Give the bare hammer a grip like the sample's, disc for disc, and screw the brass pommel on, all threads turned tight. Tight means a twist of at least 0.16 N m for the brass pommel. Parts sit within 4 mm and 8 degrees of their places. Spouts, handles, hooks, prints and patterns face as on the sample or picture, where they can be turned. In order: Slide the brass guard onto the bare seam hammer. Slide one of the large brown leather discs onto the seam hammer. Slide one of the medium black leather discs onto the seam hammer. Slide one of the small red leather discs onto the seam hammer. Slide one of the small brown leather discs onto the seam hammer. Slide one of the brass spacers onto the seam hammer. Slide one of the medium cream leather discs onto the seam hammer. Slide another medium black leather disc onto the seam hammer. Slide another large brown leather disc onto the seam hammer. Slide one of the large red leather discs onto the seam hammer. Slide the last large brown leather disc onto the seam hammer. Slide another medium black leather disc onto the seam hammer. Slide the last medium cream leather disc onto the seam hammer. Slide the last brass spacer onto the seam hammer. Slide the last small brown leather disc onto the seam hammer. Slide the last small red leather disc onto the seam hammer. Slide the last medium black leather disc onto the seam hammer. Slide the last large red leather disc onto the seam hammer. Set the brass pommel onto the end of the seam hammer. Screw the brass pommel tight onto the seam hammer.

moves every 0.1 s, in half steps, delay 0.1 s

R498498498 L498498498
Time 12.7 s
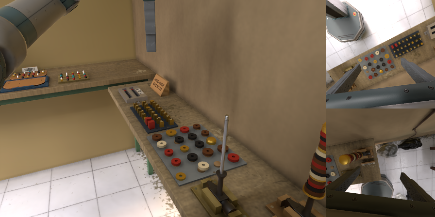C525 R569548308500600500507500400128e525493235 L491528419500600500493500600128e419493450

B495500500
B482500500
R494496497 L494496497 B466500500
B454500500
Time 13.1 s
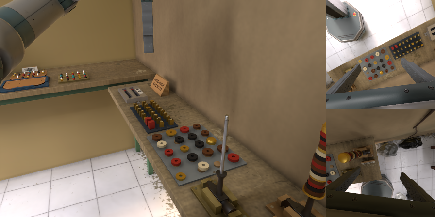C525 R565549307499600500507500400128e521493235 L488529419499600500493500600128e416493450

B449500500
B452500500
B462500500
B477500500
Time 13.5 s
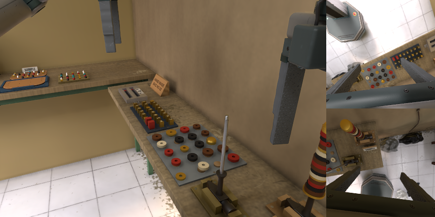C525 R541547306500600500507500400128e501493234 L464528417501600500493500600128e395493449

hold
hold
hold
hold
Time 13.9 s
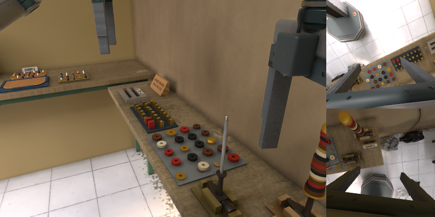C525 R540549305500600500507500400128e495493234 L463529417499600500493500600128e390493448

hold
hold
hold
hold
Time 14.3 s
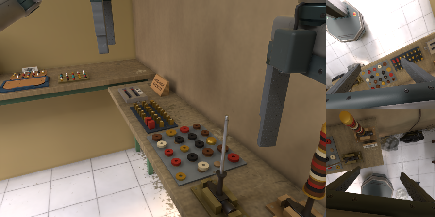C525 R539548305500600500507500400128e495493233 L461528417500600500493500600128e390493448

hold
hold
hold
R505498477 L506510501502518498460e510512503
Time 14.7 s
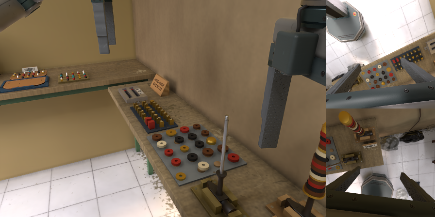C525 R539548305500600500507500400128e495493233 L462529417500600500493500600128e390493448

R516498456 L519526506505538495460e519532508
R531500425 L536548512507568493460e526548511
R540498406 L548564514511590491460e520552512
R545498393 L557576519513604490461e517542508
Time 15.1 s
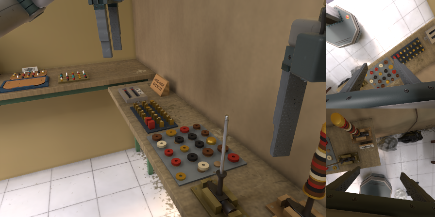C525 R542548298500600500507500400128e495493229 L466533418502600502516498599069e392497449

R545498391 L559580519517612488500e509538507
R538498404 L561582520519616490500e507530505
R531498424 L561582520521616489500
R518498451 L561582520523616491500
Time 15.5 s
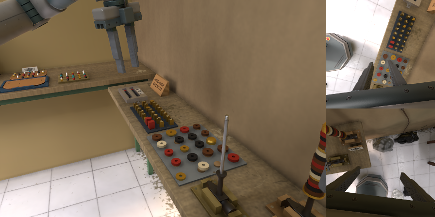C525 R549548282500600500507500400128e495494218 L476547421511599506570488571044e394503450

L561582520525616493500
L561582520528616494500
L563582520530616494500
L563582520534614496500
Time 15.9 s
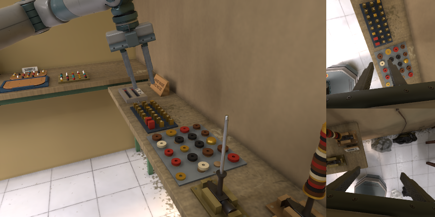C525 R551548278500600500507500400128e495495215 L486560425519598510597479513044e395508451

L563582520536614497500
L563580520538614499500
L563580520540612499500
L561584520542610499500
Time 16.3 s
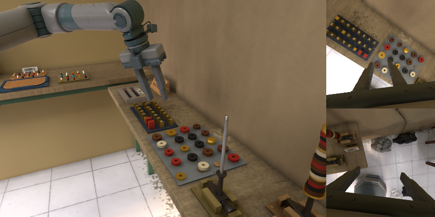C525 R551548278500600500507500400128e495495214 L496574428528595513585482450044e398510451

L557588517542604499500
L544582513532582500500e524522499
L529568508522554499500e520524499
L515544504512528498500
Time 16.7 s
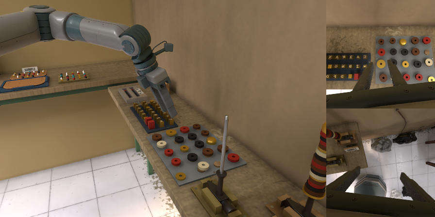C525 R551548278500600500507500400128e495495214 L505588431536592516547497412044e402513451

hold
R498498496
hold
L499498496
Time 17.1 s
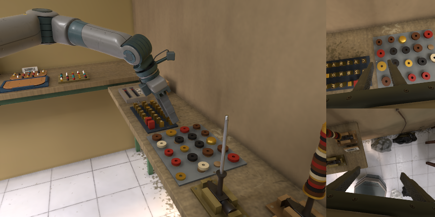C525 R551548278500600500507500400128e495494214 L506592431538591516539500408044e403515451

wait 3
R496496497 L498496496
L498494496
hold
hold
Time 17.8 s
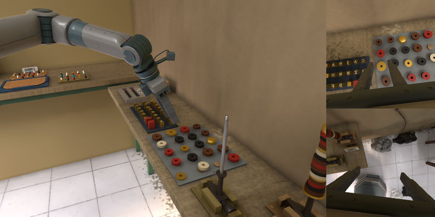C525 R551548278500600500507500400128e495494214 L507592431538591516539500408044e403515451

hold
L498514498
L498534498e512512498
L498554500500502502500e518518498
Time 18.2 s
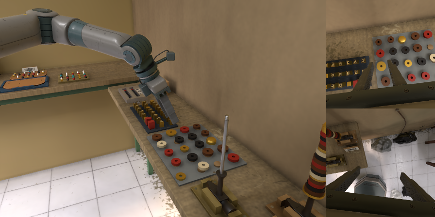C525 R551548278500600500507500400128e495494214 L506593431538591516539500408044e403515451

L498564500
L498560500
L498550498
L498530498
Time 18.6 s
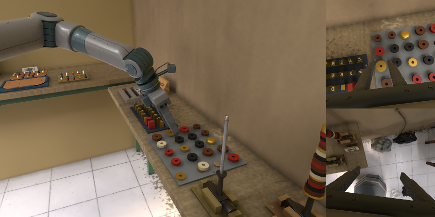C525 R551548278500600500507500400128e495494214 L507603431537592516539500408044e405518450

hold
hold
hold
hold
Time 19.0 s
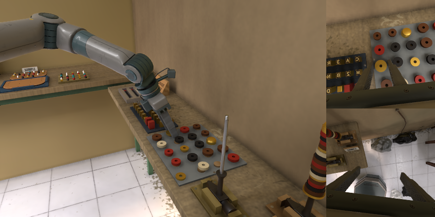C525 R551548278500600500507500400128e495494214 L506606431537592516538500408044e405519450

L498498498500500500482
hold
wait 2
L498494498
L499474494
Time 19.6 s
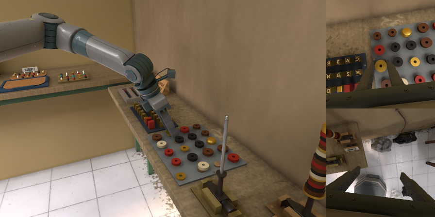C525 R551548278500600500507500400128e495494214 L506606431537592515538500408037e405519450

L504450487
L515426462501500496500
L528410434
L539404408503500494500
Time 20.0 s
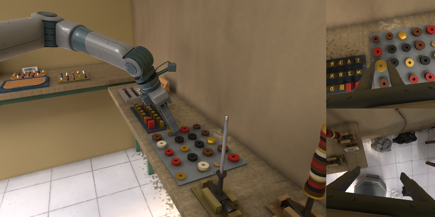C525 R551548278500600500507500400128e495494214 L508599428538591516538500408037e405518450

L545402395501500494500e572452479
L545404391501500494500
L545404391501500494500
L544404389501500492500
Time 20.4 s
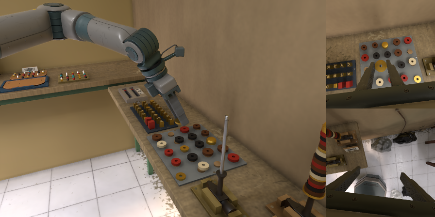C525 R551548277500600500507500400128e495494214 L515584412541590516539499408037e415511447

L546404389501500492500
L546406389501500492500e585438453
L544406389501500494500
L546404389503500494500
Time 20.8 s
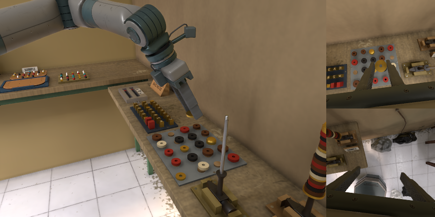C525 R551548278500600500507500400128e495494214 L522569395545588517539498408037e427503441

L544404389501500494500
L546406389501500492500
L546410387501500492500e579436423
L547424381e582440415
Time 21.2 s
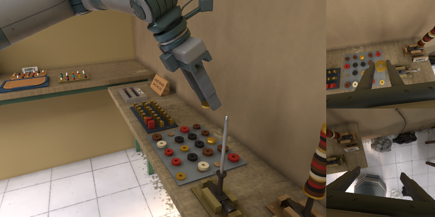C525 R551548277500600500507500400128e495494214 L529554377548586518539498408037e440492431

L549440379501502494500e583448409
L543464392
L534480415
L519492447500500498500
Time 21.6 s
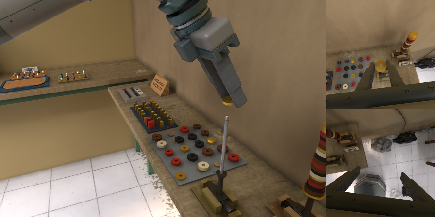C525 R551548277500600500507500400128e495494214 L537545359550585518538497408037e452483417

hold
L501498490
hold
hold
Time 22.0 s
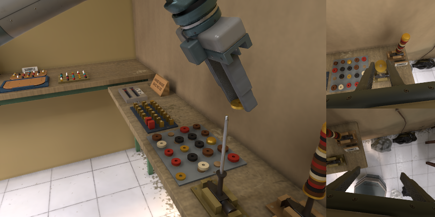C525 R551548277500600500507500400128e495494214 L538545354550584518538497408037e457482412

hold
L491496495497500504500
L481496492489500509500
L468494490482502514500
L462498489478502517500
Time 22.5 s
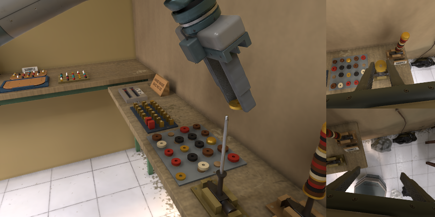C525 R551548277500600500507500400128e495494214 L537545354548586516538495408037e456482413

L467512494482502514500
L477524497487500510500
L488524500
L494514499498500502500
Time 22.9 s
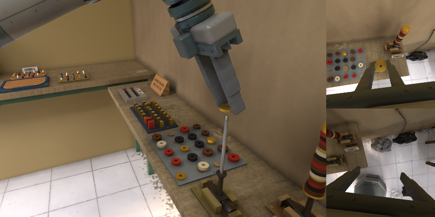C525 R551548278500600500507500400128e495494214 L532547353541591507538489408037e454484417

hold
hold
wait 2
L498504500
L498510500
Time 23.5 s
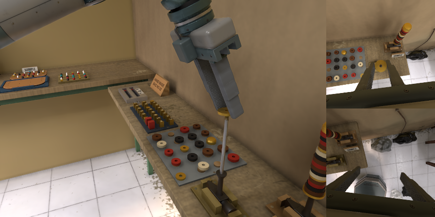C525 R551548278500600500507500400128e495494214 L532549353541591506538489408037e454486417

L498516500
L496518501
L496518502e502504500
L496516502e502504500
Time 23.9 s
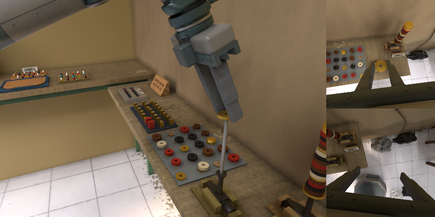C525 R551548278500600500507500400128e495494214 L532551354541591506538489408037e454487418

hold
hold
hold
hold
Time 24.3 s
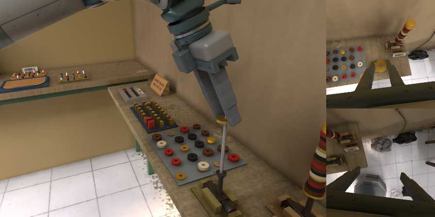C525 R551548277500600500507500400128e495494214 L532553354541591506538489408037e454487418

hold
L498510496504500501500
L499524496511500505500
L499550494515500506500
L499572494515500506500
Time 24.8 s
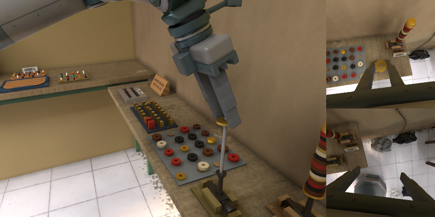C525 R551548278500600500507500400128e495494214 L532554354540591507538490408037e455487417

L498592496511500505500
L498602498
L498604498504500501500e529550490
L498602498e527546489
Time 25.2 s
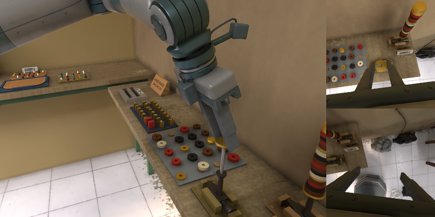C525 R551548277500600500507500400128e495494214 L532568353537592514539499408037e460492414

L498584498e521540491
L496562499502500500500
L496536499
hold
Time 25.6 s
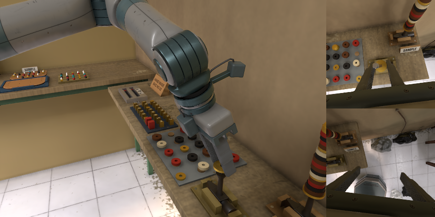C525 R551548277500600500507500400128e495494214 L532583353537592516539500408037e464499413

L498504498
hold
hold
L498498498500500500510
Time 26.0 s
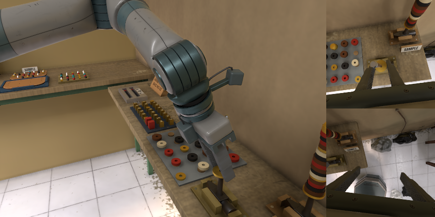C525 R551548277500600500507500400128e495494214 L532585353537592516539500408037e464500412

L498498498500500500505
hold
hold
L489492495
L470484488
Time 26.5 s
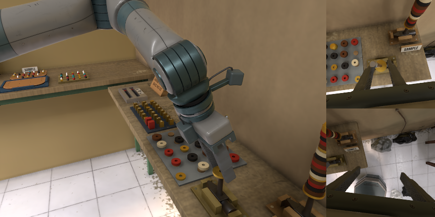C525 R551548277500600500507500400128e495494214 L532585353537592516539500408042e464500412

L445476493
L419472510
L417480543500506500500
L433494579500516500500
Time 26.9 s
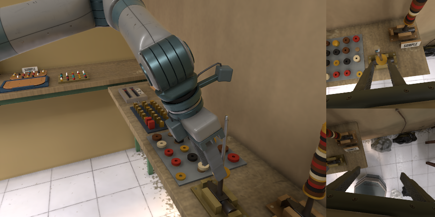C525 R551548277500600500507500400128e495494214 L525583353537592516539500408042e462498415

L467510603500526500500
L502518611500536500500e404530583
L528524607500544500500
L543524603500548500500
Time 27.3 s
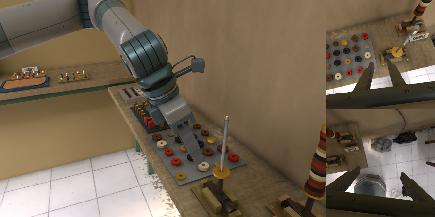C525 R551548278500600500507500400128e495494214 L518583367539592511527500404042e447501429

L547524603500550500500
L547524603500550500500
L547528603502550498500
L545540601502548498500
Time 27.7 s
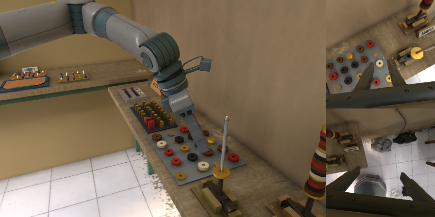C525 R551548277500600500507500400128e495494214 L526587384539592500501500400042e436507438

L537548584502540498500
L525554557502528498500e502524502
L514546530502516498500e506520499
Le510514497
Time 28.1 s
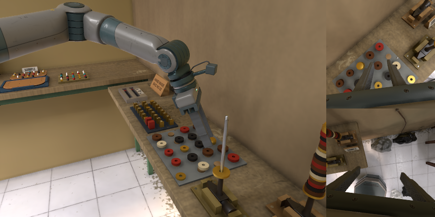C525 R551548278500600500507500400128e495494214 L533595398539592491478500402042e432512440

hold
hold
hold
hold
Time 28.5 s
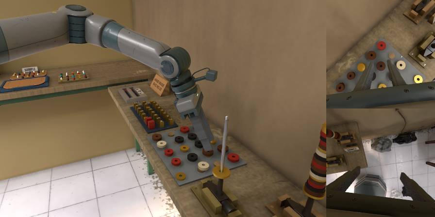C525 R551548278500600500507500400128e495494214 L534599399539592490475500403042e433513440

L498512498
L498526500
L498536500
L500534500
L500524498
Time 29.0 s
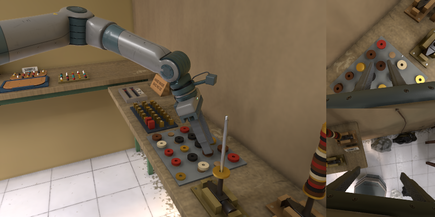C525 R551548278500600500507500400128e495494214 L534602400539592490475500403042e433515440

L498512498
hold
hold
hold
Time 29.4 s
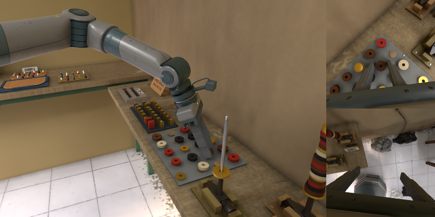C525 R551548278500600500507500400128e495494214 L534606400539592490475500403042e434516440

L498498498500500500480
hold
hold
hold
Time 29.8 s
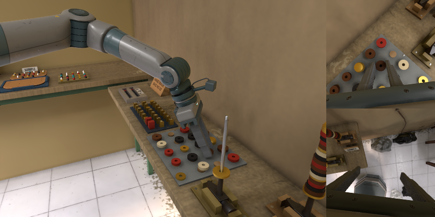C525 R551548278500600500507500400128e495494214 L534606400539592490475500403033e434516440

L500486498
L499466496e502484498
L500438484498492500500e503470496
L498410466498482500500
L497392448498474500500
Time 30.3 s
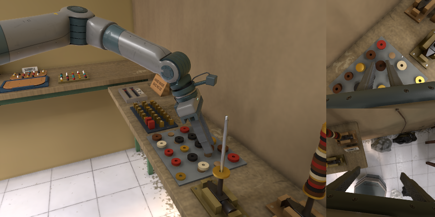C525 R551548278500600500507500400128e495494214 L534600399539592490477500403033e433514440

L498382436498466500500
L497380430496462501500
L499380426496460501500e538438467
L499380426496460501500e540432463
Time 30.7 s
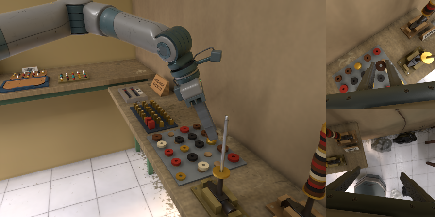C525 R551548277500600500507500400128e495494214 L534582389540591496495498400033e435507438

L497380426496460501500e543428456
L496380424496460501500e544424450
L497380426498460500500
L496384422498462500500
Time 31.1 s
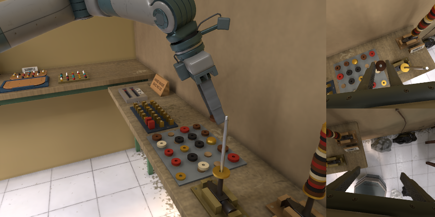C525 R551548278500600500507500400128e495494214 L533563377540591503517496402033e441495432

L495390414498464500500
L496410404498470500500
L496438392498480500500e557444422
L497474402e550464435
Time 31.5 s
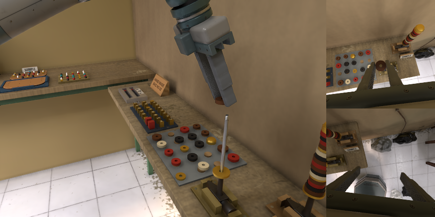C525 R551548278500600500507500400128e495494214 L533547364539592510536495407033e448483422

L496506434
L496522466
L496520488
hold
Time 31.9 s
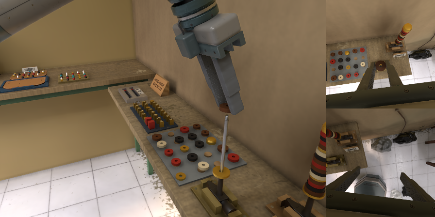C525 R551548277500600500507500400128e495494214 L532547353538592510538494408033e454479414

hold
hold
hold
L496506501
L496514501
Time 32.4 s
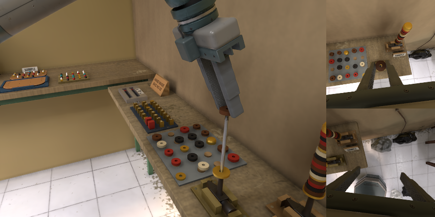C525 R551548277500600500507500400128e495494214 L532548353539592510538494408033e454480414

L496522502
L496530501502500500500
L498548498506500501500
L498568496510500503500
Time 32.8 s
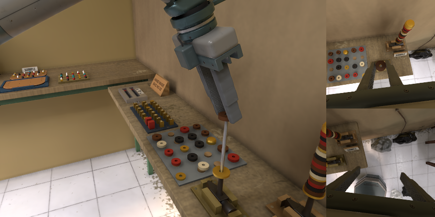C525 R551548277500600500507500400128e495494214 L532551354539592510538494408033e455481414

L499590496510500503500e537530477
L498606496508500503500
L498614498
L496614499
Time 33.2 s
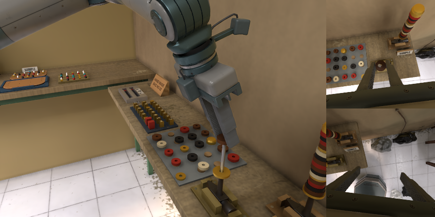C525 R551548277500600500507500400128e495494214 L532567353537592515538500408033e459486412

L498598498
L498574498500500500500
L498544498
hold
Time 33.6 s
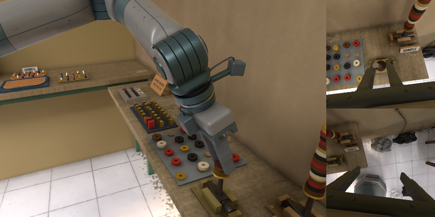C525 R551548278500600500507500400128e495494214 L532582353537592516538501408032e463494411

hold
hold
hold
L498500498500500500510
L498500498500500500505
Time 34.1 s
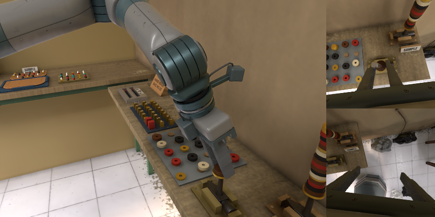C525 R551548277500600500507500400128e495494214 L532583353537592516538500408032e464496411

hold
hold
L496496497
L481490490
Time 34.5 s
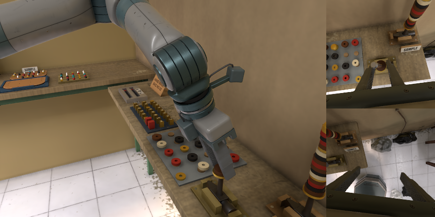C525 R551548277500600500507500400128e495494214 L532584353537592516538500408037e464496411

L462482485e498484496
L431474481e486474504
L405470486
L391474512
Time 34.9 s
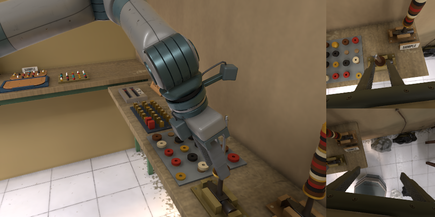C525 R551548278500600500507500400128e495494214 L527582352537592516538500408037e463494412

L393484546
L422494583
L457502608
L497506621
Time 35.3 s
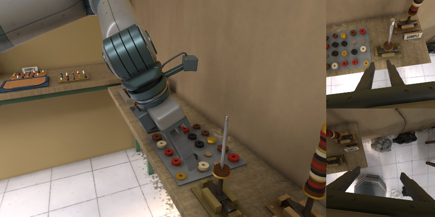C525 R551548277500600500507500400128e495494214 L511579357537591516538500408037e453492421

L524508624e425528562
L540510626e438526548
L546510625
L548510625
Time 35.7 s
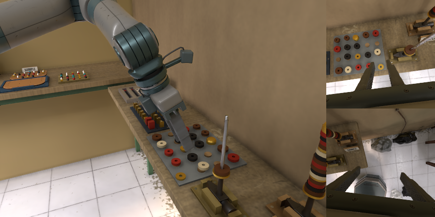C525 R551548278500600500507500400128e495494214 L514580377537592515538500408037e440497433

L550512625
L550518625
L547528619
L539552600e493528509
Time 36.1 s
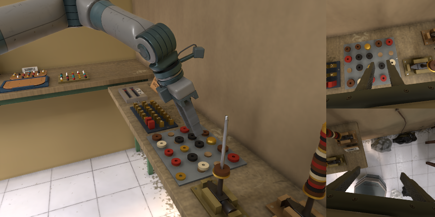C525 R551548278500600500507500400128e495494214 L522583397536592515538500408037e433501438

L528574577
L516578546502500498500
L507568521
L501544506
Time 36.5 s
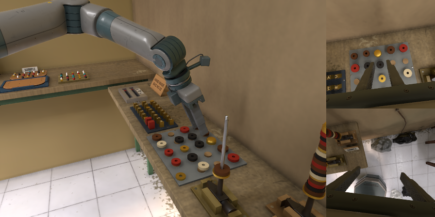C525 R551548278500600500507500400128e495494214 L528593411536592515538500408037e432506440

hold
hold
hold
hold
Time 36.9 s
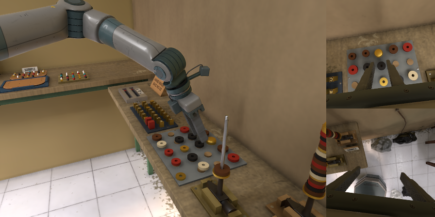C525 R551548278500600500507500400128e495494214 L529599412537592516538500408037e433509440

hold
L500510498e510512497
L502524498e510528499
L500534498e510530499
L500532498e508526499
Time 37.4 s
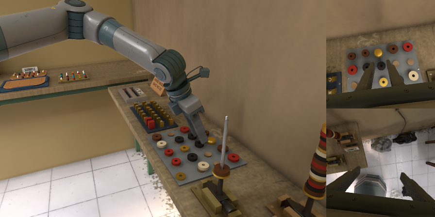C525 R551548277500600500507500400128e495494214 L529601412537592516538500408037e433510440

L498522498
hold
hold
hold
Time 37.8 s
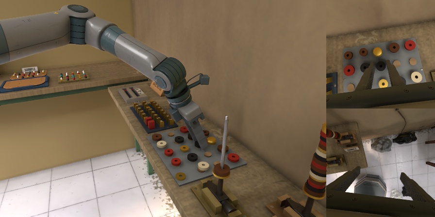C525 R551548278500600500507500400128e495494214 L529605412537592516539500408037e434514440

hold
L500498498500500500482
hold
hold
hold
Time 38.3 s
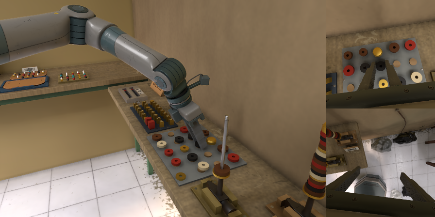C525 R551548278500600500507500400128e495494214 L529605412537592516539500408030e434514440

L498484496
L497462494
L499434478
L502408453
L503392431498500498500
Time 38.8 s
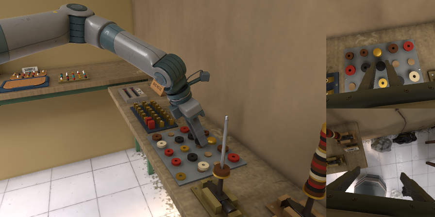C525 R551548278500600500507500400128e495494214 L529601411537592516538500408030e433512440

L505384415e529448476
L504384409496500499500e533444472
L506384404e538440467
L506384402496500501500e540440463
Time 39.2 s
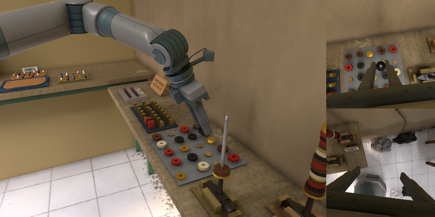C525 R551548277500600500507500400128e495494214 L530584399538591514538499408030e436505437

L506384402496500501500e543440458
L506382402496500499500e539438457
L506382402496500499500e538436453
L505386401496500499500
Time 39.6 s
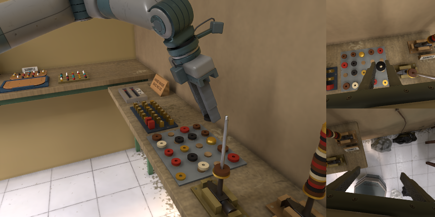C525 R551548278500600500507500400128e495494214 L531566384538592512539496408030e441495431

L505390397
L506406388498500498500
L507432378e559448426
L506468392e556464432
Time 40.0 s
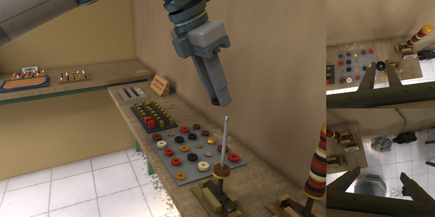C525 R551548278500600500507500400128e495494214 L531550370539592511539495408030e447485423

L503504425e543486454
L499522460e525504479
L498520484498500500500e513510492
L497510494
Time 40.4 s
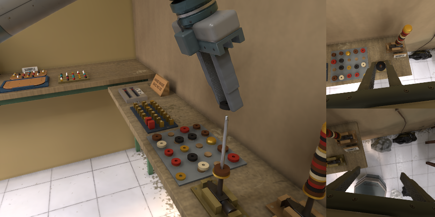C525 R551548277500600500507500400128e495494214 L532546354539591511539494408030e454480414

hold
hold
hold
L498506500
L496514502
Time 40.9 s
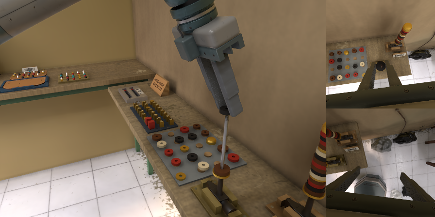C525 R551548277500600500507500400128e495494214 L532548353539592510539494408030e454481414

L496522502
L496526502
L498542498506500501500
L498560496511500505500
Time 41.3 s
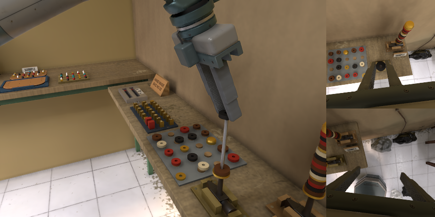C525 R551548277500600500507500400128e495494214 L532551354539592510539494408030e455483415

L499584496511500505500e536528479
L499600496508500503500
L498610498
L496610499
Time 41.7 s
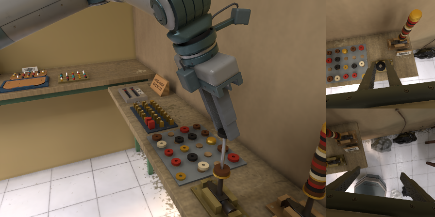C525 R551548277500600500507500400128e495494214 L532563353537592515539499408030e459486412

L496592499
L496570499
L498542498502500500500
hold
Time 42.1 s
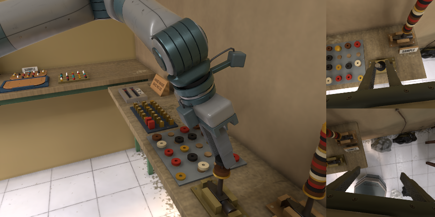C525 R551548278500600500507500400128e495494214 L532579353537592516539500408030e463495412

hold
hold
hold
L498498498500500500510
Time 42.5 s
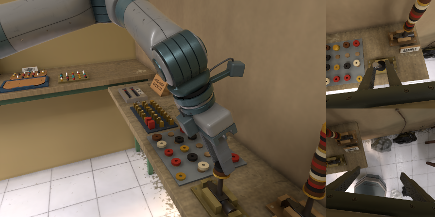C525 R551548277500600500507500400128e495494214 L532581353537591516539501408030e464496412

L498498498500500500505
hold
hold
L496496497
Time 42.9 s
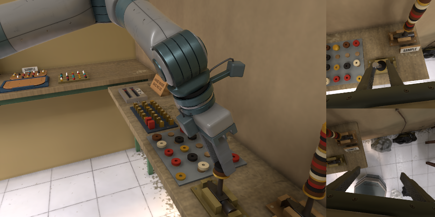C525 R551548277500600500507500400128e495494214 L532581353537592516539501408035e464496412

L483488492
L464480488e494486501
L439474496e478476515
L419474512
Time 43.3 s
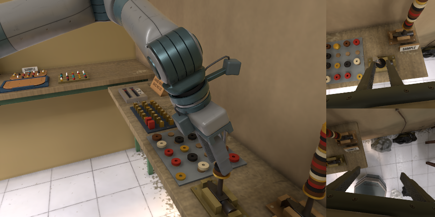C525 R551548277500600500507500400128e495494214 L529580352537591516539501408035e463495412

L413486545
L419504575
L436524597
L451538607
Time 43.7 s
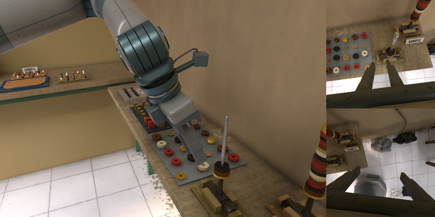C525 R551548277500600500507500400128e495494214 L516578360538591516539500408035e455493420

L462548612
L468556611e416552569
L473564604500500500500e423550558
L477572592e437548544
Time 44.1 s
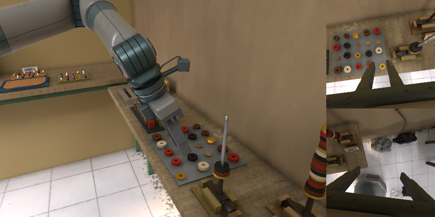C525 R551548278500600500507500400128e495494214 L511586378537592516539500408035e441501433

L484570565
L491558537
L494536517
L497518504
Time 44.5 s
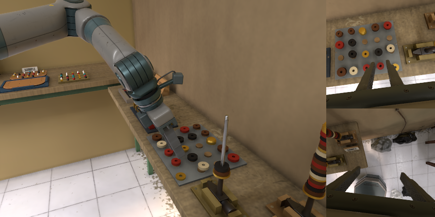C525 R551548278500600500507500400128e495494214 L509597389537592516539500408035e432508440

hold
hold
hold
hold
L498512498
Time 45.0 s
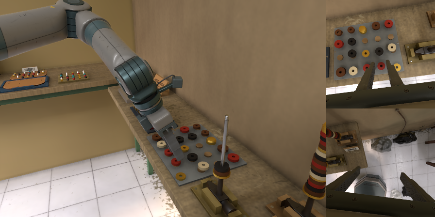C525 R551548278500600500507500400128e495494214 L509599389537592516539500408035e432509440

L500524498
L498534498
L500532498
L498524498
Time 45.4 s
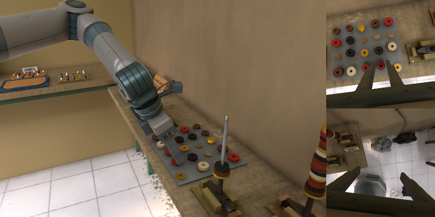C525 R551548278500600500507500400128e495494214 L509603389537592516539500408035e433511440

hold
hold
hold
hold
L500498498500500500481
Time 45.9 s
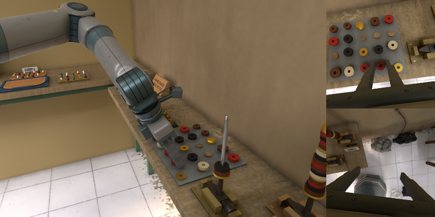C525 R551548278500600500507500400128e495494214 L509605389537592516539500408035e434512440

hold
hold
L498496498
L498486498
L500468498
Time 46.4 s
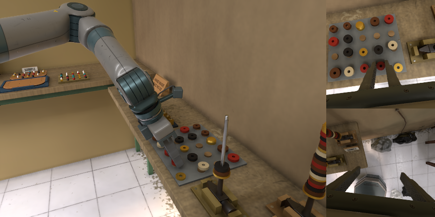C525 R551548278500600500507500400128e495494214 L509605389537592516539500408027e434512440

L505440489
L513412476e511456489
L523392463498500498500e518444482
L530382452
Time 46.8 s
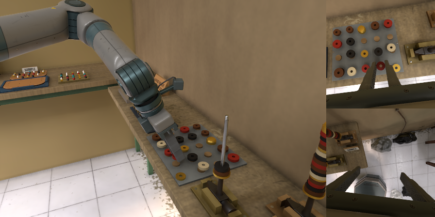C525 R551548278500600500507500400128e495494214 L510598388537592516539500408027e433509439

L534380447496500499500
L533378443
L533378443496500499500
L533378443e533438461
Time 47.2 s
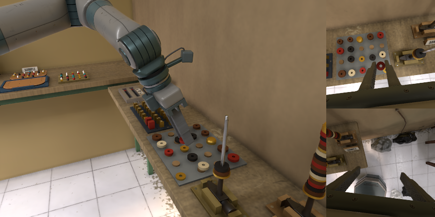C525 R551548277500600500507500400128e495494214 L515580380538592514539498408027e437499435

L535378443496500499500e533434457
L535378443496500499500e531434456
L539382439e536436449
L542388432498500498500e541440442
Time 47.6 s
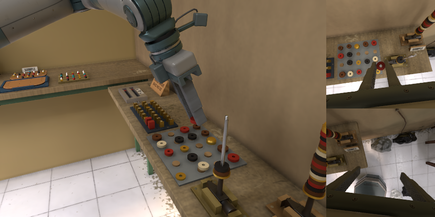C525 R551548278500600500507500400128e495494214 L520560371538592512539496408027e441489429

L548410421498500498500e554448433
L555440410e565460425
L548476421e562478434
L531508446e545498458
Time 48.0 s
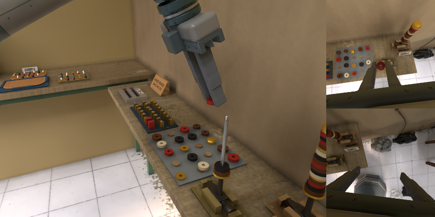C525 R551548278500600500507500400128e495494214 L528545360539592511539494408027e449480419

L515522474e526510481
L503520492
hold
hold
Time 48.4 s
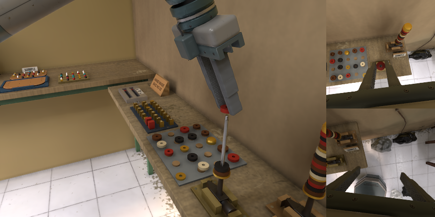C525 R551548277500600500507500400128e495494214 L532547353539592511539494408027e454479414

hold
hold
L498504500
L496512501
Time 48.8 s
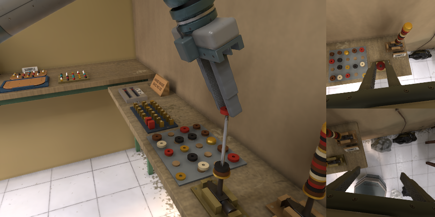C525 R551548277500600500507500400128e495494214 L532548353539591510539494408027e454480414

L496520502
L496526501
L498538500504500501500
L498554498508500503500
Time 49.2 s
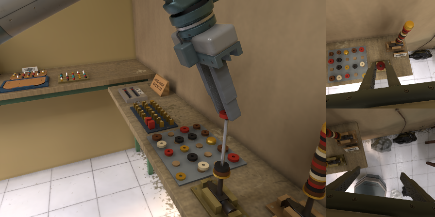C525 R551548277500600500507500400128e495494214 L532551354539591510539494408027e454481414

L499576496511500505500e536526479
L498594496e536536481
L498606496506500503500e535544488
L498604498e531550492
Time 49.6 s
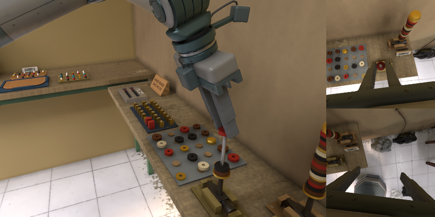C525 R551548277500600500507500400128e495494214 L532562353537592515539499408027e459485412

L498588498e526546495
L498566498
L498540498
hold
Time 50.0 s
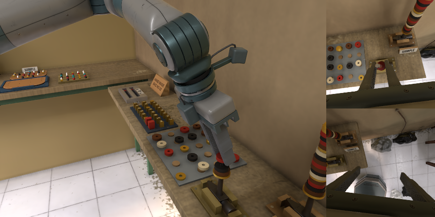C525 R551548278500600500507500400128e495494214 L532577353536592516539501408027e462492411

hold
hold
L498498498
hold
L498498498500500500510
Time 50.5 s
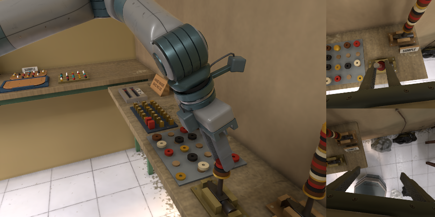C525 R551548277500600500507500400128e495494214 L532579353537592516539500408027e463493411

L498498498500500500507
hold
hold
L496496497
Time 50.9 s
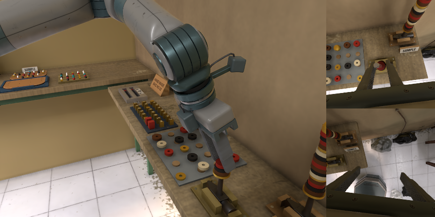C525 R551548277500600500507500400128e495494214 L532579353537592516539500408034e463493411

L481488490
L462480487
L433474498
L416474521
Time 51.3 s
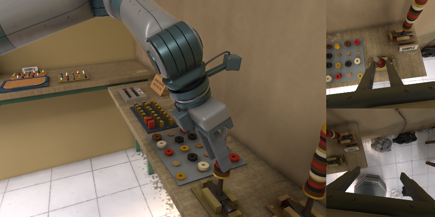C525 R551548277500600500507500400128e495494214 L530578352537592516539500408034e462492412

L417484559e432494565
L433498591
L462512616
L490520628
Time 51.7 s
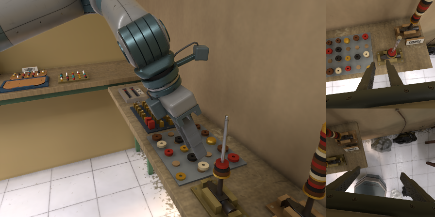C525 R551548277500600500507500400128e495494214 L517576362537591516539500408034e453491421

L509524632
L517524635
L519524635e434534549
L521524634
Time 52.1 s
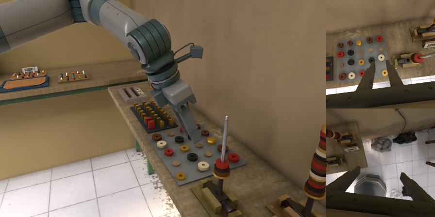C525 R551548278500600500507500400128e495494214 L519580383536592515539500408034e440498433

L523524634502500498500
L523524634
L521524634
L521524634e464528521
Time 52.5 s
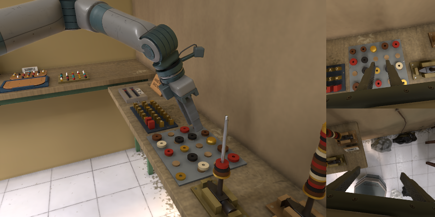C525 R551548278500600500507500400128e495494214 L523584405537592515538500408034e430503440

L521524634e472522516
L523526634e483520510
L522536628e491524507
L519544617e501528504
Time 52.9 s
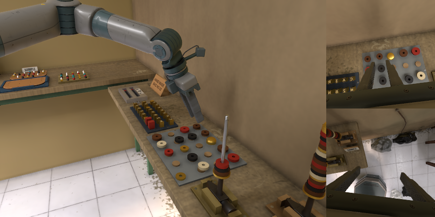C525 R551548278500600500507500400128e495494214 L528589426537592515538500408034e424507443

L513550585e506528501
L507548552e512526498
L503534522e510524499
L501518508e512512496
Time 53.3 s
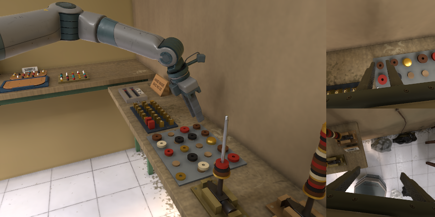C525 R551548278500600500507500400128e495494214 L530596439537592515538500408034e424511444

Le508504497
hold
hold
hold
L498510496
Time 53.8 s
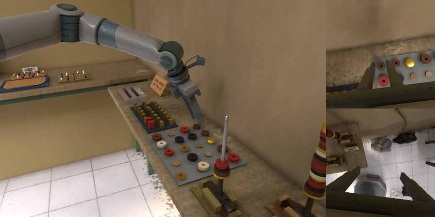C525 R551548278500600500507500400128e495494214 L530599441537591516539500408034e424513444

L498524496
L498534496
L498534498
L498522498
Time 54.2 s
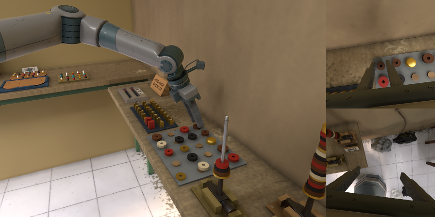C525 R551548278500600500507500400128e495494214 L530603441537592516539500408034e425514444

hold
hold
hold
hold
L498498498500500500482
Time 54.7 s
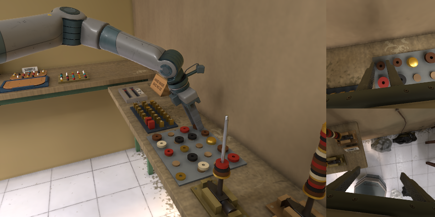C525 R551548278500600500507500400128e495494214 L530605441537591516539500408034e425515444

hold
hold
hold
L499486496
L499464492
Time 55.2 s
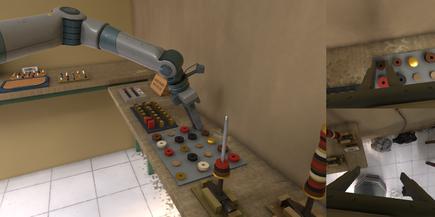C525 R551548278500600500507500400128e495494214 L530605441537592516539500408027e425515444

L501440474
L501420443
L501410413498500498500
L503408395e519460488
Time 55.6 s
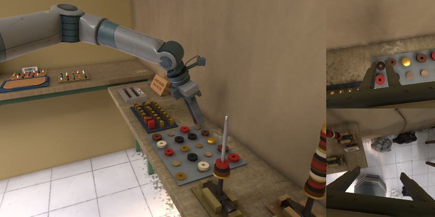C525 R551548278500600500507500400128e495494214 L530597436537591516539500408027e425513444

L503408385e528456482
L503412383498500500500e535452477
L503412381496500501500
L503412381
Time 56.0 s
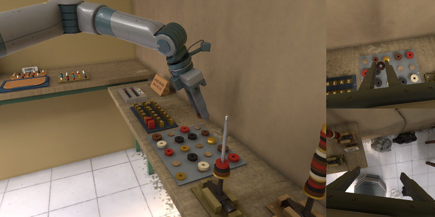C525 R551548277500600500507500400128e495494214 L531582418538591515539499408027e427506442

L503410379496500501500
L503410381
L503412379496500499500e547446460
L503412379e549442455
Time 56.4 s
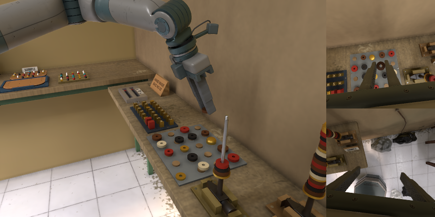C525 R551548278500600500507500400128e495494214 L531568399538592513539497408027e433499437

L501412381e550438449
L501410381498500498500
L503414379
L502418377496500499500
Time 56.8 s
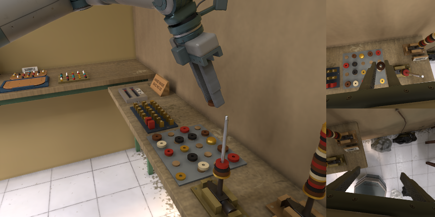C525 R551548278500600500507500400128e495494214 L532555380539591512539495408027e441489430

L504432372e557446428
L504452370e561450422
L502480389
L501510425
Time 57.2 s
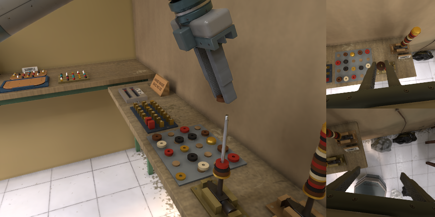C525 R551548278500600500507500400128e495494214 L532545360539591511539494408027e449480419

L497522462
L496520484
hold
hold
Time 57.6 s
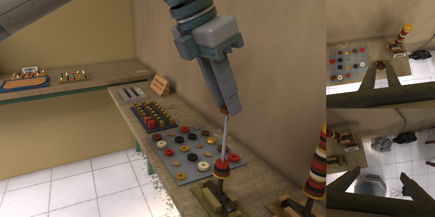C525 R551548278500600500507500400128e495494214 L532548353539591510539494408027e454479414

hold
hold
hold
L498506500
L498516502
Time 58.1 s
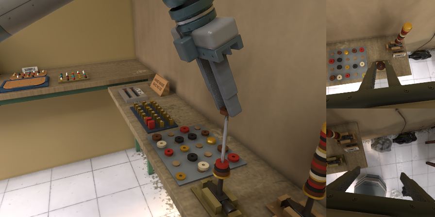C525 R551548277500600500507500400128e495494214 L532548353539591510539494408027e454479414

L498526502
L498534502502500502500
L498556500506500503500
L498582498511500505500e536526479
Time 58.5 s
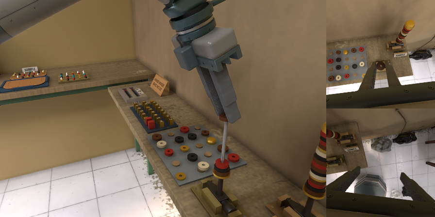C525 R551548277500600500507500400128e495494214 L532552354539591511539494408027e454481414

L498606496511500505500
L498616496508500503500
L498604496
L498582498
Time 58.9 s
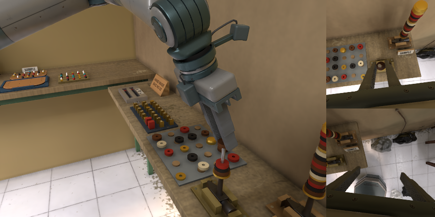C525 R551548277500600500507500400128e495494214 L532569353537592516539500408027e460486411

L498548498
hold
L498506498
hold
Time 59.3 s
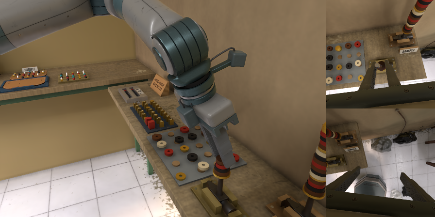C525 R551548278500600500507500400128e495494214 L532577353537592516539500408027e462492411

hold
L498498498
L498498498500502500510
L498498498500502500507
hold
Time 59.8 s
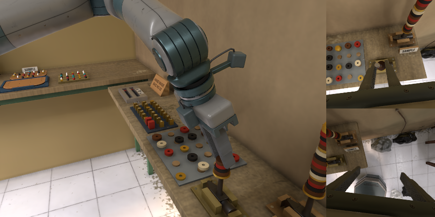C525 R551548277500600500507500400128e495494214 L532577353537592516539500408027e462492411

hold
hold
hold
L496496497
L481488490
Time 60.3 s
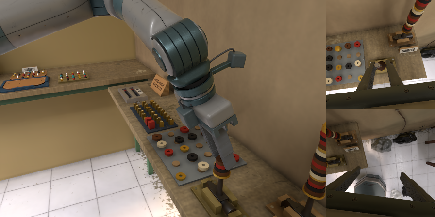C525 R551548277500600500507500400128e495494214 L532578353537592516538500408034e462492411

L462480487
L435474498e476478515
L416476519
L412496550
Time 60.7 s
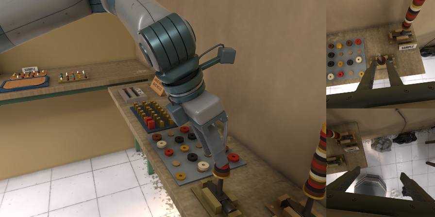C525 R551548277500600500507500400128e495494214 L526575353537591516538500408034e461490412

L419524575
L441558588
L461582588
L476600578
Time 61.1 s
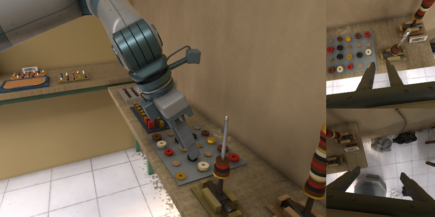C525 R551548278500600500507500400128e495494214 L514579364537591515538500408034e450492424

L482606565e474562536
L488596546
L491574525
L495546511
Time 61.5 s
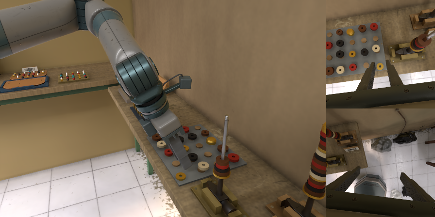C525 R551548278500600500507500400128e495494214 L512596375537592516538500408034e445502431

hold
hold
hold
hold
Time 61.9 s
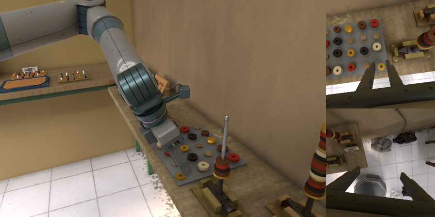C525 R551548278500600500507500400128e495494214 L512600376537592516538500408034e445505432

L498512498
L500524498
L500534498
L500532498
L498522498
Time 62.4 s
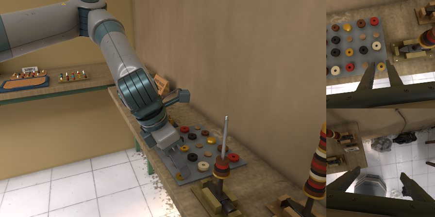C525 R551548278500600500507500400128e495494214 L512603376537592516538500408034e446507431

hold
L498502498
hold
hold
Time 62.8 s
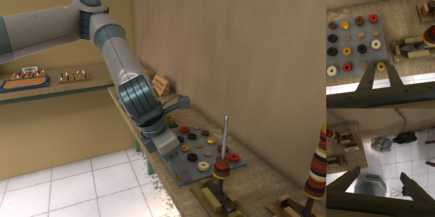C525 R551548278500600500507500400128e495494214 L512606376537592516538500408034e447509431

hold
L498498498500500500482
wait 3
L500486498
L500464498
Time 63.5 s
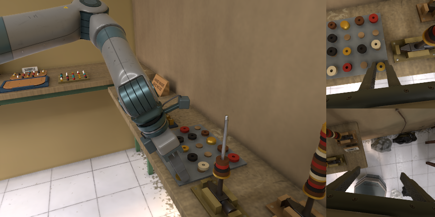C525 R551548278500600500507500400128e495494214 L512606376537592515538500408027e446509431

L505432491500500498500
L512400484498498498500
L519376475496498499500e493434491
L526362470494500497500e492426487
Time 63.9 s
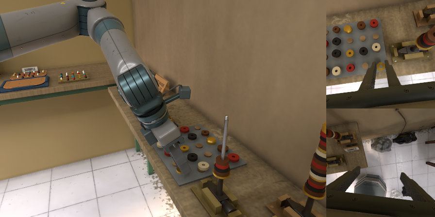C525 R551548278500600500507500400128e495494214 L512600375537591515538500408027e445505431

L528358466494500497500e494428485
L528358466494500497500e496434482
L528358466494500497500e499436478
L528358466494500497500
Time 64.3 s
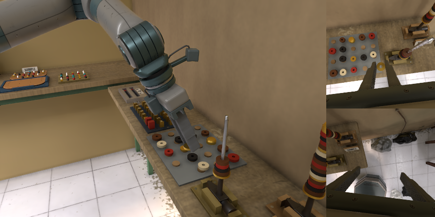C525 R551548277500600500507500400128e495494214 L517577370539591512539496408027e443494430

L532358464494500497500
L537362457494500499500
L549382445494500499500
L564416429e554452431
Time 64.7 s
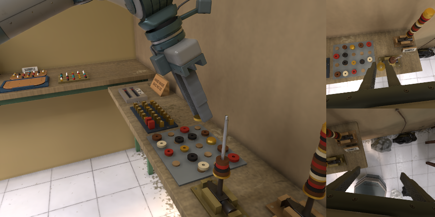C525 R551548278500600500507500400128e495494214 L522554365540591509539492408027e443484426

L562458430
L544500450
L523520473
hold
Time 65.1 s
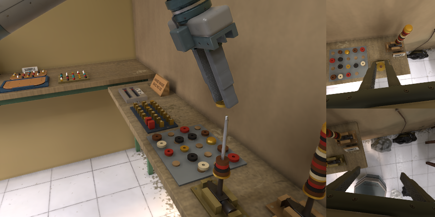C525 R551548277500600500507500400128e495494214 L531545354539592507539491408027e451478416

hold
L498502498
hold
hold
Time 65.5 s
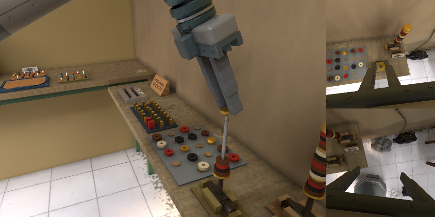C525 R551548278500600500507500400128e495494214 L532547354540591507539490408027e452479415

hold
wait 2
L496498501
hold
hold
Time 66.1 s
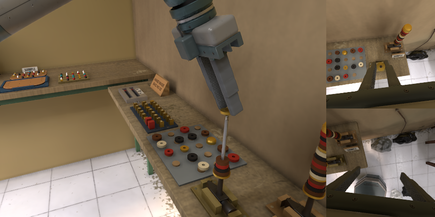C525 R551548277500600500507500400128e495494214 L533548354540591507539490408027e452479415

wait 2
L498506498
L498516500
L496526501
L496532501504500499500
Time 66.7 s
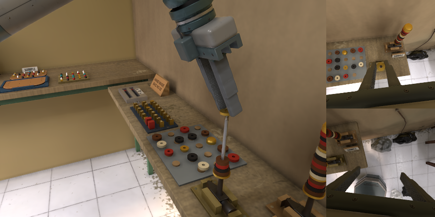C525 R551548277500600500507500400128e495494214 L532549354540591507539490408027e452480416

L498548498510500503500
L499568496517500506500e542514466
L499594494517500508500e548526466
L498608496e545538474
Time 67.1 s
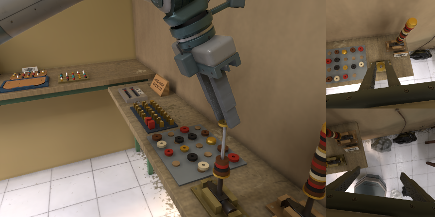C525 R551548278500600500507500400128e495494214 L532556354539591511539494408027e455482414

L498598498506500503500
L496578499
L496548499502502500500
hold
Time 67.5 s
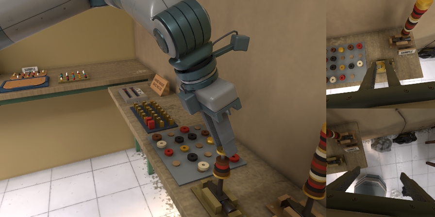C525 R551548277500600500507500400128e495494214 L532572354537592516539500408027e461487411

hold
hold
hold
L498498500500500500510
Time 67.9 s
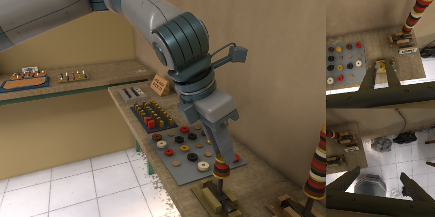C525 R551548277500600500507500400128e495494214 L532575354537592516538501408027e462489411

hold
hold
hold
L496496497
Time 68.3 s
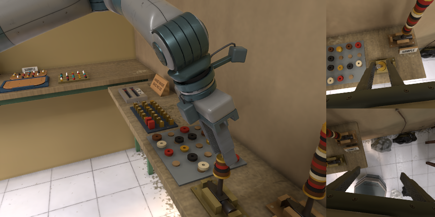C525 R551548277500600500507500400128e495494214 L532575354537592516538501408037e462489411

L481490490
L462482485
L434472486
L409470500500498500500e465476525
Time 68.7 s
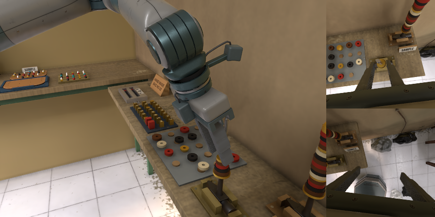C525 R551548277500600500507500400128e495494214 L529574353537592516538500408037e461488411

L399476531500496502500
L401488565500492502500
L419506589500480502500
L436518601500468500500
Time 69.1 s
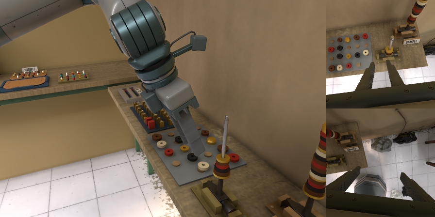C525 R551548277500600500507500400128e495494214 L514571358537592517541501409037e453485418

L452526601500460500500
L464530597502456500500e460524537
L470530595502454502500
L471530592502452500500
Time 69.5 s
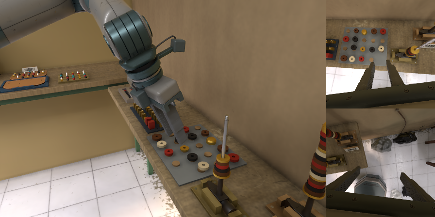C525 R551548278500600500507500400128e495494214 L507575375532592524559500419037e444490428

L471530592502452500500
L471532592502452500500
L471532592502452500500e470544532
L471530592502452500500e470552532
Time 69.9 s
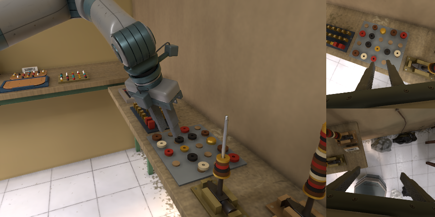C525 R551548278500600500507500400128e495494214 L504580388526592531576500435037e438494433

L471532590502454500500e468546530
L471534590500454500500
L472550584500456500500
L475566574502462500500
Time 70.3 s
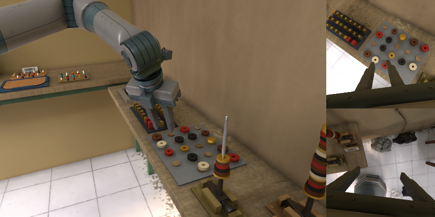C525 R551548278500600500507500400128e495494214 L499586405516592537592500460037e432501439

L480570551502472500500
L488562530e503546506
L493540511e504536503
hold
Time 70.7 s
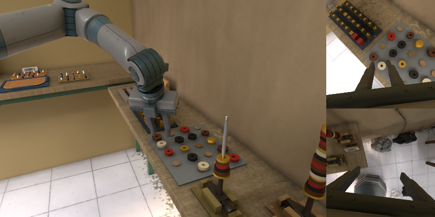C525 R551548278500600500507500400128e495494214 L497597413510591539597501474037e430508441

L498506498
hold
hold
hold
hold
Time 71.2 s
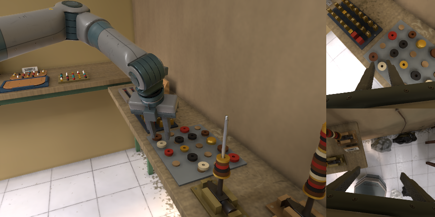C525 R551548278500600500507500400128e495494214 L497599414510591540597501474037e430511441

L502510498
L502524498
L502534498
L499534496
L500522498
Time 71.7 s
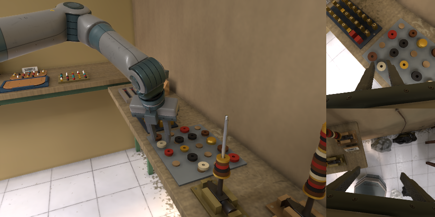C525 R551548278500600500507500400128e495494214 L497602414510591540597501474037e431512441

hold
hold
hold
L498498498
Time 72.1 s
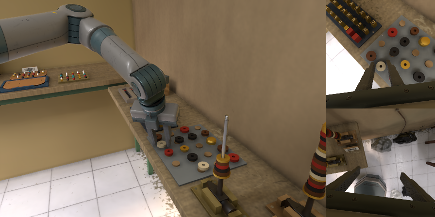C525 R551548278500600500507500400128e495494214 L497605413510591540597501474037e432513441

hold
L498498498500500500482
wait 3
L500494498
L501476496
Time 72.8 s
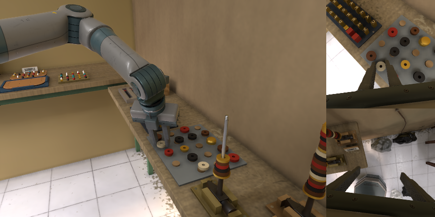C525 R551548278500600500507500400128e495494214 L497605413510591539597501474029e432513441

L505454489500504498500
L516428470500516498500
L530410450500528498500
L541400430500538498500e527452478
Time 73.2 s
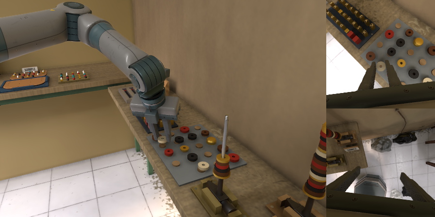C525 R551548278500600500507500400128e495494214 L499598411512591539595500470029e431511441

L548396419498542498500e529444476
L551396413498546498500
L553396411498548498500
L553398411498548496500
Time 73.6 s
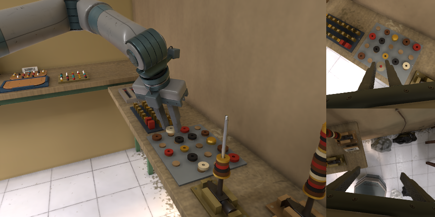C525 R551548277500600500507500400128e495494214 L507582399522592534586499449029e435503438

L553398411498548496500
L553398409498548496500
L553396409498548496500
L551396409498548498500e531448462
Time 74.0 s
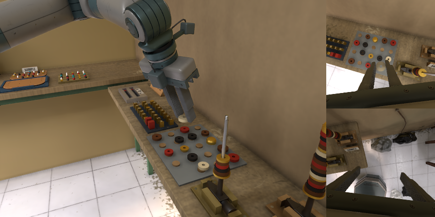C525 R551548278500600500507500400128e495494214 L515566384531592526569497428029e440496433

L551398407498548498500e533450459
L552402403498546496500e538452453
L556412400498540496500e547458446
L557434396498530496500e560464434
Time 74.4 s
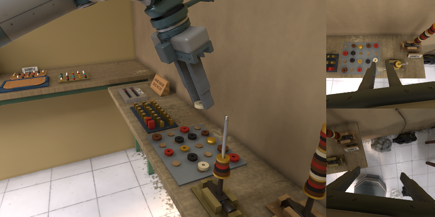C525 R551548278500600500507500400128e495494214 L523550369537592515548495412029e444487426

L557462396e567472427
L542496422
L522520455
L508522483
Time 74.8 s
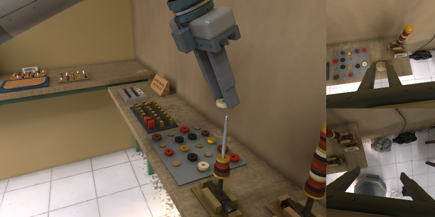C525 R551548277500600500507500400128e495494214 L532545355539591511539494408029e453482416

L499514494500502500500
hold
hold
hold
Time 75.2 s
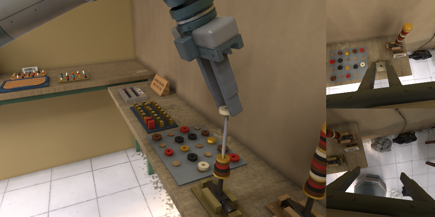C525 R551548278500600500507500400128e495494214 L532548354539591511538494408029e455483415

hold
L498506500
L496514502
L496522502
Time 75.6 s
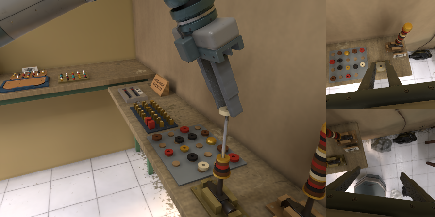C525 R551548277500600500507500400128e495494214 L532548354539591511538494408029e455483415

L496530502
L498550498506500503500
L498570496511500505500
L499592494513500504500e539534477
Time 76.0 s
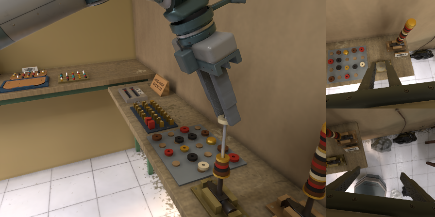C525 R551548278500600500507500400128e495494214 L532554354539591512538496408029e456486415

L498602496e534540484
L498594498
L496574499
L498544498
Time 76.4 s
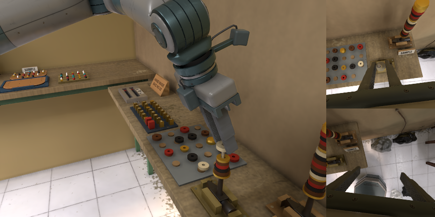C525 R551548277500600500507500400128e495494214 L532570354537591516538501408029e461491413

L498522498
hold
hold
hold
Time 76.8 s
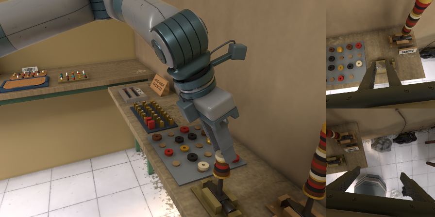C525 R551548277500600500507500400128e495494214 L532574354537591516538501408029e462494413

L498498500500500500510
L498498500500500500508
hold
hold
L494496497
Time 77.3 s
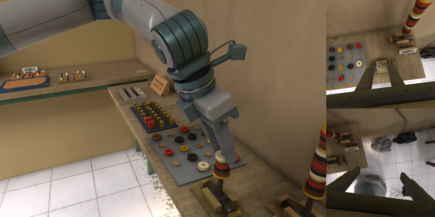C525 R551548277500600500507500400128e495494214 L532574354537591516538501408037e462494413

L479488491
L460478485
L433474498
L414474523
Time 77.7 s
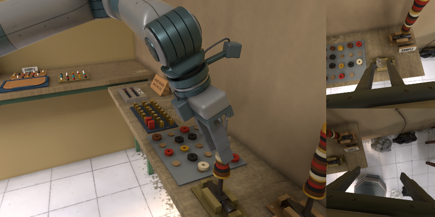C525 R551548277500600500507500400128e495494214 L530573353537591516538501408037e461494413

L413490562e430498565
L425506592e415516579
L448524615e408534584
L468536627e407544580
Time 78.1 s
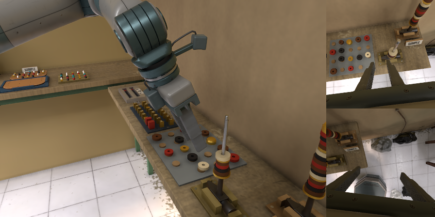C525 R551548277500600500507500400128e495494214 L516571363538591516538500408037e452493423

L483544631
L489546633
L491546632
L491548632
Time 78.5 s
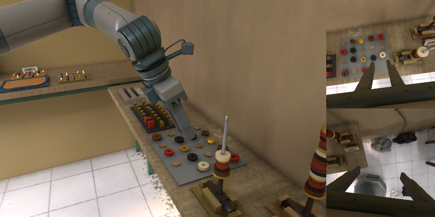C525 R551548278500600500507500400128e495494214 L514578384537591516538500408037e436500436

L491548632
L493548632
L492556626e435538528
L492564614
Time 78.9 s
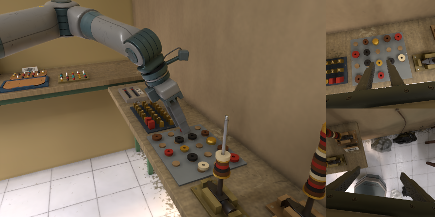C525 R551548278500600500507500400128e495494214 L513587405537592516538500408037e423509444

L495566583
L496560551
L497540523
hold
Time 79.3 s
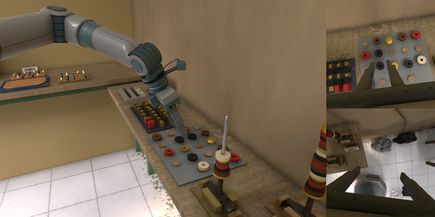C525 R551548278500600500507500400128e495494214 L513597419537592516538500408037e415514447

hold
hold
hold
L498512498
L498524498
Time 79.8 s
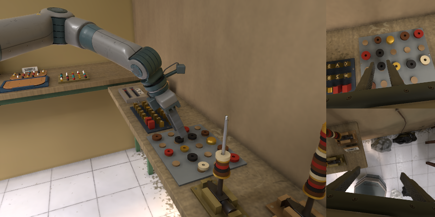C525 R551548278500600500507500400128e495494214 L513599419537591516538501408037e415515448

L498534498
L499532496
L498522496
hold
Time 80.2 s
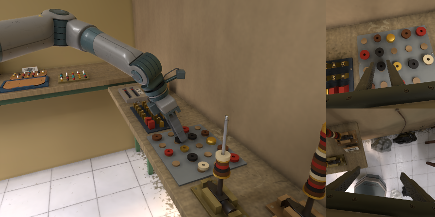C525 R551548278500600500507500400128e495494214 L513604419537591516538501408037e416516447

L498502498
hold
hold
L500498498500500500482
hold
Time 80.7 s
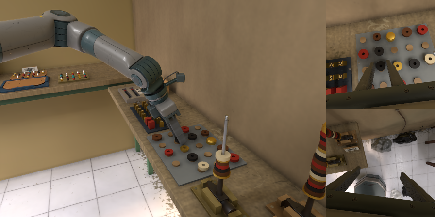C525 R551548278500600500507500400128e495494214 L513605419537591516538501408037e417517447

hold
hold
L498486498
L499466496
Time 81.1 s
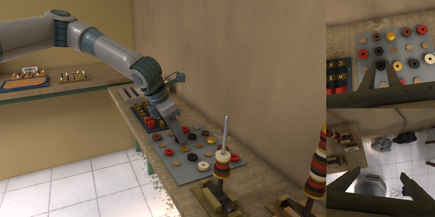C525 R551548278500600500507500400128e495494214 L513605419537591516538501408029e417517447

L503440479
L512416454498500500500e521468491
L519402429e540454483
L525396414498500498500
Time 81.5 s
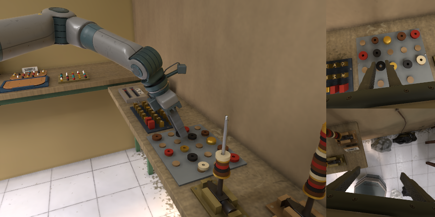C525 R551548278500600500507500400128e495494214 L514596415538591515538500408029e417515447

L526398406498500498500
L528398404
L528398402496500499500
L528398400
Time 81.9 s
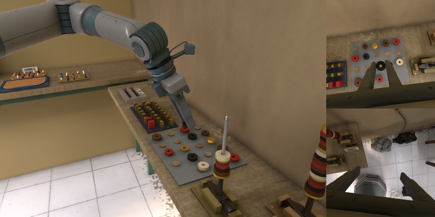C525 R551548278500600500507500400128e495494214 L518580401538591514538498408029e425507443

L528396400496500499500e567436453
L528396400
L528396400
L528398400498500498500
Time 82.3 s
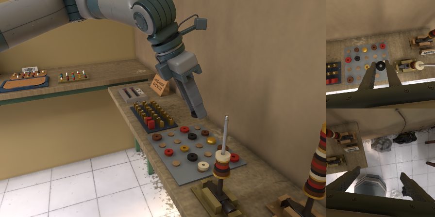C525 R551548278500600500507500400128e495494214 L523564385539591513539496408029e434497436

L529402399496500499500
L531406395e562438432
L532422389e567442423
L533446383e572450416
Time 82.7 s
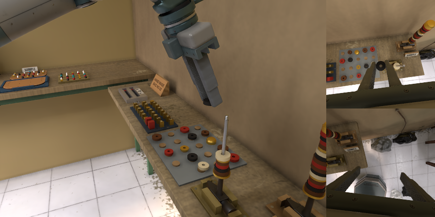C525 R551548278500600500507500400128e495494214 L528549369539591511539495408029e444487427

L527478398
L517510431
L508522465
L500520488
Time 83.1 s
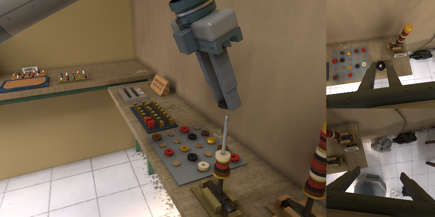C525 R551548277500600500507500400128e495494214 L532546354539591511539495408029e454481415

hold
hold
L498498498
hold
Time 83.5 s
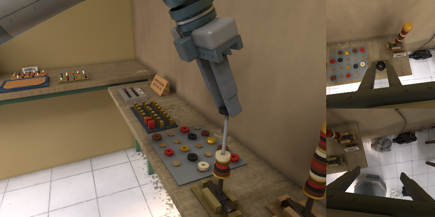C525 R551548278500600500507500400128e495494214 L532548353539591511539494408029e455482414

hold
L498506500
L498514500
L496522502
L496528502
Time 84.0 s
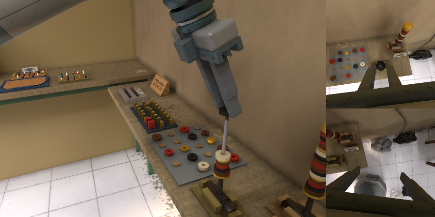C525 R551548277500600500507500400128e495494214 L532549353539591511539494408029e455482415

L498544500504500501500
L499562496511500505500e530518480
L499584494511500505500e535526477
L498596496508500503500
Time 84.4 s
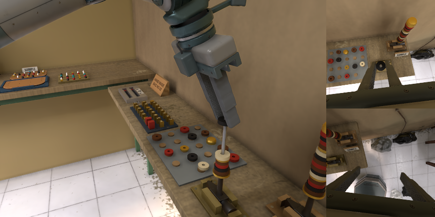C525 R551548278500600500507500400128e495494214 L532555354538591512539496408029e457485414

L498588498
L496568499
L496540499502500500500
hold
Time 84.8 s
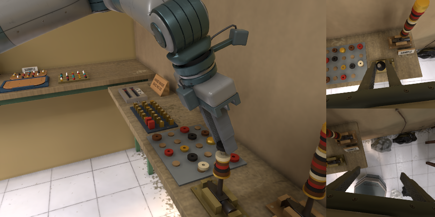C525 R551548277500600500507500400128e495494214 L532569353537591516539500408029e461490412

L498506498
hold
hold
L498498498500500500511
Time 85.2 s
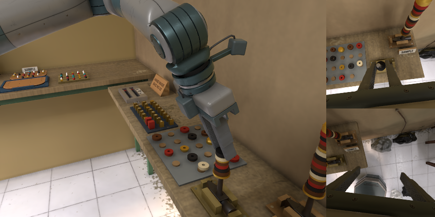C525 R551548277500600500507500400128e495494214 L532572353537591517539501408029e462492412

hold
L498498498
hold
L496496499
L481488492
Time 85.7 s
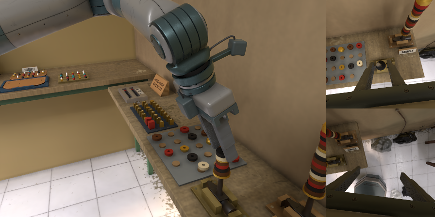C525 R551548277500600500507500400128e495494214 L532572353537591516539501408040e462492412

L462480489
L435474496
L415474517e458486536
L410486550500496500500e437494558
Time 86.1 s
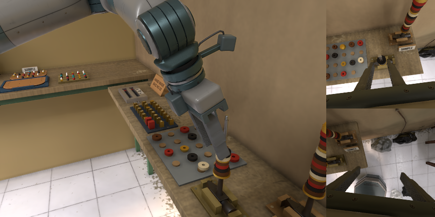C525 R551548277500600500507500400128e495494214 L526570353538591516539501408040e460490413

L414502584500492502500e423512574
L429520606500484502500e419528579
L440532617500478502500e421538575
L449540621500474500500e420542569
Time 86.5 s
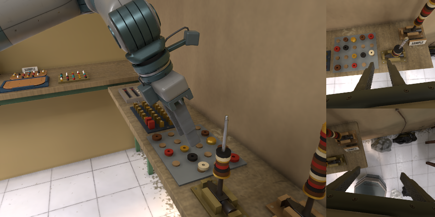C525 R551548278500600500507500400128e495494214 L513570366537591518543501410040e449491425

L451542623500472500500
L453544625500470500500
L453544625500470500500
L453546625500470500500
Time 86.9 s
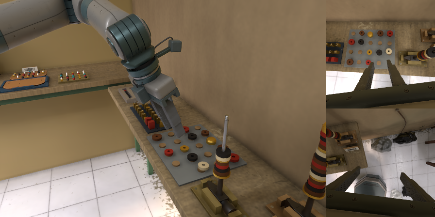C525 R551548278500600500507500400128e495494214 L506577386533591523557500418040e435498436

L453544623502470500500e421546542
L453544623502468502500e422544538
L453546621502470502500e425542532
L456554616502470500500e431542527
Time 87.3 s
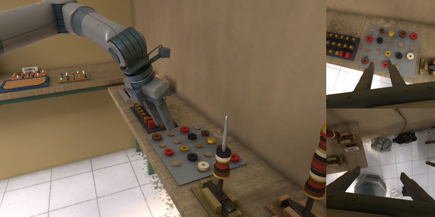C525 R551548278500600500507500400128e495494214 L499585407529591528570500428040e421506444

L461564604500474500500
L471564574500482500500
L482558545500488500500e481536508
L490536519
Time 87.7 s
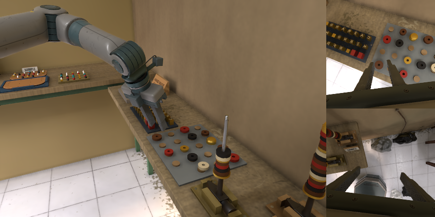C525 R551548278500600500507500400128e495494214 L495594421525592531578500438040e410513449

L495518507
hold
hold
hold
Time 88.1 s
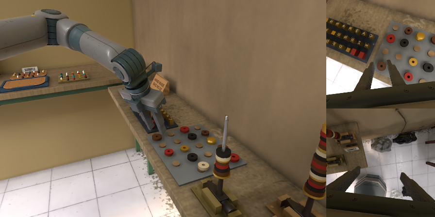C525 R551548278500600500507500400128e495494214 L493599424524592532580500440040e409516449

hold
hold
L500496498
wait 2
L499510496
L499524496
L499534496
L500534498
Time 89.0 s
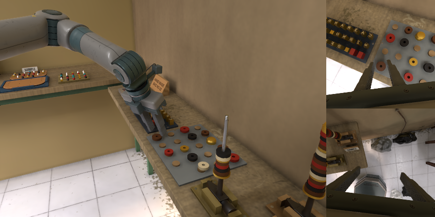C525 R551548278500600500507500400128e495494214 L494601424524592532580500440040e410516449

L498524498
L498512498
hold
hold
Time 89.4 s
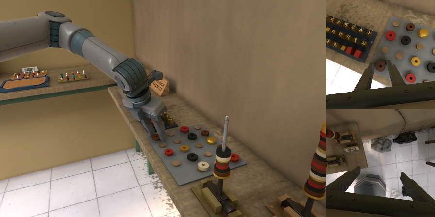C525 R551548278500600500507500400128e495494214 L494605424524592532580500440040e411518449

hold
L498498498502500500482
hold
hold
hold
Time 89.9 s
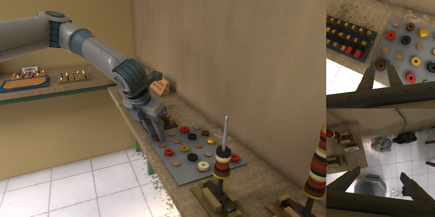C525 R551548278500600500507500400128e495494214 L494605424524591533580501440033e411518449

L499486496
L501468494500502500500
L510444481498506498500
L523424457498510498500
L536410435498516498500
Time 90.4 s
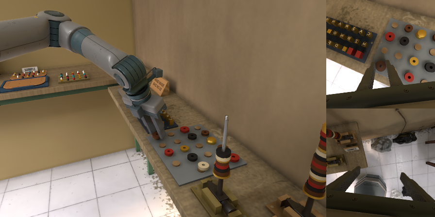C525 R551548278500600500507500400128e495494214 L494602423525591532579500439033e411517449

L546406418498520498500e558454479
L551408409498524498500
L552408405498524498500
L552408403498524498500
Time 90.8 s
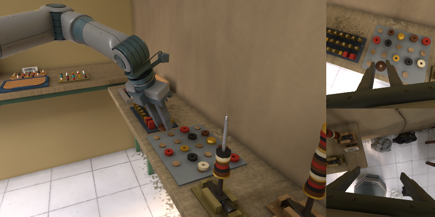C525 R551548277500600500507500400128e495494214 L501588412529591529573499431033e417511446

L552408403498524498500
L552408403498524498500
L552410403498524498500e567446457
L552410403498524498500e565442453
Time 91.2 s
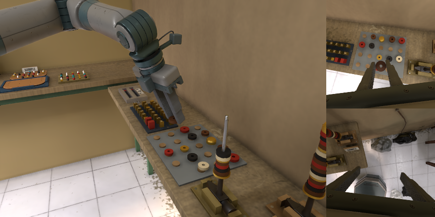C525 R551548278500600500507500400128e495494214 L508575398532592524564498423033e428503441

L552408403498524498500e562442452
L552408403496526499500e560444448
L552408403496526499500
L552412401498524498500
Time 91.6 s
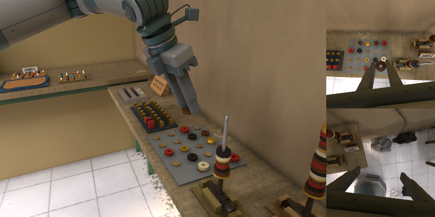C525 R551548278500600500507500400128e495494214 L518559381536592518552496414033e438493433

L553418396498520496500
L555436394498516498500
L557456392498512498500e575464422
L547484409
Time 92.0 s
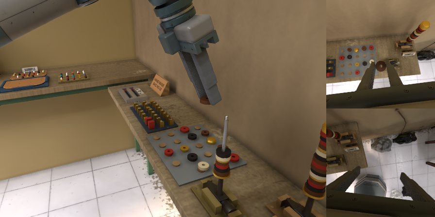C525 R551548278500600500507500400128e495494214 L526546365538592512541494409033e447486423

L531512440
L513524472
L503520492
hold
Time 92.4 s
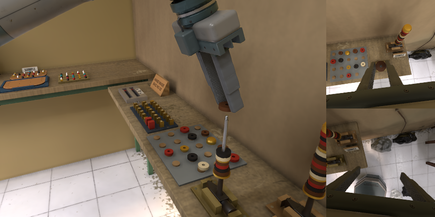C525 R551548277500600500507500400128e495494214 L532546354539592510539494408033e455483415

hold
hold
hold
L498504498
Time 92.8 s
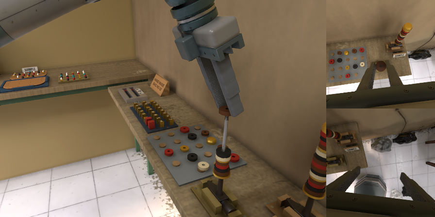C525 R551548278500600500507500400128e495494214 L532548353539592510538494408033e455484415

L496512501
L496520501
L496526502
L498538500506500501500
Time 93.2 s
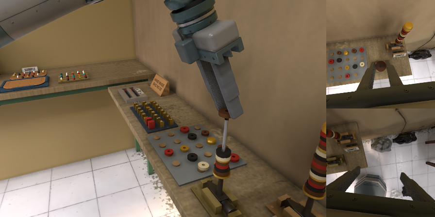C525 R551548277500600500507500400128e495494214 L532549354539592510538494408033e456485415

L498554498510500503500
L499576496511500505500e531522478
L499590496509500505500e532532482
L500582498
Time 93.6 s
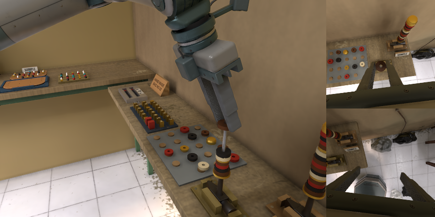C525 R551548277500600500507500400128e495494214 L532557354538592513538498408033e458488414

L498564498
L498538498502500500500
L496518499
hold
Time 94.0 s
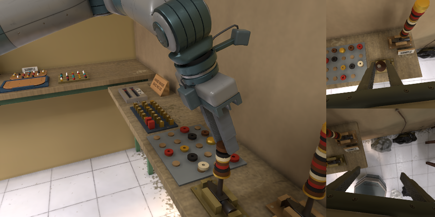C525 R551548278500600500507500400128e495494214 L532569354537592516538500408033e461492413

hold
hold
hold
hold
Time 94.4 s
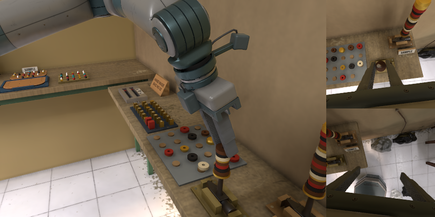C525 R551548277500600500507500400128e495494214 L532570353537592516539501408033e462493413

L498498498500500500510
L498498498500500500507
hold
hold
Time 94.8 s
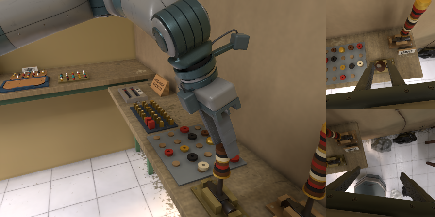C525 R551548277500600500507500400128e495494214 L532570353537592516538501408040e462493413

L496496497
L483488492
L464480486
L437474498
L415476515
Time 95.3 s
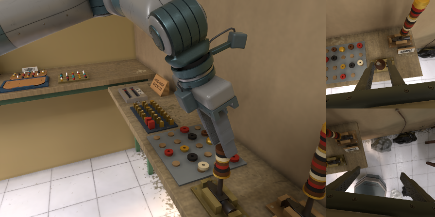C525 R551548277500600500507500400128e495494214 L530569353537592516539501408040e461492413

L414486551
L426500584e421514575
L451518609e415530579
L473530620e413538578
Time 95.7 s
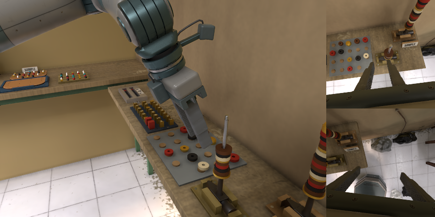C525 R551548277500600500507500400128e495494214 L518566359537591516538500408040e452492422

L490538624
L498540627
L502542627
L502540629
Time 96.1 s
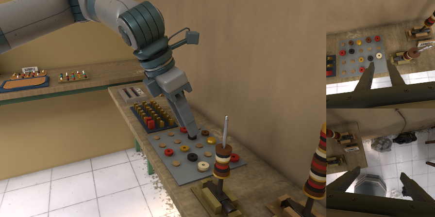C525 R551548278500600500507500400128e495494214 L516572379537592515538500408040e438498434

L502542627
L502542629e434540537
L504540628e441536530
L502540629e445530525
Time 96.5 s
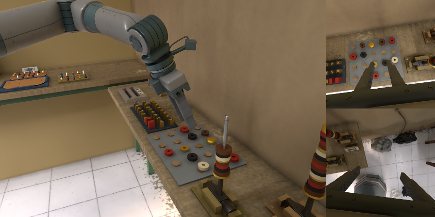C525 R551548278500600500507500400128e495494214 L517579399536592515538500408040e427506442

L502542627e452528520
L502544625502500498500
L503550619
L504560606
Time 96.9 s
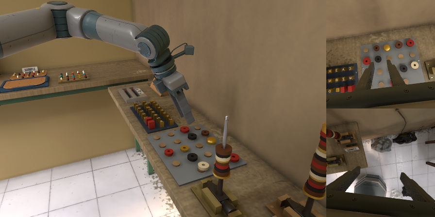C525 R551548278500600500507500400128e495494214 L518586420536592515538500408040e418511446

L502560576
L500554544
L499536520
hold
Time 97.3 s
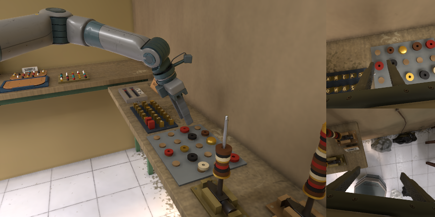C525 R551548278500600500507500400128e495494214 L519596434537592515538500408040e414515448

hold
hold
hold
L498512498
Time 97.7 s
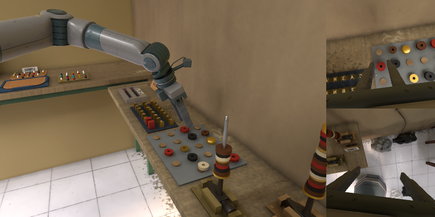C525 R551548278500600500507500400128e495494214 L519599435537591516538500408040e414516448

L496526499
L496534499
L498534498
L498524498
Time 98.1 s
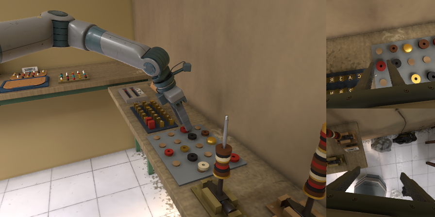C525 R551548278500600500507500400128e495494214 L519602435537591516538500408040e415517448

hold
hold
L498498498
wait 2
L498496498500500500482
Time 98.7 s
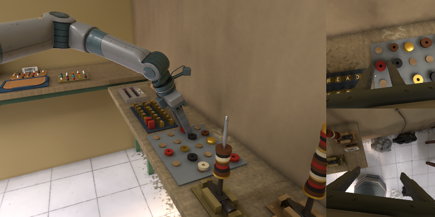C525 R551548278500600500507500400128e495494214 L519605435537591516538501408040e415518448

hold
hold
hold
L499486496
L499466494e506484497
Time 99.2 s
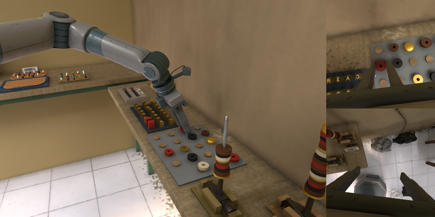C525 R551548278500600500507500400128e495494214 L519605436537591516538500408033e415518448

L503442475
L508422449498500498500
L512412420
L516408401
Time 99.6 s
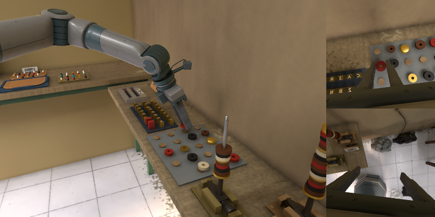C525 R551548278500600500507500400128e495495214 L519598433538591516538500408033e415515448

L518408391498500500500
L518410389
L520410387498500500500e559452472
L518410387496500499500e560450468
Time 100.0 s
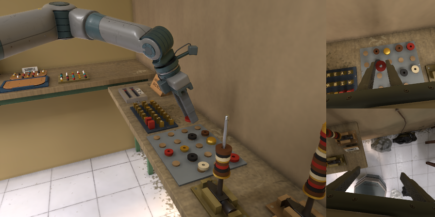C525 R551548277500600500507500400128e495495214 L522586419538591515538499408033e421510445

L518410387e562446464
L518410387e563446460
L518410387498500498500e565444455
L518410387e564442451
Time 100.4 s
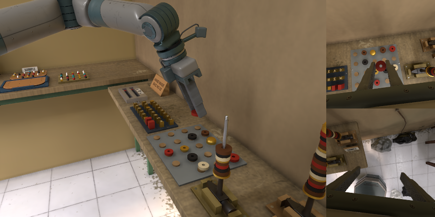C525 R551548278500600500507500400128e495494214 L525570399538591513539497408033e430502440

L518410387496500499500e564444447
L518410387e563442442
L520414387e564440435
L519418383498500498500
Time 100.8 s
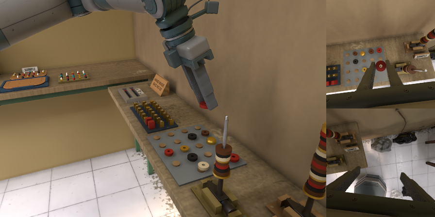C525 R551548278500600500507500400128e495494214 L528556381539591512539495408033e440492432

L521432378
L520452374
L517482395
L509512428e545492456
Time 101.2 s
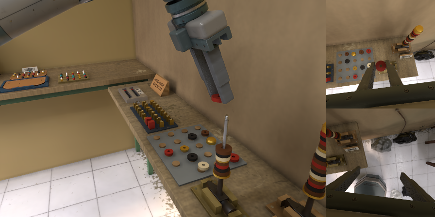C525 R551548277500600500507500400128e495494214 L531545362539591511539495408033e450483420

L504524465e524502479
L498520486
L498508496498500500500
hold
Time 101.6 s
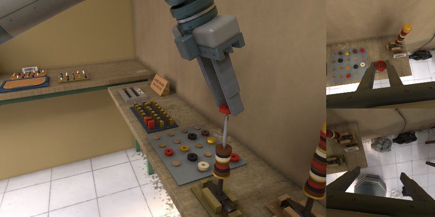C525 R551548277500600500507500400128e495494214 L532547353540591511539494408033e455482414

hold
L498498498
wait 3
L496498499
hold
hold
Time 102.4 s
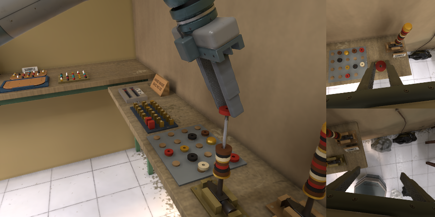C525 R551548277500600500507500400128e495494214 L532548353539591510539494408033e455482414

L498498500
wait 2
L498506498
L498512500
L496520501
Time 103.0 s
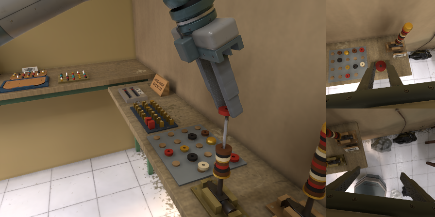C525 R551548277500600500507500400128e495494214 L532548353539591510539494408033e455482415

L496524502
L498534500504500501500
L498546498508500503500
L499566496511500505500
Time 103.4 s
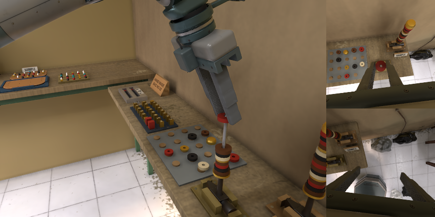C525 R551548278500600500507500400128e495494214 L532553354539591511539495408033e455484415

L499580496511500505500
L498576496e528530484
L498560498
L498534498
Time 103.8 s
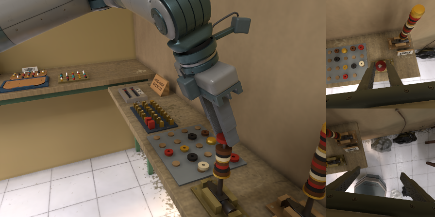C525 R551548277500600500507500400128e495494214 L532565353537592516539500408033e460489413

hold
L498504498
hold
hold
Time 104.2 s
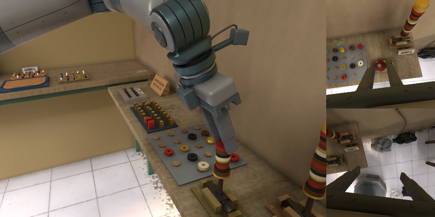C525 R551548278500600500507500400128e495494214 L532568353537592516539501408033e461490412

L498498498
L498498498500500500510
L498498498500500500507
hold
hold
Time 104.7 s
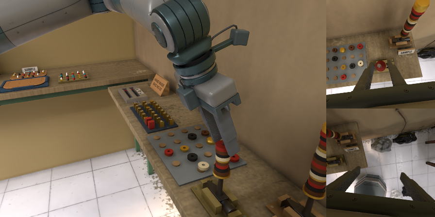C525 R551548277500600500507500400128e495494214 L532568353537592516539501408040e461490412

L496496497
L481488490
L462480487
L433474498
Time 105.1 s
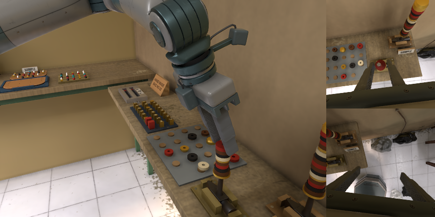C525 R551548277500600500507500400128e495494214 L531568353537592516539501408040e461490412

L416476521
L424492556500494500500
L451512589500488500500e441516560
L491534606500478500500
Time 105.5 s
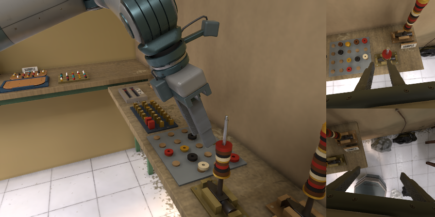C525 R551548277500600500507500400128e495494214 L521565356537591516539500408040e455489418

L528548609500472500500
L552558606502468500500
L564560605502466500500
L568560602502466500500
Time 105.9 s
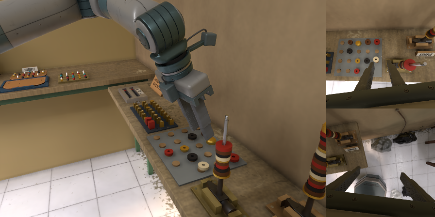C525 R551548278500600500507500400128e495494214 L524573375534592522553500415040e449494425

L568560602502466500500
L568560602502466498500e527538489
L568562602502466498500e532540484
L565568595500468498500e538544479
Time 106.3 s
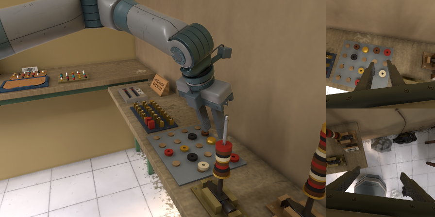C525 R551548278500600500507500400128e495494214 L536583391529592528568501427040e452501425

L557574583500472498500e539546477
L542572559502480498500
L525562535502488498500
L510540515
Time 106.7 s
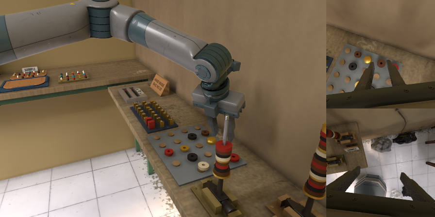C525 R551548278500600500507500400128e495494214 L545595404524592532578501438040e456507423

hold
hold
hold
hold
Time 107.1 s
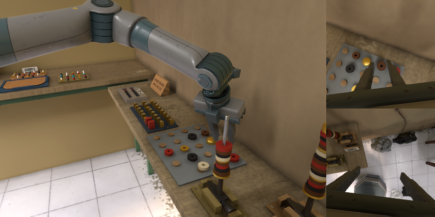C525 R551548278500600500507500400128e495494214 L546599405524591532579500439040e458510422

hold
hold
L500496498
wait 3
L498512498
L498524498
L498534498
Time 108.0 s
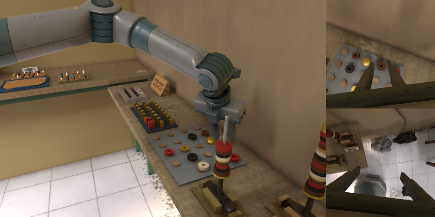C525 R551548278500600500507500400128e495494214 L546599405525591532579500439040e458510422

L500534498
L500522498
hold
hold
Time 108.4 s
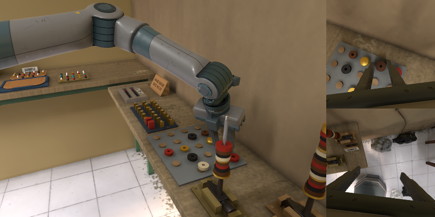C525 R551548278500600500507500400128e495494214 L546605405524591532579500439040e459513421

hold
hold
L498498498500500500482
hold
hold
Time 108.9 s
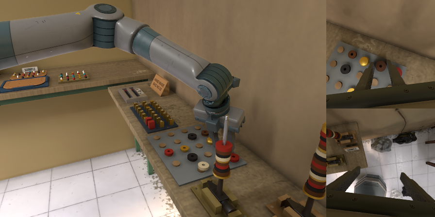C525 R551548278500600500507500400128e495494214 L546605405525591532579500439040e459513421

hold
L498486496
L497466494
L495436480500506498500
L491410461500514498500e488456504
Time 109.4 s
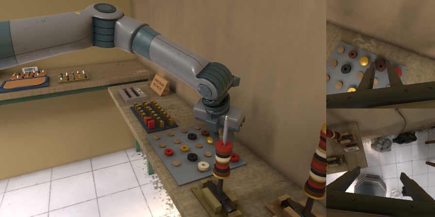C525 R551548278500600500507500400128e495494214 L546604405524591532579500439033e458513422

L486390441498522498500e484444504
L480382426498526498500e484442502
L479382418496530499500e484442500
L479382416498530498500
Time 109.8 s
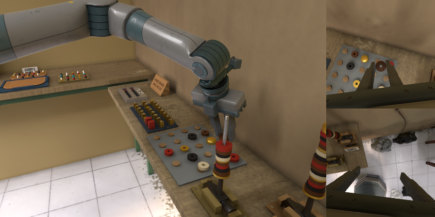C525 R551548278500600500507500400128e495494214 L544589398529591529573499432033e455505423

L479382414496532499500
L479380414498532498500
L477382412496532499500
L479382412498532498500e494446485
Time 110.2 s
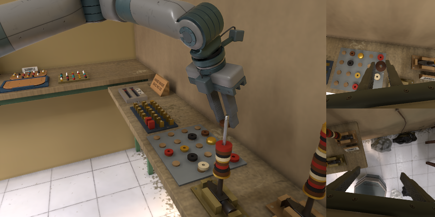C525 R551548278500600500507500400128e495494214 L541570384534591522560497420033e452496423

L478384408498530498500e497444480
L476388404498530498500e503444473
L473408397498524498500e512452466
L471436387498516500500e525458457
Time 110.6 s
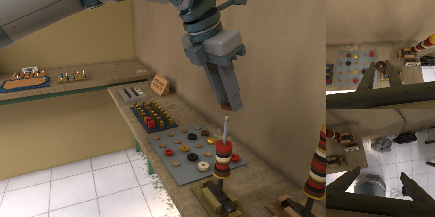C525 R551548278500600500507500400128e495494214 L537552370539591514545495411033e451487421

L473472399e531472456
L479506432
L486522466
L492520487
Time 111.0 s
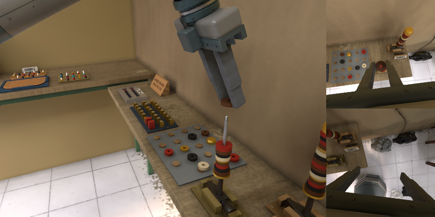C525 R551548277500600500507500400128e495494214 L533545355540591511539494408033e454481415

hold
hold
hold
hold
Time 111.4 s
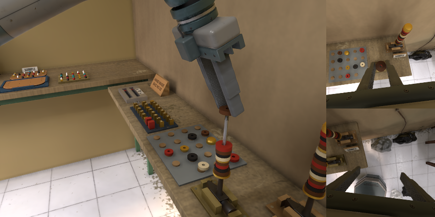C525 R551548278500600500507500400128e495494214 L532548353539591511539494408033e455482414

L498506500
L496516502
L496526502
L496534501502502500500
L498554498506502501500
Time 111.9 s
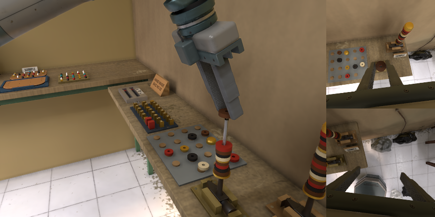C525 R551548277500600500507500400128e495494214 L532549354539591511539494408033e455483415

L499574496511500505500
L499578496511500505500e535528477
L499570496508500503500e530524480
L498544496
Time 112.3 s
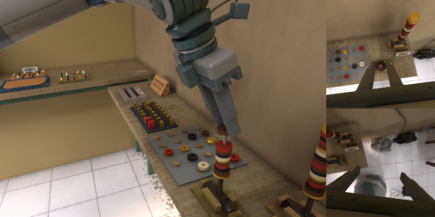C525 R551548277500600500507500400128e495494214 L532560354538591515539499408033e459487413

hold
L498506498
hold
hold
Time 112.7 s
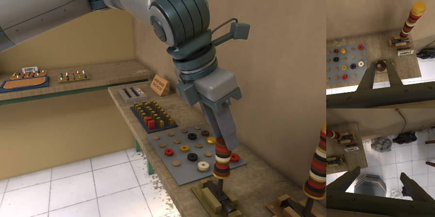C525 R551548278500600500507500400128e495494214 L532566353538591516539500408033e460489412

hold
L498498498500500500510
L498498498500500500505
L496496497
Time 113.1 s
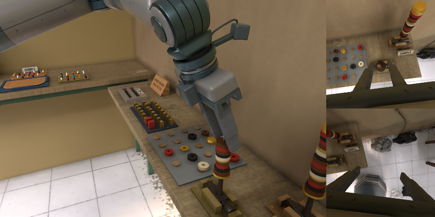C525 R551548277500600500507500400128e495494214 L532566353538591516539500408042e461489412

L481488492
L462480487
L435474498
L416474519
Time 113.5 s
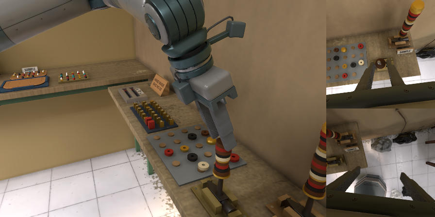C525 R551548277500600500507500400128e495494214 L529564352538591516538500408038e460488412

L416490555
L431508588e423518576
L458528610
L483542619
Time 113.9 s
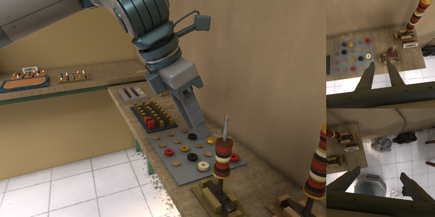C525 R551548277500600500507500400128e495494214 L517563362538591516538500408038e451488421

L501550621
L510556622
L514556623
L514556623e445548541
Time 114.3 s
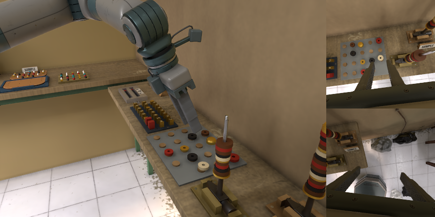C525 R551548278500600500507500400128e495494214 L518572381537591516538500408038e439496433

L514556625e446544537
L514554625e451538530
L514554623
L513558621
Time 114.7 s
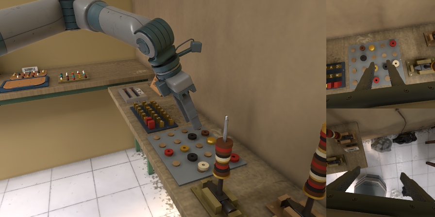C525 R551548278500600500507500400128e495494214 L521581401537592516538500408038e430504440

L514566613
L513572601
L507570574
L504560544
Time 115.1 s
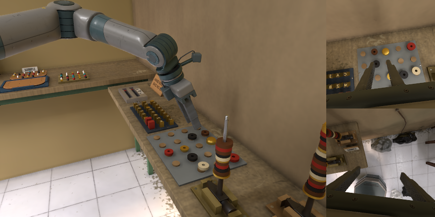C525 R551548278500600500507500400128e495494214 L524592419537592516538500408038e424510444

L500538518
L499518506
hold
hold
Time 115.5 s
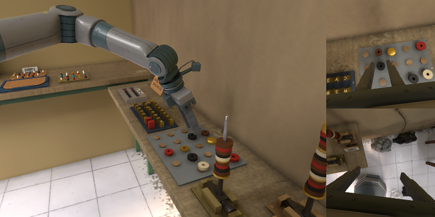C525 R551548278500600500507500400128e495494214 L524599423537591516538500408038e423513444

hold
L498510500
L498524500
L498534500
L500534500
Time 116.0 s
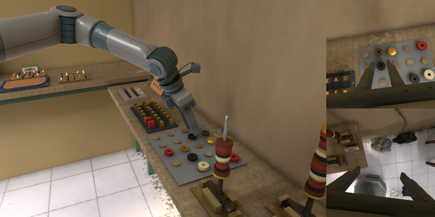C525 R551548278500600500507500400128e495494214 L524600423537591516539500408038e424514444

hold
L498510498
hold
hold
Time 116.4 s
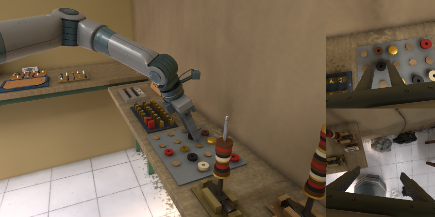C525 R551548278500600500507500400128e495494214 L525605424537591516539500408038e425516444

hold
hold
L500498498500500500481
hold
hold
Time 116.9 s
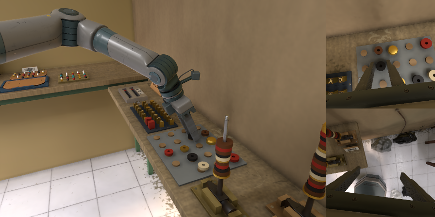C525 R551548278500600500507500400128e495494214 L524605424537591516539500408033e424516444

hold
L498486496e506492497
L499464494e502480498
L501438478
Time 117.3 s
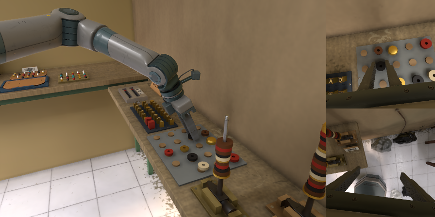C525 R551548278500600500507500400128e495494214 L524605423537591516539500408030e425516444

L504416451498500500500
L508402424
L510398406498500498500
L511396398498500498500
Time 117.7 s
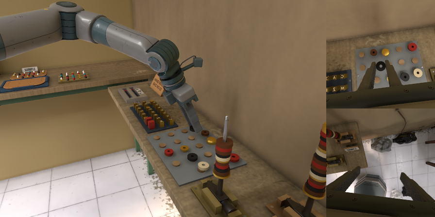C525 R551548278500600500507500400128e495494214 L525592416538591515539499408030e425511443

L511398396
L511398394496500499500e550444465
L513398394
L513398394
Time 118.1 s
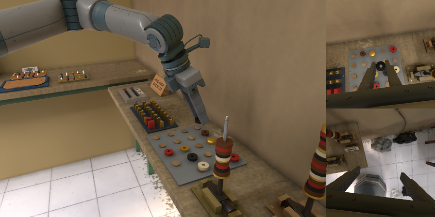C525 R551548278500600500507500400128e495494214 L527576399539591514539498408030e431504440

L511398394498500498500
L511398394496500499500
L511398394e551438445
L512402392e555436439
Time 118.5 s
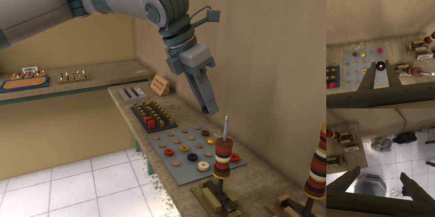C525 R551548278500600500507500400128e495494214 L529560383539591512539496408029e439494433

L514406387498500498500e556436432
L513422381e559442428
L514444375e565452421
L511476394498500500500e560470432
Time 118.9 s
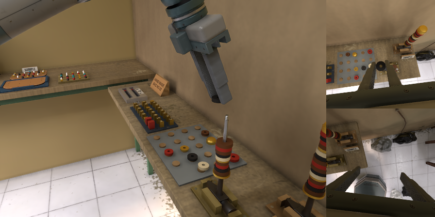C525 R551548277500600500507500400128e495494214 L531546365540591511539494408029e447484423

L507508427e545494456
L501522464e525506479
L498520486
hold
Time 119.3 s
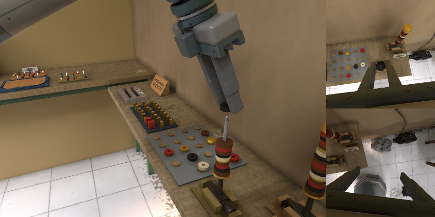C525 R551548277500600500507500400128e495494214 L532547353539591511539494408029e454480414

hold
L498500498
hold
hold
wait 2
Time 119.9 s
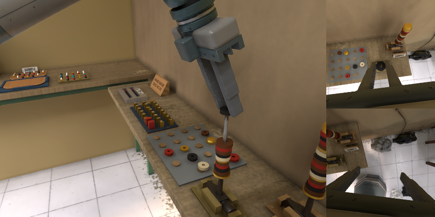C525 R551548277500600500507500400128e495494214 L532548353539591510539494408029e454481414

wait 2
L496506501
L496516502
L496524502
L496530502502500500500
L498546500506500501500
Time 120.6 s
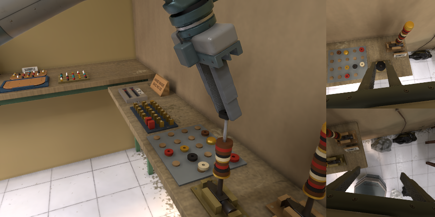C525 R551548277500600500507500400128e495494214 L532551354539591510539494408029e455482415

L498564496513500504500
L499570496
L499562496508500503500
L498540498
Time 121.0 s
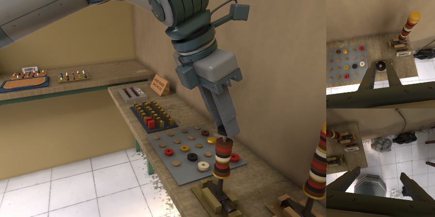C525 R551548277500600500507500400128e495494214 L532559354538591515539499408029e458485413

hold
hold
L498500498
hold
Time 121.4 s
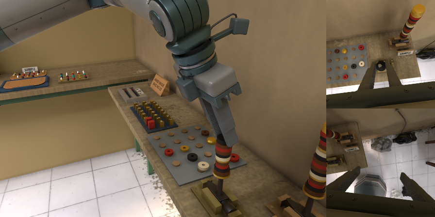C525 R551548277500600500507500400128e495494214 L532564354538591516539500408029e460487412

hold
L498498498500500500510
L498498498500500500508
hold
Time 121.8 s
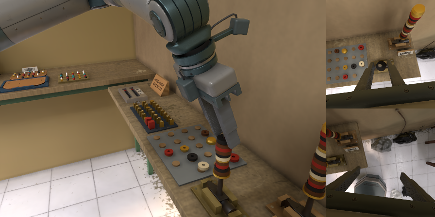C525 R551548277500600500507500400128e495494214 L532564354538591516539500408039e460487412

hold
L489492493e501490494
L470482486
L445476493
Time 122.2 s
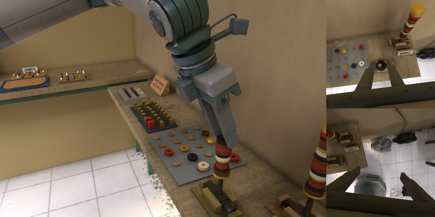C525 R551548278500600500507500400128e495494214 L531564353537591516539500408037e460487412

L417472513
L415490543500502500500
L433522575500504502500
L467556591500508502500e441548572
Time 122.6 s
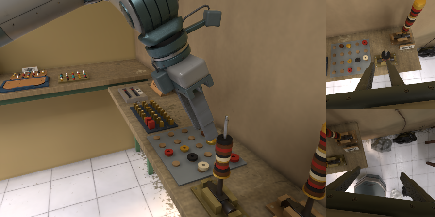C525 R551548277500600500507500400128e495494214 L520561356538591516538500408037e454485417

L502584593500510502500
L525600587500512500500
L537608584500512500500
L540612580500512500500
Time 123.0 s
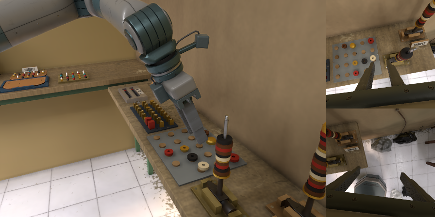C525 R551548278500600500507500400128e495494214 L521574371538591513533500406037e446493428

L537614572500512500500e493566521
L529608557502510500500e502558512
L519590538e507546505
L510564519502504498500e508532501
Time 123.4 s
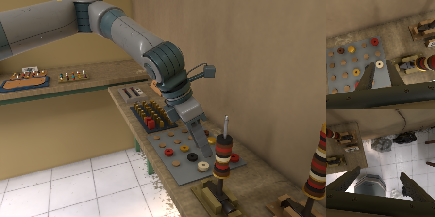C525 R551548278500600500507500400128e495494214 L527593382538592511527500404037e444504432

hold
L498514500
L498502498
hold
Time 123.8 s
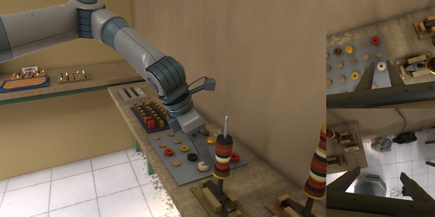C525 R551548278500600500507500400128e495494214 L528599384539591511526501403037e444508433

hold
L500512498
L500524498
L500534498
L498532498
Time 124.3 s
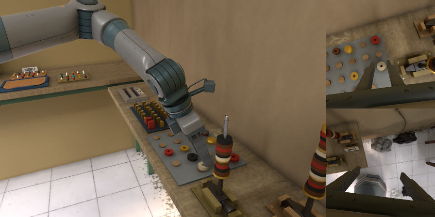C525 R551548278500600500507500400128e495494214 L528601384539591511526501403037e445509432

L498522498
hold
hold
hold
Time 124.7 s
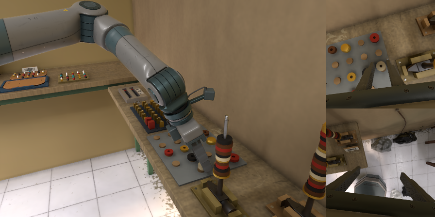C525 R551548278500600500507500400128e495494214 L528605384539591511526501404037e445511432

hold
L500498498500500500482
hold
hold
hold
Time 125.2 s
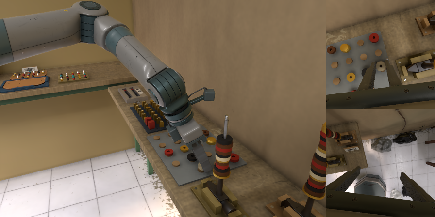C525 R551548278500600500507500400128e495494214 L528605384539591511526500403030e446512432

L498486498
L498464498
L499432490500498500500
L501402478498496498500
L504378465496494499500e502442488
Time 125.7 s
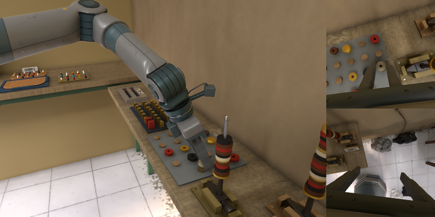C525 R551548278500600500507500400128e495494214 L528601384539591511526500404030e445510432

L505366457496492499500e508434481
L504360455496490501500e509428477
L504360453496490501500e513432472
L504360453496490499500e512434470
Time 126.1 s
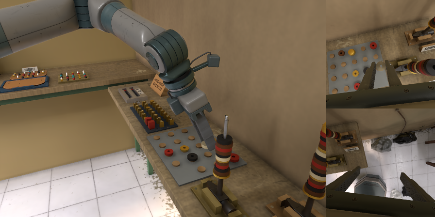C525 R551548278500600500507500400128e495494214 L529581378540591510530498405030e445500431

L504360453496490499500e512434468
L506362451498490498500e515432462
L507366441498492498500e520432455
L510386424498494498500e533436443
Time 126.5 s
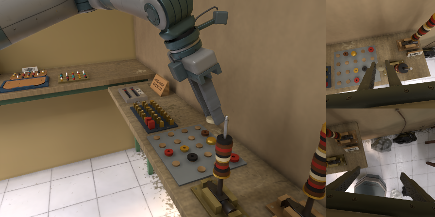C525 R551548278500600500507500400128e495494214 L530559371540591510536495407030e446489426

L514418403498496498500e548446431
L512462406
L508500433
L502520466
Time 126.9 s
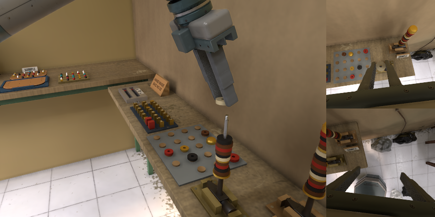C525 R551548277500600500507500400128e495494214 L532545358540591511538494408030e451480417

L498520486
L498510496
hold
hold
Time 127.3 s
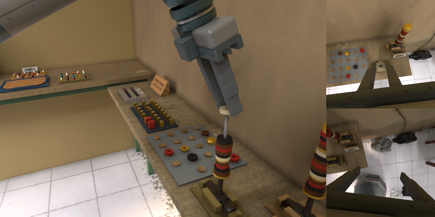C525 R551548278500600500507500400128e495494214 L532547353540591511538494408030e454480414

hold
hold
L498506500
L496514501
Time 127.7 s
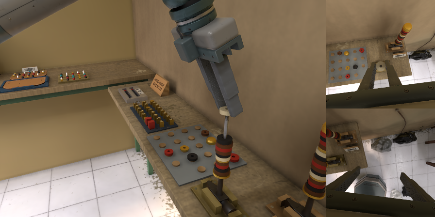C525 R551548277500600500507500400128e495494214 L532548353540591510538494408030e454480414

L496520502
L496526502
L498540500506500503500
L499554496511500505500
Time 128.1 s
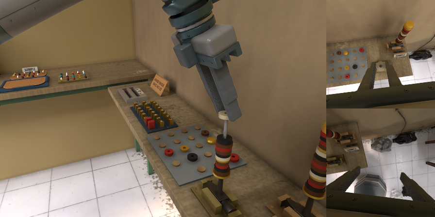C525 R551548277500600500507500400128e495494214 L532550354540591510538494408030e454482415

L499558494511500505500e535514471
L499552496508500503500
L498534498
L498518498502500502500
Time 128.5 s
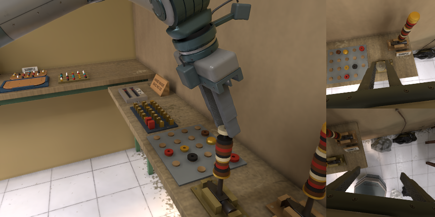C525 R551548277500600500507500400128e495494214 L532560353538591515538500408030e458484412

hold
hold
L498498498
hold
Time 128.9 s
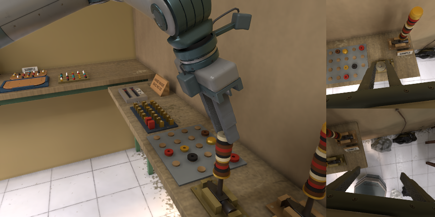C525 R551548278500600500507500400128e495494214 L532562354537592516538501408030e459485411

L498498498500500500510
L498498498500500500505
L496496497
L481490490
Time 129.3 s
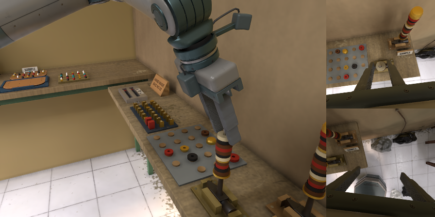C525 R551548277500600500507500400128e495494214 L532562353537592516538501408040e459485411

L458480485
L428472491
L406470506
L400482541e437494556
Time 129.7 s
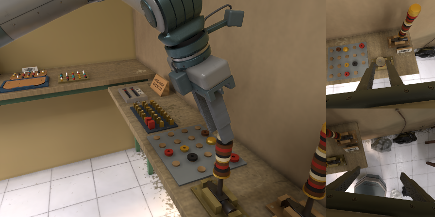C525 R551548277500600500507500400128e495494214 L527560352537592516538501408035e458483412

L409502574e421512575
L438528601
L466552613
L489568616
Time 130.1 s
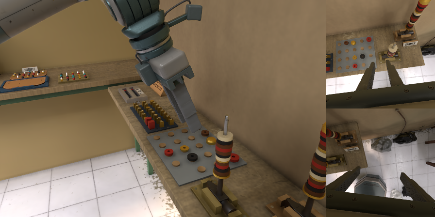C525 R551548277500600500507500400128e495494214 L513559362537591516538500408035e446484424

L501576615
L507578616e444568553
L509578616e444560548
L509580616e447558541
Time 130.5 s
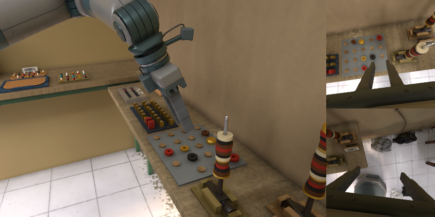C525 R551548278500600500507500400128e495494214 L513571381537592516538500408035e435495435

L510582612e450556537
L509592602e461556529
L507598586e476548519
L503592558
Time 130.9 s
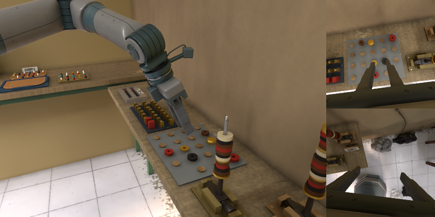C525 R551548278500600500507500400128e495494214 L515583397537592516538500408035e427504442

L500574532502500498500
L500546512
hold
hold
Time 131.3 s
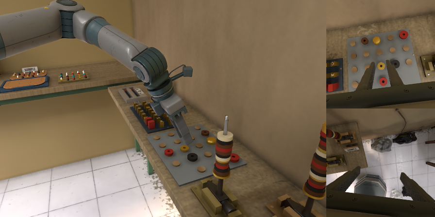C525 R551548278500600500507500400128e495494214 L516598406537592516538501408035e426510443

hold
hold
L500510498
L499524496
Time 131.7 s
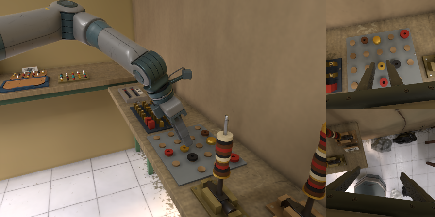C525 R551548278500600500507500400128e495494214 L516599407537591516538501408035e426510443

L499534496
L498534496
L498522498
Le504512499
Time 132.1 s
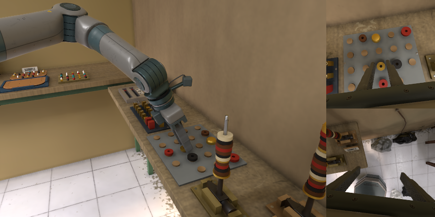C525 R551548278500600500507500400128e495494214 L517605406537591516539501408035e427512443

hold
hold
hold
hold
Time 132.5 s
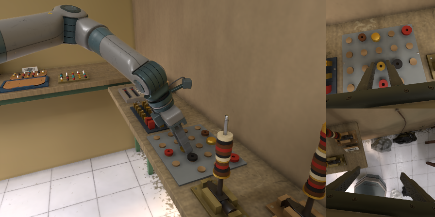C525 R551548278500600500507500400128e495495214 L516606406537591516539501408035e427514443

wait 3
L500496498
hold
hold
L500496498500500500481
hold
L498498498
hold
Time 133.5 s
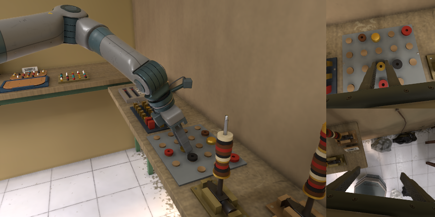C525 R551548278500600500507500400128e495495214 L517605406537591516538501408027e427514443

L498486496
L499464494
L504436481498500498500
L511410460
L516392439496500499500
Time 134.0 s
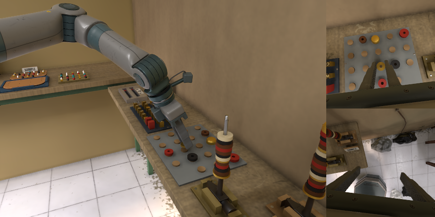C525 R551548278500600500507500400128e495495214 L517600405538591515538500408027e426512443

L522384423496500499500
L525382414496500499500e547444470
L525382412494500499500e548440466
L525382412494500497500e548436462
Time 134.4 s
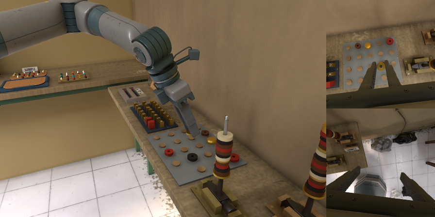C525 R551548277500600500507500400128e495495214 L521582393538591513538497408027e431505440

L525382414494500497500e547436458
L525382412494500497500e547436454
L525382412
L527384408496500497500
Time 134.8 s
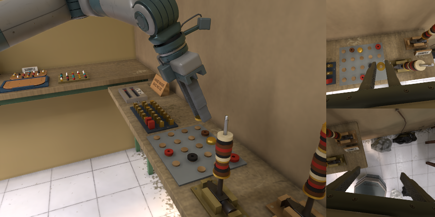C525 R551548278500600500507500400128e495494214 L525563380540591510539493408027e437495434

L528388406496500497500
L531408397
L534434389496500499500e569450423
L529472399e564466429
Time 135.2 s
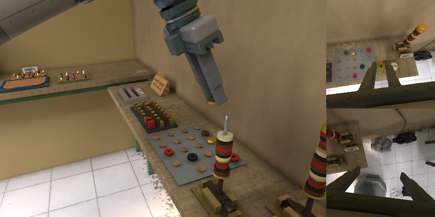C525 R551548278500600500507500400128e495494214 L529547364541591508539491408027e445485425

L519504429
L508522465
hold
L498510496
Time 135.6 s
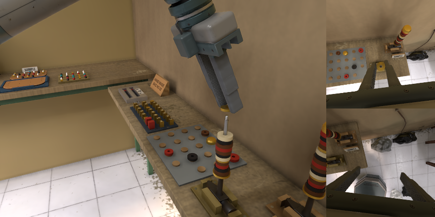C525 R551548277500600500507500400128e495494214 L532547354541591507539490408027e453481416

hold
hold
hold
hold
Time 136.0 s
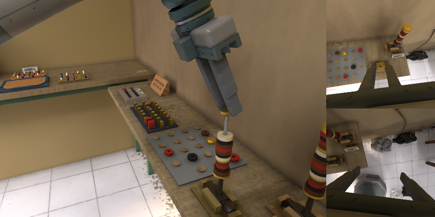C525 R551548277500600500507500400128e495494214 L532548353541591507538490408027e453482416

L498504500
L498512500
L496520502
L496522502
L498524500504500499500
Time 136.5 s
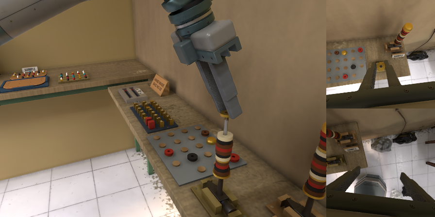C525 R551548277500600500507500400128e495494214 L532549354541591507538490408027e453483417

L498524498506500501500
L498524496508500503500
L500524498509500505500
L500524498509500505500
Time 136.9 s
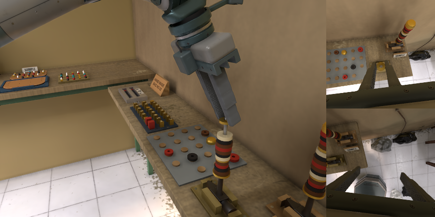C525 R551548277500600500507500400128e495494214 L532554354540591509539492408027e455484416

L500524498511500505500
L499522496510500503500
L498520496508500503500
L498514496
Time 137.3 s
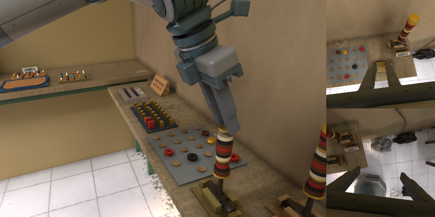C525 R551548277500600500507500400128e495494214 L533558354538591514539498408027e458485413

L498508498
hold
hold
hold
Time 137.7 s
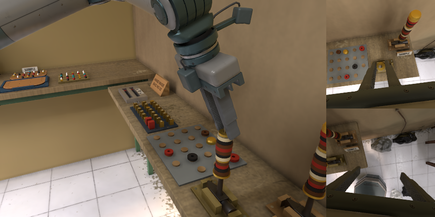C525 R551548278500600500507500400128e495494214 L533560353537591516539500408027e459485412

hold
hold
L498500498
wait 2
L498500498502500500510
L498500498502500500507
hold
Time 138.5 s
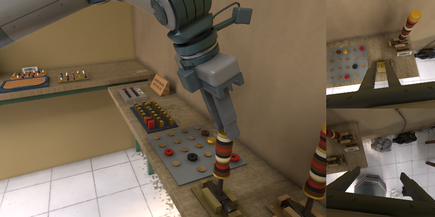C525 R551548277500600500507500400128e495494214 L532560353537591516539500408035e459485412

L498498498500500500500
L487492496e499492496
L470484488
L444476487
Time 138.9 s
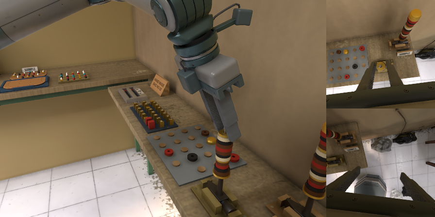C525 R551548277500600500507500400128e495494214 L532560353537591517539501408034e459485411

L417470495
L404474522500498500500
L407488558500496500500e432502565
L431508593500488502500e429520572
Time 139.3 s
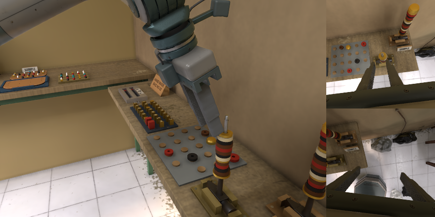C525 R551548277500600500507500400128e495494214 L522557353538591517539501408034e454482415

L468530615500480502500e440536566
L502546623500474502500e456546554
L526554624500470500500e471550542
L536556622500466500500e480546533
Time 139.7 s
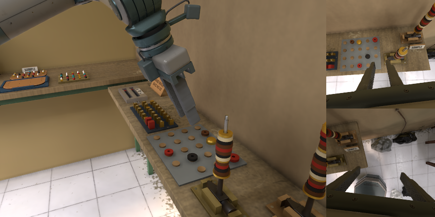C525 R550548278500600500507500400128e495494214 L514559367536591519545500411034e444486426

L538558624500466500500e487544524
L540556624502466500500
L540558624502466500500
L540558624502466498500
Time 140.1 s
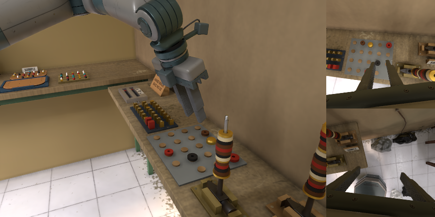C525 R551548278500600500507500400128e495494214 L521570389531592525562500422034e440493431

L540558622502466498500
L540558622502466498500e512536502
L538558622502466498500e518532498
L537566614502468498500
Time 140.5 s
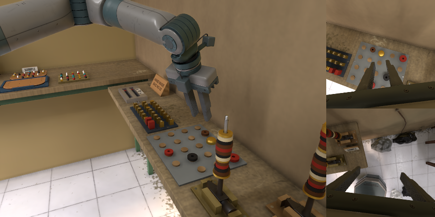C525 R551548278500600500507500400128e495494214 L528578407527592530574501433034e441500433

L533578603502472498500
L526582577502478498500
L514576549
L507556521
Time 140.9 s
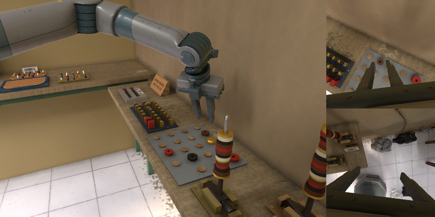C525 R551548278500600500507500400128e495494214 L534590425521592534585501447034e444506433

hold
L500512500
L500502498500500500500
hold
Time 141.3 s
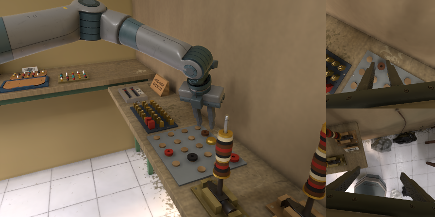C525 R551548278500600500507500400128e495494214 L536599429520591536587500450034e445510432

hold
hold
L498510498
L496522497
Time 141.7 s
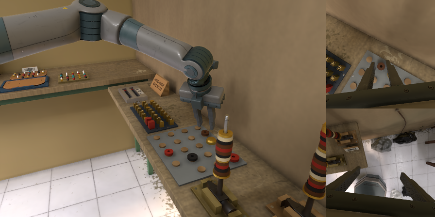C525 R551548278500600500507500400128e495494214 L536599430520591536587500450034e446510432

L496532499
L498532498e513514492
L498522498e513510492
Le511502493
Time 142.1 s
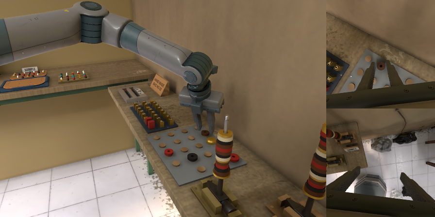C525 R551548278500600500507500400128e495494214 L536604429520591535587500450034e446512432

L498502498
hold
hold
hold
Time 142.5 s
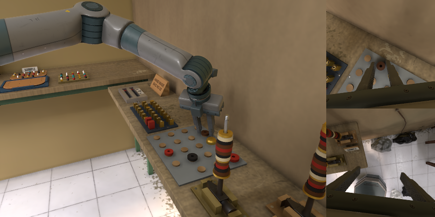C525 R551548278500600500507500400128e495494214 L536605429520591535587500450034e447512431

hold
hold
hold
L498494498
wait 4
L498498498500500500482
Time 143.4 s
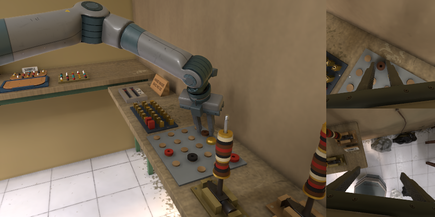C525 R551548278500600500507500400128e495494214 L536605429520591536587500450034e447512431

hold
hold
hold
L499486496
L499464492500502500500
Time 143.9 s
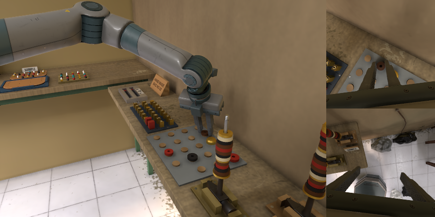C525 R551548278500600500507500400128e495494214 L536605429520591535587500450026e447512431

L499436474500506498500
L497414444500516498500
L496402418498524498500
L497398398498530498500e497452492
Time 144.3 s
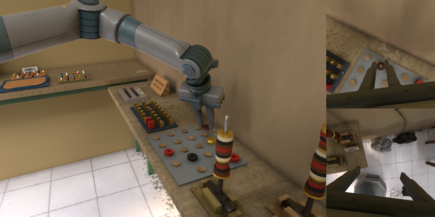C525 R551548278500600500507500400128e495494214 L536598426522591535585500447026e445509432

L498398389498532498500e502450488
L497398385498532498500e504450485
L495400386498532498500e510452481
L495400386496534499500
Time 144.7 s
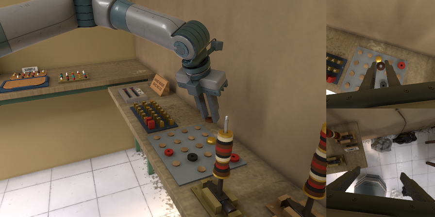C525 R551548277500600500507500400128e495494214 L535580407529591529573498432026e444501431

L495400386496534499500
L495400384496534499500
L495398382498534498500
L495398384498534498500e520448465
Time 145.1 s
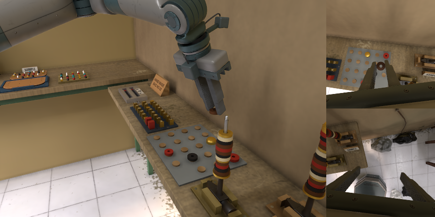C525 R551548278500600500507500400128e495494214 L534564389535591521560496420026e444493429

L495402382498532498500e523448461
L495406380498530498500e525446457
L494422374498526498500e534450447
L493442370498518500500
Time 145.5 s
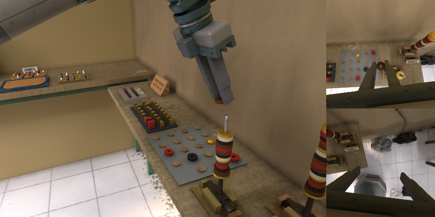C525 R551548278500600500507500400128e495494214 L534549371539591513544494411026e447485423

L494474388
L494506422
L495524460500502500500
L496520484
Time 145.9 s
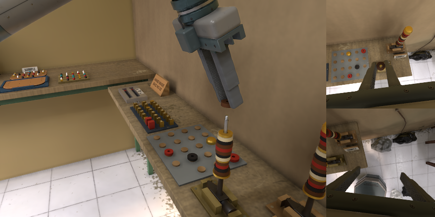C525 R551548277500600500507500400128e495494214 L533545354539591511539494408026e453479414

hold
L496502499
hold
hold
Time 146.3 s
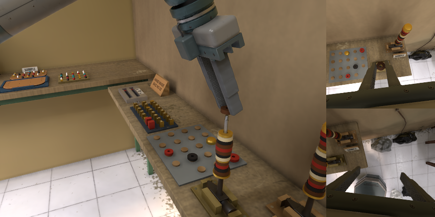C525 R551548278500600500507500400128e495494214 L532547353540591511539494408026e454480414

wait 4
L498498498
hold
hold
L498508500
L496516501
L496524502
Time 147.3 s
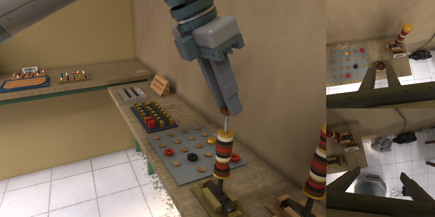C525 R551548277500600500507500400128e495494214 L532548353540591511539494408026e454480414

L496526502
L498526500502500500500
L498526498504500501500
L498526496506500503500
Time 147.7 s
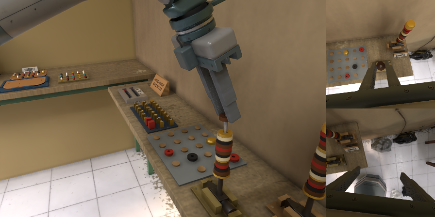C525 R551548277500600500507500400128e495494214 L532552354540591511539494408026e455482415

L499526496508500503500e520502481
L499524496508500503500e520502481
L499522496e518502482
L498516498504500501500
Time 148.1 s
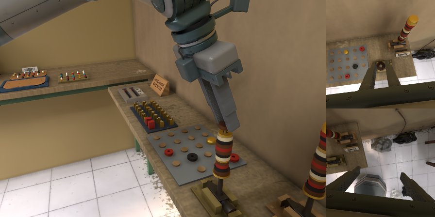C525 R551548277500600500507500400128e495494214 L532556354538591514539498408026e457483413

hold
hold
hold
L498498498
hold
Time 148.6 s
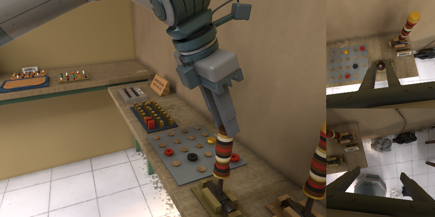C525 R551548277500600500507500400128e495494214 L532559354538591516539500408026e458483411

L498498498502500500510
L498498498500500500508
hold
L498498498500500500500
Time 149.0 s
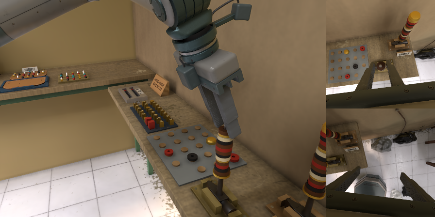C525 R551548277500600500507500400128e495494214 L532559354538591516539500408034e458483411

L496496497
L481490490
L460482485
L430474489
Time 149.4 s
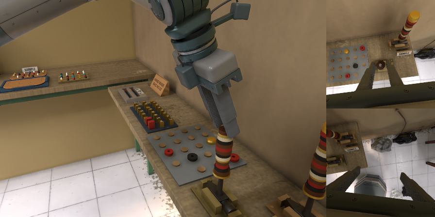C525 R551548277500600500507500400128e495494214 L531558353537591516539500408034e458483411

L408470504
L398482537
L404500569e423512574
L423530592e420534583
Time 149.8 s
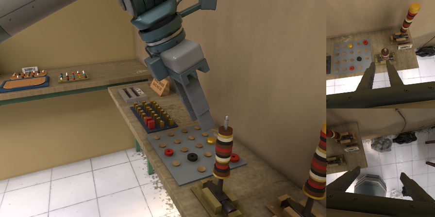C525 R551548277500600500507500400128e495494214 L517555355538591516539500408034e452481416

L442556602e422552583
L461574604
L471584605
L475588604
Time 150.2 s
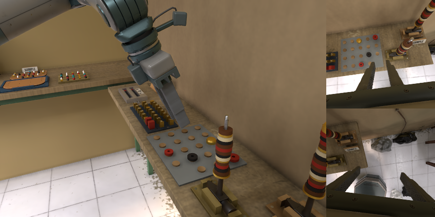C525 R551548278500600500507500400128e495494214 L509563372538591516539500408034e439487430

L477590604
L477592604
L480592599
L481598589e440560536
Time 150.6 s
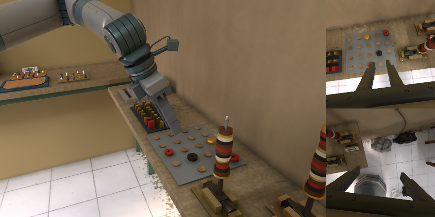C525 R551548278500600500507500400128e495494214 L506578389537591516539500408034e428500440

L485604574
L488594548
L491576527e493546507
L495546511e499534504
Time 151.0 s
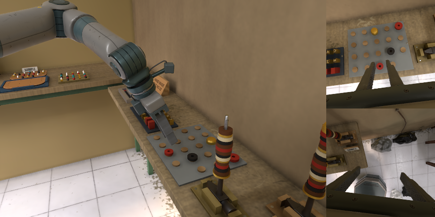C525 R551548278500600500507500400128e495494214 L504594400537591516539500408034e419509446

L496522502500500500500
hold
hold
hold
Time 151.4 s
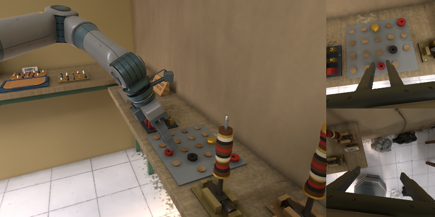C525 R551548278500600500507500400128e495495214 L504599401537591516539500408034e419514446

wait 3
L500496498
hold
hold
L500510498
L498524498
L498534498
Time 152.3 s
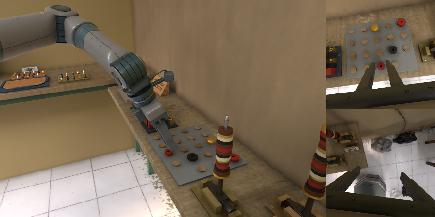C525 R551548278500600500507500400128e495495214 L504599401537591516539500408034e419514446

L498534498
L498524498
hold
hold
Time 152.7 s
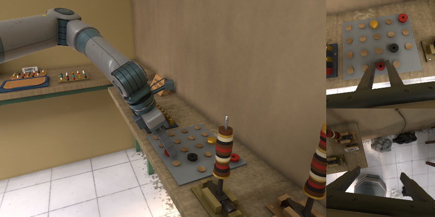C525 R551548278500600500507500400128e495495214 L504605401537591516539500408034e420516446

hold
hold
L498498498500500500481
hold
hold
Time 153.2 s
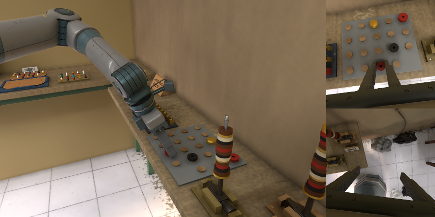C525 R551548278500600500507500400128e495495214 L504605401537591516539500408027e420516446

hold
L500486498
L501464496
L508436483
L519410463
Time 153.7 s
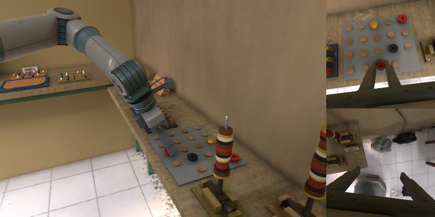C525 R551548278500600500507500400128e495495214 L504603401537591516539500408027e420515446

L533392443498500498500
L541384430e555440473
L545382424496500499500e560434466
L544380422e565434459
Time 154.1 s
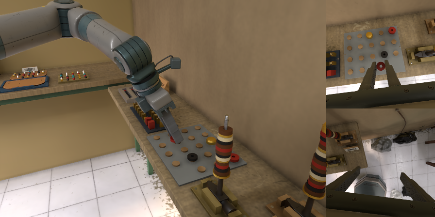C525 R551548278500600500507500400128e495495214 L508589394538591515539499408027e425509443

L544382422496500499500e563432456
L544382422
L546382419496500499500
L546382421496500499500
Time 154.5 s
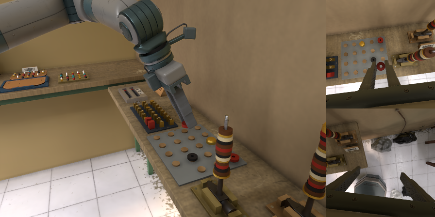C525 R551548278500600500507500400128e495494214 L517568380538591513539497408026e434498437

L548384417
L548390415498500498500e560434432
L553408407498500498500e567438423
L560434398e574450416
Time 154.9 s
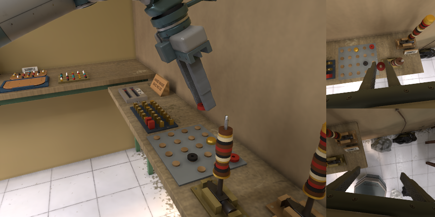C525 R551548278500600500507500400128e495494214 L523552369539592511539495408026e444488427

L553470409e569470425
L536504437
L518520467
L504518487
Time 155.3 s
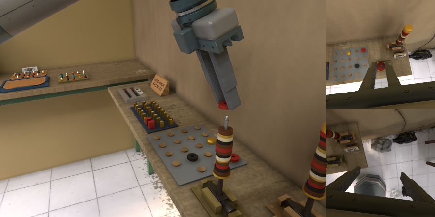C525 R551548277500600500507500400128e495494214 L532545355539592511539495408026e454481415

hold
hold
L498500498
hold
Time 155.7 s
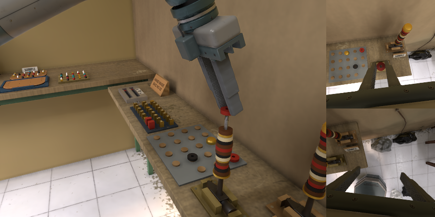C525 R551548278500600500507500400128e495494214 L532547353539591511539494408026e455482414

hold
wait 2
L496498501
hold
hold
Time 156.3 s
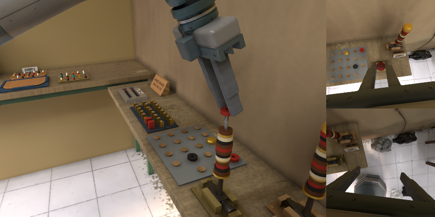C525 R551548277500600500507500400128e495494214 L532548353539591511539494408026e455482414

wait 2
L496506499
L496516501
L496524501
L496526501
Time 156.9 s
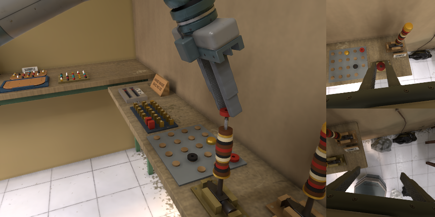C525 R551548277500600500507500400128e495494214 L532549354539591511539494408026e455483415

L498528500504500501500
L498526498508500503500
L499526496510500503500
L499524496510500503500
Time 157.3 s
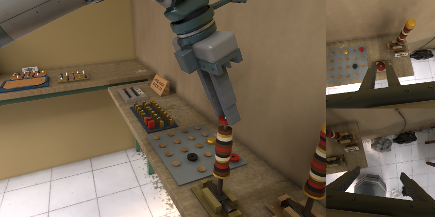C525 R551548278500600500507500400128e495494214 L532553354539591512539496408026e456485414

L499516496
hold
hold
hold
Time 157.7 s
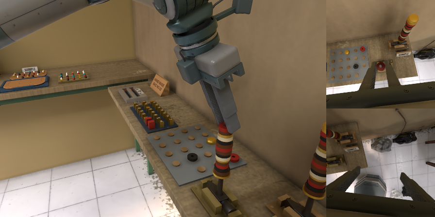C525 R551548277500600500507500400128e495494214 L532556353538591516539500408026e459485412

L498500498500500502511
hold
hold
hold
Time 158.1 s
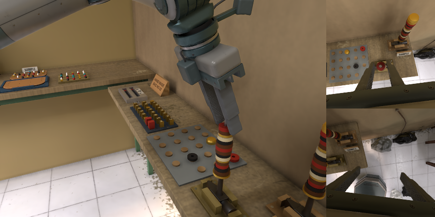C525 R551548277500600500507500400128e495494214 L532557353537592516539501408037e459485412

L487492496
L470482488
L445476493e479482513
L419472510e458480532
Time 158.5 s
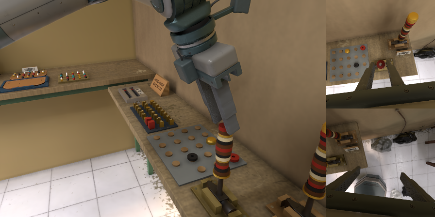C525 R551548278500600500507500400128e495494214 L530556353537592516539501408037e458485412

L413488541
L423516574
L449550593500500500500
L478578600
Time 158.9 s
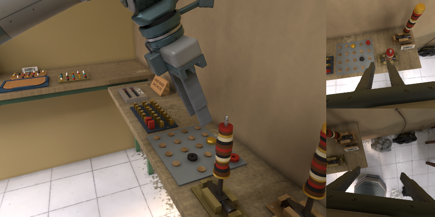C525 R550548277500600500507500400128e495494214 L518555360537591516539500408037e450483420

L499596599
L508604596e462568549
L512606595
L514606593
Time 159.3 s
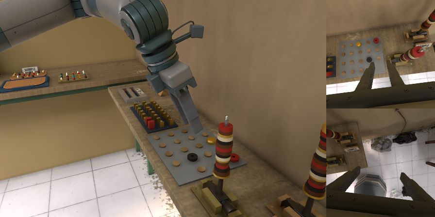C525 R551548278500600500507500400128e495494214 L518570376537592516539500408037e442494431

L513608589
L512612581
L510606565
L505590542e499544508
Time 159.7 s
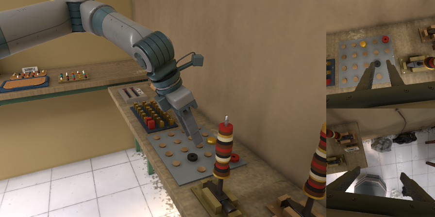C525 R551548278500600500507500400128e495494214 L521588390537592516539500408037e437505437

L503562522e502526504
hold
L498514502
hold
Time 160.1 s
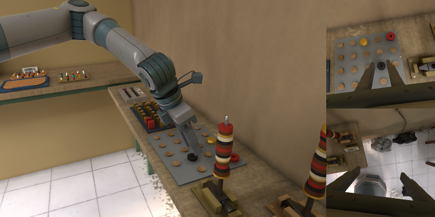C525 R551548278500600500507500400128e495494214 L521598394537592516539500408037e436510438

hold
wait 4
L499496496
hold
hold
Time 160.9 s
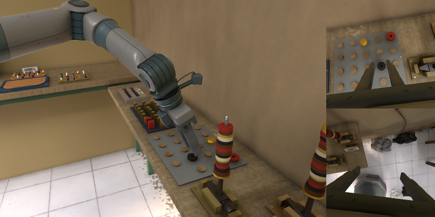C525 R551548278500600500507500400128e495494214 L521599394537591516539500408037e436510438

hold
L498510498
L498524498
L498534498
L498534498
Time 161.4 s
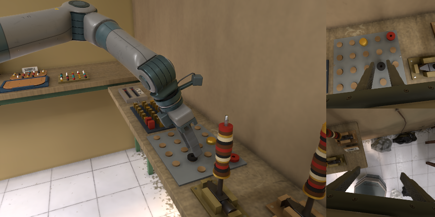C525 R551548278500600500507500400128e495494214 L521600394537591516539500408037e437511438

L498524498
hold
hold
hold
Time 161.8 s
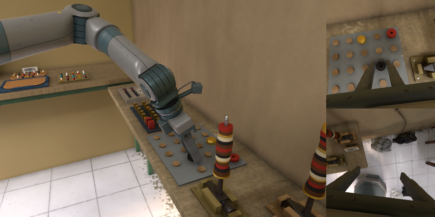C525 R551548278500600500507500400128e495494214 L521605394537591516539500408037e438513438

hold
L498498498500500500482
hold
hold
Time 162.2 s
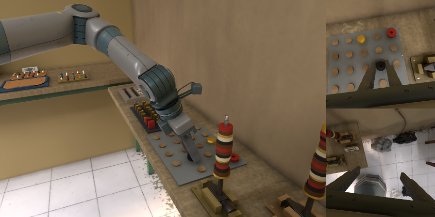C525 R551548278500600500507500400128e495494214 L521605394537591516539500408030e437513438

hold
L500486498
L499468496
L502440488
L506412471498500498500
L511392456e514450484
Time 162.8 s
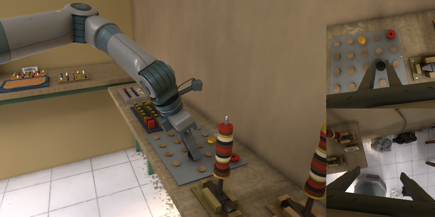C525 R551548278500600500507500400128e495494214 L522602394537591516539500408030e437512438

L513382446498500498500e520442479
L514378440498500498500e528438470
L516378435496500501500e528440470
L516378435496500501500e530440466
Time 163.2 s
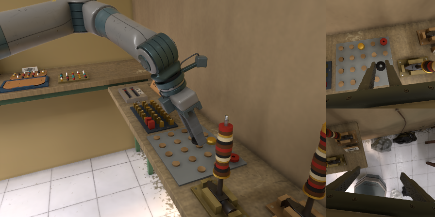C525 R551548277500600500507500400128e495494214 L524584387538591515539498408030e439504435

L516378435496500499500e528438464
L516378435
L516378433496500499500
L517382429
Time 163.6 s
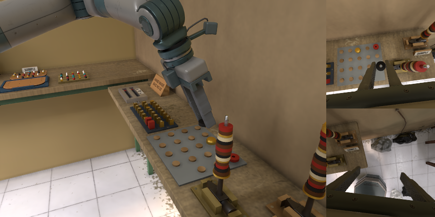C525 R551548278500600500507500400128e495494214 L526565377539591513539496408030e443493430

L518388423496500499500
L523410410e546444438
L526440400e557454428
L523476410e556472434
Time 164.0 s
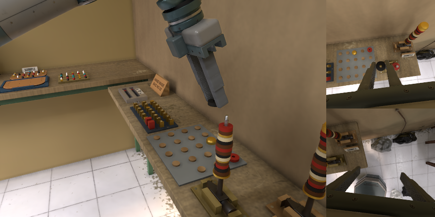C525 R551548278500600500507500400128e495494214 L529547365539592511539494408030e448484422

L514508440e541494458
L506522469
L501520490
hold
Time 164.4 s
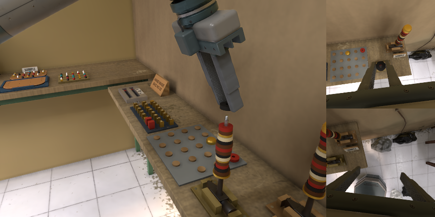C525 R551548277500600500507500400128e495494214 L532546353539591511539494408030e454481414

hold
hold
hold
L498504498
L496512501
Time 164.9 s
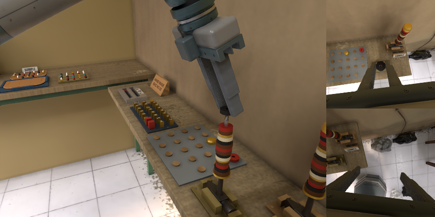C525 R551548277500600500507500400128e495494214 L532548353539591510539494408030e455481414

L496518502
L496522502
L496522501504500501500
L498520498506500503500
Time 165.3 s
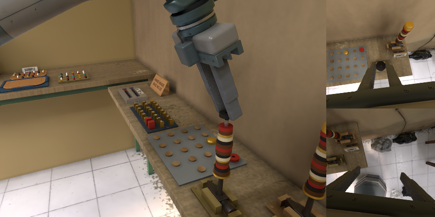C525 R551548277500600500507500400128e495494214 L532550354539591510539494408030e455483415

L499518496510500503500
L499516496511500505500
L499510496508500503500
hold
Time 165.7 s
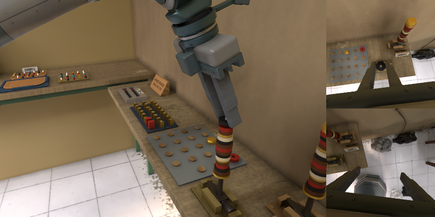C525 R551548277500600500507500400128e495494214 L532554354538592514539498408030e457483413

hold
hold
hold
hold
L498498498500500500510
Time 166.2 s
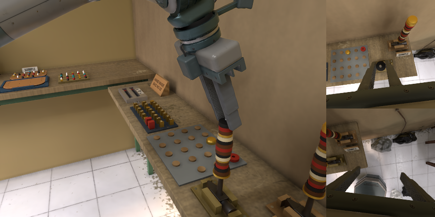C525 R551548278500600500507500400128e495494214 L532555353537592516539501408030e458483411

hold
hold
hold
L489494493
L472488487
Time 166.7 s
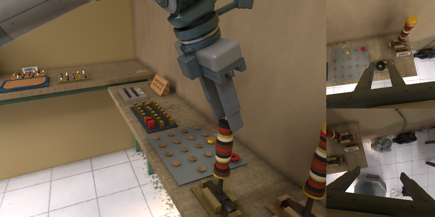C525 R551548277500600500507500400128e495494214 L532555353537592516539501408040e458483411

L448478487
L420470492e468476518
L407476516
L410490550500502500500
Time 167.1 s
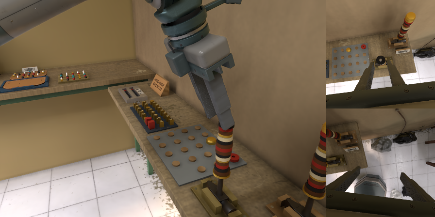C525 R551548277500600500507500400128e495494214 L526552352537591516539500408040e456481413

L443516578
L493544588500506500500
L537566584500506502500
L564576576500508502500e497556527
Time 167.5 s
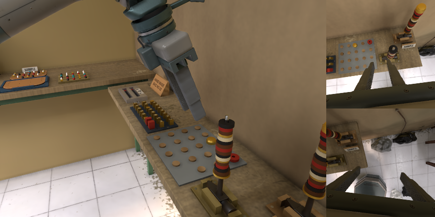C525 R550548278500600500507500400128e495494214 L516553362538591515538500407040e446484423

L578580571500508500500
L581580568502508498500
L581580568502508498500
L583580568502508498500
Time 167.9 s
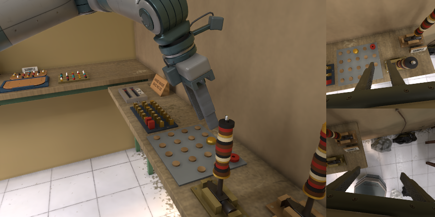C525 R551548277500600500507500400128e495494214 L528566374537592514533500406040e446493427

L583580568500508498500
L583582566500508498500e531550490
L577586563500508498500e531548488
L567596554502506498500
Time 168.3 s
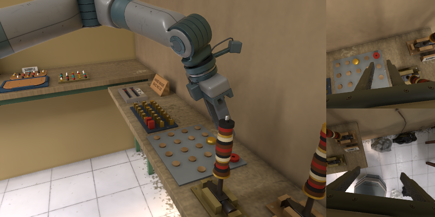C525 R551548278500600500507500400128e495494214 L540578383538592512530500405040e449501428

L549594540502504498500
L529582522
L515556508
L504530501
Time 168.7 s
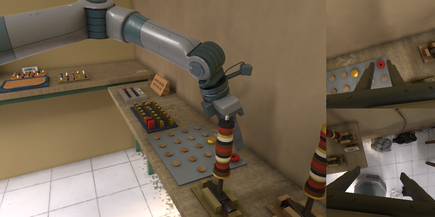C525 R551548278500600500507500400128e495494214 L551595392538592511527500404040e453509426

hold
hold
hold
hold
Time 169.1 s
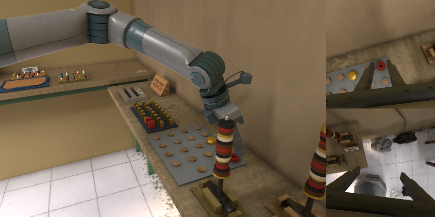C525 R551548278500600500507500400128e495494214 L551599392539591511527500404040e454511425

hold
L498512498
L498526498
L498536498
L498534498
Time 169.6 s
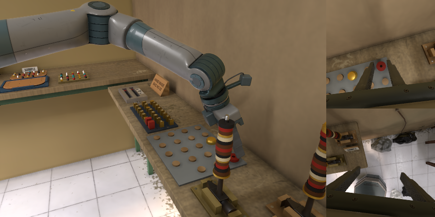C525 R551548277500600500507500400128e495494214 L551600393539591511527500404040e454512425

L498522498
L498512498
hold
hold
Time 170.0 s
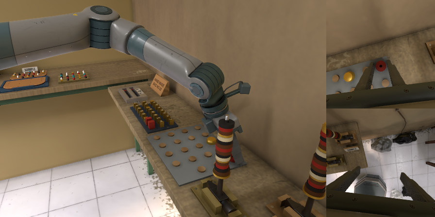C525 R551548278500600500507500400128e495494214 L551605393539591511527500404040e455515425

hold
L498496498500502500482
hold
hold
hold
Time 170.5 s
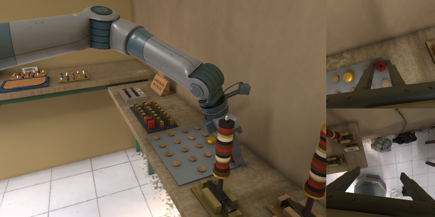C525 R551548278500600500507500400128e495494214 L551605393539591511526500403040e455515425

hold
hold
L498494498
L498474496
L497450494500498500500e498474498
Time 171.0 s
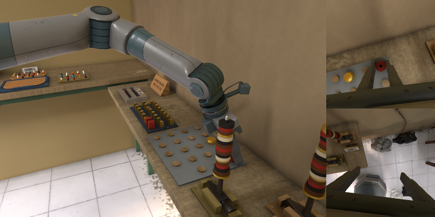C525 R551548278500600500507500400128e495494214 L551605393539591511526500403032e455515425

L494414485498496498500e496458499
L489386473498494498500e494446497
L483368464498492498500e490440497
L481360458496492501500e491436493
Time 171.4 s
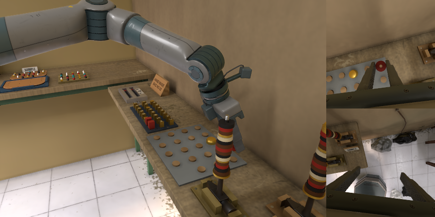C525 R551548278500600500507500400128e495494214 L551592390540591511528499404032e453509426

L478358456496490501500e495436489
L478358456496490501500e494436487
L478358454496490499500e496434482
L478360454496492499500
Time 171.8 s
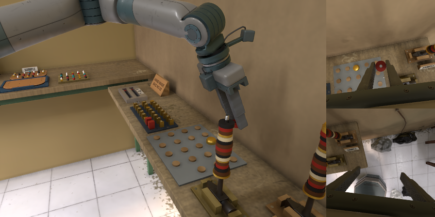C525 R551548278500600500507500400128e495494214 L547570384539591511533497406032e451498425

L475364447496492499500
L470374435496492501500
L459404413e512442464
L450436391498496500500e519450459
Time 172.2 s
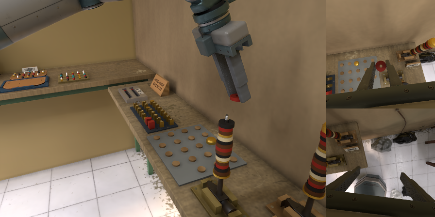C525 R551548278500600500507500400128e495494214 L543549375540591510537494407032e450488422

L444468380e526458454
L447492382e530470454
L457514413
L471530449
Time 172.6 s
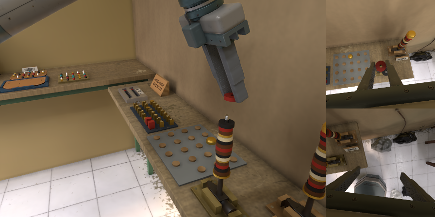C525 R551548277500600500507500400128e495494214 L535544357540591511538494408032e452480416

L485528478
hold
L496506497
hold
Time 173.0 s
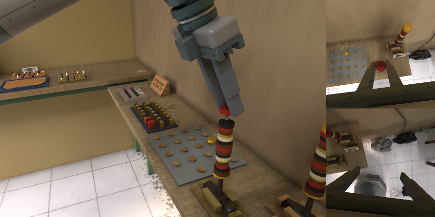C525 R551548278500600500507500400128e495494214 L532548353539591510538494408032e454481414

hold
hold
L498504500
L496512501
L496518502
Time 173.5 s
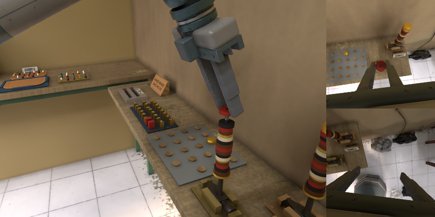C525 R551548277500600500507500400128e495494214 L532548353539591510538494408032e454481414

L496520502
L498516500504500501500
L500514498506500503500
L499510496511500505500
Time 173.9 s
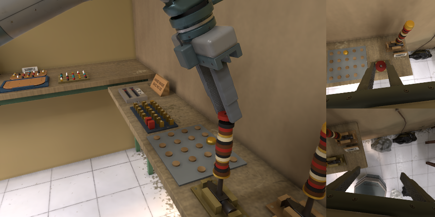C525 R551548277500600500507500400128e495494214 L532551354539591510538494408032e455483415

L499506496511500505500
L499502496508500503500
hold
L498498498
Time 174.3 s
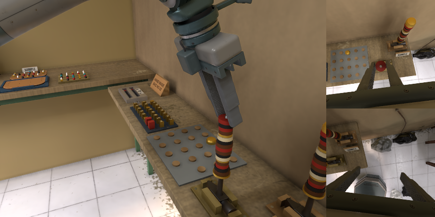C525 R551548277500600500507500400128e495494214 L532553353537592515538499408032e457482412

hold
hold
L498498498502500500510
hold
hold
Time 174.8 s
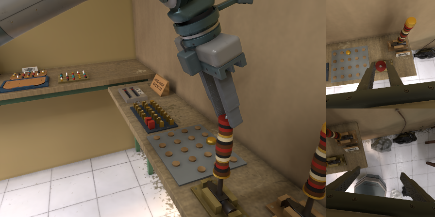C525 R551548278500600500507500400128e495494214 L532553353537592516538501408043e458482411

hold
L487492494
L470482486
L457472491494486499500
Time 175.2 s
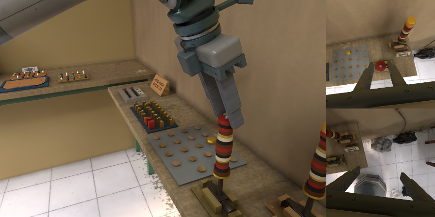C525 R551548277500600500507500400128e495494214 L532553353537591517538501408042e458481411

L453462508484460498500e474482517
L462462533471434498500e467488526
L479468557463412497500e466498533
L495482573459398497500e470510534
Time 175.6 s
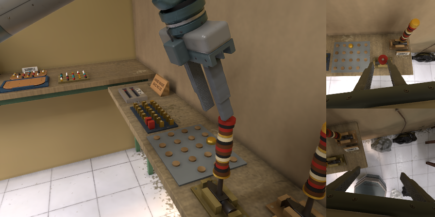C525 R551548277500600500507500400128e495494214 L526548354535592516553494416042e454479413

L504496582459392497500e474520536
L507512584462390499500e478526533
L504526582464388499500e482530531
L504536582466388500500e485534528
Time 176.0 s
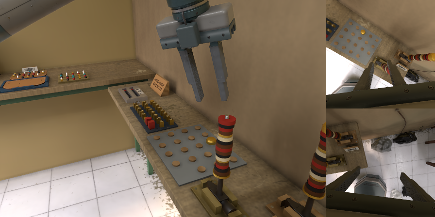C525 R551548278500600500507500400128e495494214 L526547366528595513590479461042e449481420

L504544582468386502500e489534526
L507552584472386502500e493536523
L507558584474386503500e495538521
L509566586476386503500e500540516
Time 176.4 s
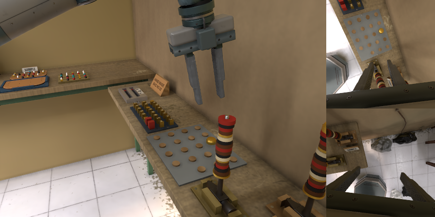C525 R551548278500600500507500400128e495494214 L527553380519598509594479525042e446486425

L511572585478384505500e504538512
L513580587480384505500
L517588589483386506500
L521598588485388506500
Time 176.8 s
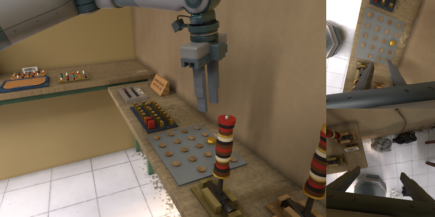C525 R551548278500600500507500400128e495494214 L530565394511599506560489579042e445492427

L525606586489394507500e537556489
L529612581491402507500e544558482
L530614575493410507500e551562475
L524606561495426507500e545564476
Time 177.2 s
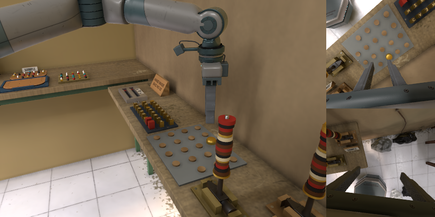C525 R551548278500600500507500400128e495494214 L533580406504600503512497599042e450501427

L517590542497448504500e537552477
L509562523e524540485
L503534510500486500500
hold
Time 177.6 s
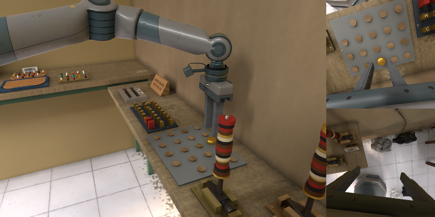C525 R551548278500600500507500400128e495494214 L538597416499600500473500596042e455509424

hold
hold
hold
L500514498
L500528498
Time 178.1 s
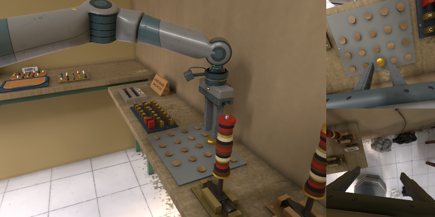C525 R551548278500600500507500400128e495494214 L538600417499600500469500595042e456510424

L500540498
L500540498
L498528498
hold
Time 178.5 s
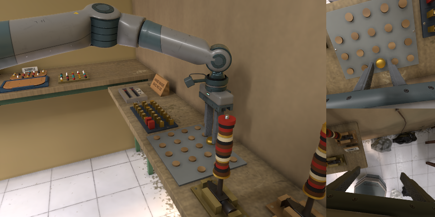C525 R551548278500600500507500400128e495494214 L538604417499600500469500595042e457514423

hold
hold
hold
L498498498500500500478
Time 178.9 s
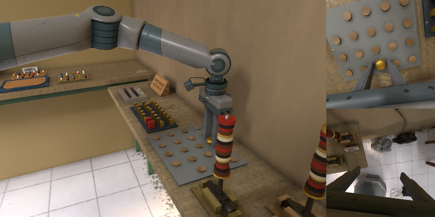C525 R551548278500600500507500400128e495494214 L538607417499600500469500595042e457515423

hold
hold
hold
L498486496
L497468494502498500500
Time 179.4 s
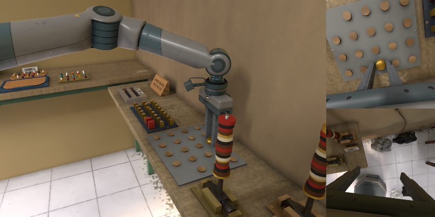C525 R551548278500600500507500400128e495494214 L538607417499600500469500595033e457515423

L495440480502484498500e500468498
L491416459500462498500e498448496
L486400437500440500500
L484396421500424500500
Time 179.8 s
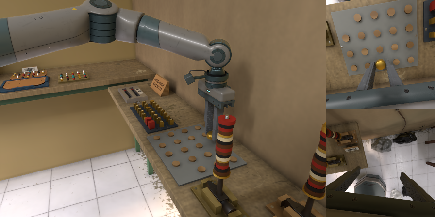C525 R551548278500600500507500400128e495494214 L538599413500600500458500591033e455510424

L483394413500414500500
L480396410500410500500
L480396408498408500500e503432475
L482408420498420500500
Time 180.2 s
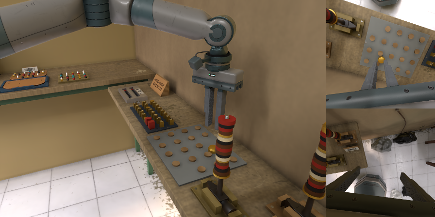C525 R551548277500600500507500400128e495494214 L535582400500600501422500563020e454499423

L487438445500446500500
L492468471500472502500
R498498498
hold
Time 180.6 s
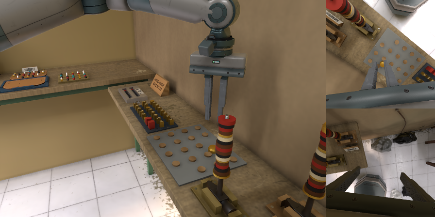C525 R551548277500600500507500400128e495494214 L533573392500600501407500537020e454491420

hold
hold
L501514508500516500522
L505534520500536500500
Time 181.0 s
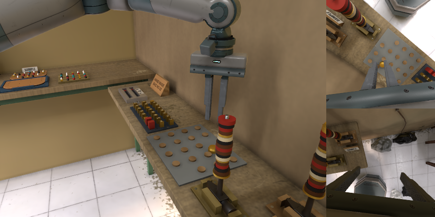C525 R551548278500600500507500400128e495494214 L533573391499600500407499537023e454491420

L511562539500566500500
L517584552500588500500e515560506
L520598560500600500500e519570504
L520602558500600498500e520570501
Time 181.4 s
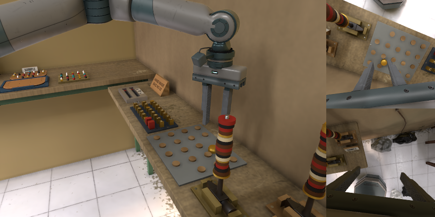C525 R551548277500600500507500400128e495494214 L535581396499600500421499562042e455497421

L514592543500576498500
L507574525500548498500
L501546510
L498522502
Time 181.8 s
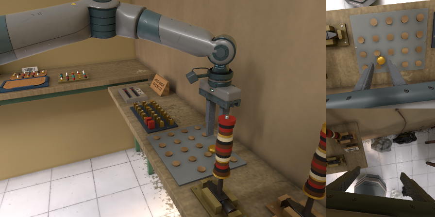C525 R551548278500600500507500400128e495494214 L538597404500600500458500591042e457507422

hold
hold
hold
L498516498
L496532499
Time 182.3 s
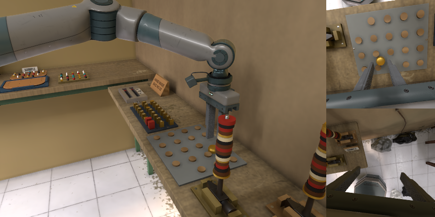C525 R551548277500600500507500400128e495494214 L538599405500600500460500592042e457508422

L496542499
L498542498
L498528496
hold
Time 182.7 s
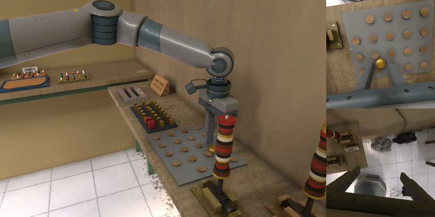C525 R551548277500600500507500400128e495494214 L538604405500600500460500592042e458512422

hold
L498498498
hold
hold
L498498498500500500478
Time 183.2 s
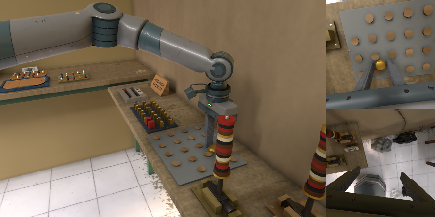C525 R551548277500600500507500400128e495494214 L538608405500600500460500592042e458513422

hold
hold
hold
L498486496
L497464494500496500500
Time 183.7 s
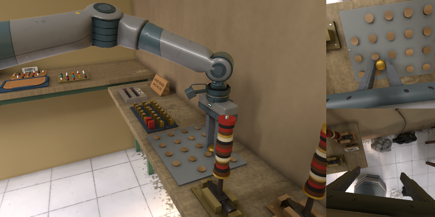C525 R551548277500600500507500400128e495494214 L538608405500600500460500592032e458513422

L496436482500482500500e501466494
L491408465500456500500e499448492
L485390445502432500500e498434488
L483380432502416500500e498428484
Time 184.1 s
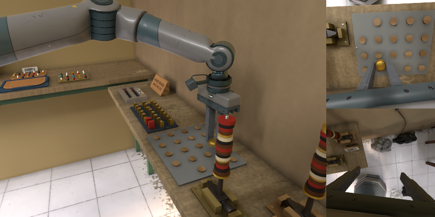C525 R551548278500600500507500400128e495494214 L537598402500600500448500585032e457508422

L480378424500408500500e499426480
L480378420498402500500e501426476
L480380420498400500500e502426471
L480380420498400500500e502422466
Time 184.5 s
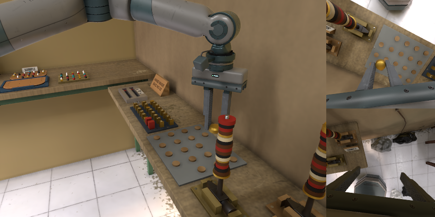C525 R551548277500600500507500400128e495494214 L534579390501600500413500549032e455496420

L480380420500400500500
L480378420500400500500
L479382418500404502500
L479392412500412500500
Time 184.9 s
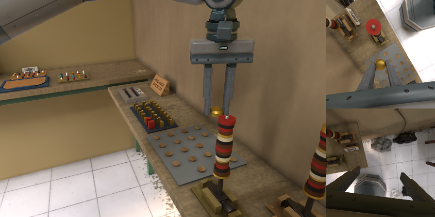C525 R551548277500600500507500400128e495494214 L531560378501600500400501496032e454483415

L477412412500432500500e506438451
L480440422500456500500e509452457
L484466441
L489484465498490500500
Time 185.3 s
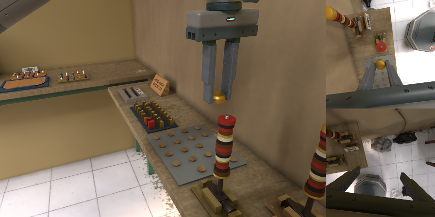C525 R551548277500600500507500400128e495494214 L528547365500600501408500461032e454472408

hold
hold
hold
hold
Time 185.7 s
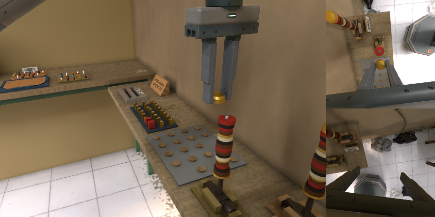C525 R551548278500600500507500400128e495494214 L527546362500600500409500459032e454470407

L502498488500494500500
L507500479500486500500
L514502464500476500500
L516504454502470500500
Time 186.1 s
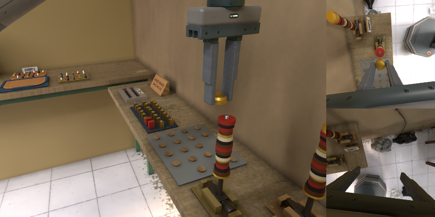C525 R551548277500600500507500400128e495494214 L528546360500600500411500455032e455470406

L516506454502470500500
L511508462500476500500
L507510477
L503512490500492498500
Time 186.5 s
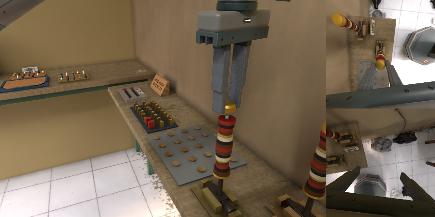C525 R551548277500600500507500400128e495494214 L531548353500600500419500442032e459469400

L499514496
L498512498500502500500
L498508498500520500500
L498502498500544500500e508514499
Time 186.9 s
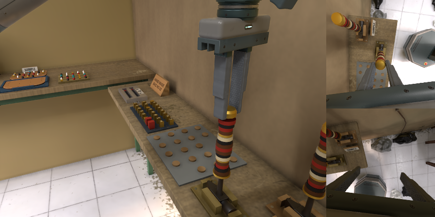C525 R551548277500600500507500400128e495494214 L531550353500600500419500441032e460470399

L498498498500582500500
L498498498500614500500
L498498498500634500500e514534512
L498500498500644500500
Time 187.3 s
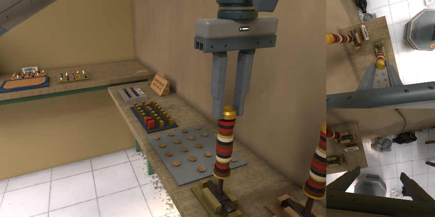C525 R551548277500600500507500400128e495494214 L531550353500600500402500482032e461473401

L498500498500646500500e513534510
L498500498500648500500
L498500498500648500500e513534508
L498500498500650500500
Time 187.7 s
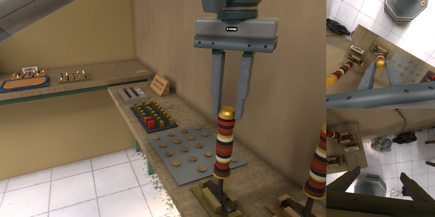C525 R551548277500600500507500400128e495494214 L531550353500600500419500559032e462478403

L498500498500650500500e515532504
L498500498500650500500
L498500498500648500500e512528502
L498500498500648500500
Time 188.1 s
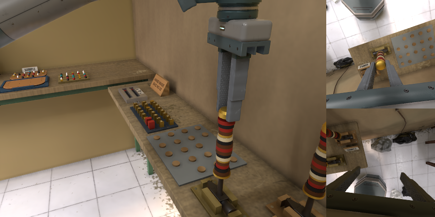C525 R551548277500600500507500400128e495494214 L531550353500600500488500599032e463482405

L498500498500648500500
L498500498500650500500e512528500
L498500498500650500500
L498500498500650500500
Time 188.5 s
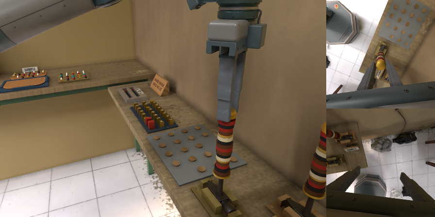C525 R551548277500600500507500400128e495494214 L531550353500600500565500576032e464487406

L498500498500648500500e510524501
L498500498500648500500
L498500500500648500500
L498500500500650500500e510522499
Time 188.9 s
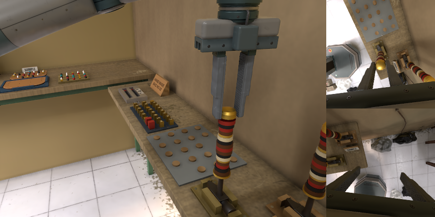C525 R551548277500600500507500400128e495494214 L531551353500600500600500504032e465490407

L498500500500650500500
L498500498500650500500
L498500498500650498500e510520497
L498500498500648500500
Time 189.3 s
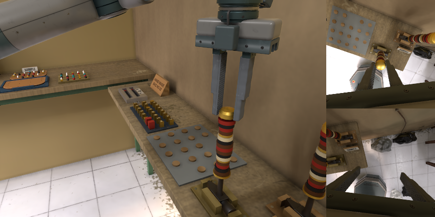C525 R551548277500600500507500400128e495494214 L531551353500600500571500429032e466494407

L498500498500648500500
L498500498500644500500e508518497
L498500498500624500500
L498500498500598500500
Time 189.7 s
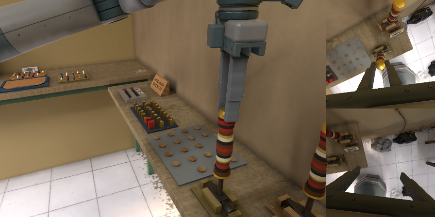C525 R551548277500600500507500400128e495494214 L531551353500600500498500400032e467497407

L498500498500562500500
hold
hold
hold
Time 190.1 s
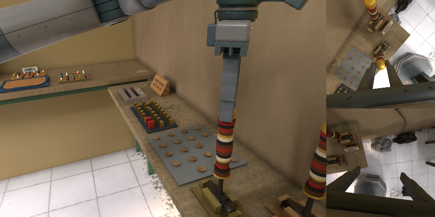C525 R551548277500600500507500400128e495494214 L531551353500600500465500407032e467498408

hold
hold
L498498498500480500510
L498496498500456500509e501494496
L498496498500418498500
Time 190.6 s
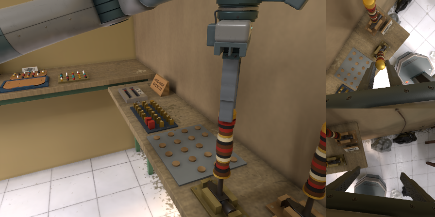C525 R551548277500600500507500400128e495494214 L531551353500600500465500406037e467498408

L498494498500388498500e501484494
L498496498500368500500
L498498498500360500500e501484492
L498498498500358500500
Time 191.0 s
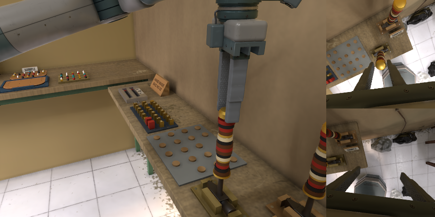C525 R551548277500600500507500400128e495494214 L531550353500600500518500402041e467496408

L498496498500356500500
L498496498500356500500e501482492
L498498498500356500500
L498498498502356500500
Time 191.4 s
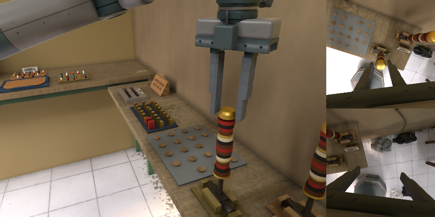C525 R551548277500600500507500400128e495494214 L531550353500600500582500443041e466493408

L498498498500356500500e501480490
L498498498500356500500
L498496498500354500500
L498496498500354500500e499480490
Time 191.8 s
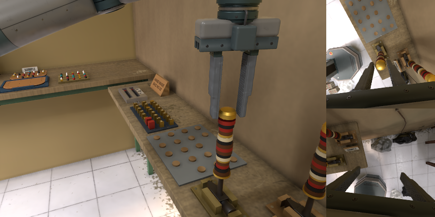C525 R551548277500600500507500400128e495494214 L531550353500600500598500519041e465490407

L498498498500356500500
L498498498500356500500
L498498498500356500500e498478488
L498498498500356500500
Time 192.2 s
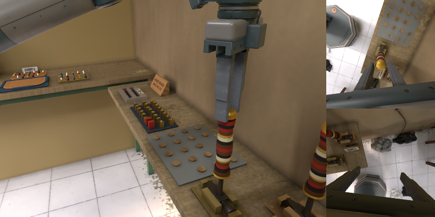C525 R551548277500600500507500400128e495494214 L531550353500600500555500584041e464487406

L498496498500356500500
L498498498500356500500e498476488
L498498498500354500500
L498498498500354500500
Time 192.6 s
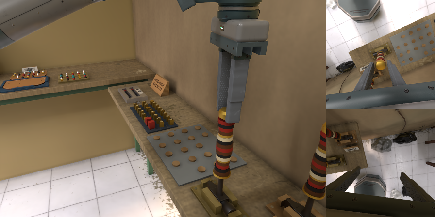C525 R551548277500600500507500400128e495494214 L531550353500600500478500598041e463483405

L498498498500356500500e498474484
L498496498500356498500
L498496500502356500500
L498496498500356500500e497472480
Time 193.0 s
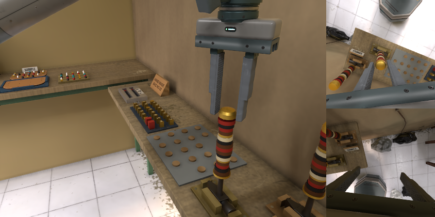C525 R551548277500600500507500400128e495494214 L531551353500600500415500552041e462478403

L498498498500360500500
L498498498500380498500
L498498498500406498500
L498498498500440500500
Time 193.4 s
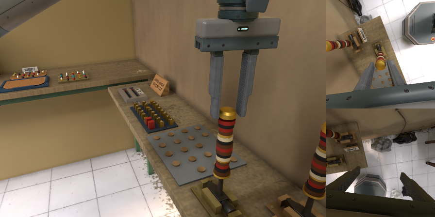C525 R551548277500600500507500400128e495494214 L531550353500600500402500479041e461473401

L498498500
hold
hold
hold
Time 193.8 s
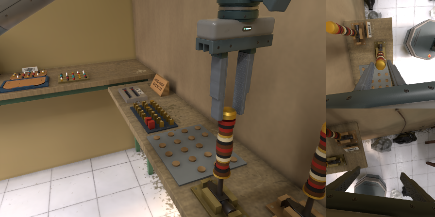C525 R551548277500600500507500400128e495494214 L531550353500600500411500454041e461472400

hold
hold
L498498498500500498479
hold
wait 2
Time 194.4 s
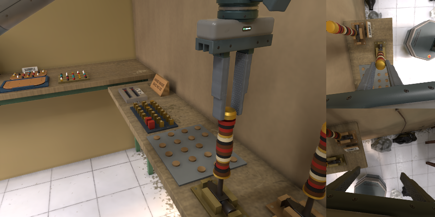C525 R551548277500600500507500400128e495494214 L531550353500600500411500454033e460472401

L498498498500504500500
L498498498500520500500e507502493
L498498498502544500500
L498498498502580500500
L498498498500610500500
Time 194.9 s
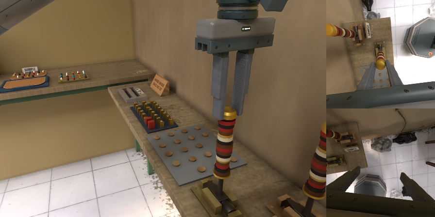C525 R551548277500600500507500400128e495494214 L531550353500600500407500462033e460472400

L498498498500630500500e511532511
L498498498500638500500
L496498497500642500500
L496498497500644500500e513534508
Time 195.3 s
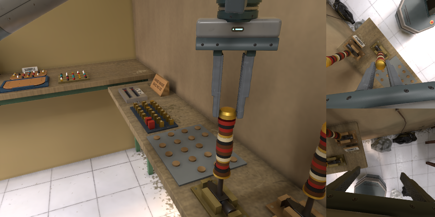C525 R551548277500600500507500400128e495494214 L531550353500600500403500526033e462476403

L498498498500644500500
L498498498500644500500e513530504
L498498498500644502500
L498498498500646500500
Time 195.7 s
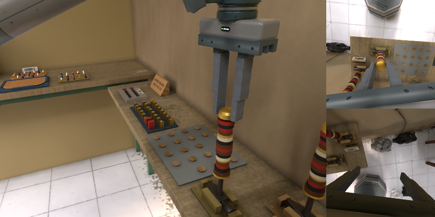C525 R551548277500600500507500400128e495494214 L531550353500600500451500587033e463481405

L496498499500646500500e512528502
L496498499500644500500
L496498499500644500500
L498498498500644500500e512524500
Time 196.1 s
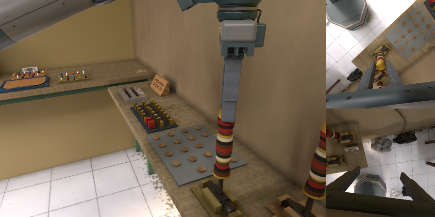C525 R551548277500600500507500400128e495494214 L531551353500600500529500596033e464485406

L498498498500646500500
L498498498500646500500
L498498498502644500500e512522496
L498498498502644500500
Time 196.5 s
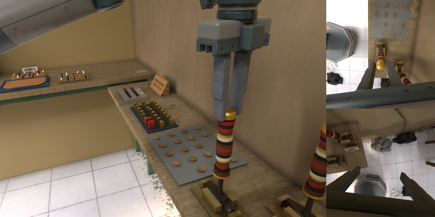C525 R551548277500600500507500400128e495494214 L531551353500600500589500546033e465489407

L498498498502644500500
L498498498500644500500e510518497
L498498500500646500500
L498498498500646500500
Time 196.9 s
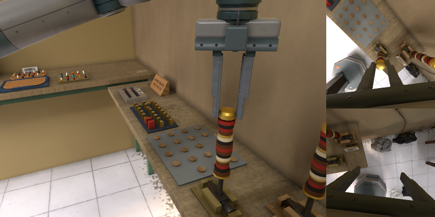C525 R551548277500600500507500400128e495494214 L531551353500600500595500469033e466492407

L498498498500646500500e510520497
L498498498500644500500
L498498498500644500500
L498498498500640500500e509516495
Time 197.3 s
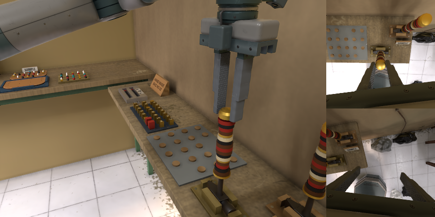C525 R551548277500600500507500400128e495494214 L531551353500600500544500410033e466495408

L498498498500620500500
L498498498500594500500
L498498498500558500500
L498498498500530500500
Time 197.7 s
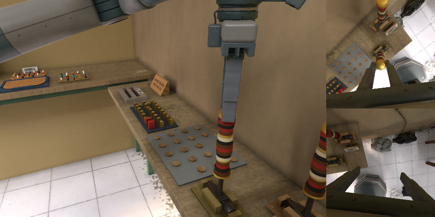C525 R551548277500600500507500400128e495494214 L531551353500600500477500403033e467497408

hold
hold
hold
hold
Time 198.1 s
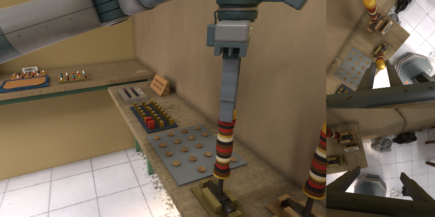C525 R551548277500600500507500400128e495494214 L531551353500600500464500407033e467498408

L498498498500480500510
L498498498500456500508
L498498498500420500500e503492494
L498498498500392500500
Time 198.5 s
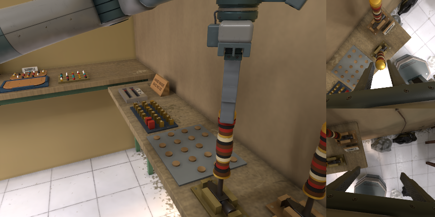C525 R551548277500600500507500400128e495494214 L531551353500600500477500403041e467498408

L498496498500372500500e499484494
L496498499500362500500
L498498498502358500500
L498498498502356500500e497482494
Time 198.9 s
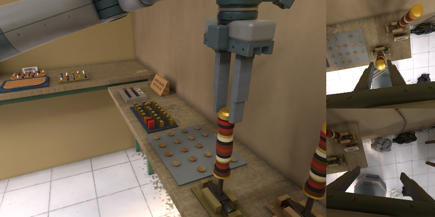C525 R551548277500600500507500400128e495494214 L531551353500600500545500411041e467496408

L498498498500356500500
L498496498500354500500
L498496498500356500500e497482494
L498498498500356500500
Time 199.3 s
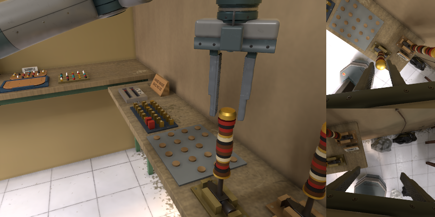C525 R551548277500600500507500400128e495494214 L531551353500600500595500470041e466493407

L498498498500356500500
L498498498500356500500e499482492
L498496498500356500500
L498498498500356500500e499478490
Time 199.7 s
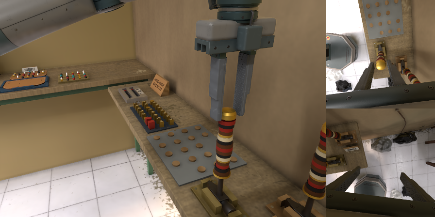C525 R551548277500600500507500400128e495494214 L531551353500600500588500547041e465490407

L498498498500354500500
L498498498500354500500
L498498500500356500500e498478488
L498496498500356500500
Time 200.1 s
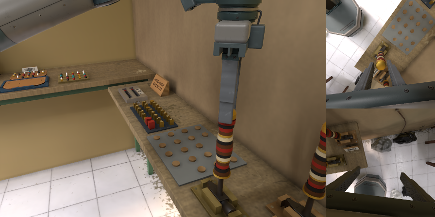C525 R551548277500600500507500400128e495494214 L531551353500600500528500596041e464486406

L498496498500356500500
L498498498500356500500e498476486
L498498498500356500500
L498498498500356500500
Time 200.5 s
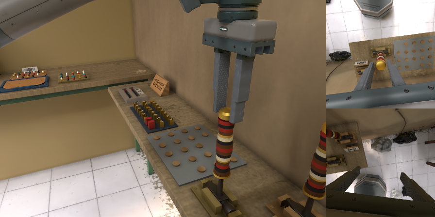C525 R551548277500600500507500400128e495494214 L531551353500600500451500587041e463482405

L498496498500356500500e498474484
L498498498500356500500
L498496500500356500500e497468480
L498498498500360500500
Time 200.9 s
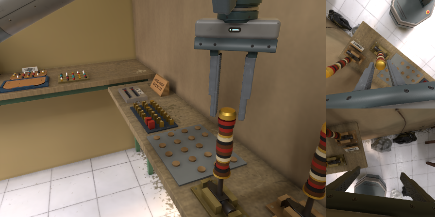C525 R551548277500600500507500400128e495494214 L531551353500600500403500526041e462478403

L498498498500380500500
L498498498502406500500
L498498500502440498500
hold
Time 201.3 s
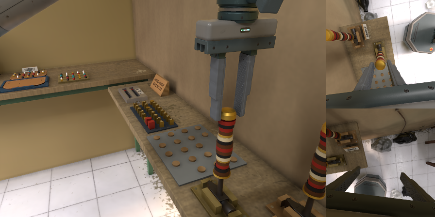C525 R551548277500600500507500400128e495494214 L531551353500600500407500463041e461473401

hold
L496498499
hold
hold
L498498498500500500479
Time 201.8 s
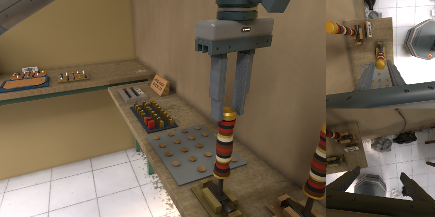C525 R551548277500600500507500400128e495494214 L531551353500600500411501455041e460472401

hold
hold
hold
L498498498500504500500
L498498498500520500500
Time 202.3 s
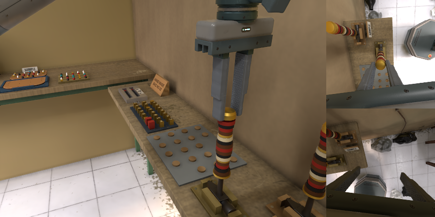C525 R551548277500600500507500400128e495494214 L531551353500600500411501455033e460472401

L498498498500544500500e508512499
L498498498500578500500
L498498498500610502500
L498498498500630502500e513532508
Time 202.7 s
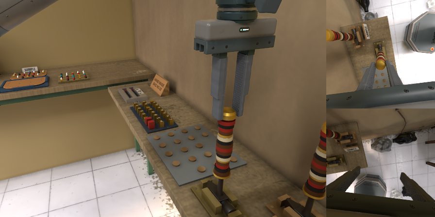C525 R551548277500600500507500400128e495494214 L531551353500600500404501474033e461473401

L498498498500640502500
L498498498500642500500
L496498499500644500500e513532506
L496498499500644502500
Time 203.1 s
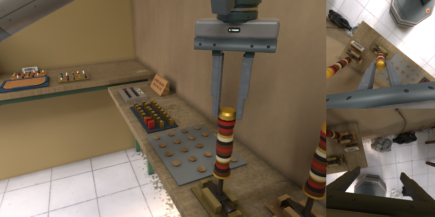C525 R551548277500600500507500400128e495494214 L531551353500600500411500545033e462478404

L496498499500644502500
L498498498500644502500e512528502
L498498498500644500500
L498498498500644500500
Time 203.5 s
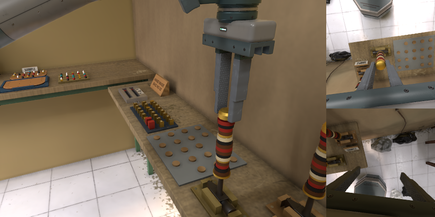C525 R551548277500600500507500400128e495494214 L531551353500600500470500595033e463483405

L498498498502644500500e512526500
L498498498500644500500
L498498498500644500500e508522501
L498498500500644500500
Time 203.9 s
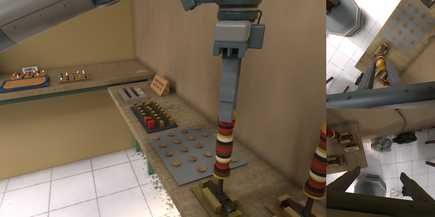C525 R551548277500600500507500400128e495494214 L531551353500600500547500588033e464487406

L498498498500646500500
L498498498500646500500e510524499
L498498498500644500500
L498498498500644500500
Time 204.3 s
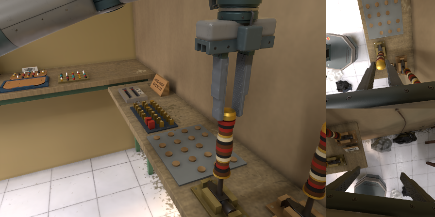C525 R551548277500600500507500400128e495494214 L531551353500600500593500537033e465490407

L498498498500644500500e508520499
L498498498500644500500
L498498498500644500500
L498498498500644500500e506518499
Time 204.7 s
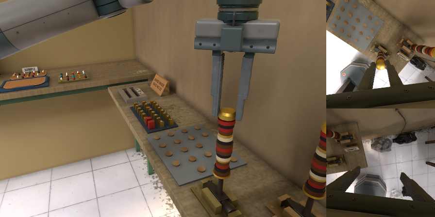C525 R551548277500600500507500400128e495494214 L531551353500600500587500451033e466493407

L498498498500646500500
L498498498500646500500
L498498498500640500500e508516497
L498498498500620500500
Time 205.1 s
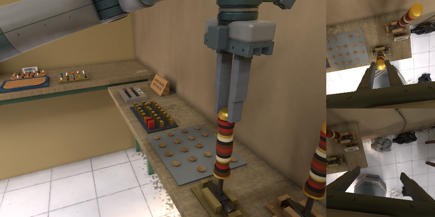C525 R551548277500600500507500400128e495494214 L531551353500600500525500403033e467496408

L498498498500594500500
L498498498500558500500
L498498498500530500500
hold
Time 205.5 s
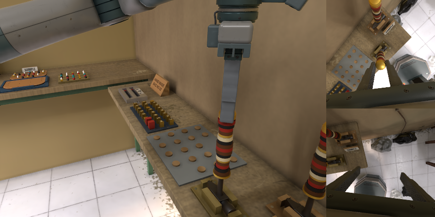C525 R551548277500600500507500400128e495494214 L531551353500600500469500405033e467498408

hold
hold
hold
L498498498500480500510
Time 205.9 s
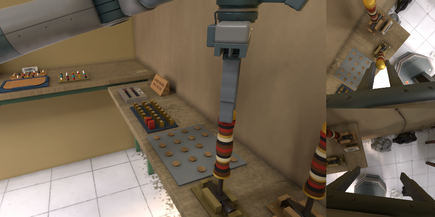C525 R551548277500600500507500400128e495494214 L531551353500600500464500407033e467498408

L498498498500456500508
L498498498500420500500e499492496
L498498498500392500500
L498498498500370498500
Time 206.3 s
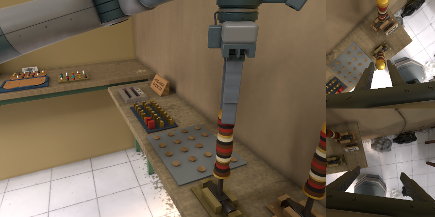C525 R551548277500600500507500400128e495494214 L531551353500600500491500400041e467498408

L498498498500362500500e499484494
L496498499500358500500
L498496498500356500500
L498496498500356500500e499484494
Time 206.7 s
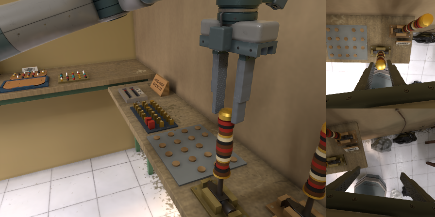C525 R551548277500600500507500400128e495494214 L531551353500600500561500421041e466495408

L498498498500356500500
L498498498500356500500e499480492
L498498498502356500500
L498498498502356500500
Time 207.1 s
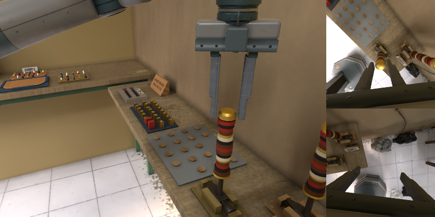C525 R551548277500600500507500400128e495494214 L531551353500600500599500489041e466492407

L498498498500354500500e499482492
L498496498500354498500
L498496500500356500500
L498498498500356500500e499480490
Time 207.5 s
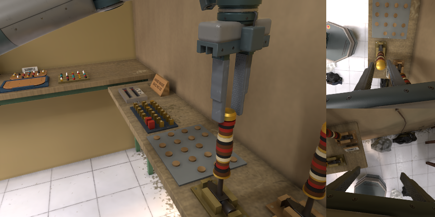C525 R551548277500600500507500400128e495494214 L531551353500600500583500556041e465489407

L498498498500356500500
L498498498500356500500
L498498498500356500500e498478488
L498498498500356498500
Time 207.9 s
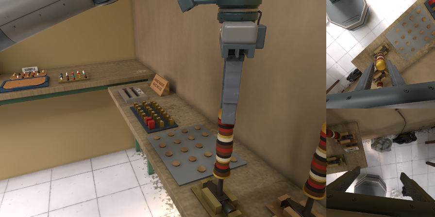C525 R551548277500600500507500400128e495494214 L531551353500600500509500600041e464486406

L498498498500356498500
L498496498500356500500e496474486
L498498498500356500500
L498496498500356500500
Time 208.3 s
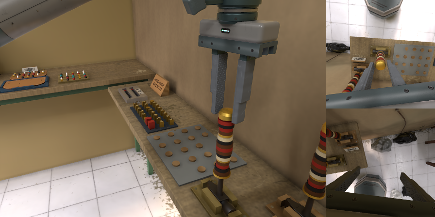C525 R551548277500600500507500400128e495494214 L531551353500600500435500576041e463482405

L498496498500356500500e498472482
L498498500500354498500
L498498500500358498500
L498498498500380500500e498476482
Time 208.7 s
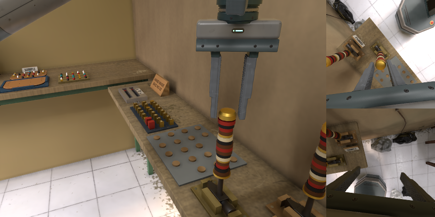C525 R551548277500600500507500400128e495494214 L531551353500600500400500506041e462477403

L498496498500408500500
L498496498500442500500
hold
hold
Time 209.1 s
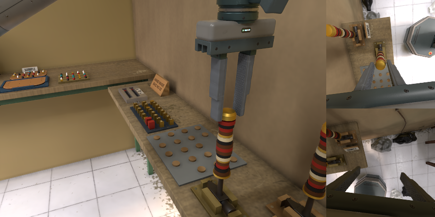C525 R551548277500600500507500400128e495494214 L531551353500600500409500458041e461473401

hold
hold
hold
L498498498500500500479
hold
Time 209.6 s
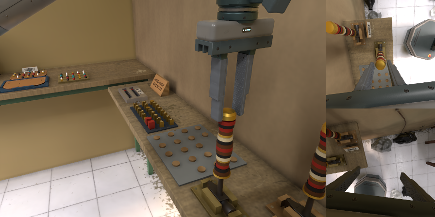C525 R551548277500600500507500400128e495494214 L531551353500600500411500455041e461472401

hold
hold
L498498498500504500500
L498498498500520500500
L498498498500544500500
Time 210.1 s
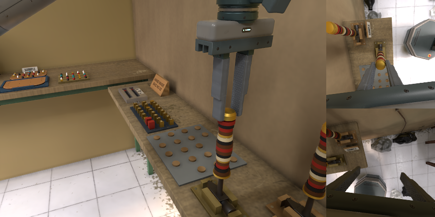C525 R551548277500600500507500400128e495494214 L531551353500600500410500456033e461472401

L498498498500578500500
L498500498500608500500e511528509
L498500498500630500500
L498500498500638500500
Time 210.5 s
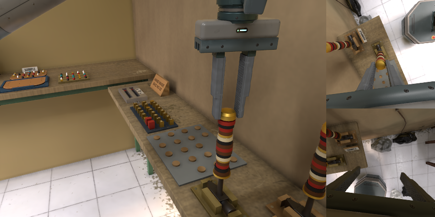C525 R551548277500600500507500400128e495494214 L531551353500600500401500489033e461475402

L498500498500642500500e511532509
L498500498500644500500
L498500498500644500500
L498500498500644500500e511530505
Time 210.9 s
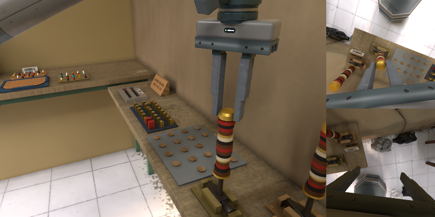C525 R551548277500600500507500400128e495494214 L531551353500600500428500569033e462480404

L498500498500644500500
L498500498500644500500
L498500498500646500500e512528502
L498500498500646500500
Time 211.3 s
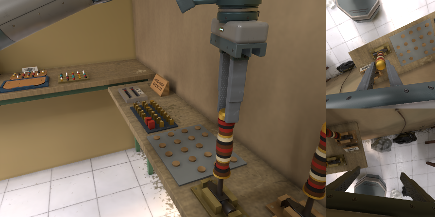C525 R551548277500600500507500400128e495494214 L531551353500600500499500600033e464484406

L496500499500644500500
L496500499500644500500e510524501
L498500498500644500500
L498500498500644500500
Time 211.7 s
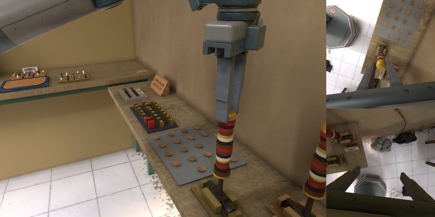C525 R551548277500600500507500400128e495494214 L531551353500600500571500570033e464488407

L498500498502644500500e510522499
L498500498502644500500
L498500498500646500500
L498500498500646500500e510518497
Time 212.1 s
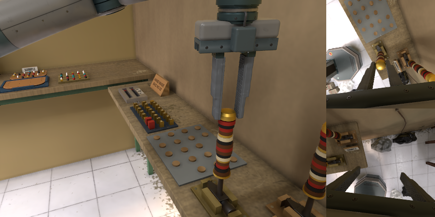C525 R551548277500600500507500400128e495494214 L531551353500600500600500498033e465491407

L498500498500644500500
L498500498500644500500
L498500498500644500500
L498500498500644500500e510520497
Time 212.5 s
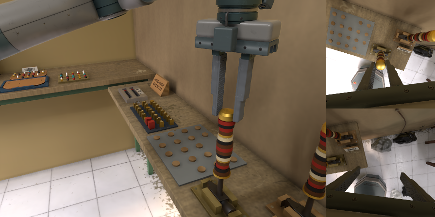C525 R551548277500600500507500400128e495494214 L531551353500600500569500427033e466494408

L498500498500644500500
L498500498502640500500
L498500498500620500500e507512495
L498500498500594500500
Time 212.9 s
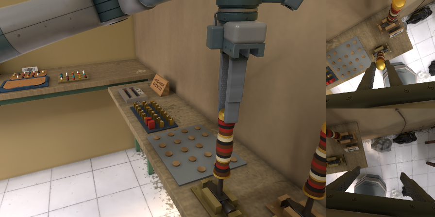C525 R551548277500600500507500400128e495494214 L531551353500600500506500400033e467497408

L498500498500560500500
hold
hold
hold
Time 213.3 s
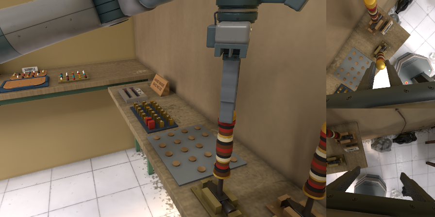C525 R551548277500600500507500400128e495494214 L531551353500600500465500406033e467498408

hold
hold
L498500498500480500510
L498500498500458500508
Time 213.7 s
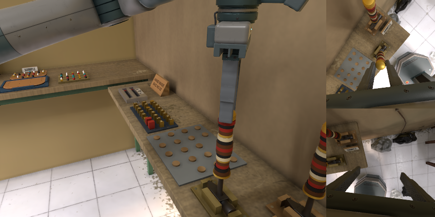C525 R551548277500600500507500400128e495494214 L531551353500600500464500407035e467498408

L498498498500422500500
L498496498502394500500e501488494
L498496498502376500500
L498496498500368500500
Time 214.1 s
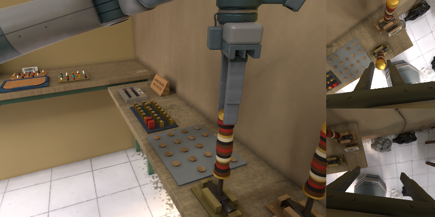C525 R551548277500600500507500400128e495494214 L531551353500600500506500400041e467498408

L498498498500364500500e499486494
L498498498500362498500
L498498498500362498500
L498496498500362500500e499482494
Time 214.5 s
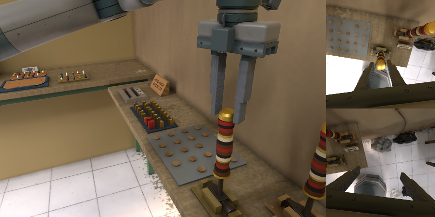C525 R551548277500600500507500400128e495494214 L531551353500600500572500431041e466495408

L498498498500362500500
L498498498500362500500
L498498498500362500500e499482492
L498498498500362500500
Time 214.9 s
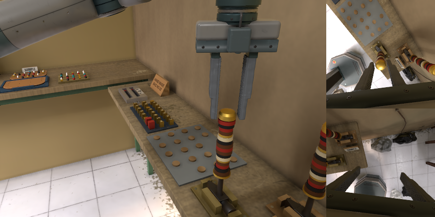C525 R551548277500600500507500400128e495494214 L531551353500600500600500500041e466492408

L498498498500362500500
L498496498500362500500e501482490
L498498498500362500500
L498498498500362500500
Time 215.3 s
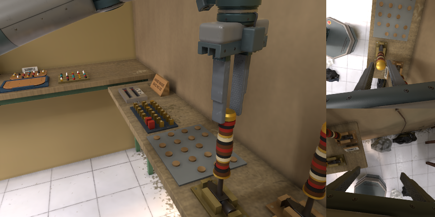C525 R551548277500600500507500400128e495494214 L531551353500600500572500569041e465489407

L498498498500362500500e499480490
L498498498500362500500
L498498500500362500500
L498496498500366500500e498478488
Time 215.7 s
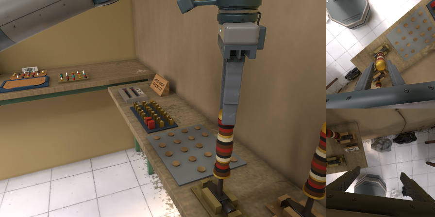C525 R551548277500600500507500400128e495494214 L531551353500600500504500600041e464486406

L498496498500386500500
L498496498500412500500
L498498498500444500500
hold
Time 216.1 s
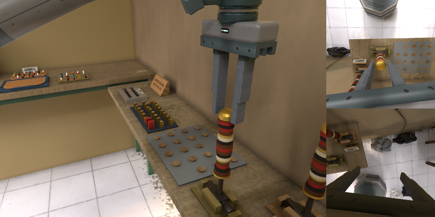C525 R551548277500600500507500400128e495494214 L531551353500600500447500585041e463482405

L498498498
hold
hold
hold
L498498498500500498479
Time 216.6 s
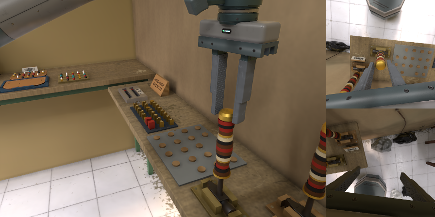C525 R551548277500600500507500400128e495494214 L531551353500600500440500580041e463482405

hold
hold
hold
L498498498500504500500
L498498498500520500500
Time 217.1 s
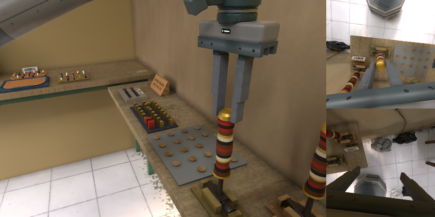C525 R551548277500600500507500400128e495494214 L531551353500600500440500580033e463482405

L498498498500542500500
L498498498500576500500e508514499
L498498498500604500500
L498498498500624500500
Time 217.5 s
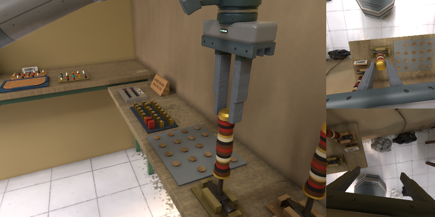C525 R551548277500600500507500400128e495494214 L531551353500600500463500593033e463483405

L498498498500632500500e510524501
L498498498500636500500
L498498498500638500500
L498498498500638500500e508522501
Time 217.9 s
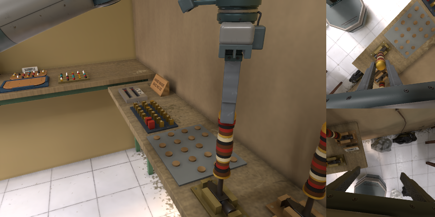C525 R551548277500600500507500400128e495494214 L531551353500600500534500594033e464486406

L498498498500638500500
L498498498500638500500
L498498498500638500500e510522499
L498498498500638500500
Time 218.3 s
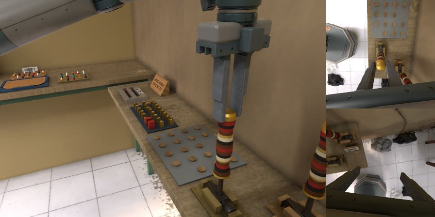C525 R551548277500600500507500400128e495494214 L531551353500600500589500545033e465490407

L498498498500638500500
L498498498500638500500e510520497
L498498498500638500500
L498498498500638500500
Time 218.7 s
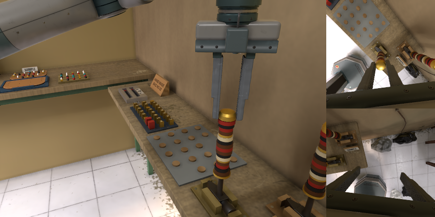C525 R551548277500600500507500400128e495494214 L531551353500600500596500471033e466493408

L498498498500638500500e508514497
L498498498502640500500
L498498498502640500500
L498498498500640500500
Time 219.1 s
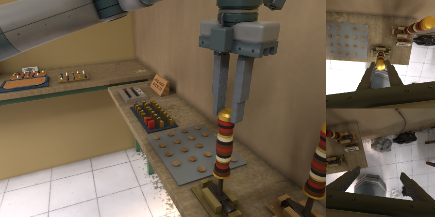C525 R551548277500600500507500400128e495494214 L531551353500600500550500413033e466495408

L498498498500636500500e508518497
L498498498500616500500
L498498498500590500500
L498498498500558500500
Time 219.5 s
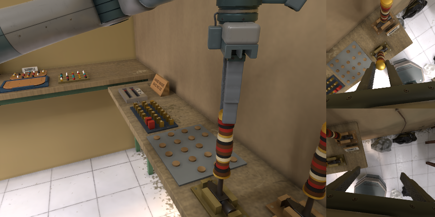C525 R551548277500600500507500400128e495494214 L531551353500600500482500402034e467498408

L498498498
hold
hold
hold
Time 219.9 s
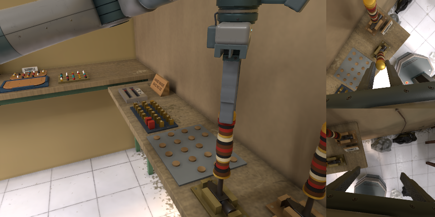C525 R551548277500600500507500400128e495494214 L531551353500600500465500407033e467499408

hold
hold
hold
L496500499
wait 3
L498500498500500500527
hold
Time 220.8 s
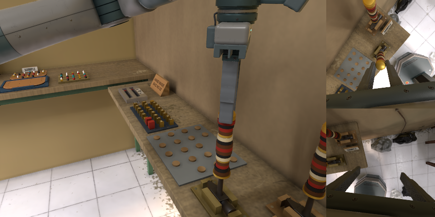C525 R551548277500600500507500400128e495494214 L531551353500600500464500407033e467499408

hold
hold
L498486498
L498468498
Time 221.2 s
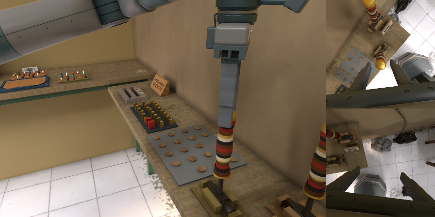C525 R551548277500600500507500400128e495494214 L531552353500600500464500407060e467499408

L489444495
L476418489e495456489
L453412478
L425422467
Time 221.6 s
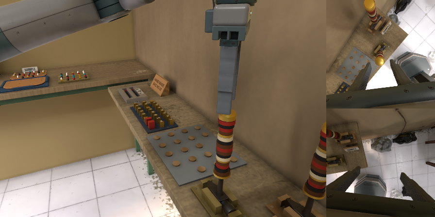C525 R551548277500600500507500400128e495494214 L529543352500600500464500407060e467496407

L417442462
L425460467
L445476477
hold
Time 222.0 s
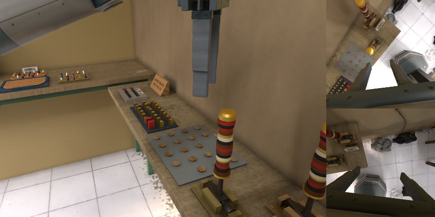C525 R551548277500600500507500400128e495494214 L517534347501600500464500407060e463490409

hold
hold
hold
hold
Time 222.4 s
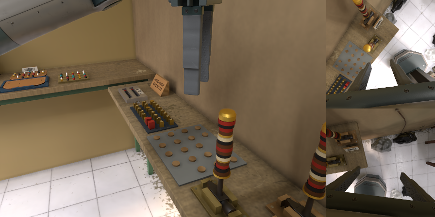C525 R551548277500600500507500400128e495494214 L515533346500600500464500407060e463489410

hold
hold
hold
hold
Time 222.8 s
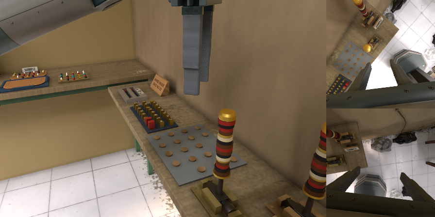C525 R551548277500600500507500400128e495494214 L515533346500600500464500407060e463489410

hold
hold
hold
hold
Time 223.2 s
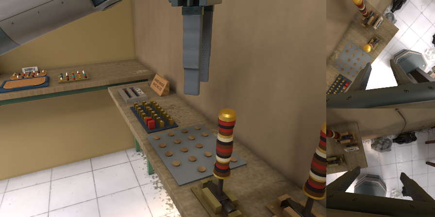C525 R551548277500600500507500400128e495494214 L515533346500600500464500407060e463489410

done
